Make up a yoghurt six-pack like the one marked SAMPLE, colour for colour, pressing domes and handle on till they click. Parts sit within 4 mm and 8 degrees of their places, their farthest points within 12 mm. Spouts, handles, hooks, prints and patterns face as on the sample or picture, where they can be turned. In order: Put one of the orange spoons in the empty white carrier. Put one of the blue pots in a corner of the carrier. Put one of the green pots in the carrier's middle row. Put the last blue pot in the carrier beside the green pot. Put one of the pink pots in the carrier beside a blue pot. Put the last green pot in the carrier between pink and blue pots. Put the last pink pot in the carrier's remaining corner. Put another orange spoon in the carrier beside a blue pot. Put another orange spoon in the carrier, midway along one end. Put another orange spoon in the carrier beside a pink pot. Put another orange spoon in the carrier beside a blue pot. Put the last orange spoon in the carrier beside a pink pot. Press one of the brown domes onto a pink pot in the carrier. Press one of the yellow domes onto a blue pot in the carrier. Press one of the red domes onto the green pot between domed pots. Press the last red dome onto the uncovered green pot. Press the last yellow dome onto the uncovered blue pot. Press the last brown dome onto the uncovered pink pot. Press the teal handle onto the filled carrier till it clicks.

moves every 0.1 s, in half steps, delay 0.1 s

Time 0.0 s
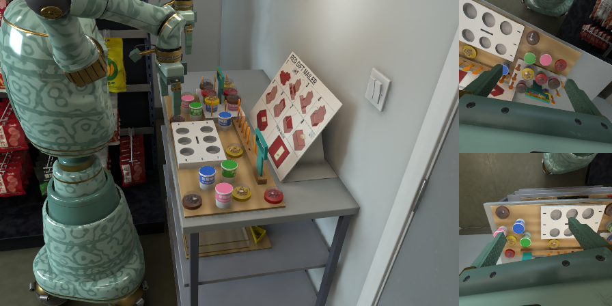C534 R466632501499600500461500592110e415550456 L466622588500600500461500592110e423570648

hold
B500499500
B500495499
B499490498
B498486497
B498481495
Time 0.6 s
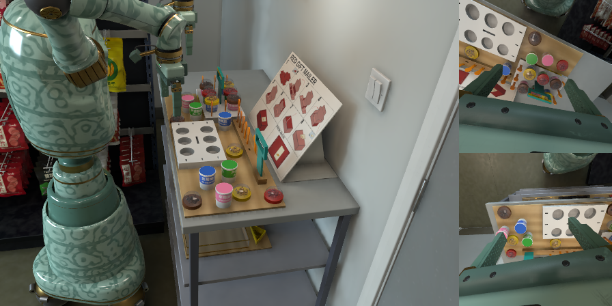C534 R466632498499600500461500592110e415550454 L467622586500600500462500592110e424570646

B498477494
R501500498 L501500498 B497473494
B497469493
B496464492
B496461491
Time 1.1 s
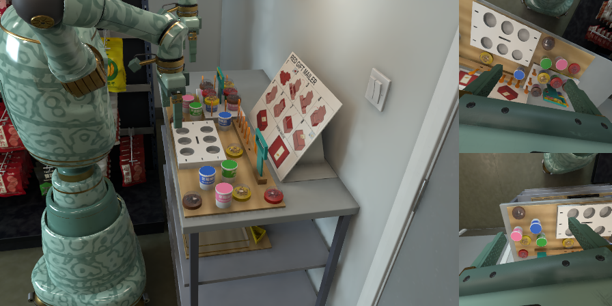C534 R469632482499600500463500593110e417550441 L471622569500600500464500593110e430570632

B496458490
B496456490
B495454490
B494452489
L498498499 B494450488
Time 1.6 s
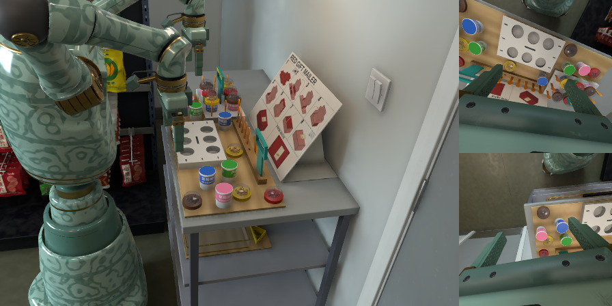C534 R473632455499600500467500594110e419550417 L479622543500600500468500595110e439570608

B495449488
B495449488
B495449488
B495449488
B495450489
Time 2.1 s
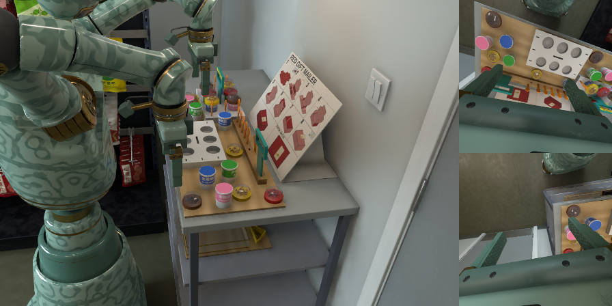C534 R476632423499600500471500596110e420550388 L486622511500600500472500596110e449570578

B495451489
B495453489
B495455490
B495458490
B496460491
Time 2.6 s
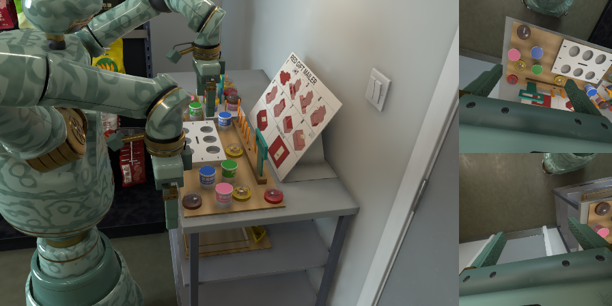C534 R478632394499600500475500597110e421550361 L491622481500600500476500597110e457570549

B496464492
B497467493
B497471493
B497475494
B498480495
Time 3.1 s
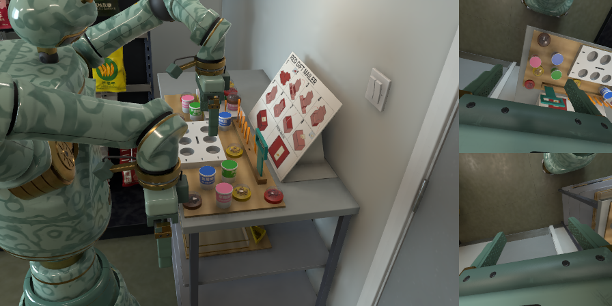C534 R478632374499600500478500598110e420550341 L494622460500600500479500598110e462570528

B499484496
B499489497
B499494499
hold
hold
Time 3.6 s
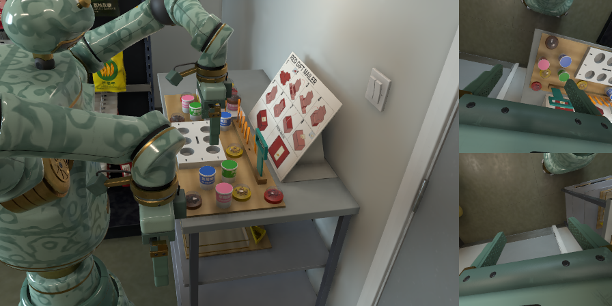C534 R478632366499600500479500598110e420550333 L494622453500600500480500598110e464570519

hold
hold
hold
hold
hold
R500502500 L500502500
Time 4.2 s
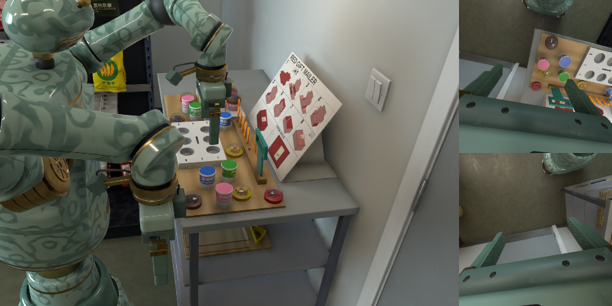C534 R478632367499600500479500598110e420550333 L494622453500600500480500598110e464570519

R500514500e503510505 L500514500e491492495
R500528500e502524509 L502528501e489492495
R500532500e497532510 L502534501e491504495
R499524502e494526507 L498524499e493504496
Re495512505 Le492496498
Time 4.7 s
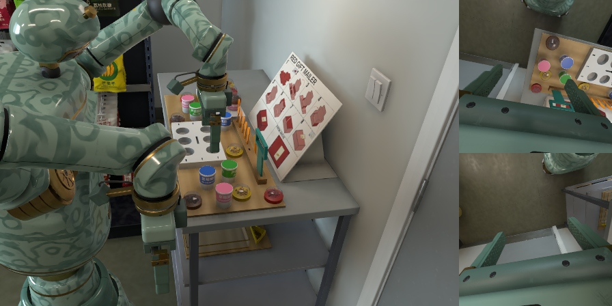C534 R478638367499600500479500598110e420554334 L495629453500600500480500598110e463570519

R496500499
hold
L500500500
L500500500
L500500506500504500460
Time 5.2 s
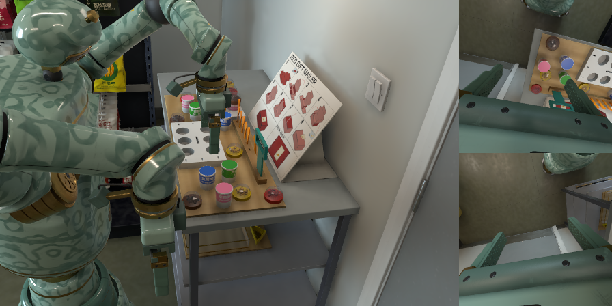C534 R478638366499600500479500598110e419556334 L495629453500600500480500598110e462569518

L510508525500516500460
L522518549500530500460
L531526568500536500460
L535528578500538500500
L535528580500536500500
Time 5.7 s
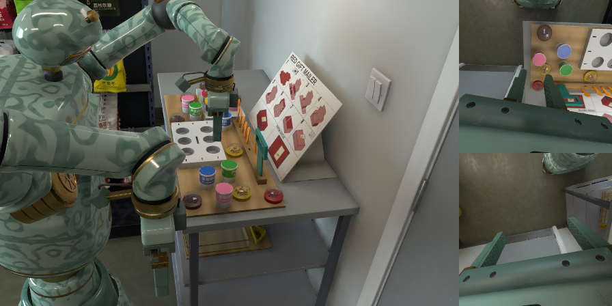C534 R478638367499600500479500598110e419556334 L500633464500600500502500600031e463575526

L535528580500536500500
L537530580500536500500
L537530580501536498500
L537528580502536499500
L537528580502538501500
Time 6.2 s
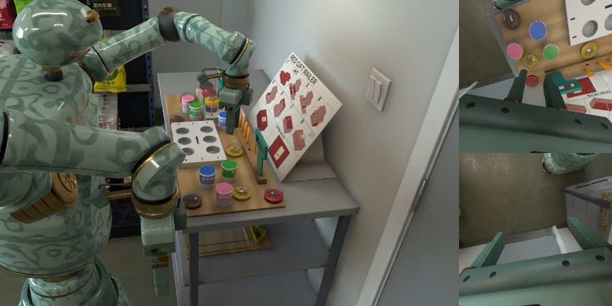C534 R478638367499600500479500598110e419556334 L510641486501600499536500593031e463588541

L537528580500538500500
L537528580501536498500
L535530580501536498500
L535532578502536499500
L536534576502538499500
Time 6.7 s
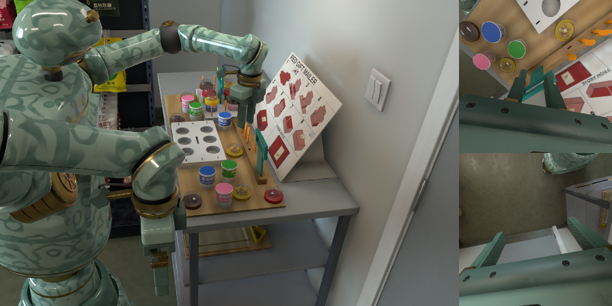C534 R478638367499600500479500598110e419556334 L521649508500600499565500576031e462600550

L536536576500538500500
L534544573500536500500
L530550564501536498500
L522550543501538498500
L512542524501534498500
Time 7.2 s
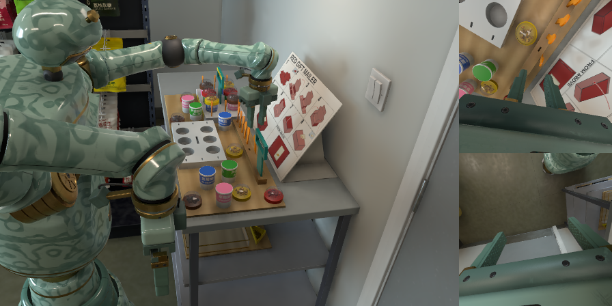C534 R478638367499600500479500598110e419556334 L530661527500600499587501549031e461612552

L504524507502520499500
hold
L501498498501500498500
hold
hold
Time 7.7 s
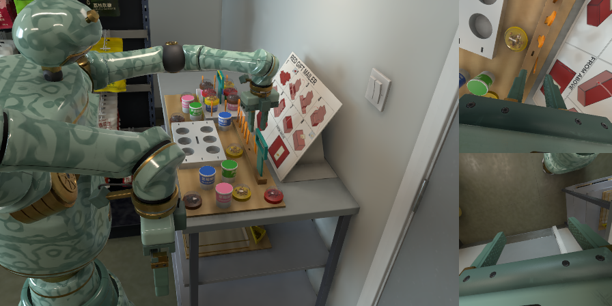C534 R478638366499600500479500598110e419556334 L531665528501600500592499538031e462617552

hold
L498498499
hold
L498496499
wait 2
L500504500
L502526501500502500500
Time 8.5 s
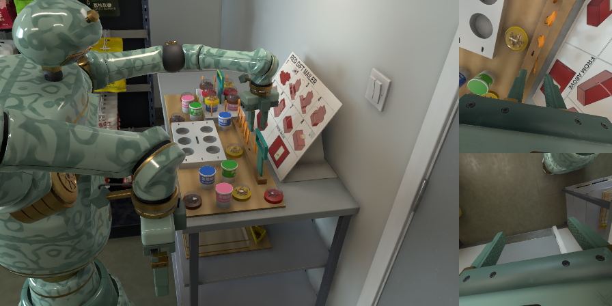C534 R478638367499600500479500598110e419556334 L531665528501600500592499538031e461616552

L502548501500504500500
L502552501
L500542500
L498524501
L498510501
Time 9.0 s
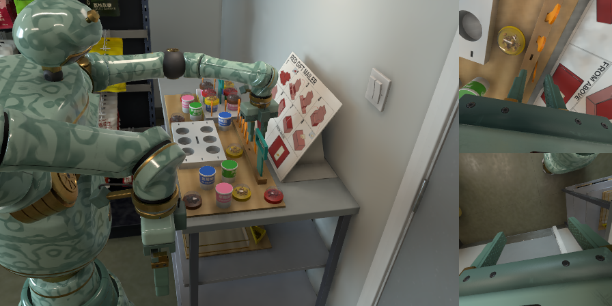C534 R478638367499600500479500598110e419556334 L531675528500600500593500537031e462622551

hold
hold
L500498500500500500469
hold
hold
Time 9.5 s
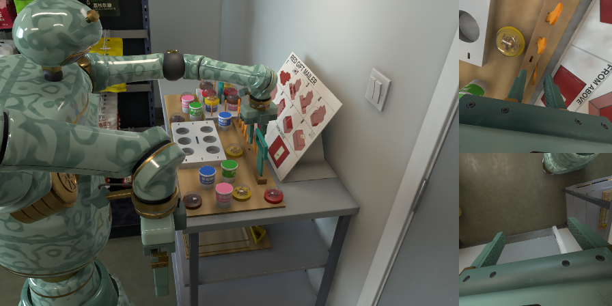C534 R478638367499600500479500598110e419556334 L531677529500600500593500537022e461623551

L498500499
hold
hold
L498468499
L494434498500502500500
L475414491500504500500
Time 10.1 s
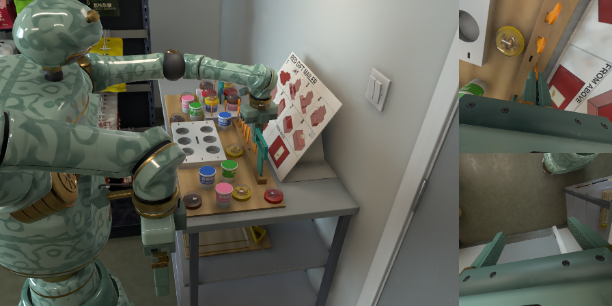C534 R478638367499600500479500598110e419556334 L531672529501600500593499536001e461620552

L453418481499506502500
L429446473499508502500
L408478465499510502500
L398504464499510502500
L398518464499508502500
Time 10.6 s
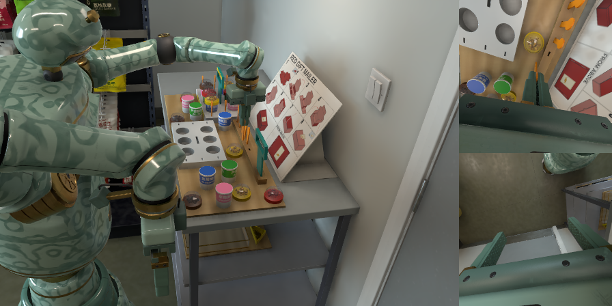C534 R478638366499600500479500598110e419556334 L517658523502600501595498531001e454613560

L398528462499508504500
L402532463499510504500
L419534470499510502500
L438532477499508502500
L466520487
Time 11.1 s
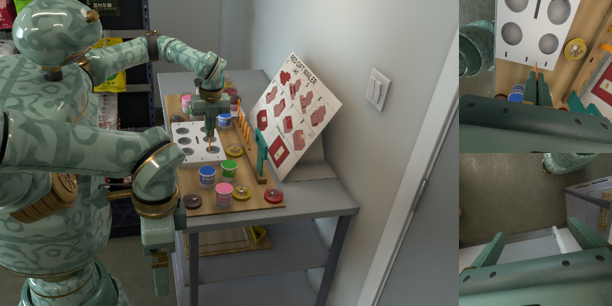C534 R478638367499600500479500598110e419556334 L492665515502600501597498522001e443615569

L487508494
hold
hold
L504498501
L505500503
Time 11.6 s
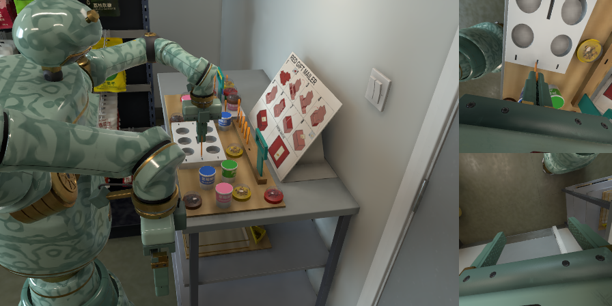C534 R478638367499600500479500598110e419556334 L488668513501600500598499521001e442616570

L503506503
L501512502
L500518500
L498524499
L498528499
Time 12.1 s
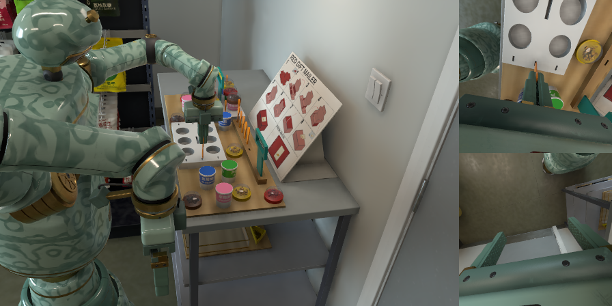C534 R478638367499600500479500598110e419556334 L489670513501600500598499521001e442618570

L498526499
L500516500
hold
hold
hold
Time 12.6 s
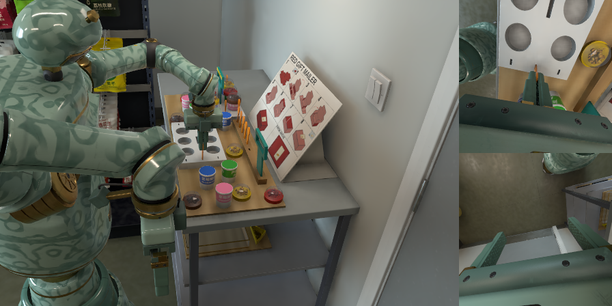C534 R478638367499600500479500598110e419556334 L489675513501600500598499521001e442621570

L498500499500500500517
hold
hold
hold
L500482500
L500452500
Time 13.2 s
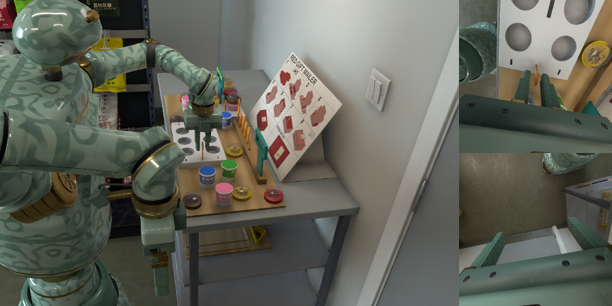C534 R478638367499600500479500598110e419556334 L488675513501600500598499521018e442621570

L501436488500504500500
L505438464500508500500
L512460441500510500540
L516486424500510500540
L518510418498510499539
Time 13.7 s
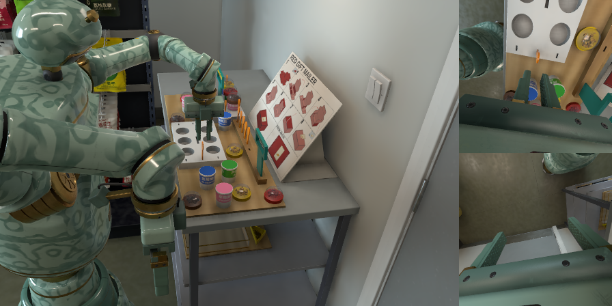C534 R478638367499600500479500598110e419556334 L490662504501600500599499515039e451612563

L515526419498510499500
L511534435500510500500
L507538458500510500500e527536468
L502532478498508499500
L500516492498504499500
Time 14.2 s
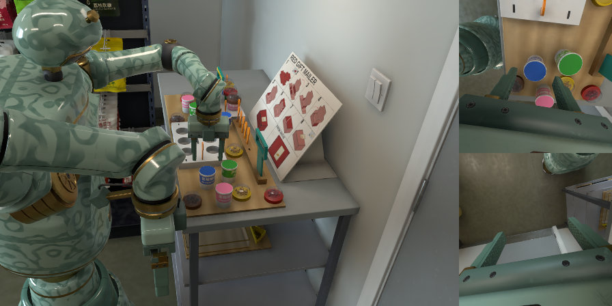C534 R478638366499600500479500598110e419556335 L493669488500600500600500507063e460617553

hold
hold
L498522499501500498497
L498542499501500498496
L500544500
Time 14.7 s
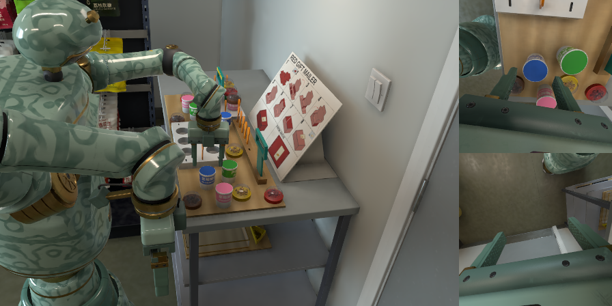C534 R478638366499600500479500598110e419556335 L493673487501600500600499505061e461621553

L500534500500500500497
L500520500
L500508500500500500497
hold
L498500499501500498497
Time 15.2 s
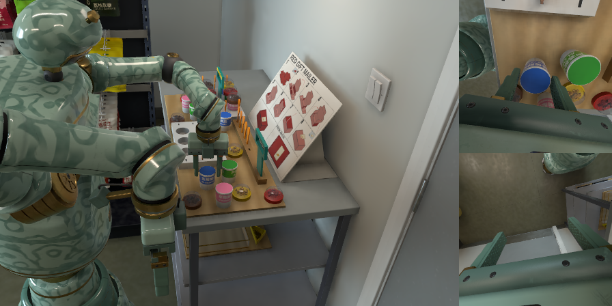C534 R478638367499600500479500598110e419556335 L494681487501600500600499505053e460626552

hold
L498498501500500500497
L499498502
hold
hold
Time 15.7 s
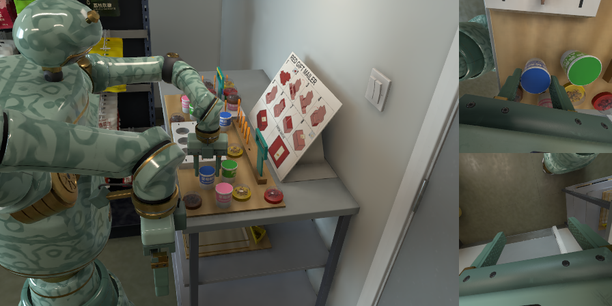C534 R478638367499600500479500598110e419556335 L493681487501600500600499505048e460626552

hold
L497468503500502500500
L493436511500504500500
L485422525500504500500
L476422543500504500500
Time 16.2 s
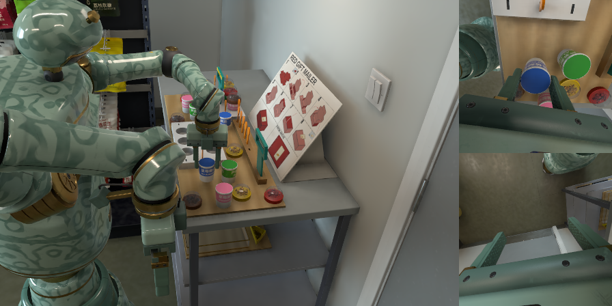C534 R478638366499600500479500598110e419556335 L492672489501600500600499503048e460621554

L469430560500506500500
L465442569499506502500
L461452575499506502500
L458462578500506500500
L455484581500506500500
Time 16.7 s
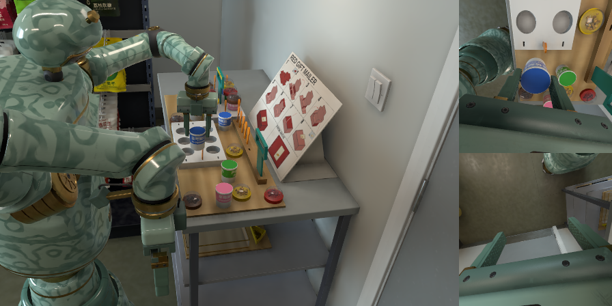C534 R478638367499600500479500598110e419556334 L484656506502600500600498498048e447610566

L458508580
L466544563499504502500
L475570545501506502500
L487572525502506501500
L495558509500506500500
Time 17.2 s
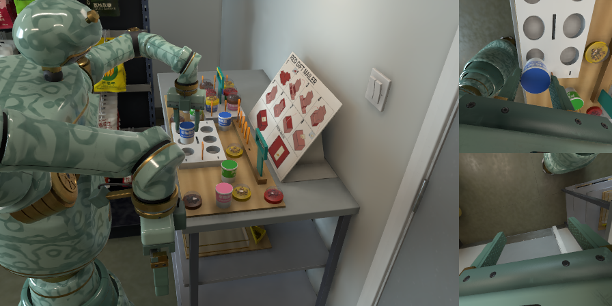C534 R478638367499600500479500598110e419556334 L476666523501600500600499493048e428616577

L498532501
hold
hold
hold
L499508502
L499518504
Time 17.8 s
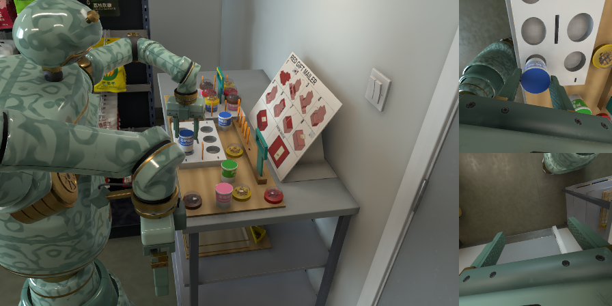C534 R478638367499600500479500598110e419556335 L475672523501600499600499491048e426620578

L499528504
L499532502
L500528500
L500518500
L498508499
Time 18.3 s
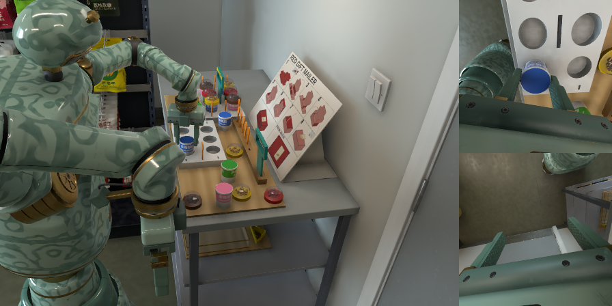C534 R478638367499600500479500598110e419556335 L475679524501600499600499491048e425623578

hold
hold
L500500500502500501509
hold
L500500500500500500500
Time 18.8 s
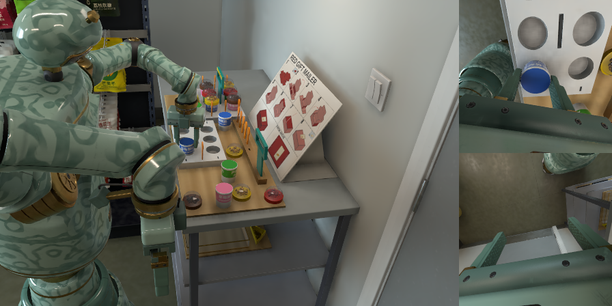C534 R478638367499600500479500598110e419556335 L475680524501600500600499491054e425624578

hold
L498494499
L498466499
L503436497
L516420486
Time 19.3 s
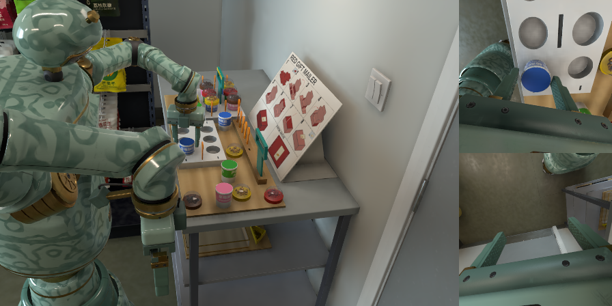C534 R478638367499600500479500598110e419556335 L475677524501600500600499491057e426623578

L535422470500502500506
L557448455
L573478443500502500500
L577504436500502500500e590510441
L579518436
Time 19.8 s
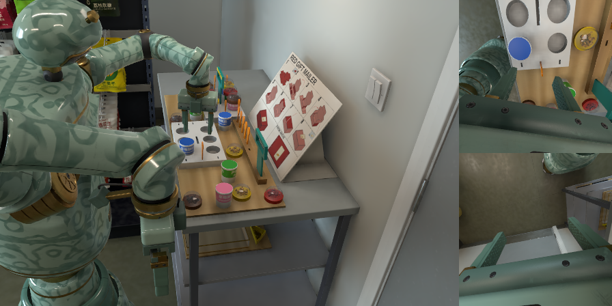C534 R478638367499600500479500598110e419556335 L487662514501600500599499490063e440615571

L579528438501502498500
L576532440
L563534449501502498500
L545532464501502498500
L524522481
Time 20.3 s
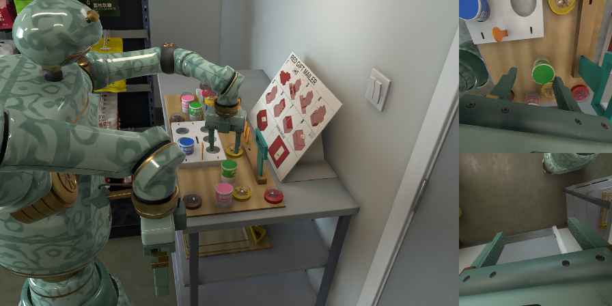C534 R478638366499600500479500598110e419556334 L506668498500600500599500488063e460620554

hold
hold
hold
hold
hold
L499500502
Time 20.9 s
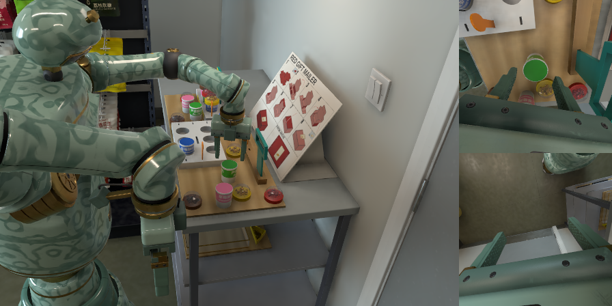C534 R478638366499600500479500598110e419556334 L510671496501600500599499488063e462622551

hold
hold
hold
L498522499500500500497
L498542499
L498544499500500500497
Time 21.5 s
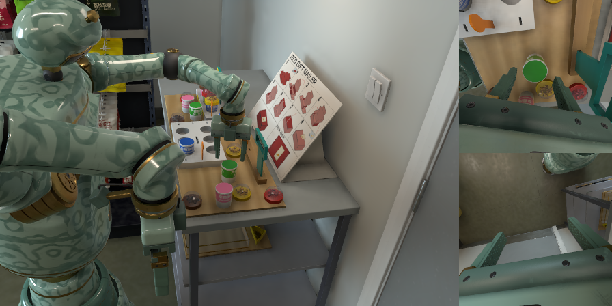C534 R478638366499600500479500598110e419556334 L510673496501600500599499488060e461623551

L498534499
L498520499500500500497
L500508500
L500502500500500500497
hold
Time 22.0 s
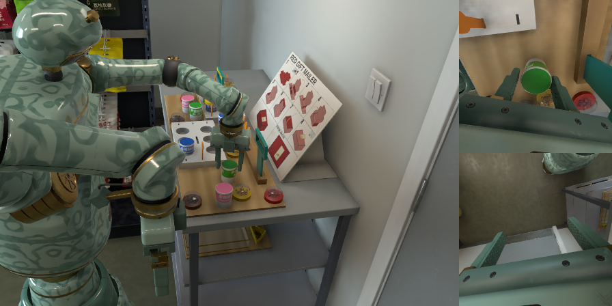C534 R478638367499600500479500598110e419556334 L509681496501600500599499488051e461628551

L498498499500500500497
hold
L500498500500500500497
hold
L499494502500504500500
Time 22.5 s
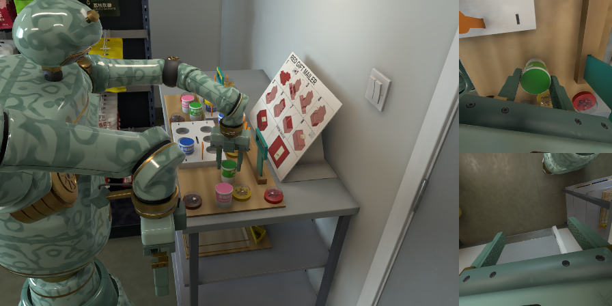C534 R478638367499600500479500598110e419556334 L509681496501600500599499488048e461628551

L494472513500516500496
L488452528500528500509
L479450554500540500500
L471464577500548500500
L468476589500552500500
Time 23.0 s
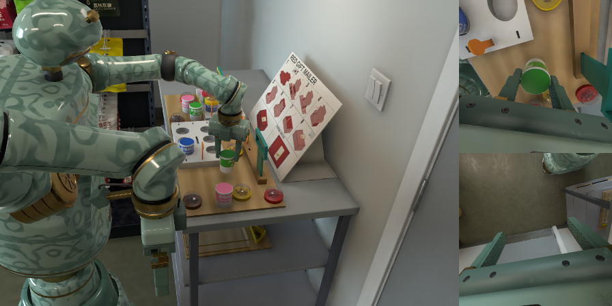C534 R478638366499600500479500598110e419556334 L507673502501600500595499469048e457625556

L467486591499552502500
L467490591499552502500e436516547
L467494593500552500500
L467498593502550501500
L468500589502550501500
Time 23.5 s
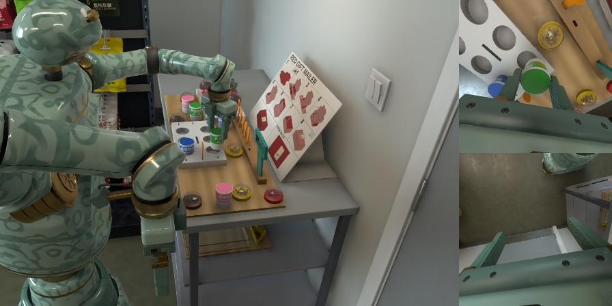C534 R478638366499600500479500598110e419556334 L499669527501600499569499428048e440627570

L474506574500552500500
L479512554500548500500
L488508528500530500500
L498502508
L500500500
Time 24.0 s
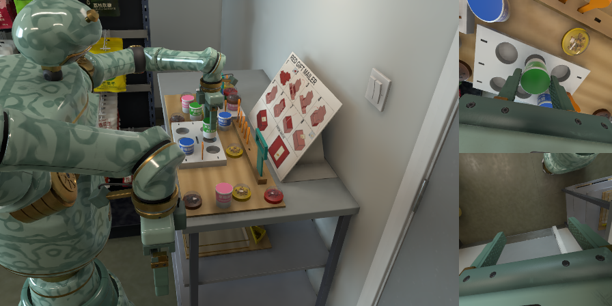C534 R478638367499600500479500598110e419556334 L493671544501600499535499406048e428629576

hold
L498500499
L500510500
L500522500
L500532500
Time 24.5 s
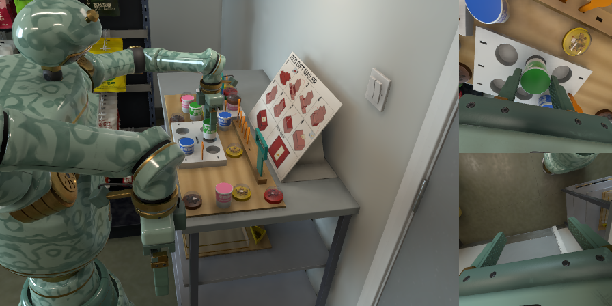C534 R478638367499600500479500598110e419556334 L493673544501600500534499406048e428630576

L500534500
L500526500
L498516499
L498508499
hold
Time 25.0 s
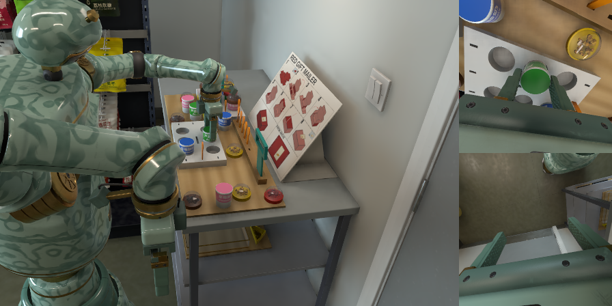C534 R478638366499600500479500598110e419556334 L493680544501600500534499406048e427634575

L500502500500500500500
hold
L500502500500500500510
L500502500500500500509
hold
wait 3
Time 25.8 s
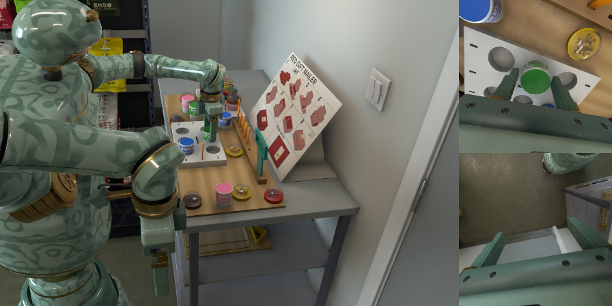C534 R478638367499600500479500598110e419556334 L493681544501600500534500406057e427634575

L498494499
L498466499
L501438504
L507422519500498500500
L514424539500496500506
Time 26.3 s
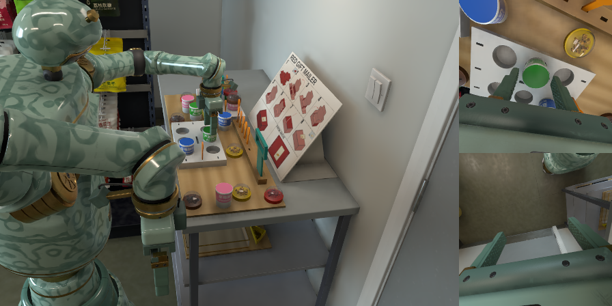C534 R478638367499600500479500598110e419556334 L493674545501600500534500406057e428631576

L526450565
L534480582500498500500
L538506589500496500500
L537524586
L526538567502498499500
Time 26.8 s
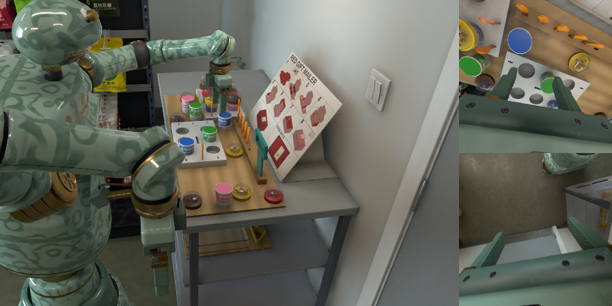C534 R478638367499600500479500598110e419556334 L501664562501600499537499407063e431626575

L515540543502496499500
L507526520
L503510505
L500502500
hold
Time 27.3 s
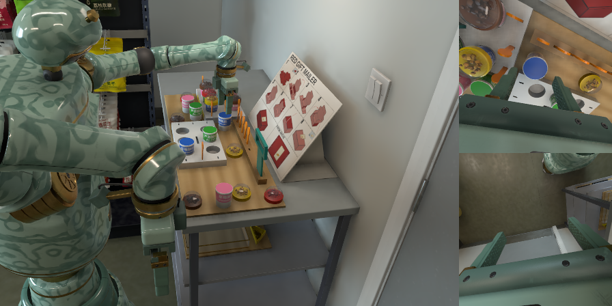C534 R478638367499600500479500598110e419556334 L505671572501600500539500408063e433630574

L499504502500500500497
L503522503501500498496
L505540503
L501544502500500500497
L499536502
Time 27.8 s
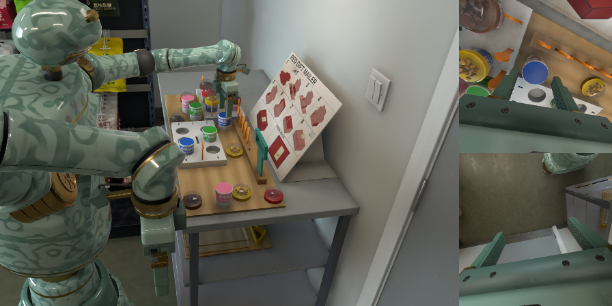C534 R478638367499600500479500598110e419556334 L506676573502600500539500408059e433632573

L500520500500502500497
L500508500
L500502500500500500497
hold
L498498499500500500497
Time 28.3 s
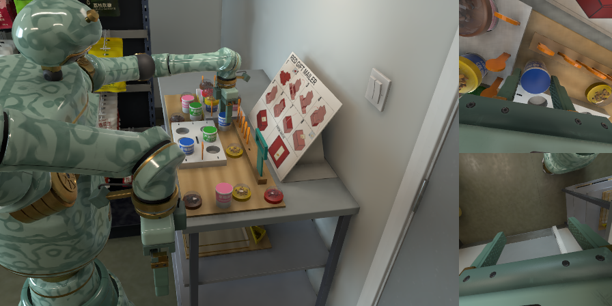C534 R478638367499600500479500598110e419556334 L506681573501600500539499408050e433634572

L498498499
hold
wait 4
L500496500
hold
hold
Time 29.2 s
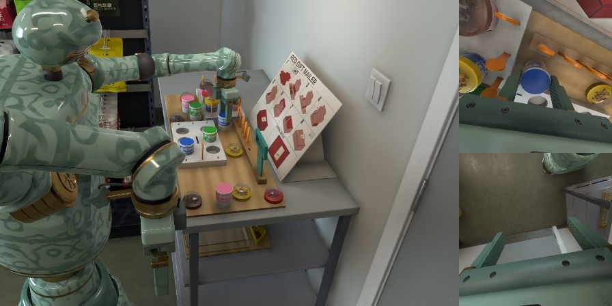C534 R478638367499600500479500598110e419556334 L506681573501600500539499408048e433634572

hold
L497468497500480500500
L493438494500460500500
L479424484500446500500
L462432471500438500500
L445468456498434499500
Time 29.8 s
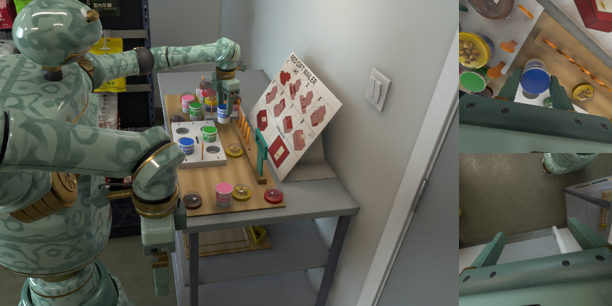C534 R478638367499600500479500598110e419556334 L504670571501600500560499420048e431629574

L435506449498432501500
L443528456498432501500
L463532469498438501500
L479522484498462501500
L493506494499486502500
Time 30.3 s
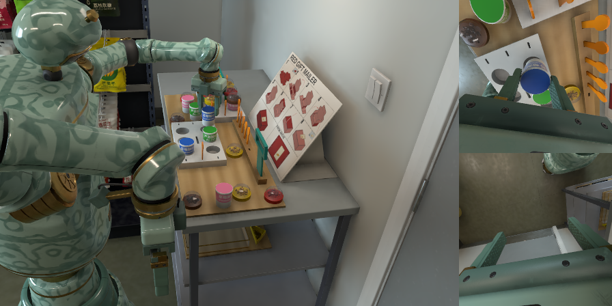C534 R478638367499600500479500598110e419556334 L490671561502600500596498473048e419625580

L498500499
hold
hold
hold
L500510500
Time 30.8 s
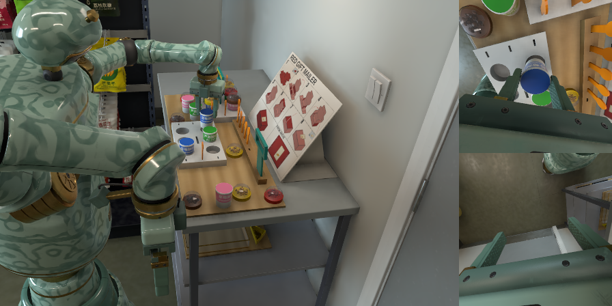C534 R478638367499600500479500598110e419556334 L490672560501600500597499476048e419625580

L500522500
L500530500
L500532500
L498528499
L498518499
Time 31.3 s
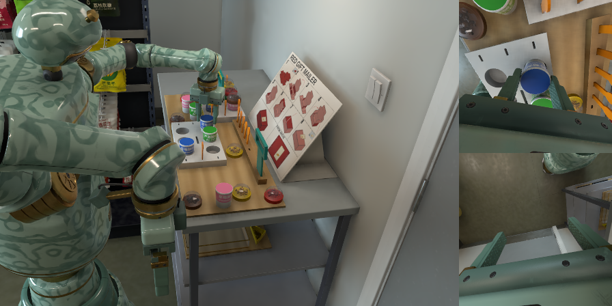C534 R478638367499600500479500598110e419556334 L490679560501600500597499476048e419628579

hold
L500502500
hold
hold
L500502500500500500509
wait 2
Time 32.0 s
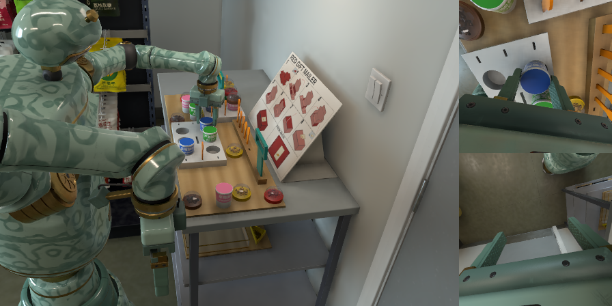C534 R478638366499600500479500598110e419556334 L490680560501600500597499475054e419628579

hold
L498480499
L498450501
L491430516
L481426539500502500500
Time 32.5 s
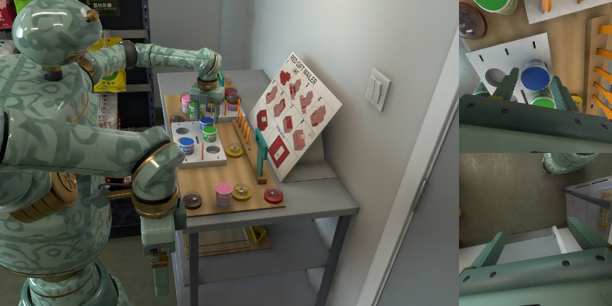C534 R478638367499600500479500598110e419556334 L490676561501600500597499475057e419626579

L468442564498504499506
L459468584
L454494593500502500500
L454508593
L456516594500502500500
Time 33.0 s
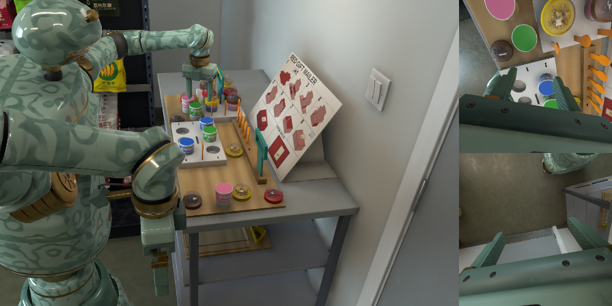C534 R478638367499600500479500598110e419556334 L480664581501600499596499473063e406620582

L454520595500504500500
L458524586
L468526566502502499500
L480522542502502499500
L491510518
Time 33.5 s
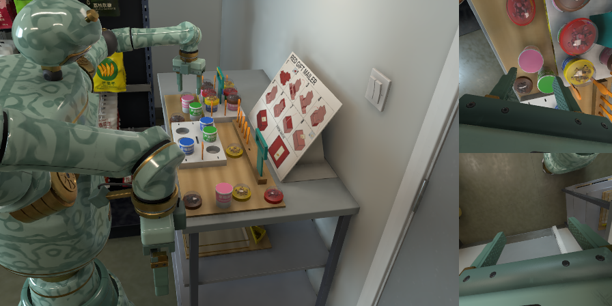C534 R478638367499600500479500598110e419556334 L470670602501600499596498471063e399619583

L497502503
hold
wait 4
L502500499
hold
hold
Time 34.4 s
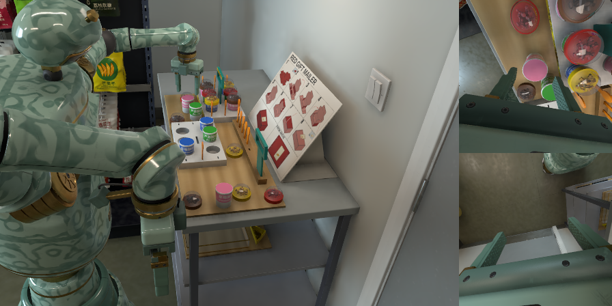C534 R478638367499600500479500598110e419556334 L470672604502600500595498470063e399619583

hold
L496520501500500500497
L495540503
L497542503499500502497
L500532500
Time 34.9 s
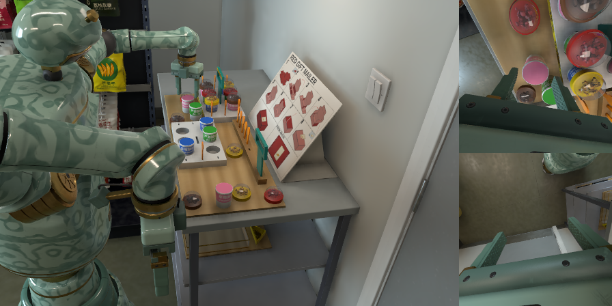C534 R478638367499600500479500598110e419556334 L469677604501600500596499470057e399620583

L500518500500500500497
L498508499
L498502499501500498497
hold
L500498500500500500497
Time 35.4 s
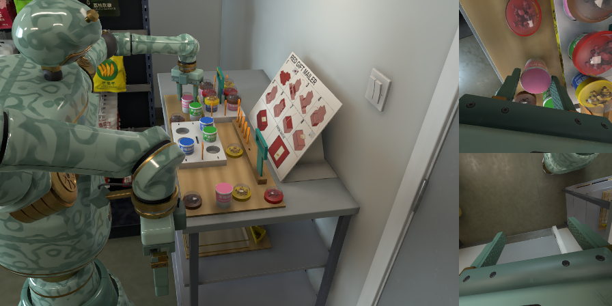C534 R478638367499600500479500598110e419556334 L469681604501600499595499470051e399621583

hold
hold
L499466498500488500500
L499432496500478500500
L500410485500470500500
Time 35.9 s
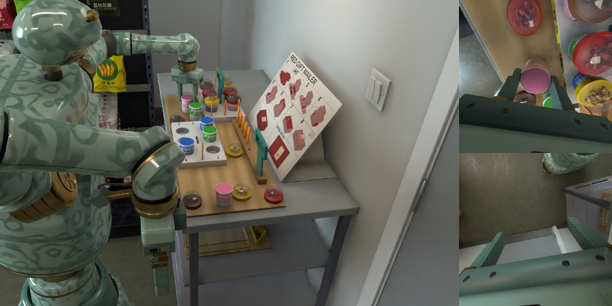C534 R478638367499600500479500598110e419556334 L469679604501600499596499474049e399620583

L500406471500466500500
L499418450500464500500
L500438430499462502500
L499472411498462501500
L500504401498464501500
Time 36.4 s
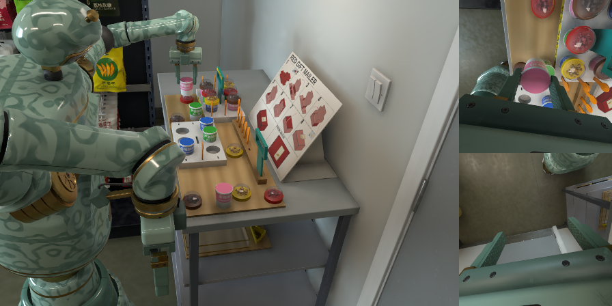C534 R478638367499600500479500598110e419556334 L469657594501600500600499505049e397616583

L498528400498464501500
L497538402499462502500
L497544402498462501500
L498546406498464499500
L500544423498464499500
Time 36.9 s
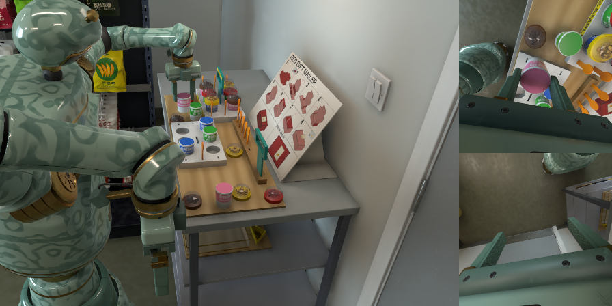C534 R478638367499600500479500598110e419556334 L468663568501600500592499539049e397617583

L498538446498466501500
L498524470498478501500
L499508489
hold
hold
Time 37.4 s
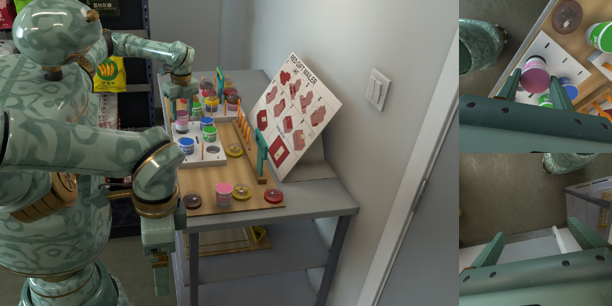C534 R478638367499600500479500598110e419556334 L468672556501600500581500559049e400619583

L500508500
L501520502
L501528502
L499532502
L498526499
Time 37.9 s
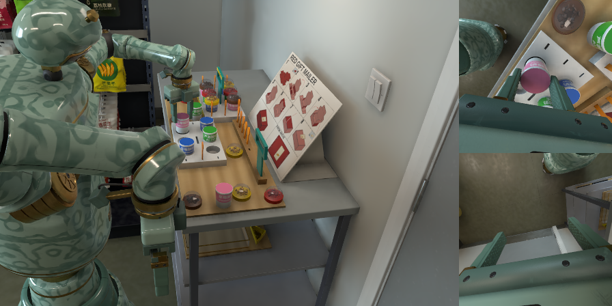C534 R478638367499600500479500598110e419556334 L469675556501600499581500559049e400620583

L498518499
L500508500
hold
hold
L498500499502500501508
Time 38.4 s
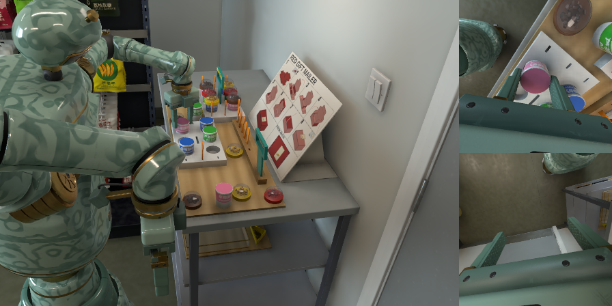C534 R478638367499600500479500598110e419556334 L469680556501600499581500559049e400621582

hold
L500494500
L500468500498506499500
L502440507498514499500
L510438534500532500500
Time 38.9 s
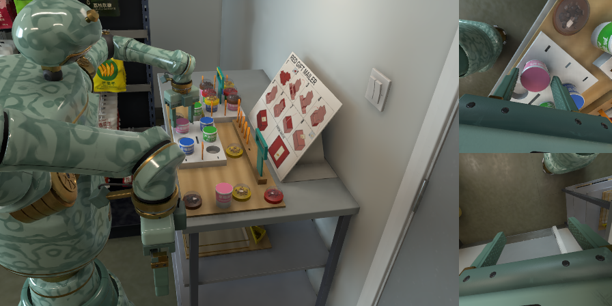C534 R478638367499600500479500598110e419556334 L469677556501600499582500558057e400621583

L518452563502550499506
L523476583501558498500
L523494593500558500500
L524506595502558501500e515502500
L525510592502558499500
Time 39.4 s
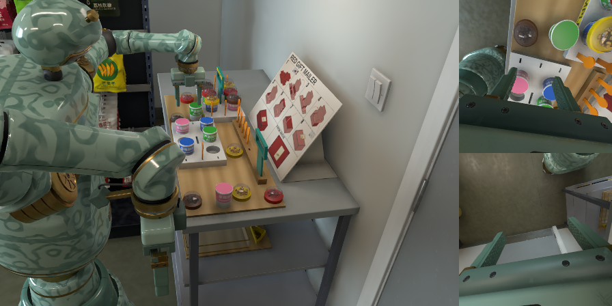C534 R478638367499600500479500598110e419556334 L473667573501600499598499518063e401619583

L520516574502558499500
L513522553502554499500
L507516529502534499500
hold
hold
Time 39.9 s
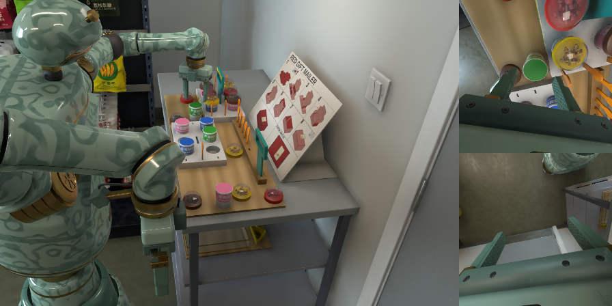C534 R478638367499600500479500598110e419556334 L478671590501600499596499471063e405621582

hold
L498522499501500498497
L499542498501500498496
L499544498
L500534500500500500497
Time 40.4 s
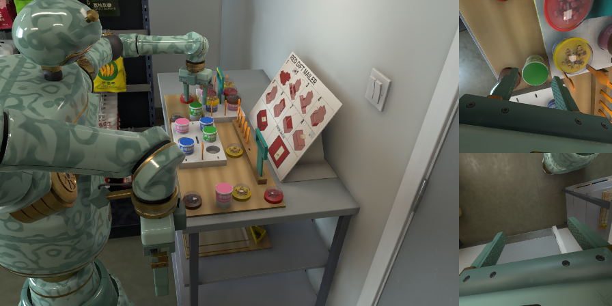C534 R478638367499600500479500598110e419556334 L478676590501600500595499470059e404622582

L500520500
L500508500500500500497
L498502499
L498500499500500500497
hold
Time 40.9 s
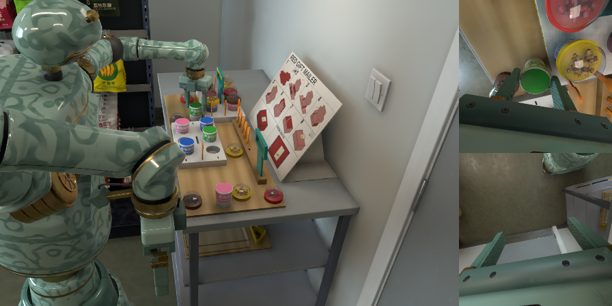C534 R478638367499600500479500598110e419556334 L478681590501600500595499470053e405624582

L500500500500500500497
hold
hold
L497472487
L495444472
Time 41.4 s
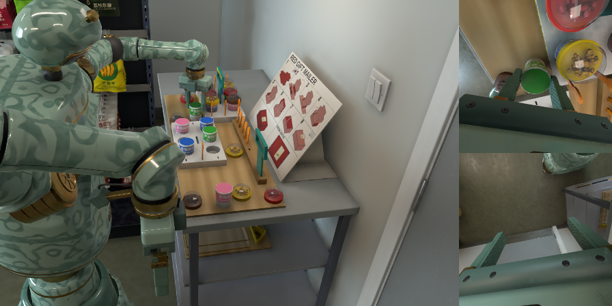C534 R478638367499600500479500598110e419556334 L478681590501600500595499470048e405624582

L495434449500502500500
L492438428
L492444415500502500500
L489452410500504500500
L489458408
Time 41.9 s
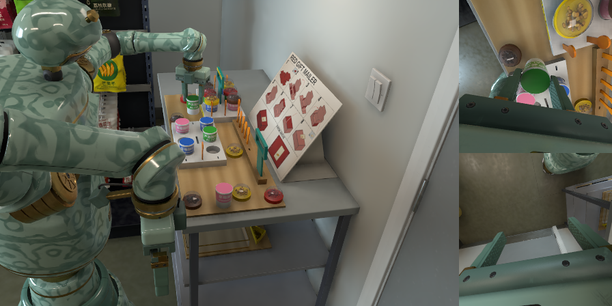C534 R478638367499600500479500598110e419556334 L476666575501600501595499469048e403620583

L490464406
L489474402498502501500
L488490404498504501500
L490522413
L492550430500502500500
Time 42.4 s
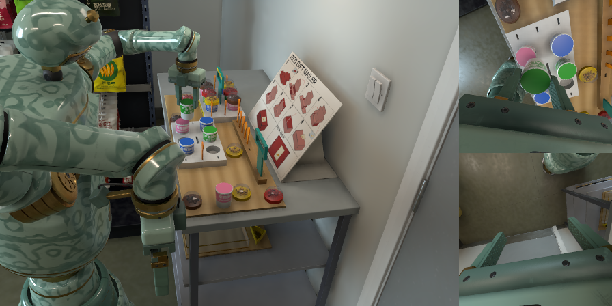C534 R478638367499600500479500598110e419556334 L473659550502600500594499466048e409619582

L493560457500504500500
L497554481
L498532493
hold
L500500500
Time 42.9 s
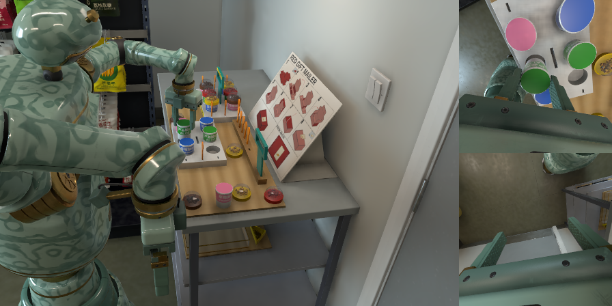C534 R478638367499600500479500598110e419556334 L472672540501600500593499465048e412625581

hold
hold
L499506502
L501516504
L499526502
L500530500
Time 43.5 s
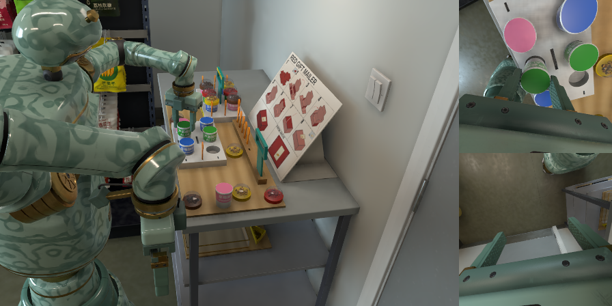C534 R478638367499600500479500598110e419556334 L472675540502600500594499465048e411626581

L500526500
L500518500
L498508499
hold
hold
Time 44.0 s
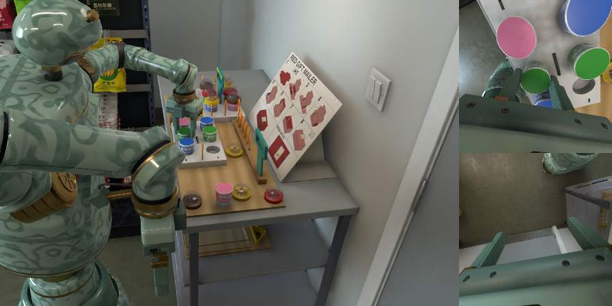C534 R478638367499600500479500598110e419556334 L472680540502600500594499465048e411628581

hold
L500500500500500500509
hold
hold
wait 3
L498480499
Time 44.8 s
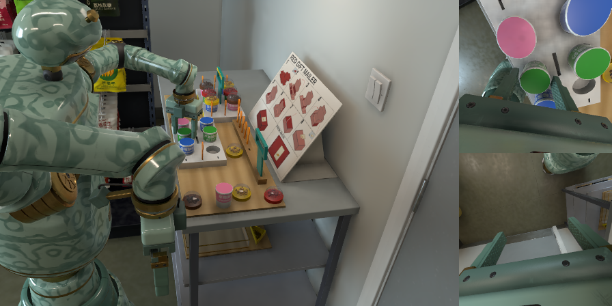C534 R478638367499600500479500598110e419556334 L472680540502600500594499465057e411628581

L501450498500498500500
L509430484500492500500
L519428460499486502500
L529448437499482502506e574482485
L538478419500482500500
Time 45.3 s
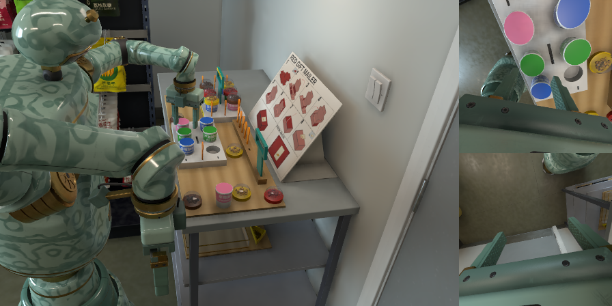C534 R478638367499600500479500598110e419556334 L474667536501600500595499470057e417624580

L543496410500482500500
L543504408500480500500
L543506408500480500500
L544506406500480500500
L544506406498482499500
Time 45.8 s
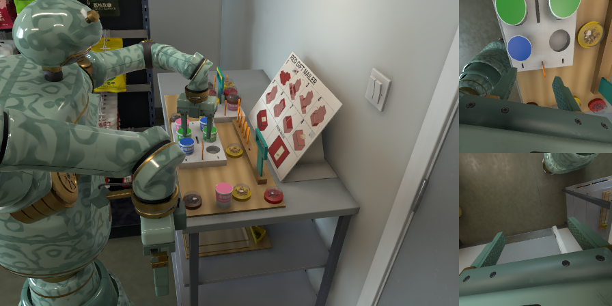C534 R478638367499600500479500598110e419556335 L486665510501600501599499489063e447622566

L543506408498482499500
L543506408499480498500
L543506408499480498500e564502422
L545506409498482499500e557506420
L546508407498482499500e552504414
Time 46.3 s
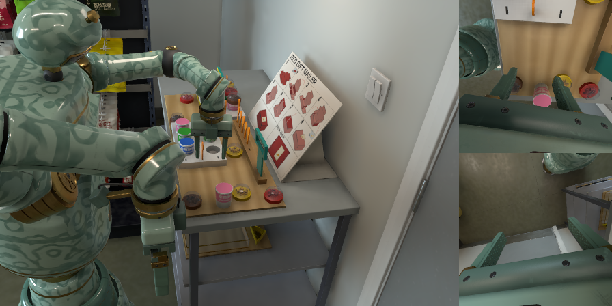C534 R478638367499600500479500598110e419556335 L497667487501600500600499505063e462621551

L539512417499482498500
L530520435499480498500
L519520461499484498500
L509512484
hold
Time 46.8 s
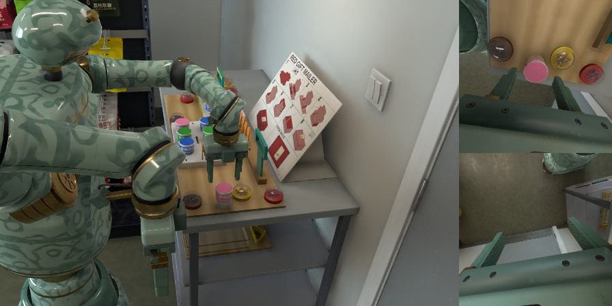C534 R478638366499600500479500598110e419556334 L505671468500600500598499522063e472622532

hold
hold
hold
hold
L499500502
hold
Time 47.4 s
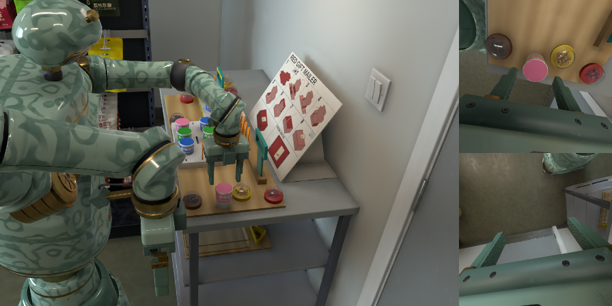C534 R478638366499600500479500598110e419556334 L506671467501600500597499522063e472623532

hold
hold
L498520499500500500497
L496540499500500500496
L498542499
L500532500500500500497
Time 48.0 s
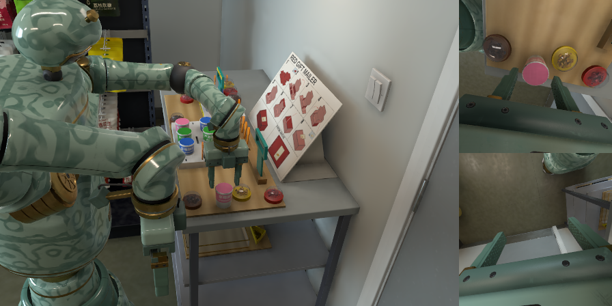C534 R478638366499600500479500598110e419556334 L506676467501600500597499522059e471626532

L498518499
L498508499500500500497
hold
L500500500500500500497
hold
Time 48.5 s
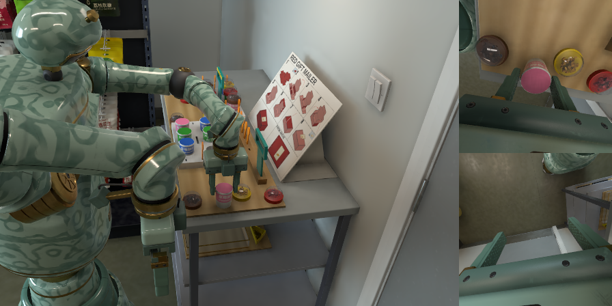C534 R478638367499600500479500598110e419556334 L506680467501600500597499522050e471629532

L498500499500500500497
hold
hold
L496472515500502500500
L493446533500504500500
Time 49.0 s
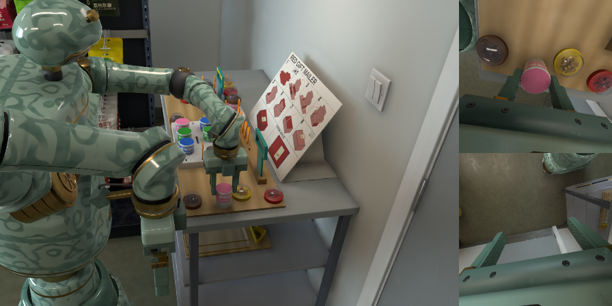C534 R478638367499600500479500598110e419556334 L506681467501600500597499522048e471629532

L490442561500506500500e482468551
L487452586500508500500e469478568
L484462597499508502500e459482576
L484470599499508502500
L483476601500508500500
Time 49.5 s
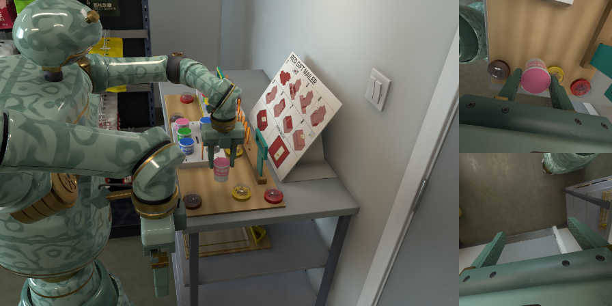C534 R478638367499600500479500598110e419556334 L503668488501600499599499516048e462622551

L483478601500506500500
L483482603502506501500
L484490605502508501500
L485502604500508500500
L484516597500508500500e440526540
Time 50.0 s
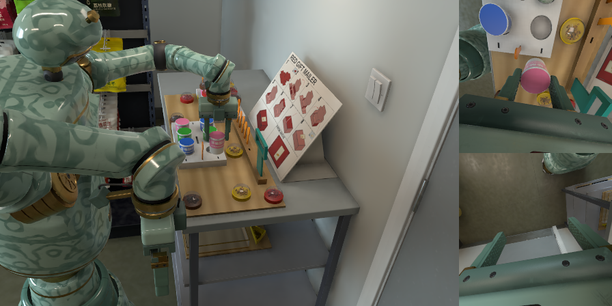C534 R478638367499600500479500598110e419556334 L499664512501600500600499510048e449620565

L487534571502508501500e454532525
L491544541502506501500
L498530516500504500500
L499510504
hold
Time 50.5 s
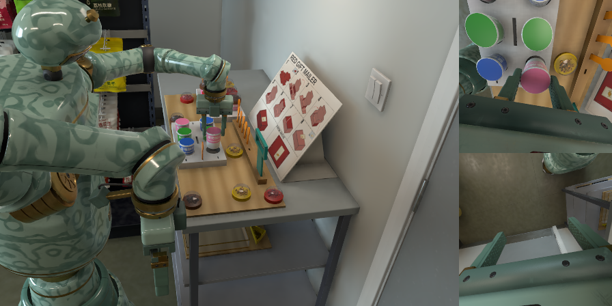C534 R478638367499600500479500598110e419556334 L497671529501600499600499504048e438627571

hold
hold
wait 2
L501498498
hold
hold
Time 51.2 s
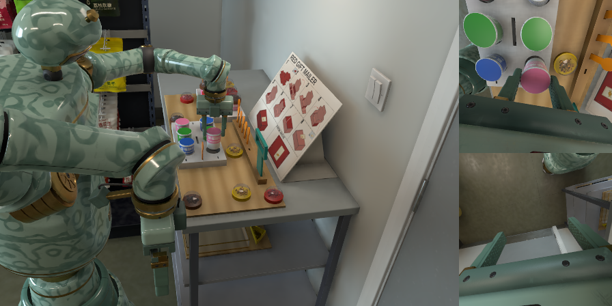C534 R478638367499600500479500598110e419556334 L497672528501600500600499504048e438627571

hold
L496508499
L496520499
L496530499
L498532499
L498526499
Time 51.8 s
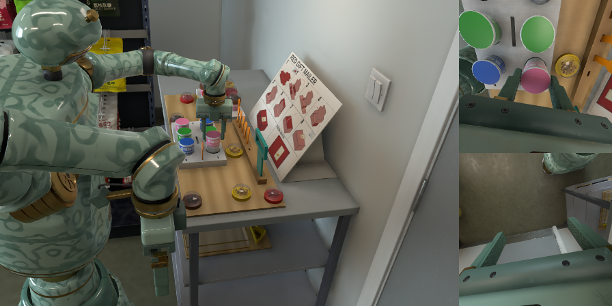C534 R478638367499600500479500598110e419556334 L496676528501600499600499504048e437629571

L500518500
L500508500
hold
hold
L498502499502500501509
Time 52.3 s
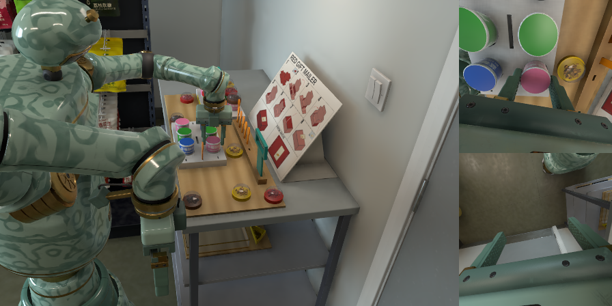C534 R478638366499600500479500598110e419556334 L496680528501600499600499504048e437632571

hold
hold
hold
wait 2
L501466502
L504436507500498500500
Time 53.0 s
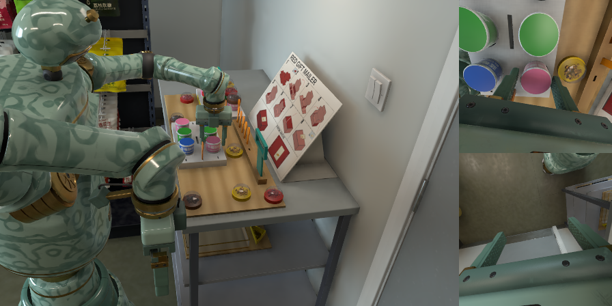C534 R478638367499600500479500598110e419556334 L496680528501600500600499504057e437632571

L516426527500494500500
L528434551498492499467
L541454573498492499500
L546472583500492500500
L547486587502490501500
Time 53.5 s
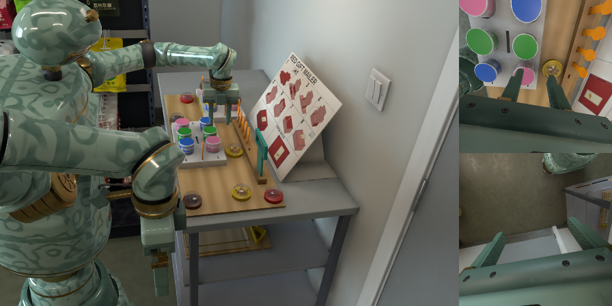C534 R478638366499600500479500598110e419556334 L502664538501600499600499509027e438623572

L549492588502490499500
L548498590501492498500
L549502588501492498500
L541510573502492499500
L529516553504492499500
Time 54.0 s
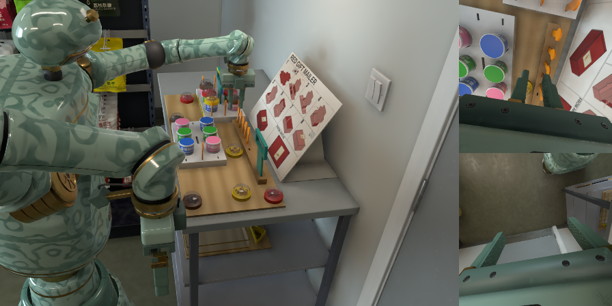C534 R478638367499600500479500598110e419556334 L515662562500600499599500517024e444622568

L515512529
L504506509502498499500
hold
hold
L500526500501500498500
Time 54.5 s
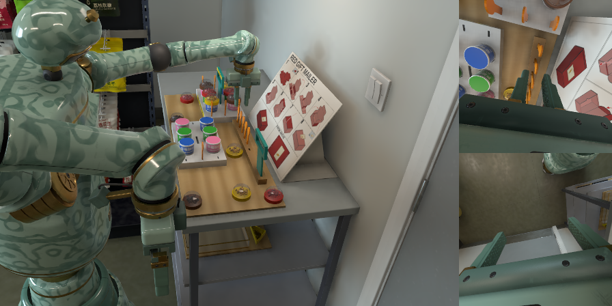C534 R478638367499600500479500598110e419556334 L519665569500600500598500521024e447623566

L499550498
L499552498
L500540500
L500524500
L498510499
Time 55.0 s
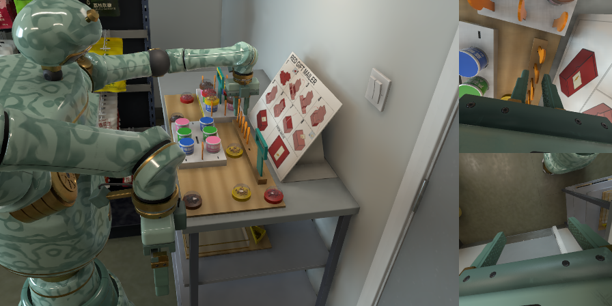C534 R478638367499600500479500598110e419556334 L519675569501600500598499521024e446628566

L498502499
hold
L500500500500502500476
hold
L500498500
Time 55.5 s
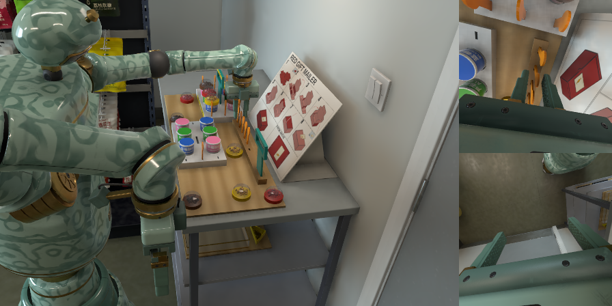C534 R478638367499600500479500598110e419556334 L519677569501600500598499520015e446629566

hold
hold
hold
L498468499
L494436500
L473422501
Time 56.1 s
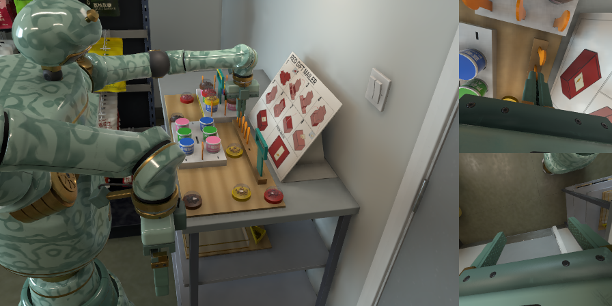C534 R478638367499600500479500598110e419556334 L519674569501600500598499520001e446627566

L449428503500498500500
L423452508
L406478510
L400504510
L406520510
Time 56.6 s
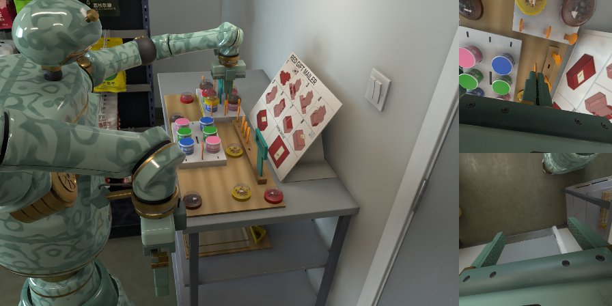C534 R478638367499600500479500598110e419556334 L502659571503600501598497521001e427621578

L432538507497498503500
L462546504
L485532502
hold
hold
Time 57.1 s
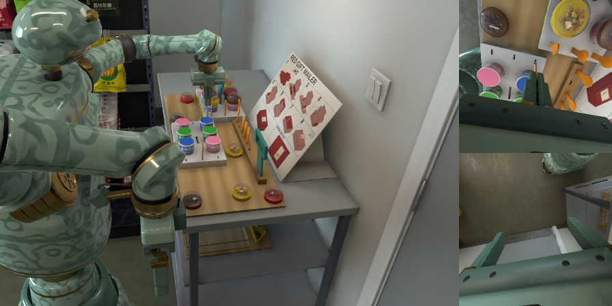C534 R478638367499600500479500598110e419556334 L489667572501600500598499521001e417622580

L498498499
hold
hold
hold
L498500501
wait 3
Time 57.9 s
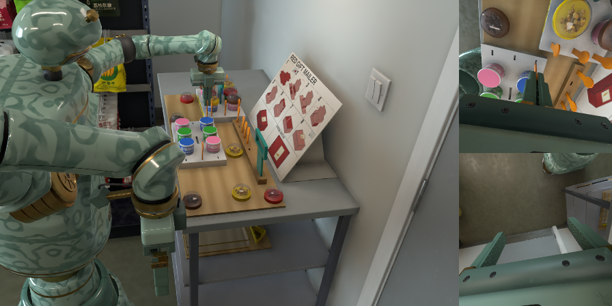C534 R478638367499600500479500598110e419556334 L489667572501600500598499522001e417622580

L500508500
L502516501
L502522501
L500524500
L498526499
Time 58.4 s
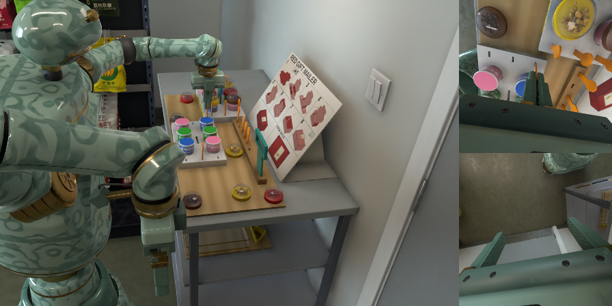C534 R478638367499600500479500598110e419556334 L489671573501600500598499522001e417624580

L500526500
L500516500
hold
hold
L501500498500500500517
hold
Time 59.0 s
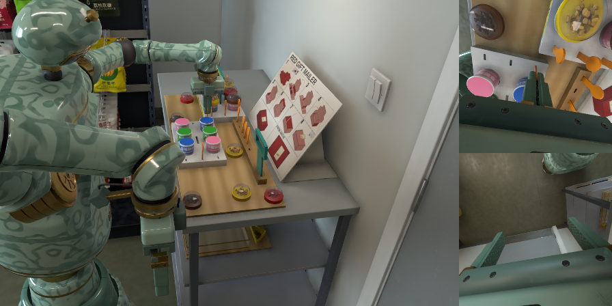C534 R478638367499600500479500598110e419556334 L489675573501600500598499522001e416625580

hold
hold
L498482499
L498454499
L506428502
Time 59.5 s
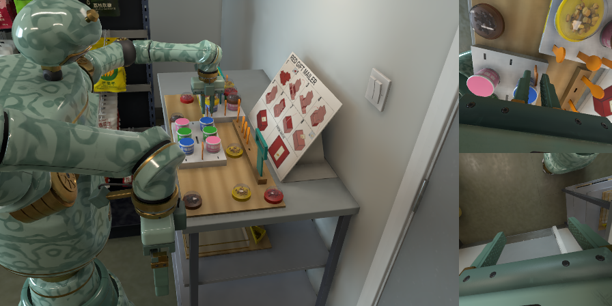C534 R478638367499600500479500598110e419556334 L489674572501600500598499522018e416625580

L518416503
L542430507500502500506
L571466515
L588498519
L594518519
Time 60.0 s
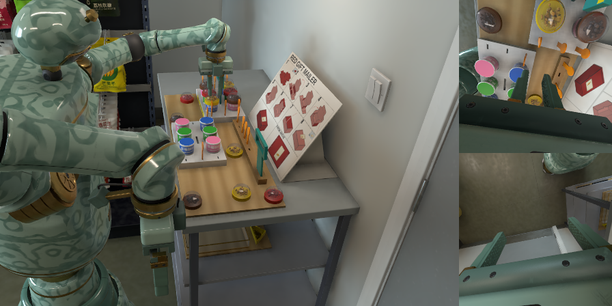C534 R478638366499600500479500598110e419556334 L498658574501600500598499521024e427620578

L583526516
L561534512
L535528507503500497500
L515516504
hold
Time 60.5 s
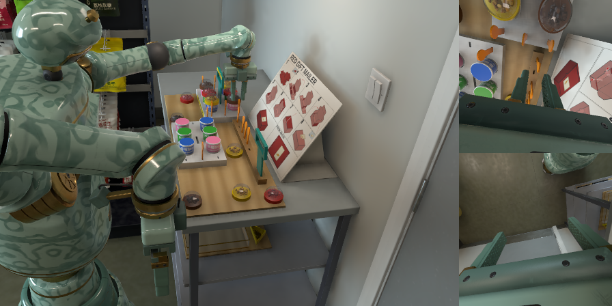C534 R478638367499600500479500598110e419556334 L517664577501600499598500521024e446623567

hold
hold
L498526499
L496550501500502500500
L498554501
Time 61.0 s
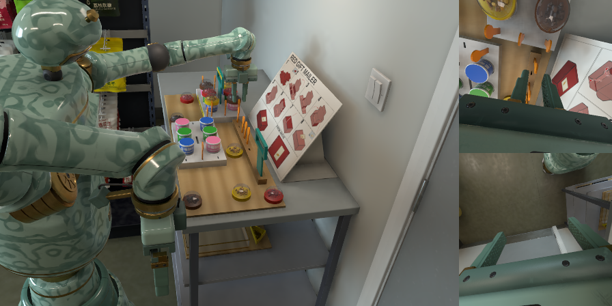C534 R478638366499600500479500598110e419556334 L517667578501600500598499521024e445624567

L500542500
L500524500
L498510499
hold
hold
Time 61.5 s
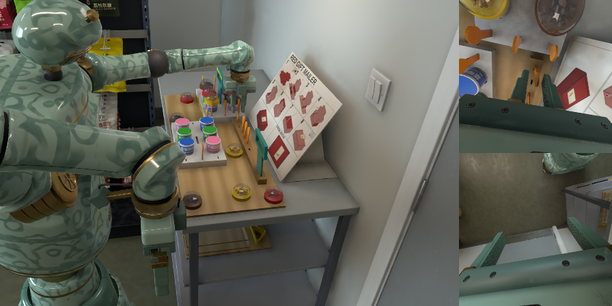C534 R478638367499600500479500598110e419556334 L517676578501600500598499520024e445629567

hold
L500498500500500500476
hold
hold
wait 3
L498468499
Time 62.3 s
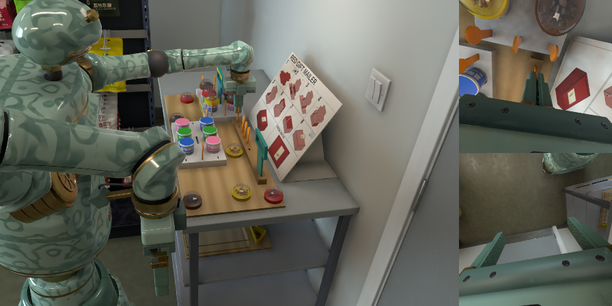C534 R478638367499600500479500598110e419556334 L517676578501600500598499520001e445629567

L494434498
L481416495
L463416492
L441428488
L422444483499498502500
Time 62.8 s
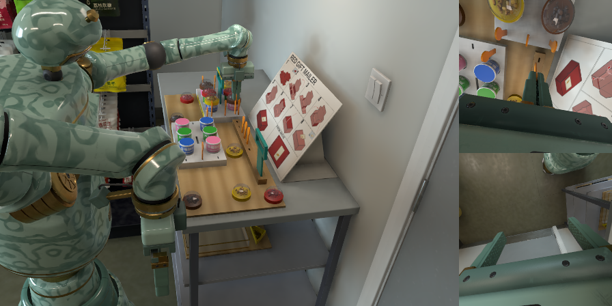C534 R478638366499600500479500598110e419556334 L513661577502600500598498520001e441622570

L408460482
L404474480
L404492479
L406512479495500503500
L420544483
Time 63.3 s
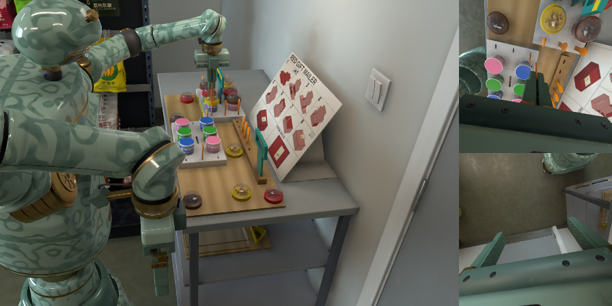C534 R478638367499600500479500598110e419556334 L490651572502600502598497521001e419617580

L439568488
L465572493499498502500
L485558496
L496534499500500500500
hold
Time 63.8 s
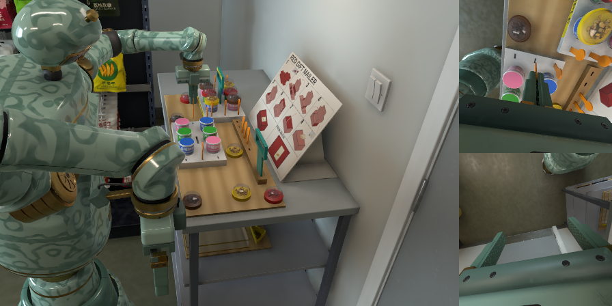C534 R478638367499600500479500598110e419556334 L477666570501600500598499521001e405619582

L498500499
hold
L500500500
L500508500
L500516500
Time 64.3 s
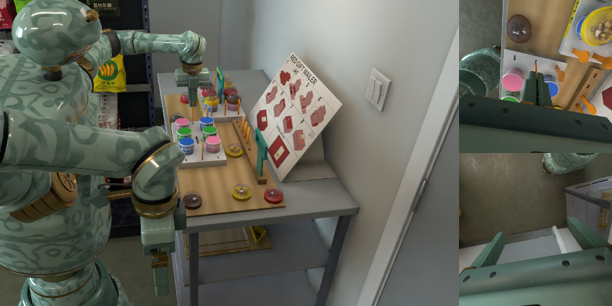C534 R478638367499600500479500598110e419556334 L477667570501600500598499521001e404619582

L499520502
L499522502
L498526499
L498526499
L498518499
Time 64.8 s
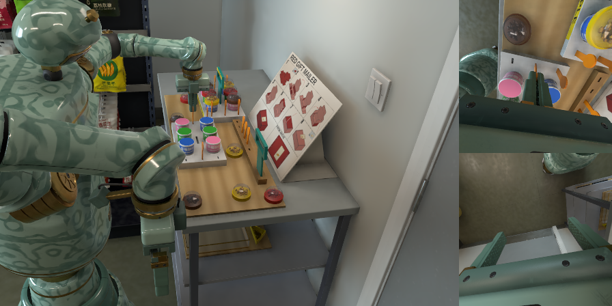C534 R478638367499600500479500598110e419556334 L477673570501600500598499521001e404621582

L500506500
hold
hold
L500502500500500500517
hold
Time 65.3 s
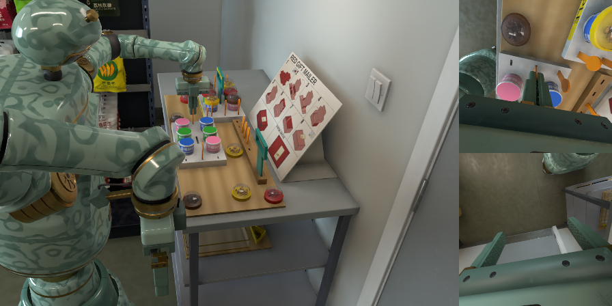C534 R478638366499600500479500598110e419556334 L477675570501600500598499521001e404621582

hold
hold
L499482498
L499452498
L507428498
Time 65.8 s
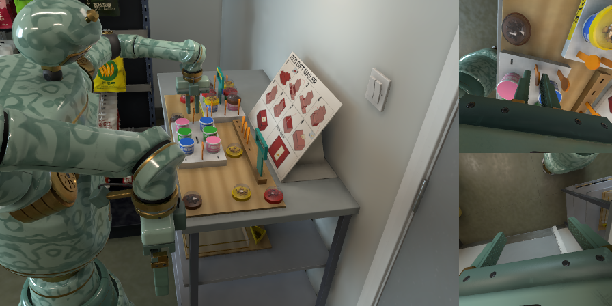C534 R478638367499600500479500598110e419556334 L477673570501600500598499521018e404621582

L521416491
L542426482499500502506
L567450472
L584476466
L589496462
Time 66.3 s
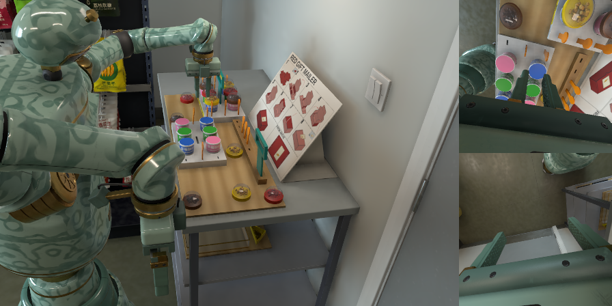C534 R478638367499600500479500598110e419556334 L490655564501600500598500521024e421619580

L589510462
L589518462501502498500
L588524464
L588528464
L577530467
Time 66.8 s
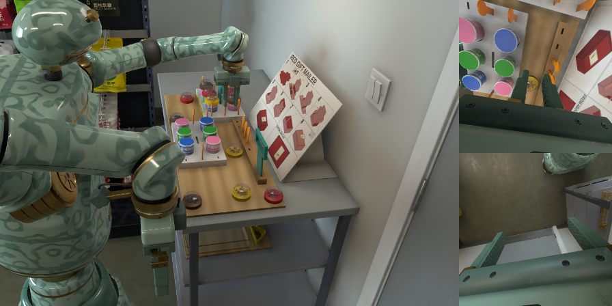C534 R478638367499600500479500598110e419556334 L511659555500600499598500520024e440621571

L561530475
L537524485
L516512494
hold
hold
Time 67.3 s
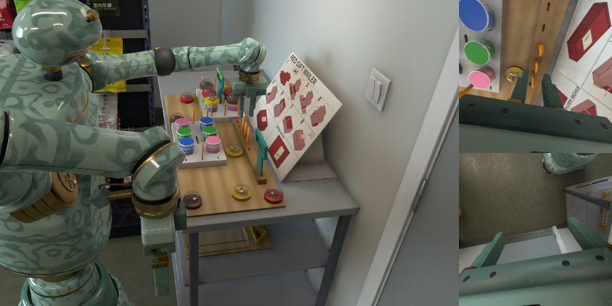C534 R478638367499600500479500598110e419556334 L523665550500600499598500521024e452624561

hold
L499526502502502499500
L499550502
L498554501
L500542500
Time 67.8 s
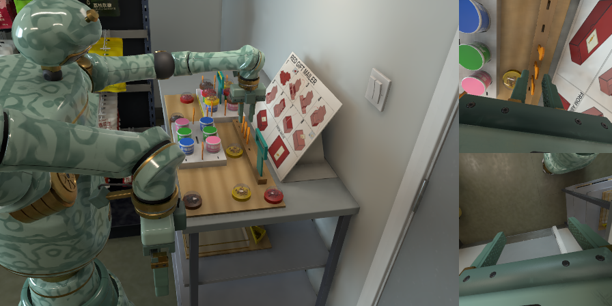C534 R478638367499600500479500598110e419556334 L523672550501600500598499520024e451627561

L500526500
hold
L498502499
L498500499500500500476
hold
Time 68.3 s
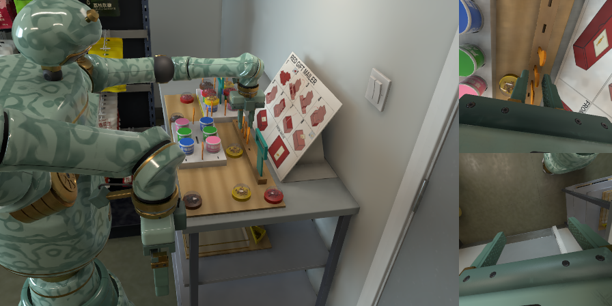C534 R478638367499600500479500598110e419556334 L523677550501600500598499520006e451631561

hold
hold
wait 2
L498468499
L497436495
L487420480
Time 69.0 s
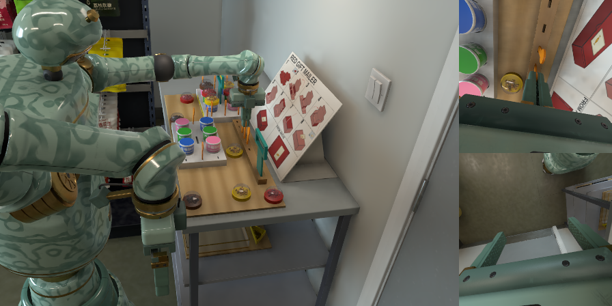C534 R478638367499600500479500598110e419556334 L523672550501600500598499520001e451630561

L472424459
L456444439
L448468422
L444484415498498501500
L443494412498498501500
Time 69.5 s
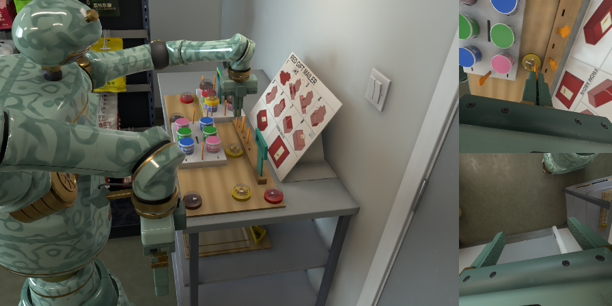C534 R478638367499600500479500598110e419556334 L512657533502600501598498520001e448619566

L444512417
L450532424
L466548449
L482554474
L494536492
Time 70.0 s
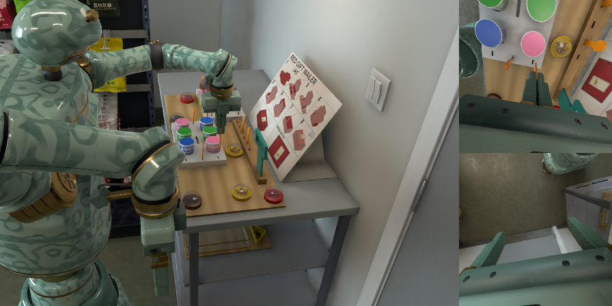C534 R478638366499600500479500598110e419556334 L501666517502600500598498520001e447623566

hold
hold
hold
L499506498500498500500
L497514495
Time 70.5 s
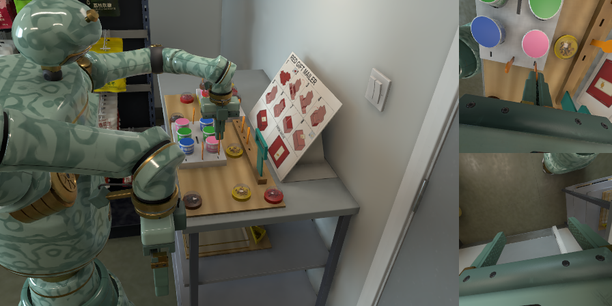C534 R478638367499600500479500598110e419556334 L501668517502600500598498521001e447624566

L497520497500498500500
L498524499
L500526500
L500526500
L498518499
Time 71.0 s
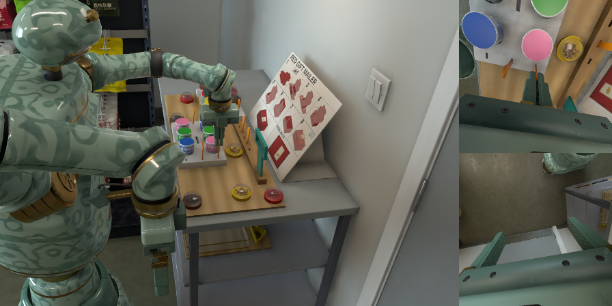C534 R478638367499600500479500598110e419556334 L501675517502600500598499522001e446629565

hold
hold
L500500500500500500517
hold
hold
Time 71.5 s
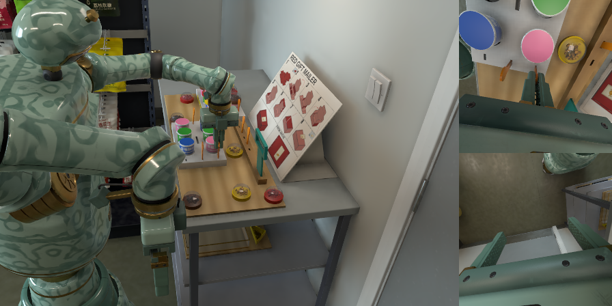C534 R478638367499600500479500598110e419556334 L501675517502600500598498522017e446629565

hold
L498482499
L498452499
L508430508
L523420523
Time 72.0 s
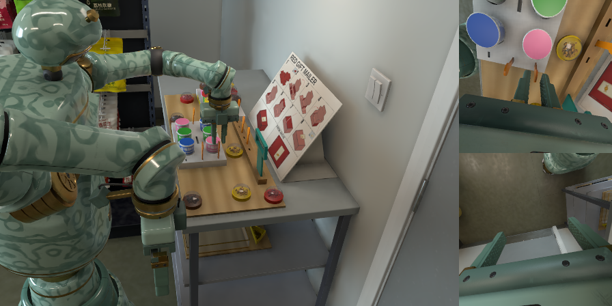C534 R478638367499600500479500598110e419556334 L501669517502600500598498522018e447626566

L542438542499500502506
L560472562
L570502572500502500500
L573514575
L563520567
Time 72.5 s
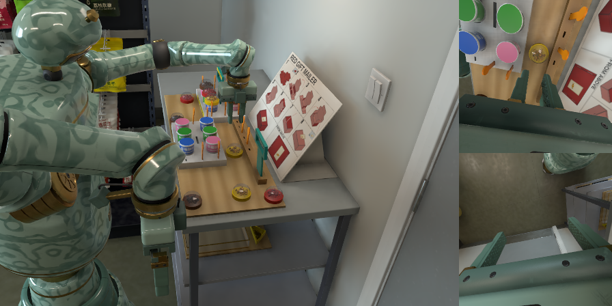C534 R478638367499600500479500598110e419556334 L515660531500600499598500521024e450619564

L548528552
L531526533e515524483
L512514516
L503504505
hold
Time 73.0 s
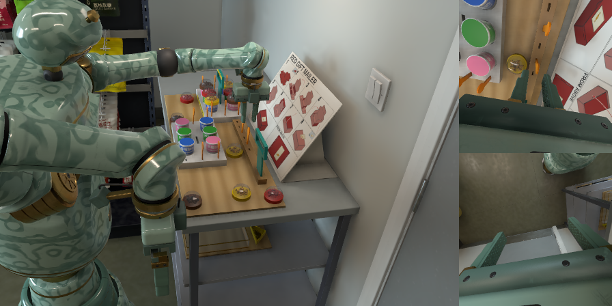C534 R478638367499600500479500598110e419556334 L525665541500600500598500521024e455624559

hold
L501526498501502498500
L501550498
L501554498500502500500
L500540500
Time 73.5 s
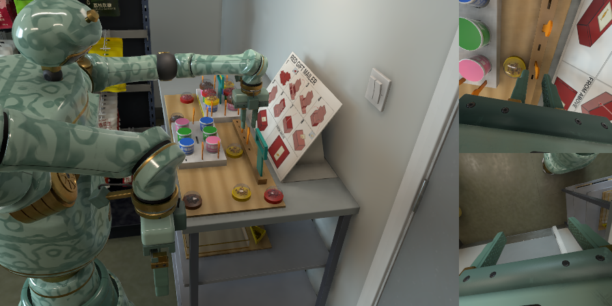C534 R478638367499600500479500598110e419556334 L525672541501600500598499520024e454627559

L500524500
L500510500
hold
hold
L498498499500500500476
hold
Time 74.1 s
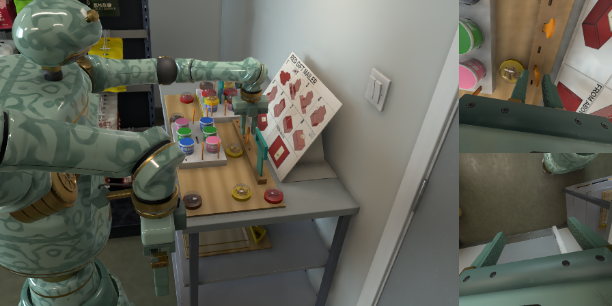C534 R478638367499600500479500598110e419556334 L525677541501600500598499520024e454631558

hold
L500500500
hold
hold
L498468499
L495436497
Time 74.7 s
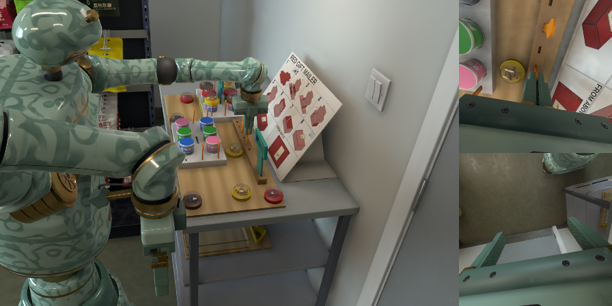C534 R478638367499600500479500598110e419556334 L525677541501600500598499520001e454631558

L479418486
L459418475
L439432463
L423448455
L416462451499498502500
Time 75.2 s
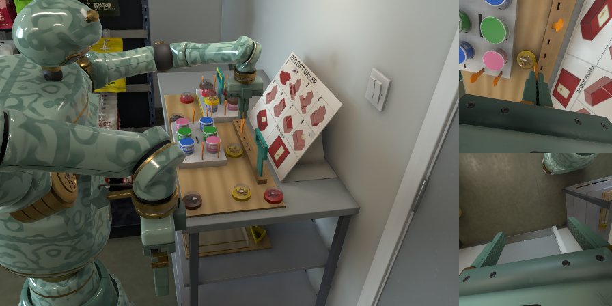C534 R478638367499600500479500598110e419556334 L517658536502600500598498520001e451620563

L413472448
L411482445
L409490445
L410502443
L413516446
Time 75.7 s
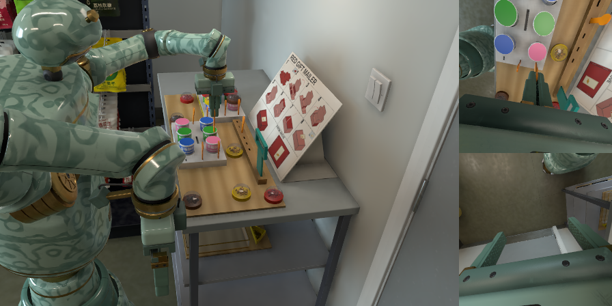C534 R478638367499600500479500598110e419556334 L494651522503600501598497520001e441613571

L423542455
L438564463e493540502
L461570477499498504500
L480560489
L493536496
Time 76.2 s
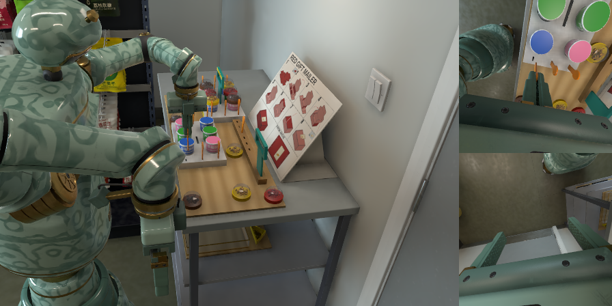C534 R478638367499600500479500598110e419556334 L477663511502600501598498521001e438618572

L496512499
hold
hold
L500506500
L502514501
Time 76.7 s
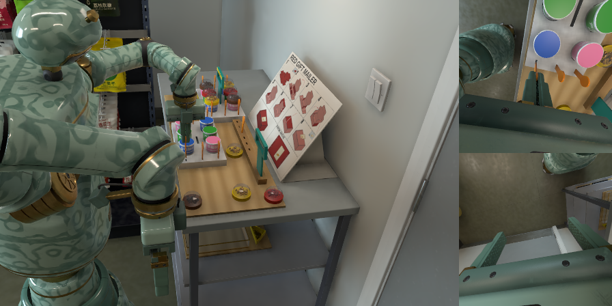C534 R478638367499600500479500598110e419556334 L476668511501600500598499521001e437622573

L501520502
L500524500
L498526499
L498526499
L500516500
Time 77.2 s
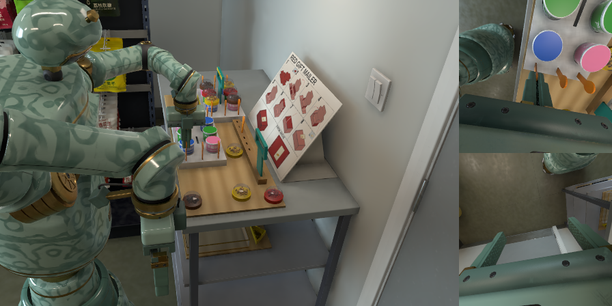C534 R478638367499600500479500598110e419556334 L476673511501600500598499521001e437625572

L500506500
hold
hold
L500500500500500500517
hold
hold
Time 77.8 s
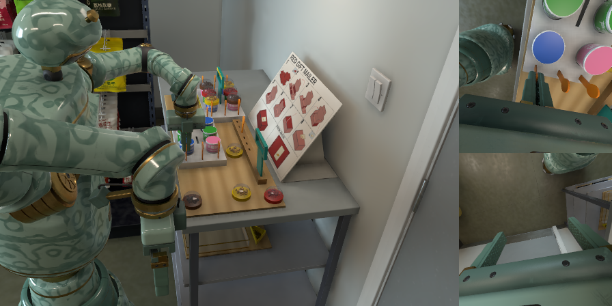C534 R478638367499600500479500598110e419556334 L476675511501600500598499521016e436626572

hold
L498482499
L498452499
L506428508
L520416520
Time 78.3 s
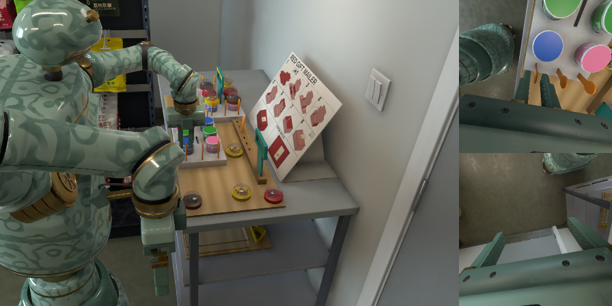C534 R478638367499600500479500598110e419556334 L476671511501600500598499521018e437623573

L535424538500500500506
L553448558
L564474569
L569494574
L571508577501502498500
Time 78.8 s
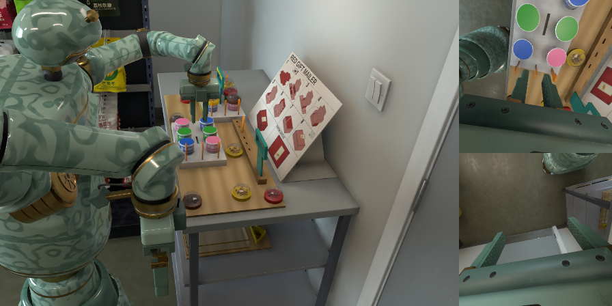C534 R478638367499600500479500598110e419556334 L487655523501600500598499521024e436614574

L571514577e512528493
L571518577501500498500
L571520577
L571520577
L571522575
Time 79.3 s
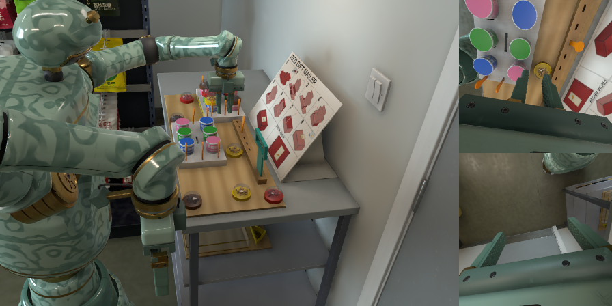C534 R478638367499600500479500598110e419556334 L506658543501600499598500521024e440620571

L564526569
L550530555
L532524535503502497500
L512512516
L501506504502500499500
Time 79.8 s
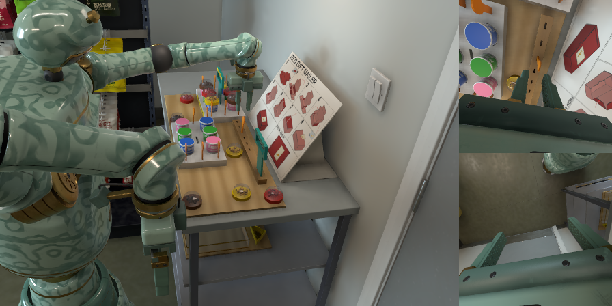C534 R478638367499600500479500598110e419556335 L521664559501600499598500520024e449623564

hold
hold
hold
L500524500
L500548500
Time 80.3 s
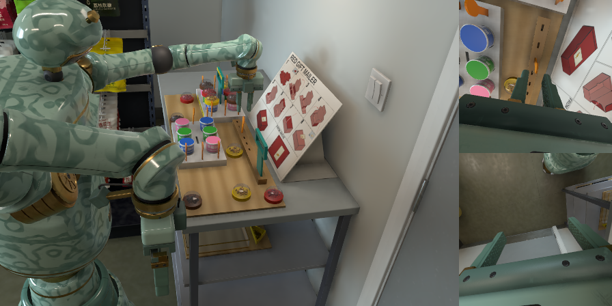C534 R478638367499600500479500598110e419556335 L521665559501600500598499520024e449624564

L500552500
L500542500
L498524499
L498510499
hold
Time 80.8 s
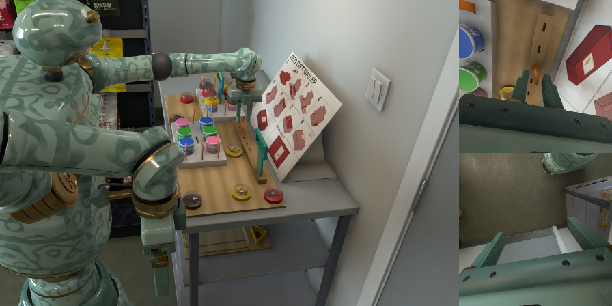C534 R478638367499600500479500598110e419556335 L521676559501600500598499520024e448630564

hold
L498498499500500500476
hold
hold
L500500500
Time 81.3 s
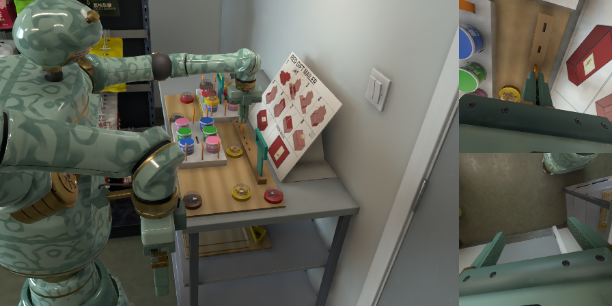C534 R478638367499600500479500598110e419556335 L521676559501600500598499520001e448630564

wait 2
L500468500
L496436501
L475418502
L451418505
L428432508
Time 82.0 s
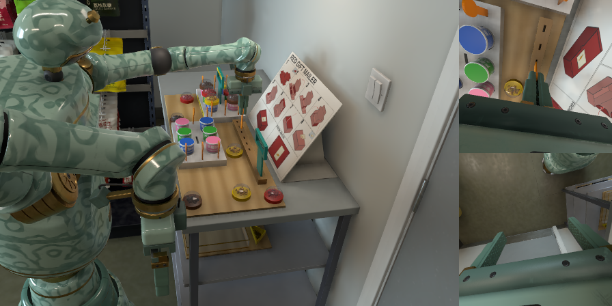C534 R478638366499600500479500598110e419556335 L519665559501600500598499520001e447624566

L413448510
L402462511
L397472512
L396482511
L396490511497498503500
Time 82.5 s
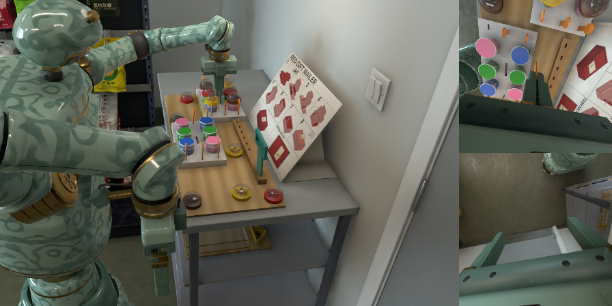C534 R478638367499600500479500598110e419556334 L494651563502600501598497520001e421616580

L396502511
L400516510
L411542509
L428564508
L455570507
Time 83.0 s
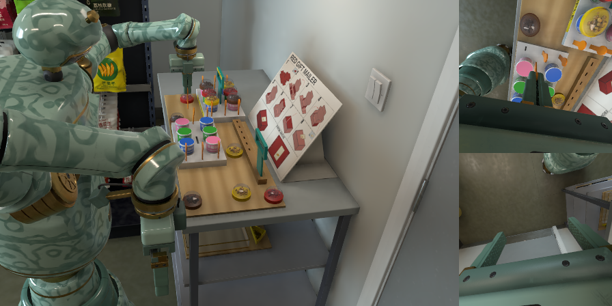C534 R478638367499600500479500598110e419556334 L470655566502600500598498521001e400615583

L478560504
L492534500
L498512499
hold
hold
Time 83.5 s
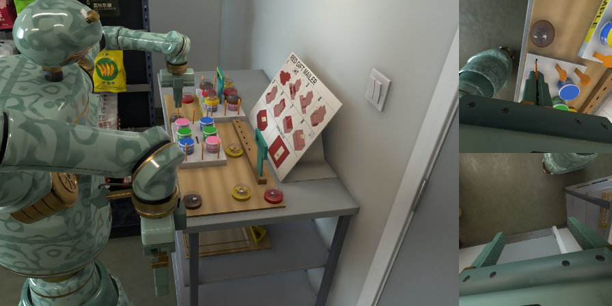C534 R478638367499600500479500598110e419556335 L464667567501600500598499521001e392615583

L499506502
L499516502
L499522502
L499524502
L500526500
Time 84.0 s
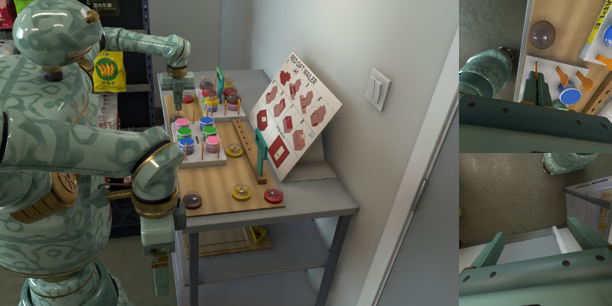C534 R478638367499600500479500598110e419556335 L464671567501600500598499521001e392616582

L501526498
L500516500
hold
hold
hold
L500502500501500498517
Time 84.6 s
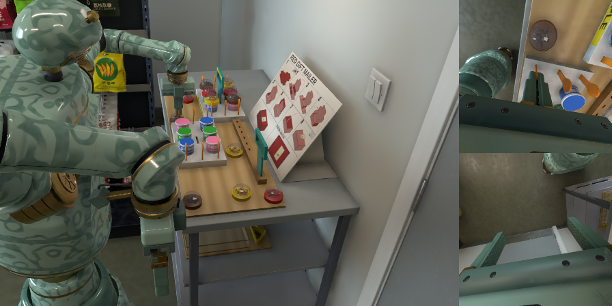C534 R478638366499600500479500598110e419556335 L464675567501600500598499521001e392616583

hold
hold
hold
L498482499
L498452499
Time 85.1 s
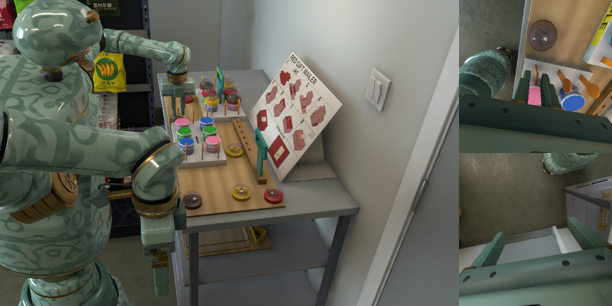C534 R478638367499600500479500598110e419556335 L464676567502600500598499521018e392616582

L497440512500502500500
L494450531500508500500
L489486549500512500540
L487536557500514500540
L488562553500514500533
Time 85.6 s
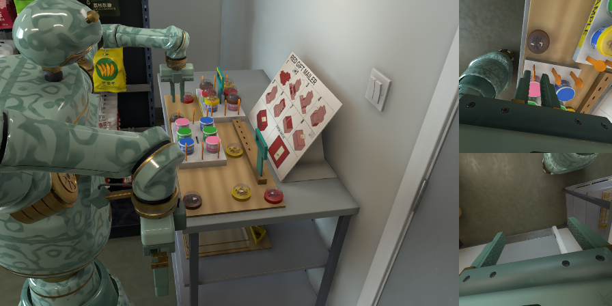C534 R478638366499600500479500598110e419556335 L463665573502600500599498516030e389614582

L492560539500514500500
L496542522502510501500
L498520508502504499500
hold
hold
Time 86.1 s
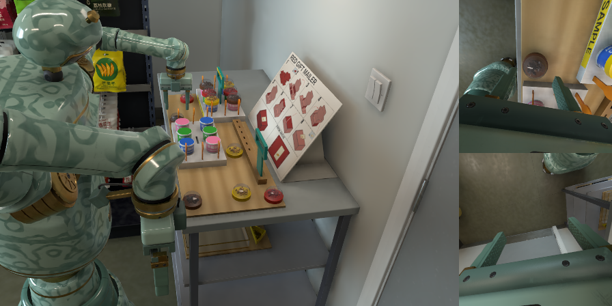C534 R478638367499600500479500598110e419556334 L461678582501600500600499506063e388615582

L500498500500500500500
hold
hold
hold
L499518498500502500497
L499536498
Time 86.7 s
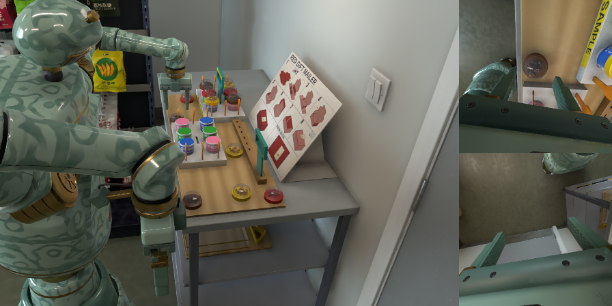C534 R478638367499600500479500598110e419556335 L461678582502600500600498505063e388615582

L498538499499500502497
L499530502
L500518500500500500497
hold
L498502499500500500497
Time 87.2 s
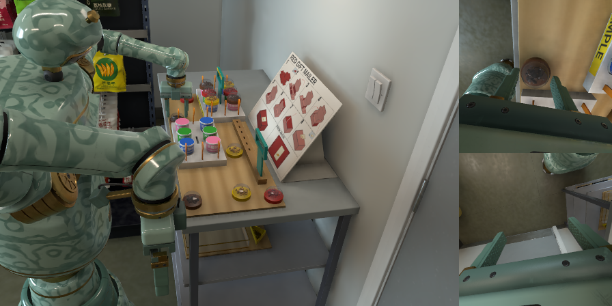C534 R478638367499600500479500598110e419556335 L461686582501600499600499505055e389616582

hold
L500500500500500500497
hold
L500498500500500500497
hold
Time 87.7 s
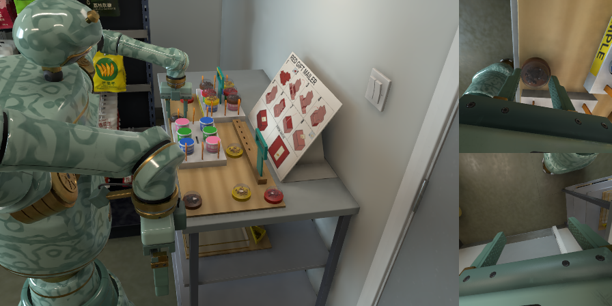C534 R478638367499600500479500598110e419556335 L461686582501600499600499505049e389616582

L500494500500496500497
L500466500500478500500
L501436498500458500500
L502412492500440500500
L506404487500430500500
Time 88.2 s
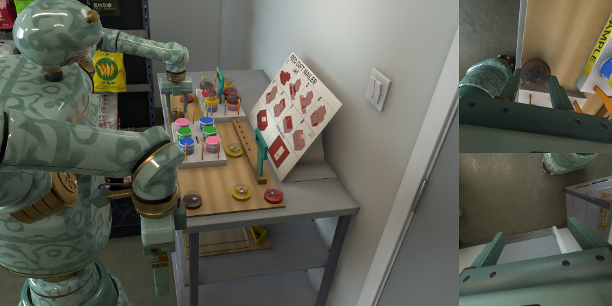C534 R478638367499600500479500598110e419556335 L461679582501600500598499521047e388615582

L513402481499426502500
L523408469498426501500
L537434448498426501500
L548466428499426502500e567508505
L555490417499424502500
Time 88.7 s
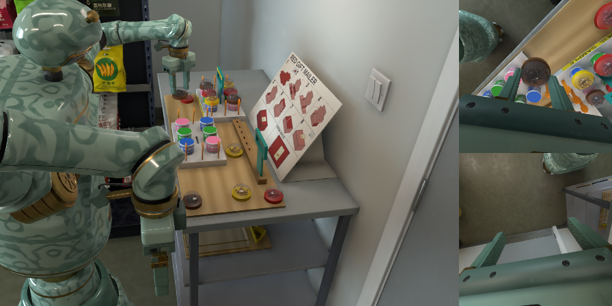C534 R478638367499600500479500598110e419556335 L466656574502600499563499578047e394615583

L556500416499424502500
L556508414499424502500
L556508416500424500500
L556508416498424499500
L556508416498424499500
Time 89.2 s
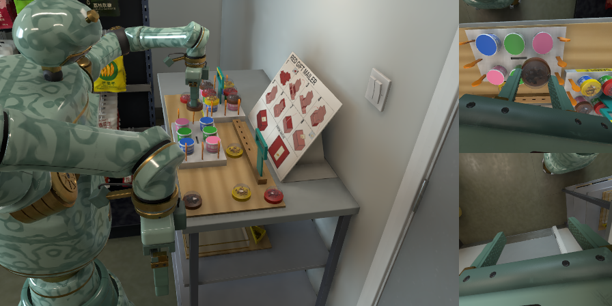C534 R478638367499600500479500598110e419556335 L481656552501600500498500600047e416616581

L558512416500424500500
L554518421500424500500
L541530439500424500500
L525538461499430498500
L510526484499456498500
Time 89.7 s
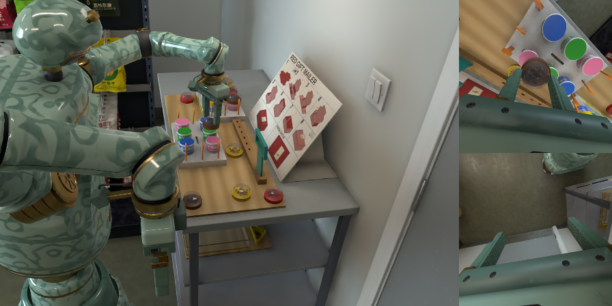C534 R478638366499600500479500598110e419556335 L495661530500600501433500575047e436615573

L501510496
hold
hold
L498522499
L498542499
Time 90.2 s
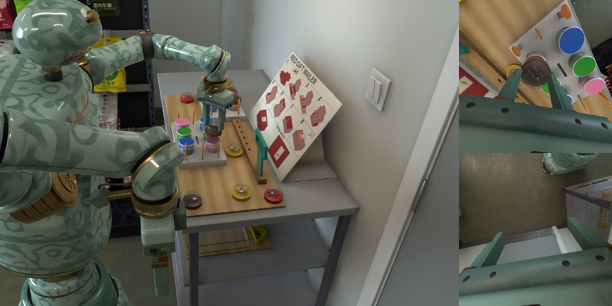C534 R478638366499600500479500598110e419556334 L496664528501600500420501560047e438615573

L500538500
L500524500
L498520499
L498524499
L498534501
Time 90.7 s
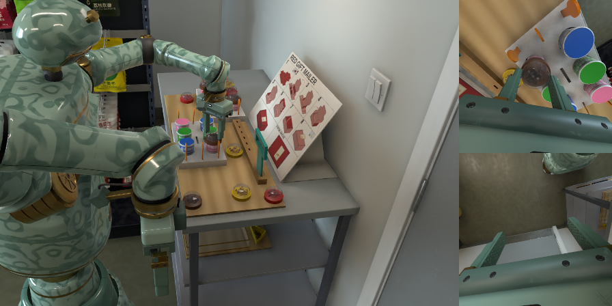C534 R478638366499600500479500598110e419556334 L496672528501600500420501560047e438619573

L498540501
L498540501
L498530501499500502507
L498504501
L498480501
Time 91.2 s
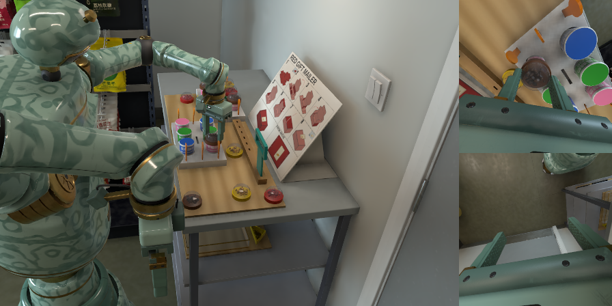C534 R477638366499600500479500598110e419556334 L496673528502600500420502561048e437620573

L498474501
L498482499
hold
hold
L500498500
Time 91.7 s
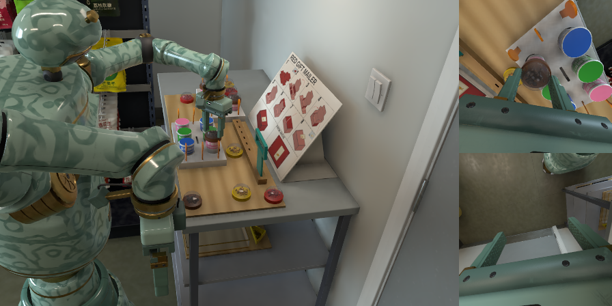C534 R478638366499600500479500598110e419556334 L496670528502600500420502561048e437619573

hold
hold
hold
L500510500
L500520500
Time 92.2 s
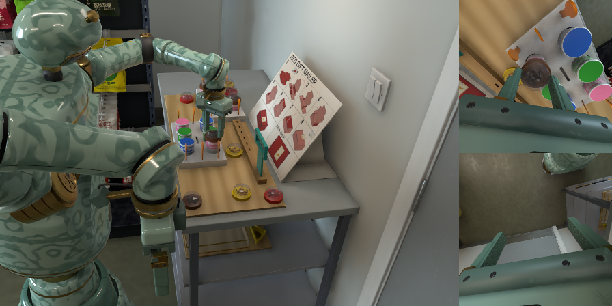C534 R478638367499600500479500598110e419556334 L496670528502600500420501561048e437619573

L498518499
L498508499500500500510
L498502499499500502509
hold
hold
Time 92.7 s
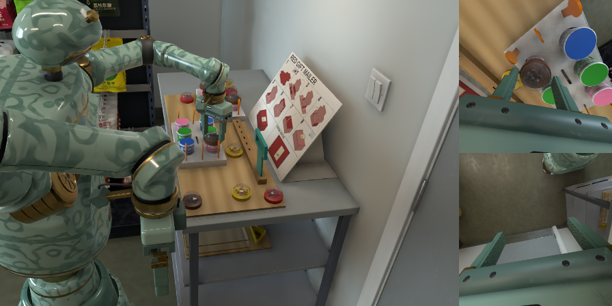C534 R478638367499600500479500598110e419556334 L496673528501600499420501561058e437620573

L500494500
L500468500500504500500
L504444501501510498500
L517442505501520498500
L535458509500528500506
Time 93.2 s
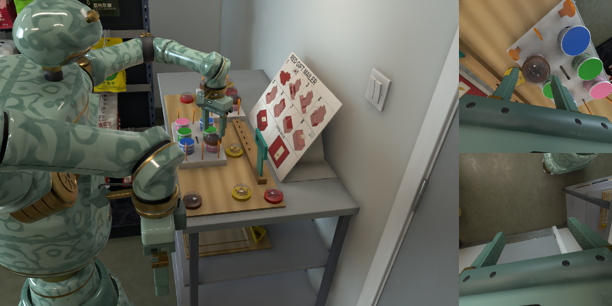C534 R478638367499600500479500598110e419556334 L497666528502600499424502565057e439616572

L548498513500530500500
L552536514500532500500e530536479
L548556513502532501500e529548477
L544560514502532499500
L533552509501532498500
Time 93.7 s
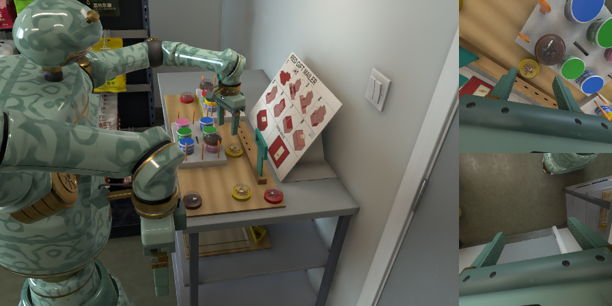C534 R478638367499600500479500598110e419556334 L509669531500600499443501582063e445621568

L519540505501530498500
L508522502501518498500
L501508502
hold
hold
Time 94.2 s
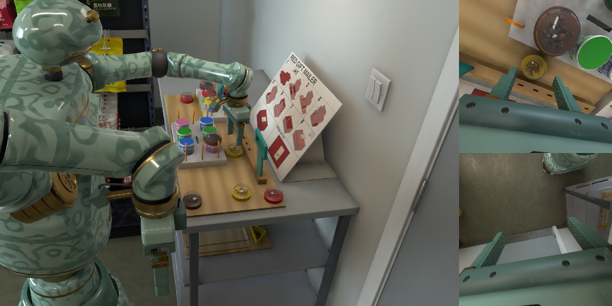C534 R478638367499600500479500598110e419556334 L514678533501600499461501592063e448627565

L503520497500500500497
L505538495502502501500
L503540497502502501497
L500530500
L499518502501498498497
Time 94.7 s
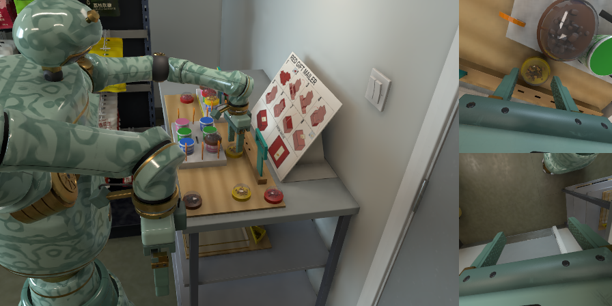C534 R478638367499600500479500598110e419556334 L514685532500600500462500592057e448630563

L500508500
L498502499500500500497
hold
L500498500500500500497
hold
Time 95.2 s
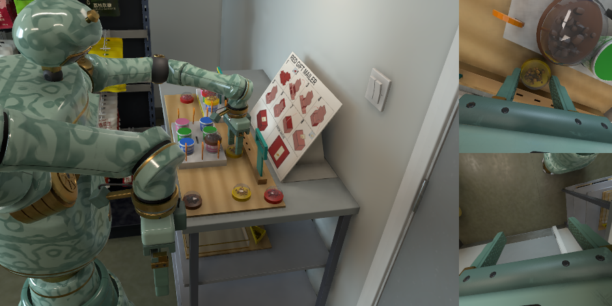C534 R478638367499600500479500598110e419556334 L514687532501600500461500592048e448632563

L500498500500500500497
hold
L498494499500498500500
L498468501500488500500
L497436503500478500500
L492412508500470500500
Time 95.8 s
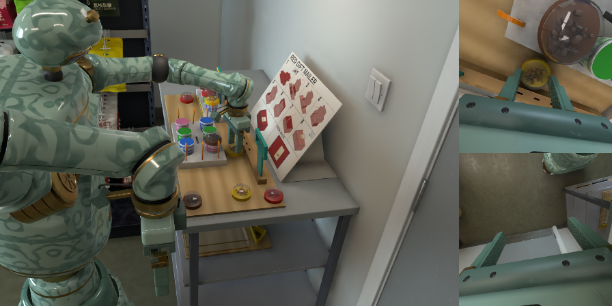C534 R478638367499600500479500598110e419556334 L514684532501600500458500591047e448630564

L486406515498464499500
L471412530498460499500
L459426545499460502500
L445456560499460502500
L436484570499460502500
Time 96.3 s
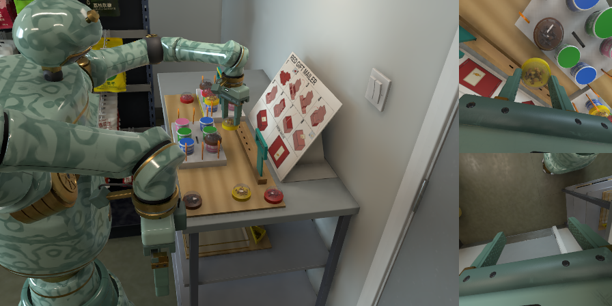C534 R478638367499600500479500598110e419556334 L509661539501600500431501572047e442616570

L433504573500462500500
L435516572500462500500
L447524560499460502500
L461526544499464502500
L480516521500478500500
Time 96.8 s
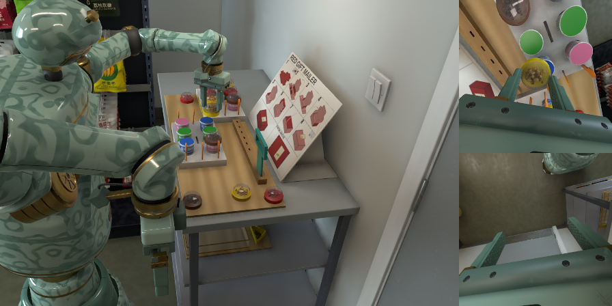C534 R478638367499600500479500598110e419556334 L493662557501600500409501542047e423615579

L492504506500492500500
hold
hold
L500522500
L498544501
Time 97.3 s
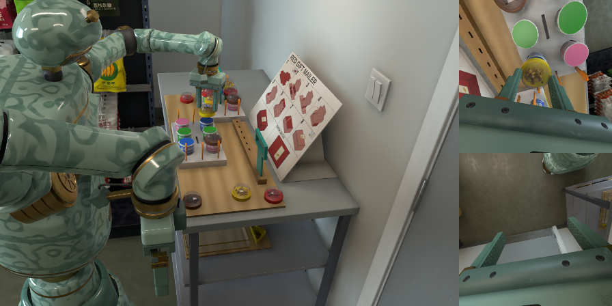C534 R478638367499600500479500598110e419556334 L490664560501600500405501533047e419615580

L497540503
L498524501
L498520499
L498524499
L498532499
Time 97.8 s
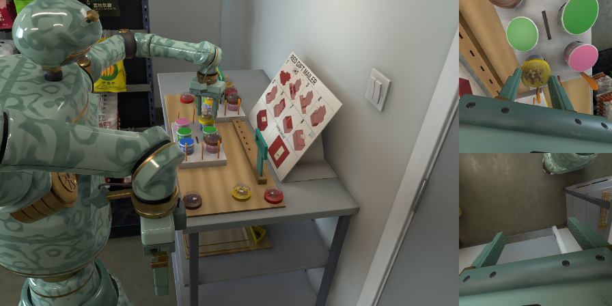C534 R478638366499600500479500598110e419556334 L490672560501600500406501533047e419618580

L498538499
L498536499
L496528499
L496506501
L498482501
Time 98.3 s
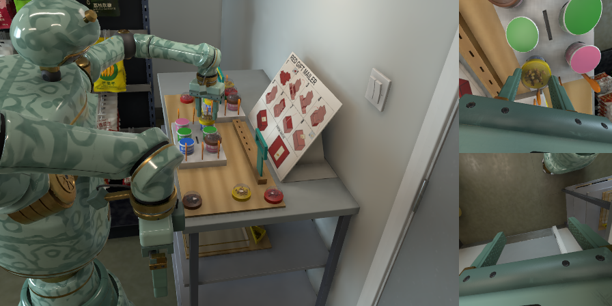C534 R477638366499600500479500598110e419556334 L490673560502600501406502533048e419619580

L498478499
hold
hold
hold
hold
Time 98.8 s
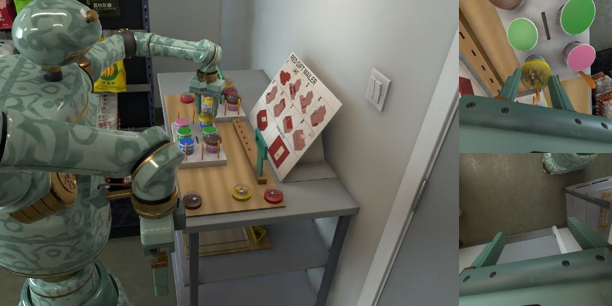C534 R478638366499600500479500598110e419556334 L490671560501600500405501533048e419618580

hold
L498496499
hold
hold
hold
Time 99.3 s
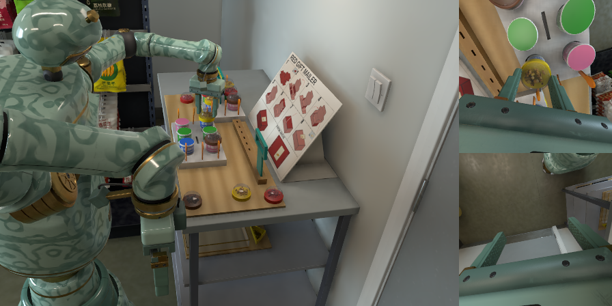C534 R478638367499600500479500598110e419556334 L490671560501600500405501533048e419618580

L501508498
L498518499
L498516499
L500506500500500500509
hold
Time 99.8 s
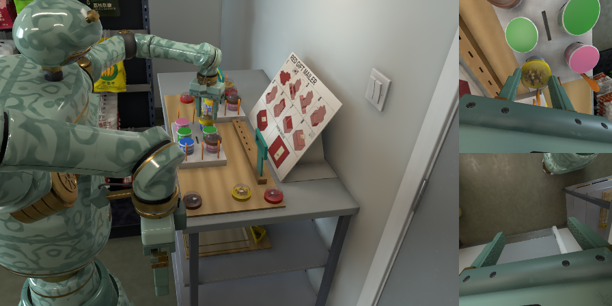C534 R478638367499600500479500598110e419556334 L490673560501600500406501533048e419619580

hold
hold
L498494499
L498466499
L498436506500502500500
L492422523500504500500
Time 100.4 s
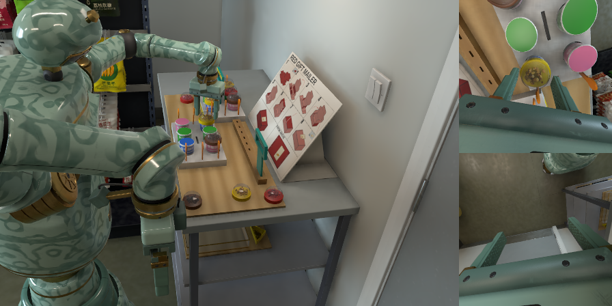C534 R478638367499600500479500598110e419556334 L490671560501600500406501533057e419618580

L484424543500504500506
L474446567500504500500
L467474584500504500500
L466498590500504500500
L467512593500504500500
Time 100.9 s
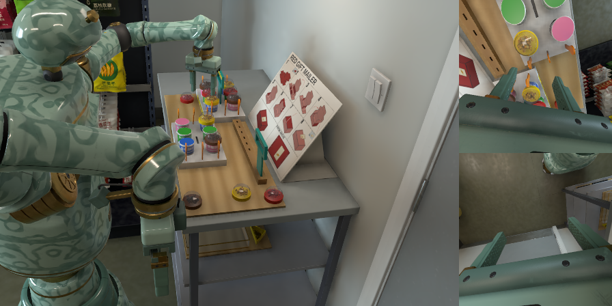C534 R478638367499600500479500598110e419556334 L485655574501600500407501536063e412613582

L467522593500504500500
L465526592502504501500
L466526590502504501500
L466528590502504501500
L467530591502504501500
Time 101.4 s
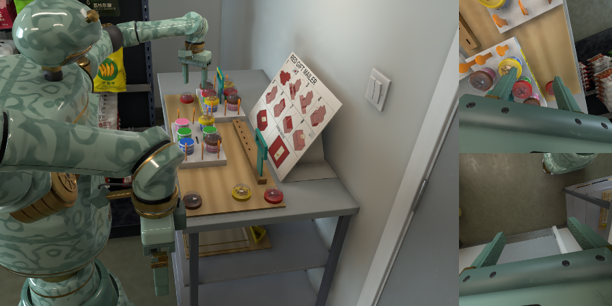C534 R478638367499600500479500598110e419556334 L475661602501600499408501540063e404615583

L468534589502506499500
L469542585
L471548577502504501500
L481550557502504501500
L489546534502504499500
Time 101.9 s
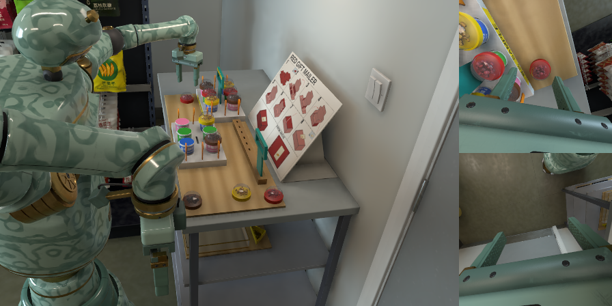C534 R478638367499600500479500598110e419556334 L467671622500600499410501544063e406617582

L496530515
L498510506502502501500
L500500500
hold
L501502498500500500497
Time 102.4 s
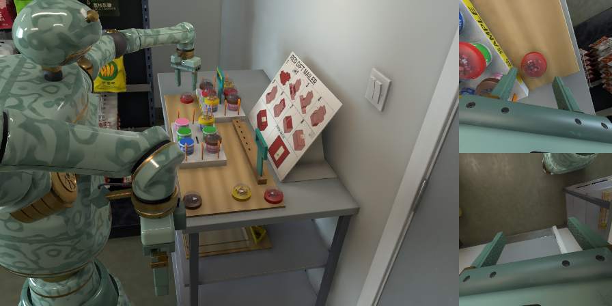C534 R478638367499600500479500598110e419556334 L466678627500600500411501546063e408619582

L502520499500498500500
L503538497
L503540497501500498497
L502530499501500498500
L500518500500500500497
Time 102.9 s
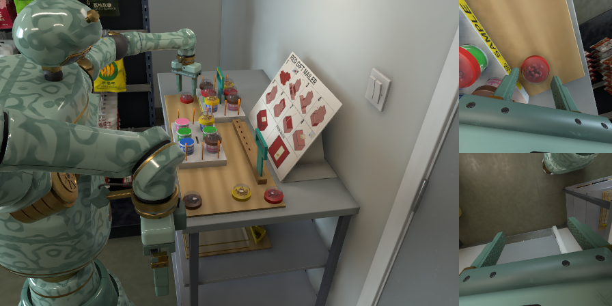C534 R478638367499600500479500598110e419556334 L466684627501600500411501546057e409621582

L500508500500500500500
L500502500500500500497
L498500499
L498498499500500500497
hold
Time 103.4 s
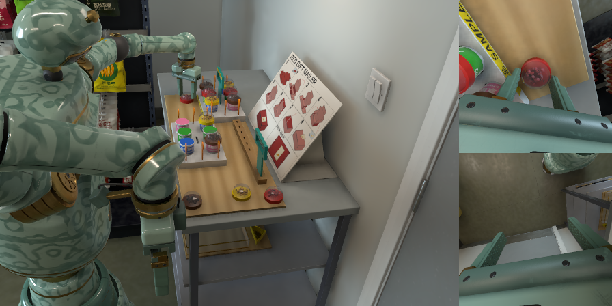C534 R478638367499600500479500598110e419556334 L466687626501600500411501545051e409622582

L500498500500500500497
hold
L501494498
L503468490
L506438479
L515428452500502500500
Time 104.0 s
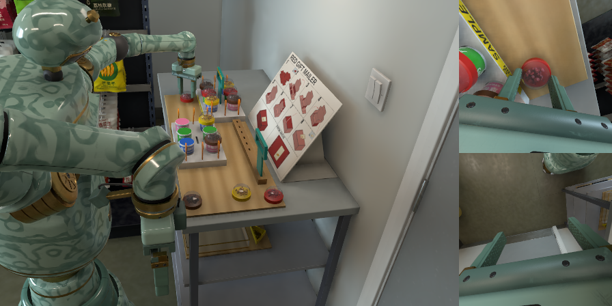C534 R478638367499600500479500598110e419556334 L467682625501600500411501545048e407620582

L524432428
L530448411500502500500
L532460403498502499500
L534470397498502501500
L534476395498502501500
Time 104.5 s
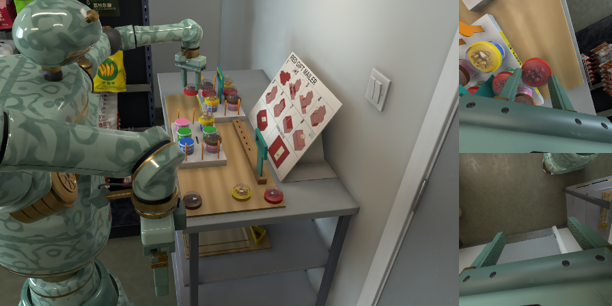C534 R478638367499600500479500598110e419556334 L474667604501600501412501547048e403617583

L534480395
L534482395498504499500e525492498
L537482394
L537480394498502501500
L534482395498502501500
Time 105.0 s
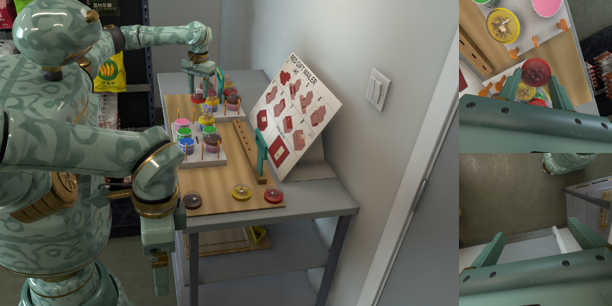C534 R478638367499600500479500598110e419556334 L482662579502600501413501549048e409616582

L534486395
L534492397500502500500
L533504401
L528520420498504499500
L518534447
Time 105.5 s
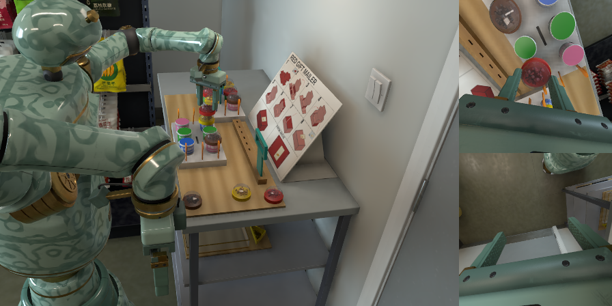C534 R478638367499600500479500598110e419556335 L491660551501600501413501550048e424615579

L507526475
hold
L498498499500500500500
L500498500
hold
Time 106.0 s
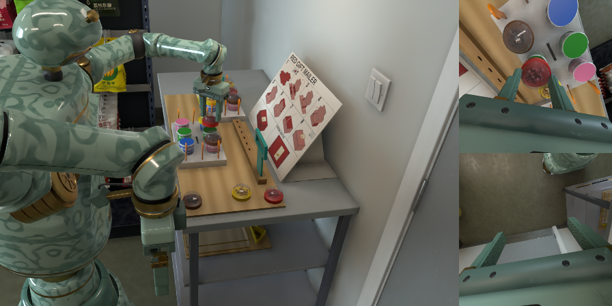C534 R478638367499600500479500598110e419556334 L493665544501600500414501551048e428617577

L500504500
L498522501
L496538501
L498536499
L500524500
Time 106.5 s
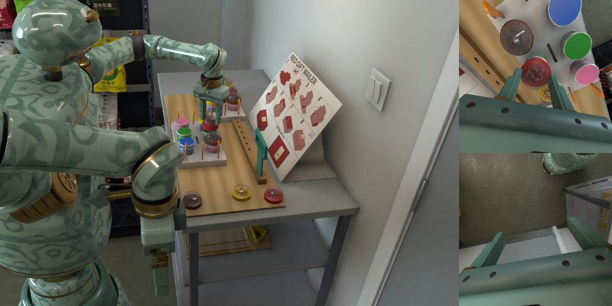C534 R478638367499600500479500598110e419556334 L493669544501600500414501551048e428619577

L498522499
L498524499
L498532501
L498538501
L498536501
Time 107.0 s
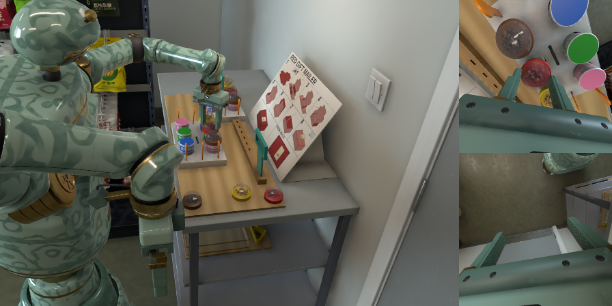C534 R477638366499600500479500598110e419556334 L494673544502600500414502551048e427620577

L498528501
L498506501
L498484501
L498480501
hold
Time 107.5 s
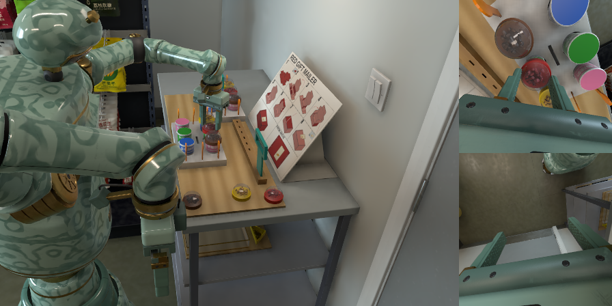C534 R478639367499600500479500598110e419556334 L494673544501600500414501551048e428620577

hold
hold
hold
hold
L499506498
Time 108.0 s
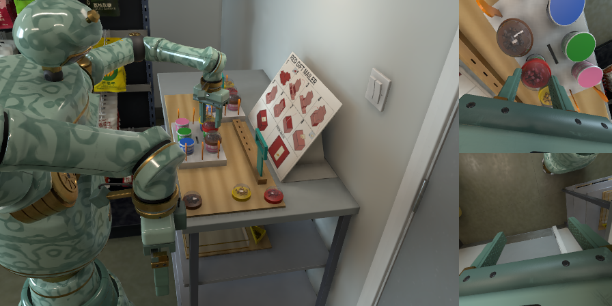C534 R478638367499600500479500598110e419556334 L493671544501600500414501551048e428619577

L498514499
L500514500
L500506500500500500509
hold
hold
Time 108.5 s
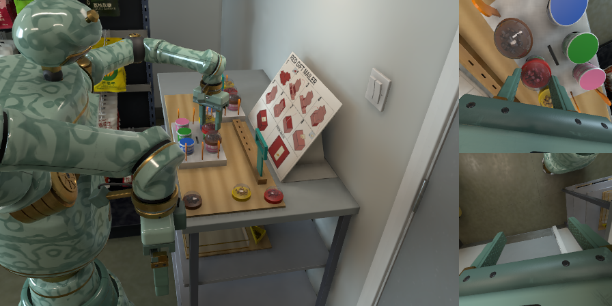C534 R478638367499600500479500598110e419556334 L493673544501600500414501551057e428620577

hold
L498494499
L500466500500504500500
L503436497500510500500
L513418481500520500500
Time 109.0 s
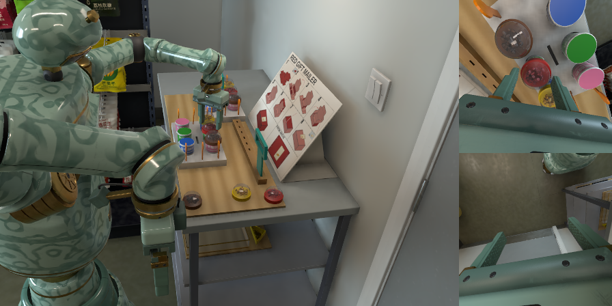C534 R478638367499600500479500598110e419556334 L493671544501600500415501552057e428619577

L526416464500528500506
L542434443500530500500
L552456429500530500500
L559472420502532501500
L560478417500532500500
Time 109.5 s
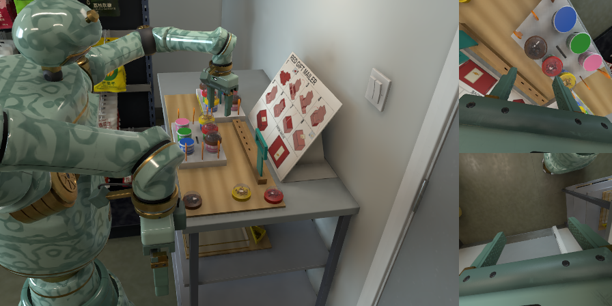C534 R478638367499600500479500598110e419556334 L502652533501600500430501571063e440611571

L560480417501530498500
L562478417501530498500
L561478419501530498500
L560480417499532498500e563498420
L560480417499532498500e559502412
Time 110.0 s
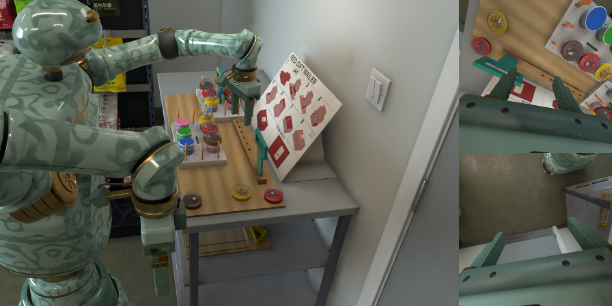C534 R478638367499600500479500598110e419556335 L520646508501600500456500590063e464607548

L562480417501530498500
L562480417501530498500
L561486419501532498500
L554516430501532498500
L545552442501530498500
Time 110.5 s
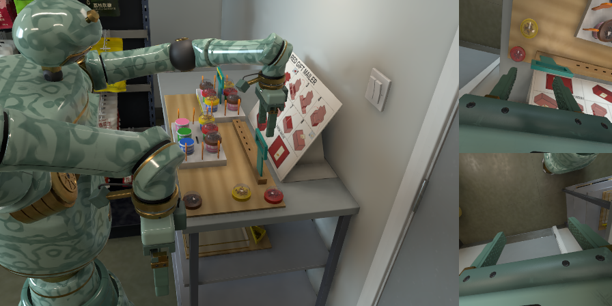C534 R478638366499600500479500598110e419556335 L534642487500600500481500598063e474605525

L531582461499530498500
L518598478499532498500
L511604490501530498500
L505602495501530498500
L503588497501530498500
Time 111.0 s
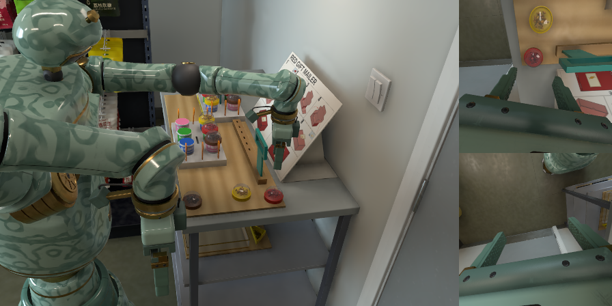C534 R478638367499600500479500598110e419556334 L541663477500600500510500599063e477618510

L502568501501530498500
L500538500501518498500
hold
hold
hold
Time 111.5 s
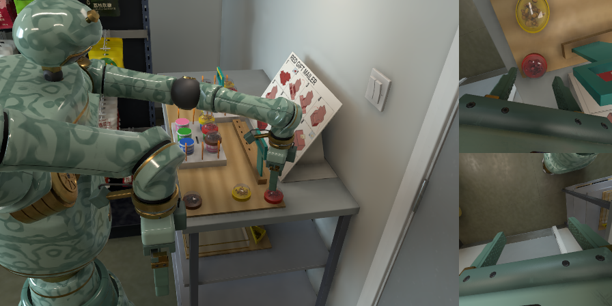C534 R478638367499600500479500598110e419556334 L542678476501600500529500596063e477626510

hold
hold
L499500502
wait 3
L499520498500502500497
L500540494
L500542494500500500497
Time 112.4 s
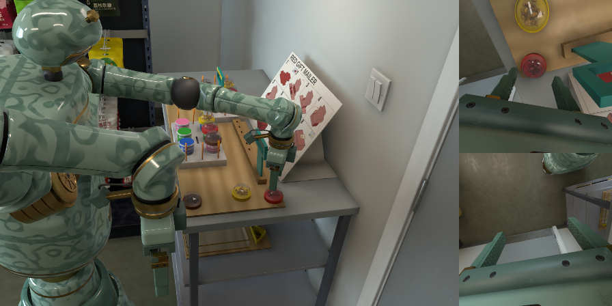C534 R478638366499600500479500598110e419556334 L542679477501600500530500595060e476627509

L501532498
L499520502500500500497
L500508500
L500500500500500500497
hold
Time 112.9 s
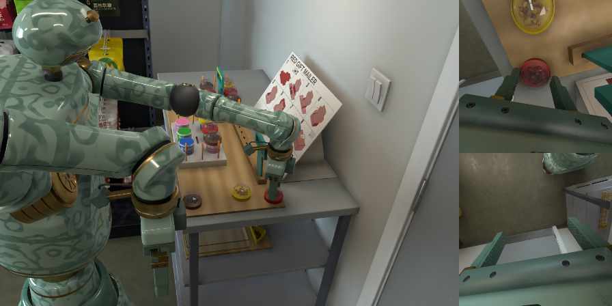C534 R478638367499600500479500598110e419556334 L542687476500600500530500595054e476630507

L498498499500500500497
hold
L500500500501500498497
hold
hold
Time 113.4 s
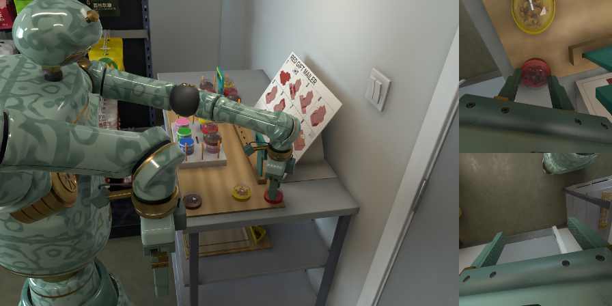C534 R478638366499600500479500598110e419556334 L542687476501600500530500595048e476631507

L498464501500516500500
L498426501500534500500
L498398501500548500500
L496390501499554502500
L493386504499556502500
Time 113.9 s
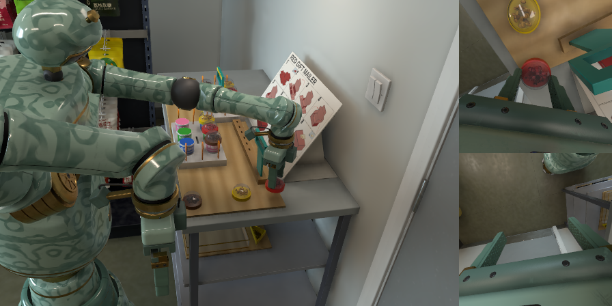C534 R478638367499600500479500598110e419556334 L542674476501600500550499587048e477625510

L487388509500556500500
L481388516502558501500
L473398524502558501500
L454432541499556502500
L434472561499556502500e474488611
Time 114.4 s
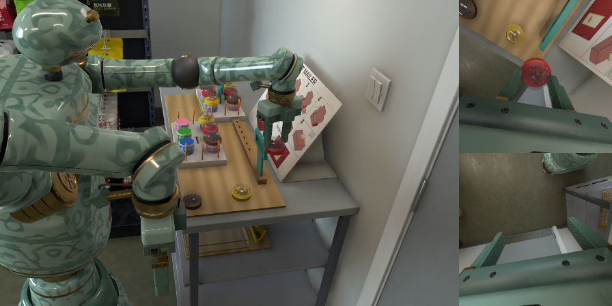C534 R478638366499600500479500598110e419556334 L538644480502600500587499549048e477611514

L420506574501556502500e462498626
L414526574501556502500e451510621
L414534572499558504500e446522610
L414534572499558504500e438524601
L414536574501556504500e432524592
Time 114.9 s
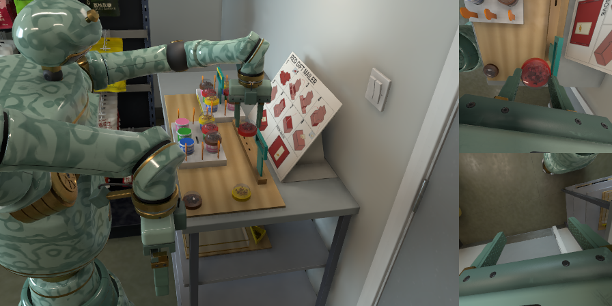C534 R478638366499600500479500598110e419556334 L516645500502600500600498491048e463614550

L414534574501556502500e428528582
L416532575499558502500e422526576
L416534573499558504500
L416534573499556504500
L416534573499556502500
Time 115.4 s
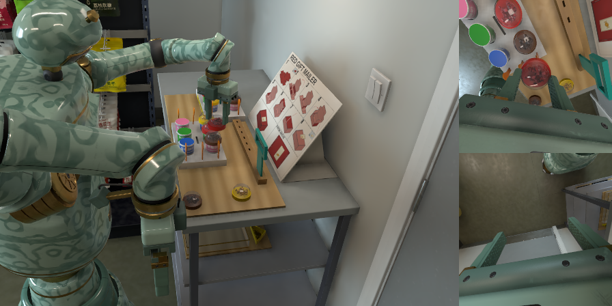C534 R478638367499600500479500598110e419556334 L497652518502600499584498446048e446620567

L416532575501558502500
L419534571501558502500
L433538559499558502500
L449538542500552500500
L473524524502532501500
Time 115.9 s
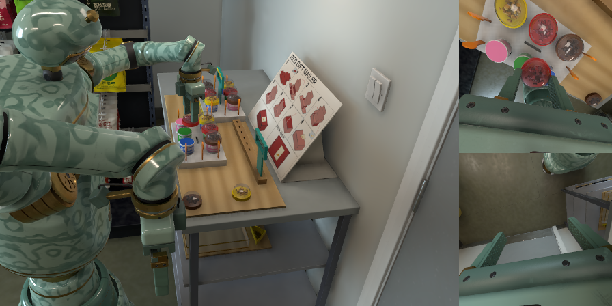C534 R478638367499600500479500598110e419556334 L476661537501600499544499410048e420628579

L492508508501512502500
L500502500
hold
hold
hold
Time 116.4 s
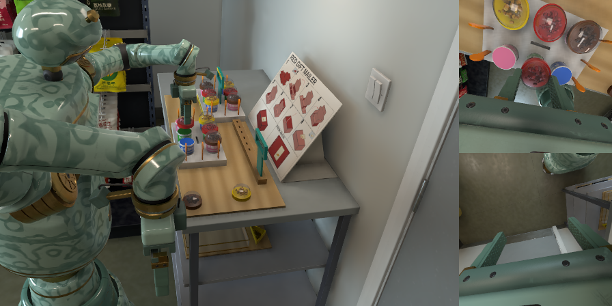C534 R478638367499600500479500598110e419556334 L473665540501600500530500405048e415629580

L496520501e490518499
L493540502
L493538502
L498524499
L498522499
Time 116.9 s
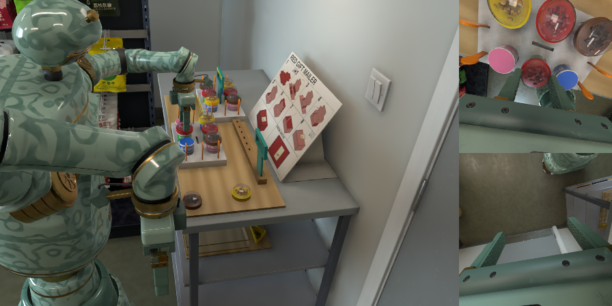C534 R478638367499600500479500598110e419556334 L472672540500600500531500405048e413633579

L498524499
L498530499500500500500
L500534500
L500532500
L499526502
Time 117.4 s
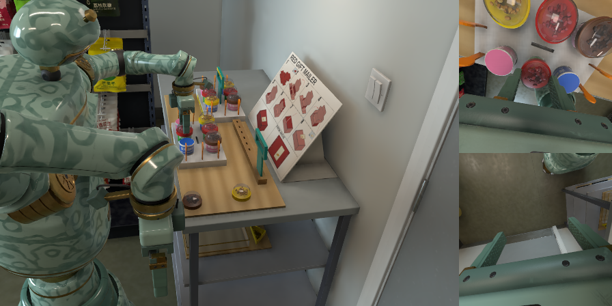C534 R477638366499600500479500598110e419556334 L472674540502600500531500405048e412634579

L498504501
L498482501
L498478499
L498484499
hold
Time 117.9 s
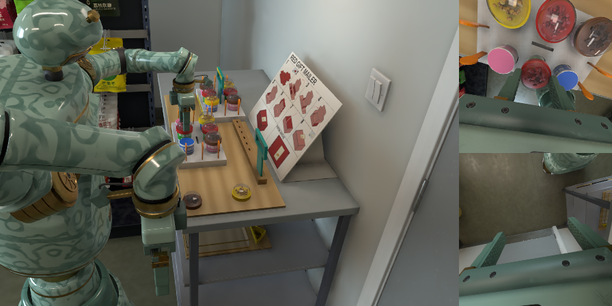C534 R478638367499600500479500598110e419556334 L472671540501600500531499405048e412633580

hold
L500508500
L498518499
L498516499
L500506500500500500509
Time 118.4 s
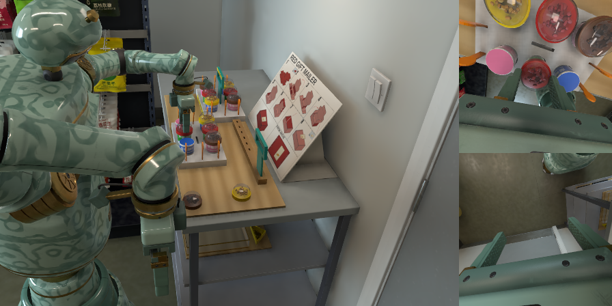C534 R478638366499600500479500598110e419556334 L472673540501600500531499405048e412634579

hold
hold
hold
L500494500
L500466500500496500500
L502436494500488500500
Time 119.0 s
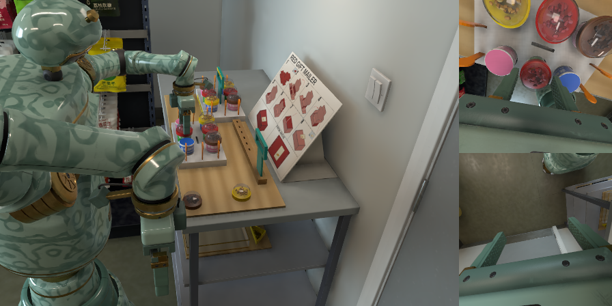C534 R478638367499600500479500598110e419556334 L472673540501600500531499405057e412634579

L514424477500478500500
L532434457500468500506
L548468438500464500500
L558500424500464500500
L561518419500464500500
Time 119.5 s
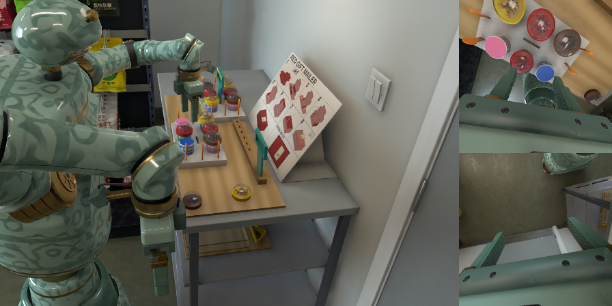C534 R478638367499600500479500598110e419556334 L478658532501600500551499414063e426626577

L561524419500462500500
L559526418500462500500
L559526418499464498500e576518440
L561526419499464498500e571520436
L561526419499464498500e566516431
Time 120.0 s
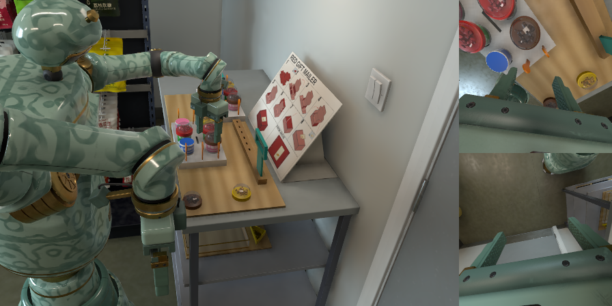C534 R478638367499600500479500598110e419556335 L494664510500600500577500436063e449628563

L561524419499464498500e561512427
L562524417499464498500e556512424
L561528419499464498500e550514420
L558530422499464498500e545514419
L548532436499462498500e531516432
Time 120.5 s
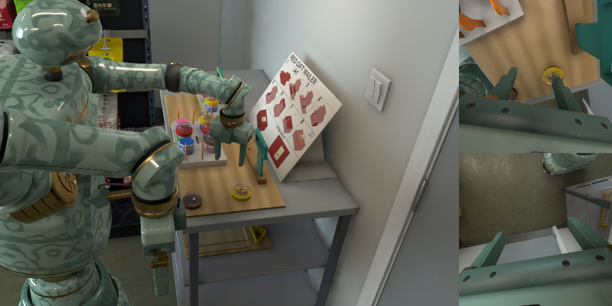C534 R478638366499600500479500598110e419556335 L511671487501600500594499465063e465631543

L535532455499466498500
L517522476499478498500
L504510493
hold
hold
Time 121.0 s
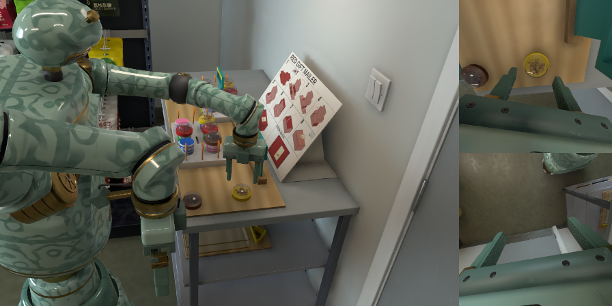C534 R478638366499600500479500598110e419556335 L518677477501600500599499488063e470633532

L502522501500502500497
L504544501
L502546501500500500497
L499534502500500500500
L498520499500500500497
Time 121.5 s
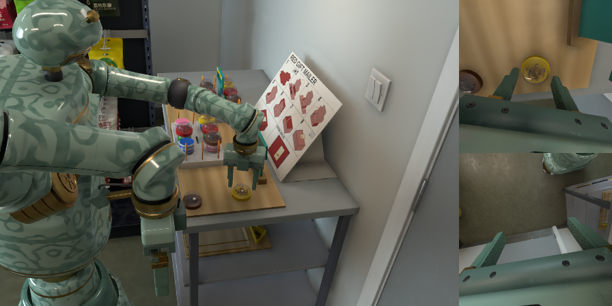C534 R478638366499600500479500598110e419556334 L519684477501600500599499488057e469638531

L498510499
L500502500500500500497
hold
L500498500500500500497
hold
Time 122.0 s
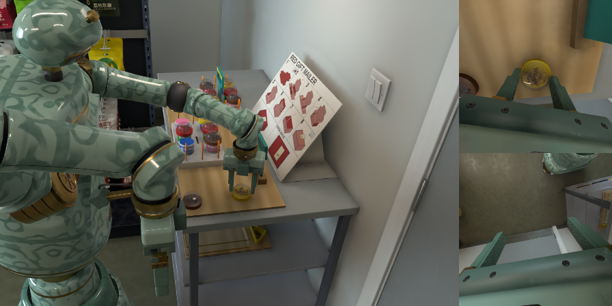C534 R478638367499600500479500598110e419556334 L519687477501600500599499488051e469640530

L498498499500500500497
hold
L499494502
L499466502500494500500
L495432503500484500500
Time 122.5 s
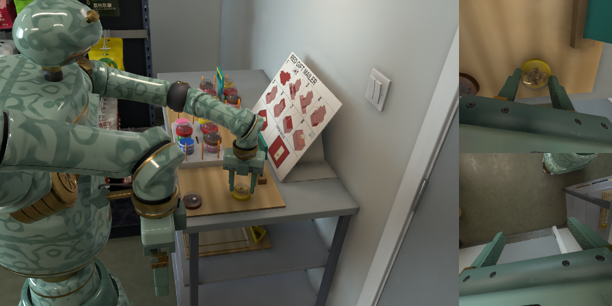C534 R478638367499600500479500598110e419556334 L519686477501600500599499488048e469638531

L489408511500478500500
L479402523500476500500
L462416542498474499500
L445440560499472502500
L431464573499472502500e453470583
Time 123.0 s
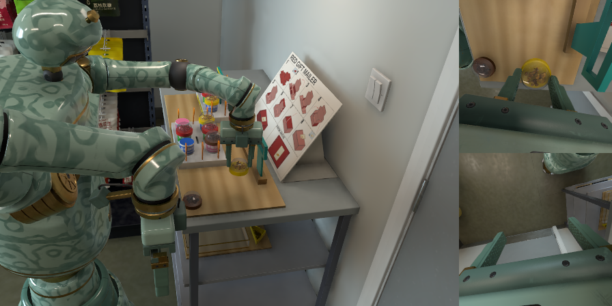C534 R478638366499600500479500598110e419556334 L514665482502600499600498507048e469623539

L425482577499474502500
L423490581499474502500
L423490581499474502500
L424490581499474504500
L424492581499474504500
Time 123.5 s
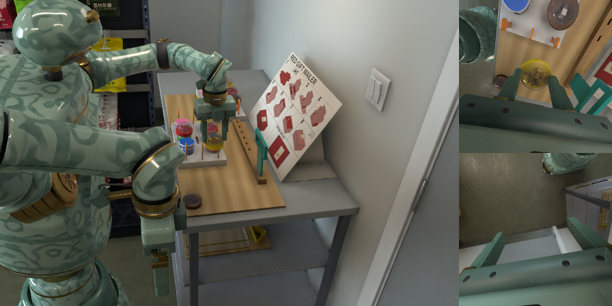C534 R478638367499600500479500598110e419556334 L496659503503600499595498531048e452617562

L425498579499474502500
L428510574501474502500
L446530554501474502500
L469546531499474502500
L486534515499484502500
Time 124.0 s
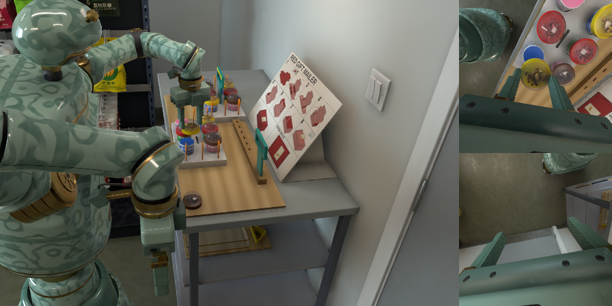C534 R478638367499600500479500598110e419556334 L478661522502600499585499553048e429616577

hold
hold
L500500500
L500504500
L497522497
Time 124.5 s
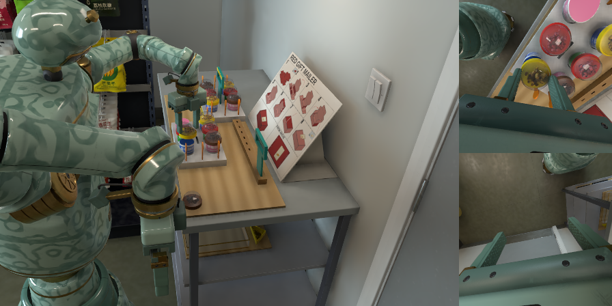C534 R478638367499600500479500598110e419556334 L476665524501600499581500559048e426618578

L493538496e499526498
L494536498
L498524499
L500520500
L500524500
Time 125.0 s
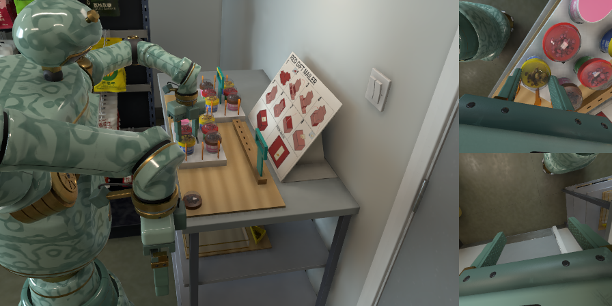C534 R478638367499600500479500598110e419556334 L475673524501600499581500559048e425622578

L499532502
L499536502
L499536502
L499530502
L499506502
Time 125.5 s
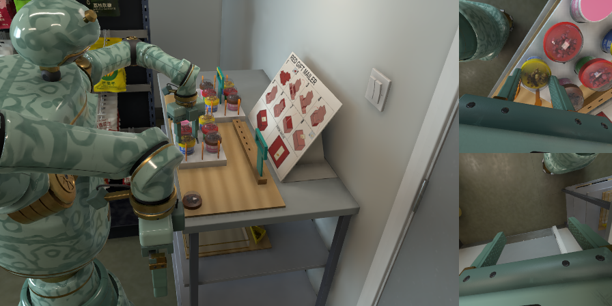C534 R477638366499600500479500598110e419556334 L475674524502600499581499559049e425623578

L499484502
L499480502
L498484499
hold
hold
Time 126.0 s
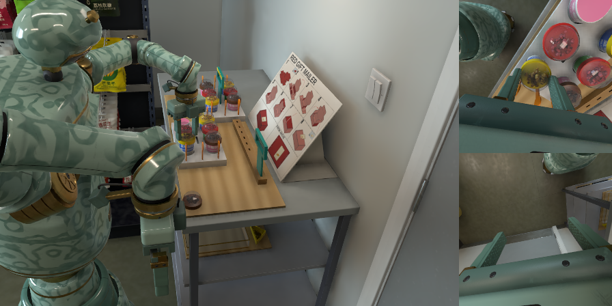C534 R478638366499600500479500598110e419556335 L475671524501600499581500559049e426622578

L500508500
L500516500
L500514500
L500506500500500500509
hold
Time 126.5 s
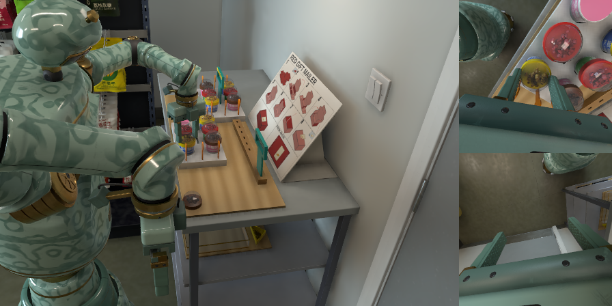C534 R478638366499600500479500598110e419556334 L476674524501600499581500559049e425623578

hold
hold
L498494499
L498466499500504500500
L502436494500510500500
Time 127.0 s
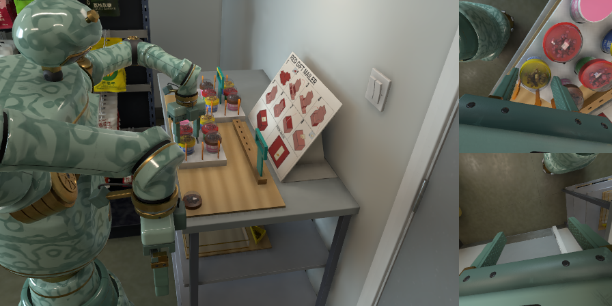C534 R478638367499600500479500598110e419556334 L475673524501600499581500559058e425623578

L504426470500518500500
L509436442502526501506
L513474419502532501500
L515512405500532500500
L514532400500532500500
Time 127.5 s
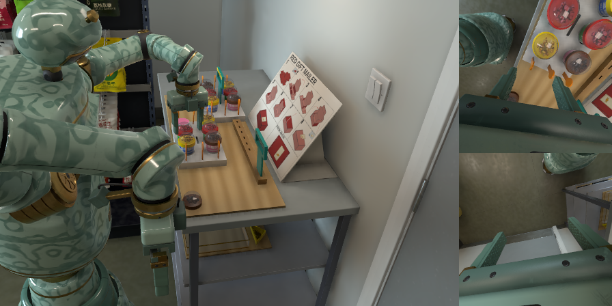C534 R478638366499600500479500598110e419556335 L478660510501600500592499539064e437615573

L515536398500532500500
L515536398500532500500e580536424
L515536398500532500500e571540420
L515538398498532499500e562540415
L514540402499532498500e551542416
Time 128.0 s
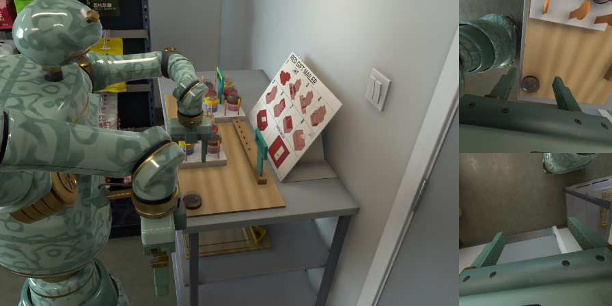C534 R478638367499600500479500598110e419556335 L482669483500600501599500510064e459623554

L511542420501532498500e538544429
L509540444500530500500e520544447
L506526471498518499500
hold
hold
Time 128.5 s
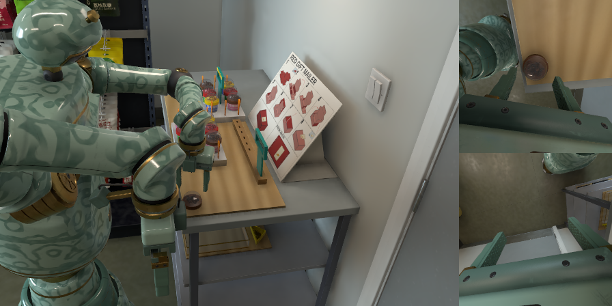C534 R478638366499600500479500598110e419556335 L484678467501600501599499488064e468632537

hold
L499520498500500500497
L497540497
L498540499498500499497
L500532500
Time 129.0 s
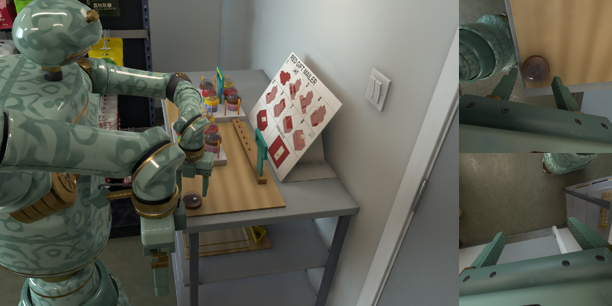C534 R478638366499600500479500598110e419556334 L484683466501600500599499488059e467636537

L500520500500500500497
L498508499
L498502499500500500497
hold
L500498500500500500497
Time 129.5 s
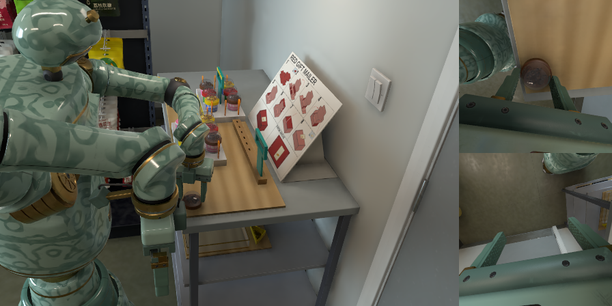C534 R478638366499600500479500598110e419556334 L484687466501600500599499488053e466640537

L500498500
L500500500500500500497
hold
L499494502500498500497
L498466506500490500500
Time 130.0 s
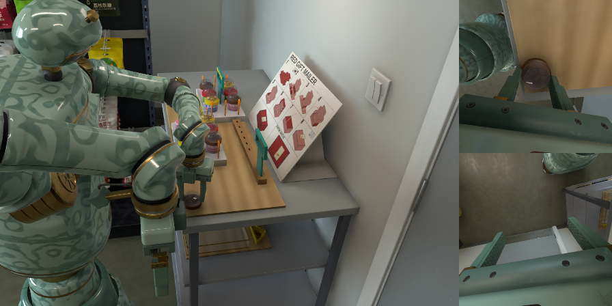C534 R478638366499600500479500598110e419556334 L484687466501600500599499488048e466640537

L497436512501482498500e510448515
L494420531500476500500e502434532
L490418553500472500500
L487430573500470500500
L483448587499470502500
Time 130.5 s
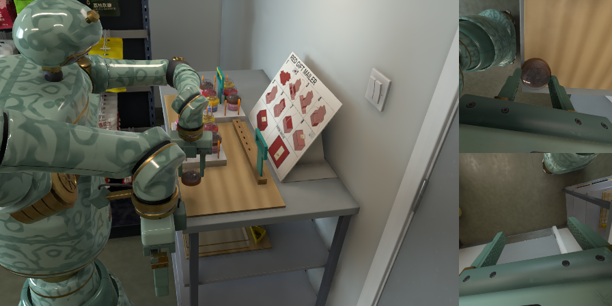C534 R478638366499600500479500598110e419556334 L482669475502600500600498507048e466626544

L480464596499470502500
L479476600499470502500e427482580
L479484602499468502500e418492575
L478488604500470500500e411492569
L480488604500470500500e404492565
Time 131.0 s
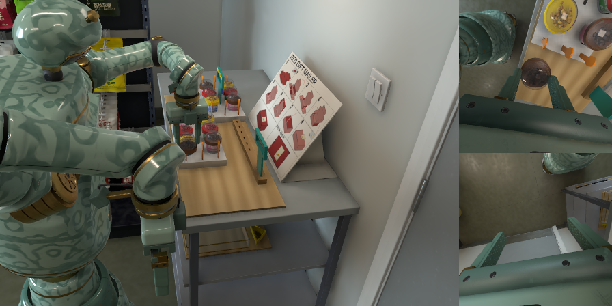C534 R478638367499600500479500598110e419556334 L478662501501600499594499535048e449618565

L480490604499470502500e403494555
L480490604501470502500
L481490603502470501500
L481492603502468501500
L480496604500468500500
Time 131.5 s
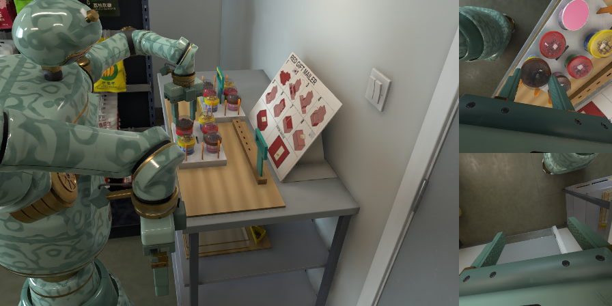C534 R478638367499600500479500598110e419556334 L473659529501600499580499560048e423615579

L480504604500470500500
L482512599502470501500
L486528575502470501500
L491538549502472501500
L496526524502484501500
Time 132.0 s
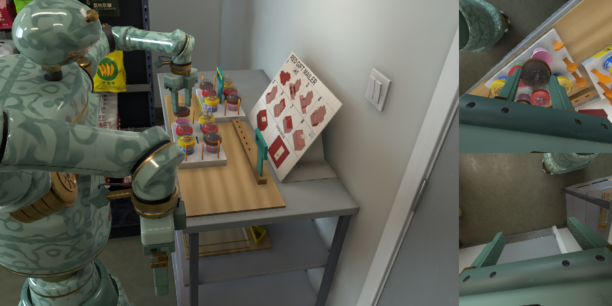C534 R478638367499600500479500598110e419556334 L469663554501600499560500580048e402615583

L498508508500494500500
hold
hold
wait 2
L501500498
hold
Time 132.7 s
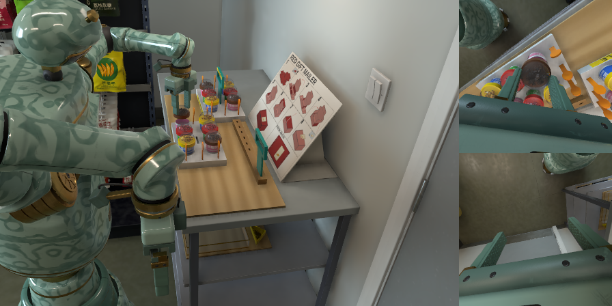C534 R478638367499600500479500598110e419556334 L468665556501600499556500583048e400616583

L499500498
hold
hold
L500498500
L501510502
L502530507
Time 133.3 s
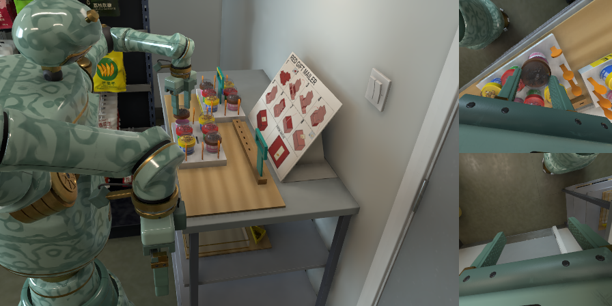C534 R478638367499600500479500598110e419556334 L468666555501600499556500583048e400616583

L502538507
L501528504
L500522500
L498524499
L498526501
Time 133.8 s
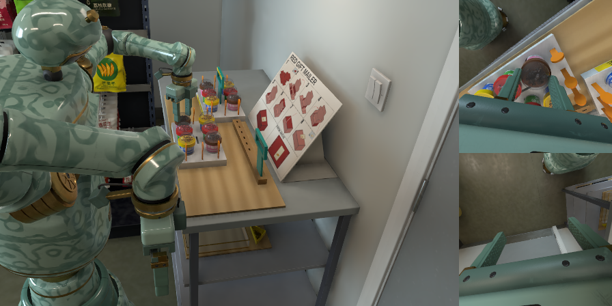C534 R478638366499600500479500598110e419556334 L469673556501600499556500583048e400617583

L498534501
L498538501
R503498505
L497520503
L497494503
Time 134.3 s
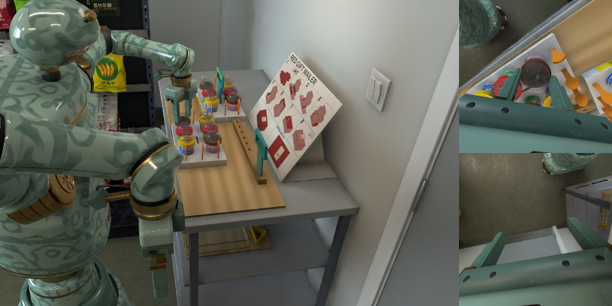C534 R477638366499600500479500598110e419556334 L469673556502600500556499583048e400617583

L498482501
L498480499
hold
hold
hold
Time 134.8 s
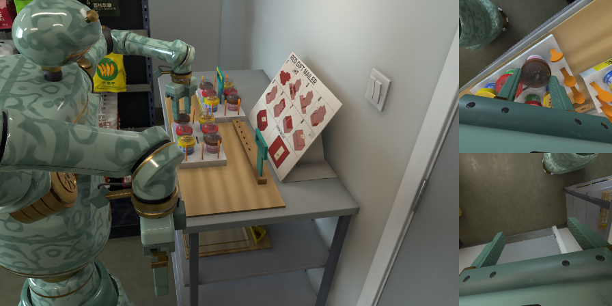C534 R478638366499600500479500598110e419556335 L469671556501600499556500583048e400617583

hold
hold
L500506500
L500512500
L500510500
L500504500500500500509
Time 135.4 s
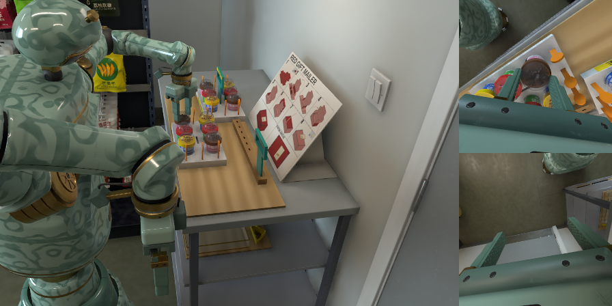C534 R478638367499600500479500598110e419556335 L469672556501600499556500583048e400617583

hold
hold
hold
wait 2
L503466497500504500500
L509436490500508500500
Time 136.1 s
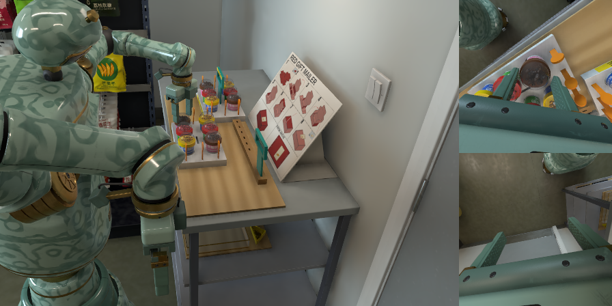C534 R478638367499600500479500598110e419556334 L469673556501600499556500583057e400617583

L531430471502516501500
L554438452502522501475
L569452442500524500500
L575466437500524500500
L578476434500524500500
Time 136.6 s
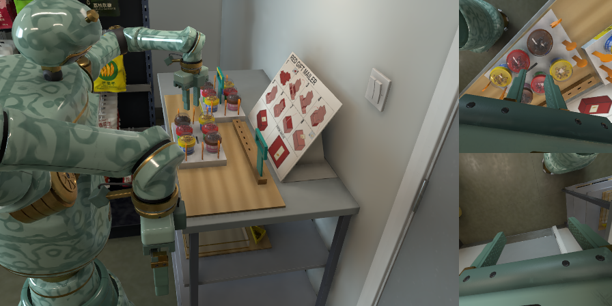C534 R478638367499600500479500598110e419556335 L479657547501600500568499573032e415616581

L578482432500524500500
L578484432501526498500
L580484432501526498500
L580484432501524498500
L580486432501524498500
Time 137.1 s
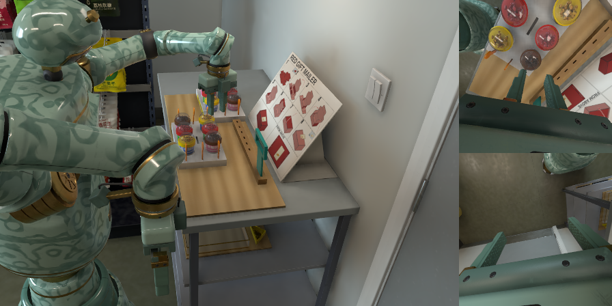C534 R478638367499600500479500598110e419556335 L500652529500600500583500555032e442614570

L580486434501524498500
L580486432501524498500
L580488432501524498500
L578492434501524498500
L567500443501524496500
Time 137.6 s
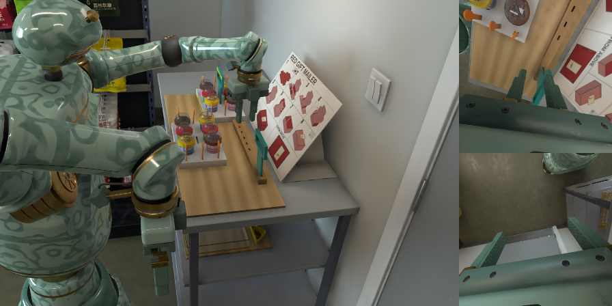C534 R478638367499600500479500598110e419556335 L522648510500600500594500535032e463612549

L551506458501522496500
L528508479499514498500
hold
hold
hold
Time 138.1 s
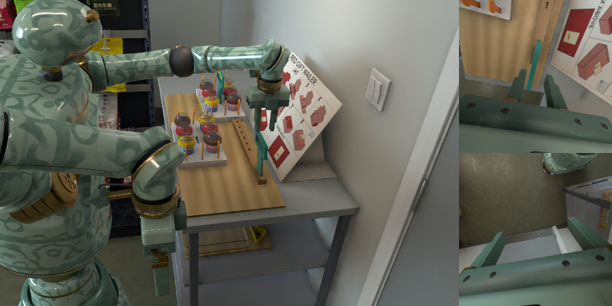C534 R478638367499600500479500598110e419556335 L533649500500600500598500520032e471613535

hold
hold
L499524502
L498550501
L498562499
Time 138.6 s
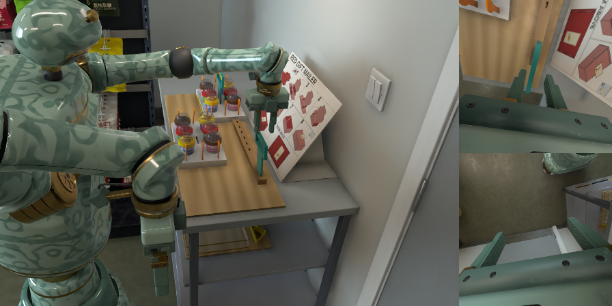C534 R478638366499600500479500598110e419556334 L533652500501600500598499521032e471614535

L500558500
L500548500
L498534499
L498520501
hold
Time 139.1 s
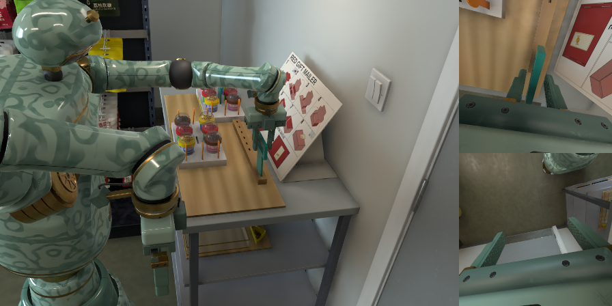C534 R478638367499600500479500598110e419556334 L533665500501600500598499521032e470623536

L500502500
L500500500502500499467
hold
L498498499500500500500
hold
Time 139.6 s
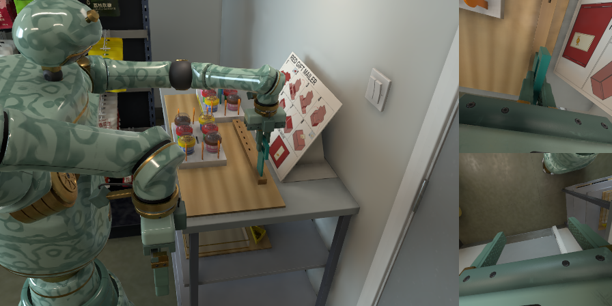C534 R478638367499600500479500598110e419556334 L533666500501600501598498521008e470624536

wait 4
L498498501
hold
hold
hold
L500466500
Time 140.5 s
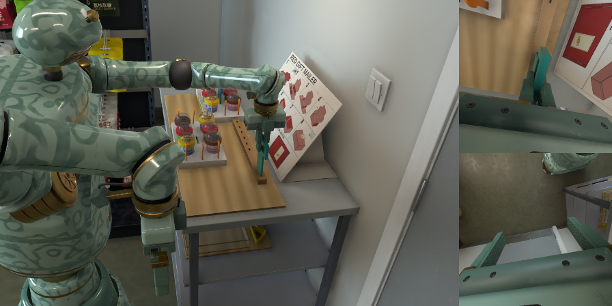C534 R478638367499600500479500598110e419556334 L533666501501600500598499521008e470624537

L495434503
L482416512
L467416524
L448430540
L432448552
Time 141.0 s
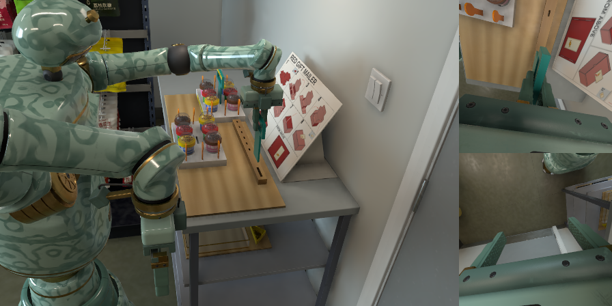C534 R478638366499600500479500598110e419556334 L528648504502600500598498521008e469614541

L426460561
L423464562
L422466560499500504500
L422468560
L421468562499500502500
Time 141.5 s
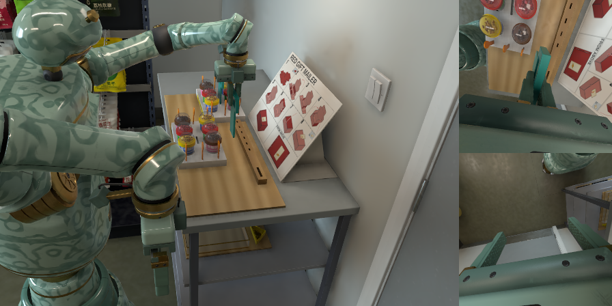C534 R478638367499600500479500598110e419556334 L507637522502600500598498521008e450605563

L421468562
L421472562e417474548
L424482560499500502500e413476545
L437518551
L450560538
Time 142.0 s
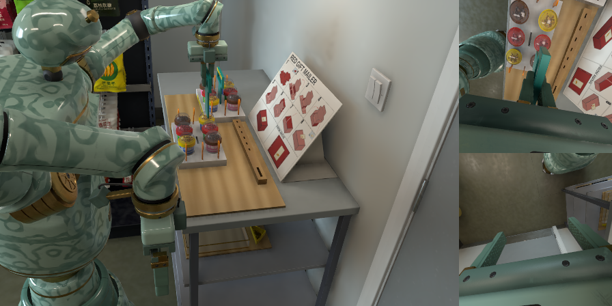C534 R478638367499600500479500598110e419556334 L489632537502600500598498521008e432600574

L468588527
L482594514
L492582506
L495564503
L498536499
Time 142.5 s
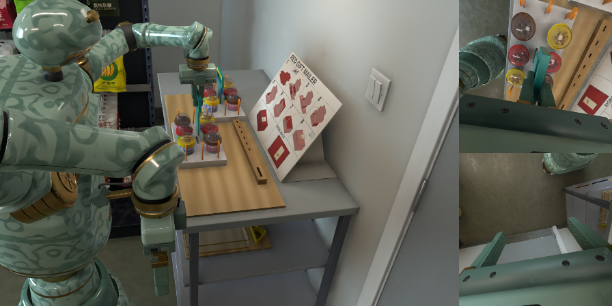C534 R478638367499600500479500598110e419556335 L483654542501600500598499521008e421612580

hold
L500498500
hold
L500500500
L500508500
L499518502
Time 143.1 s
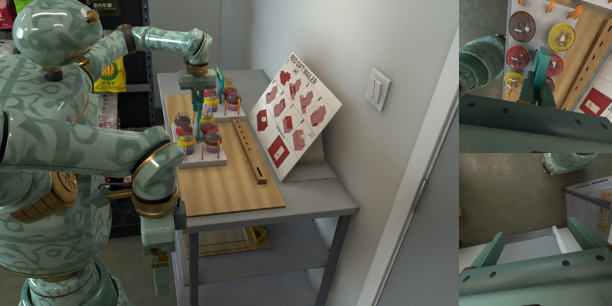C534 R478638367499600500479500598110e419556335 L483658542501600500598499521008e420614580

L498524501
L498524499
L500514500
L500504500
hold
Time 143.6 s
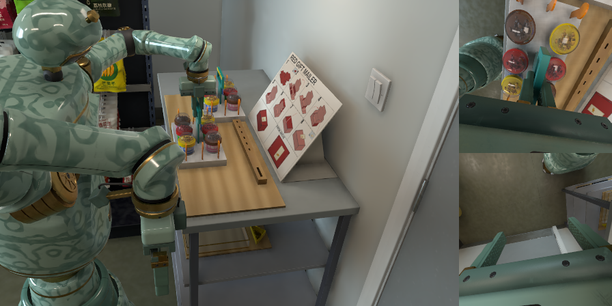C534 R478638367499600500479500598110e419556335 L483662542501600500598499521008e420616580

hold
L498508499
L500520500
L500526500
L500526500
L500532500
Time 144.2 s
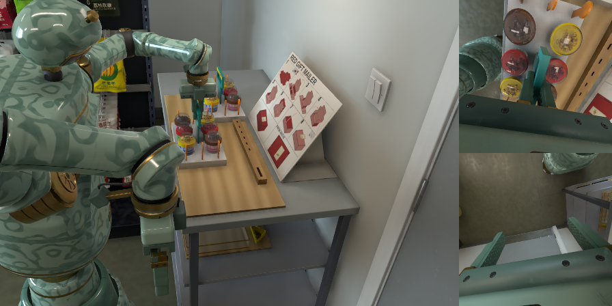C534 R478638366499600500479500598110e419556335 L483665542501600501598499521008e420617580

L499538502
hold
L499540502
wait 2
L499516502
L499496502
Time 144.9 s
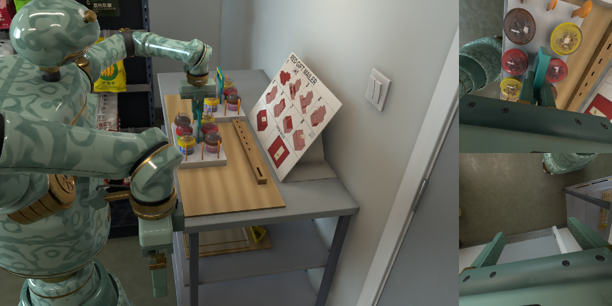C534 R477638366499600500479500598110e419556334 L483665542501600501598499521008e421617580

L499492502
hold
hold
L498494499
hold
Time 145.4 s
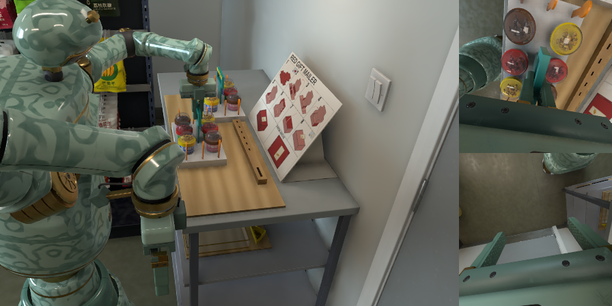C534 R478638367499600500479500598110e419556335 L483664542501600500598499521008e420617580

hold
hold
L498500499
L498504499
L498504499
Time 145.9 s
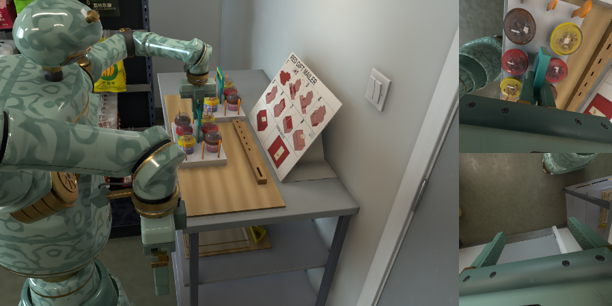C534 R478638367499600500479500598110e419556335 L483664542501600501598499521008e420617580

L498504501498500499516
hold
L500504500
hold
L501496498
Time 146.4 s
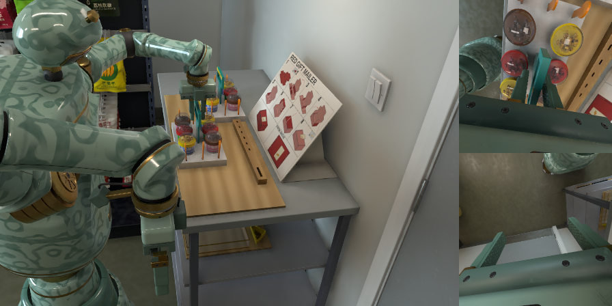C534 R478638367499600500479500598110e419556335 L483665542501600501598499521024e420617580

L498472499
L498442499
L498420501
L497410505
L483412526498500499500
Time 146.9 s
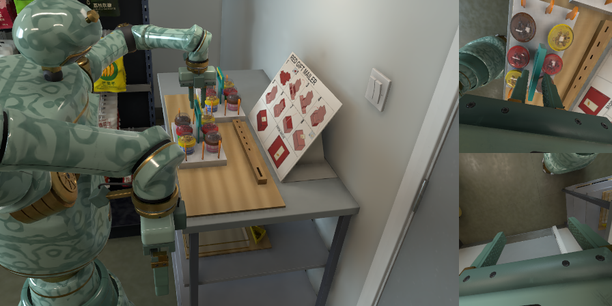C534 R478638367499600500479500598110e419556335 L482652543501600501598499521024e420613580

L464424548498500499540
L448458571499500502540
L443492582499500502540
L449516573500500500540
L460526556500500500528
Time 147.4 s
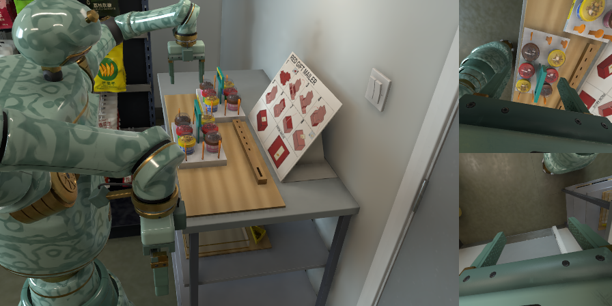C534 R478638367499600500479500598110e419556335 L470641561502600499598499521104e404610583

L478518529
hold
hold
hold
L500500500
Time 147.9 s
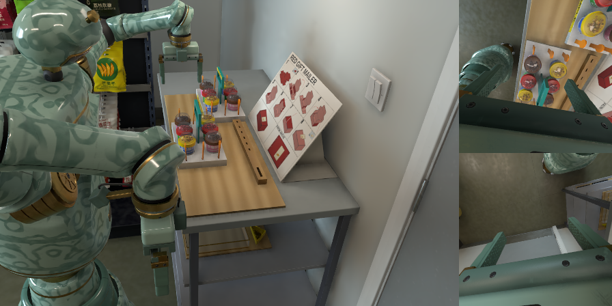C534 R478638367499600500479500598110e419556335 L467643564501600500598499521110e400611583

hold
hold
L500500500
hold
L500500500
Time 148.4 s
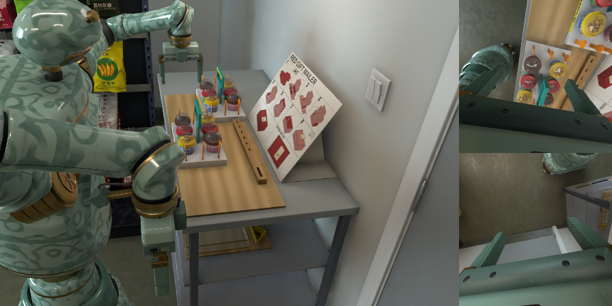C534 R478638367499600500479500598110e419556335 L468643565501600500598499521110e400611583

hold
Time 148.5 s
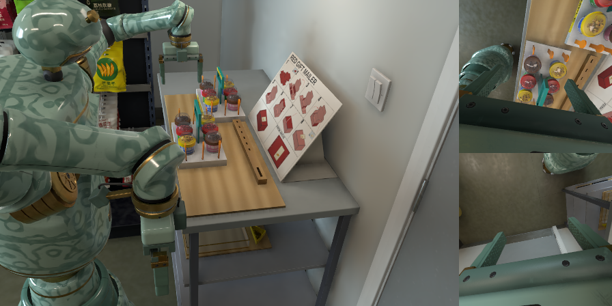C534 R478638367499600500479500598110e419556335 L468643565501600500598499521110e400611583

hold
hold
hold
hold
hold
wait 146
done
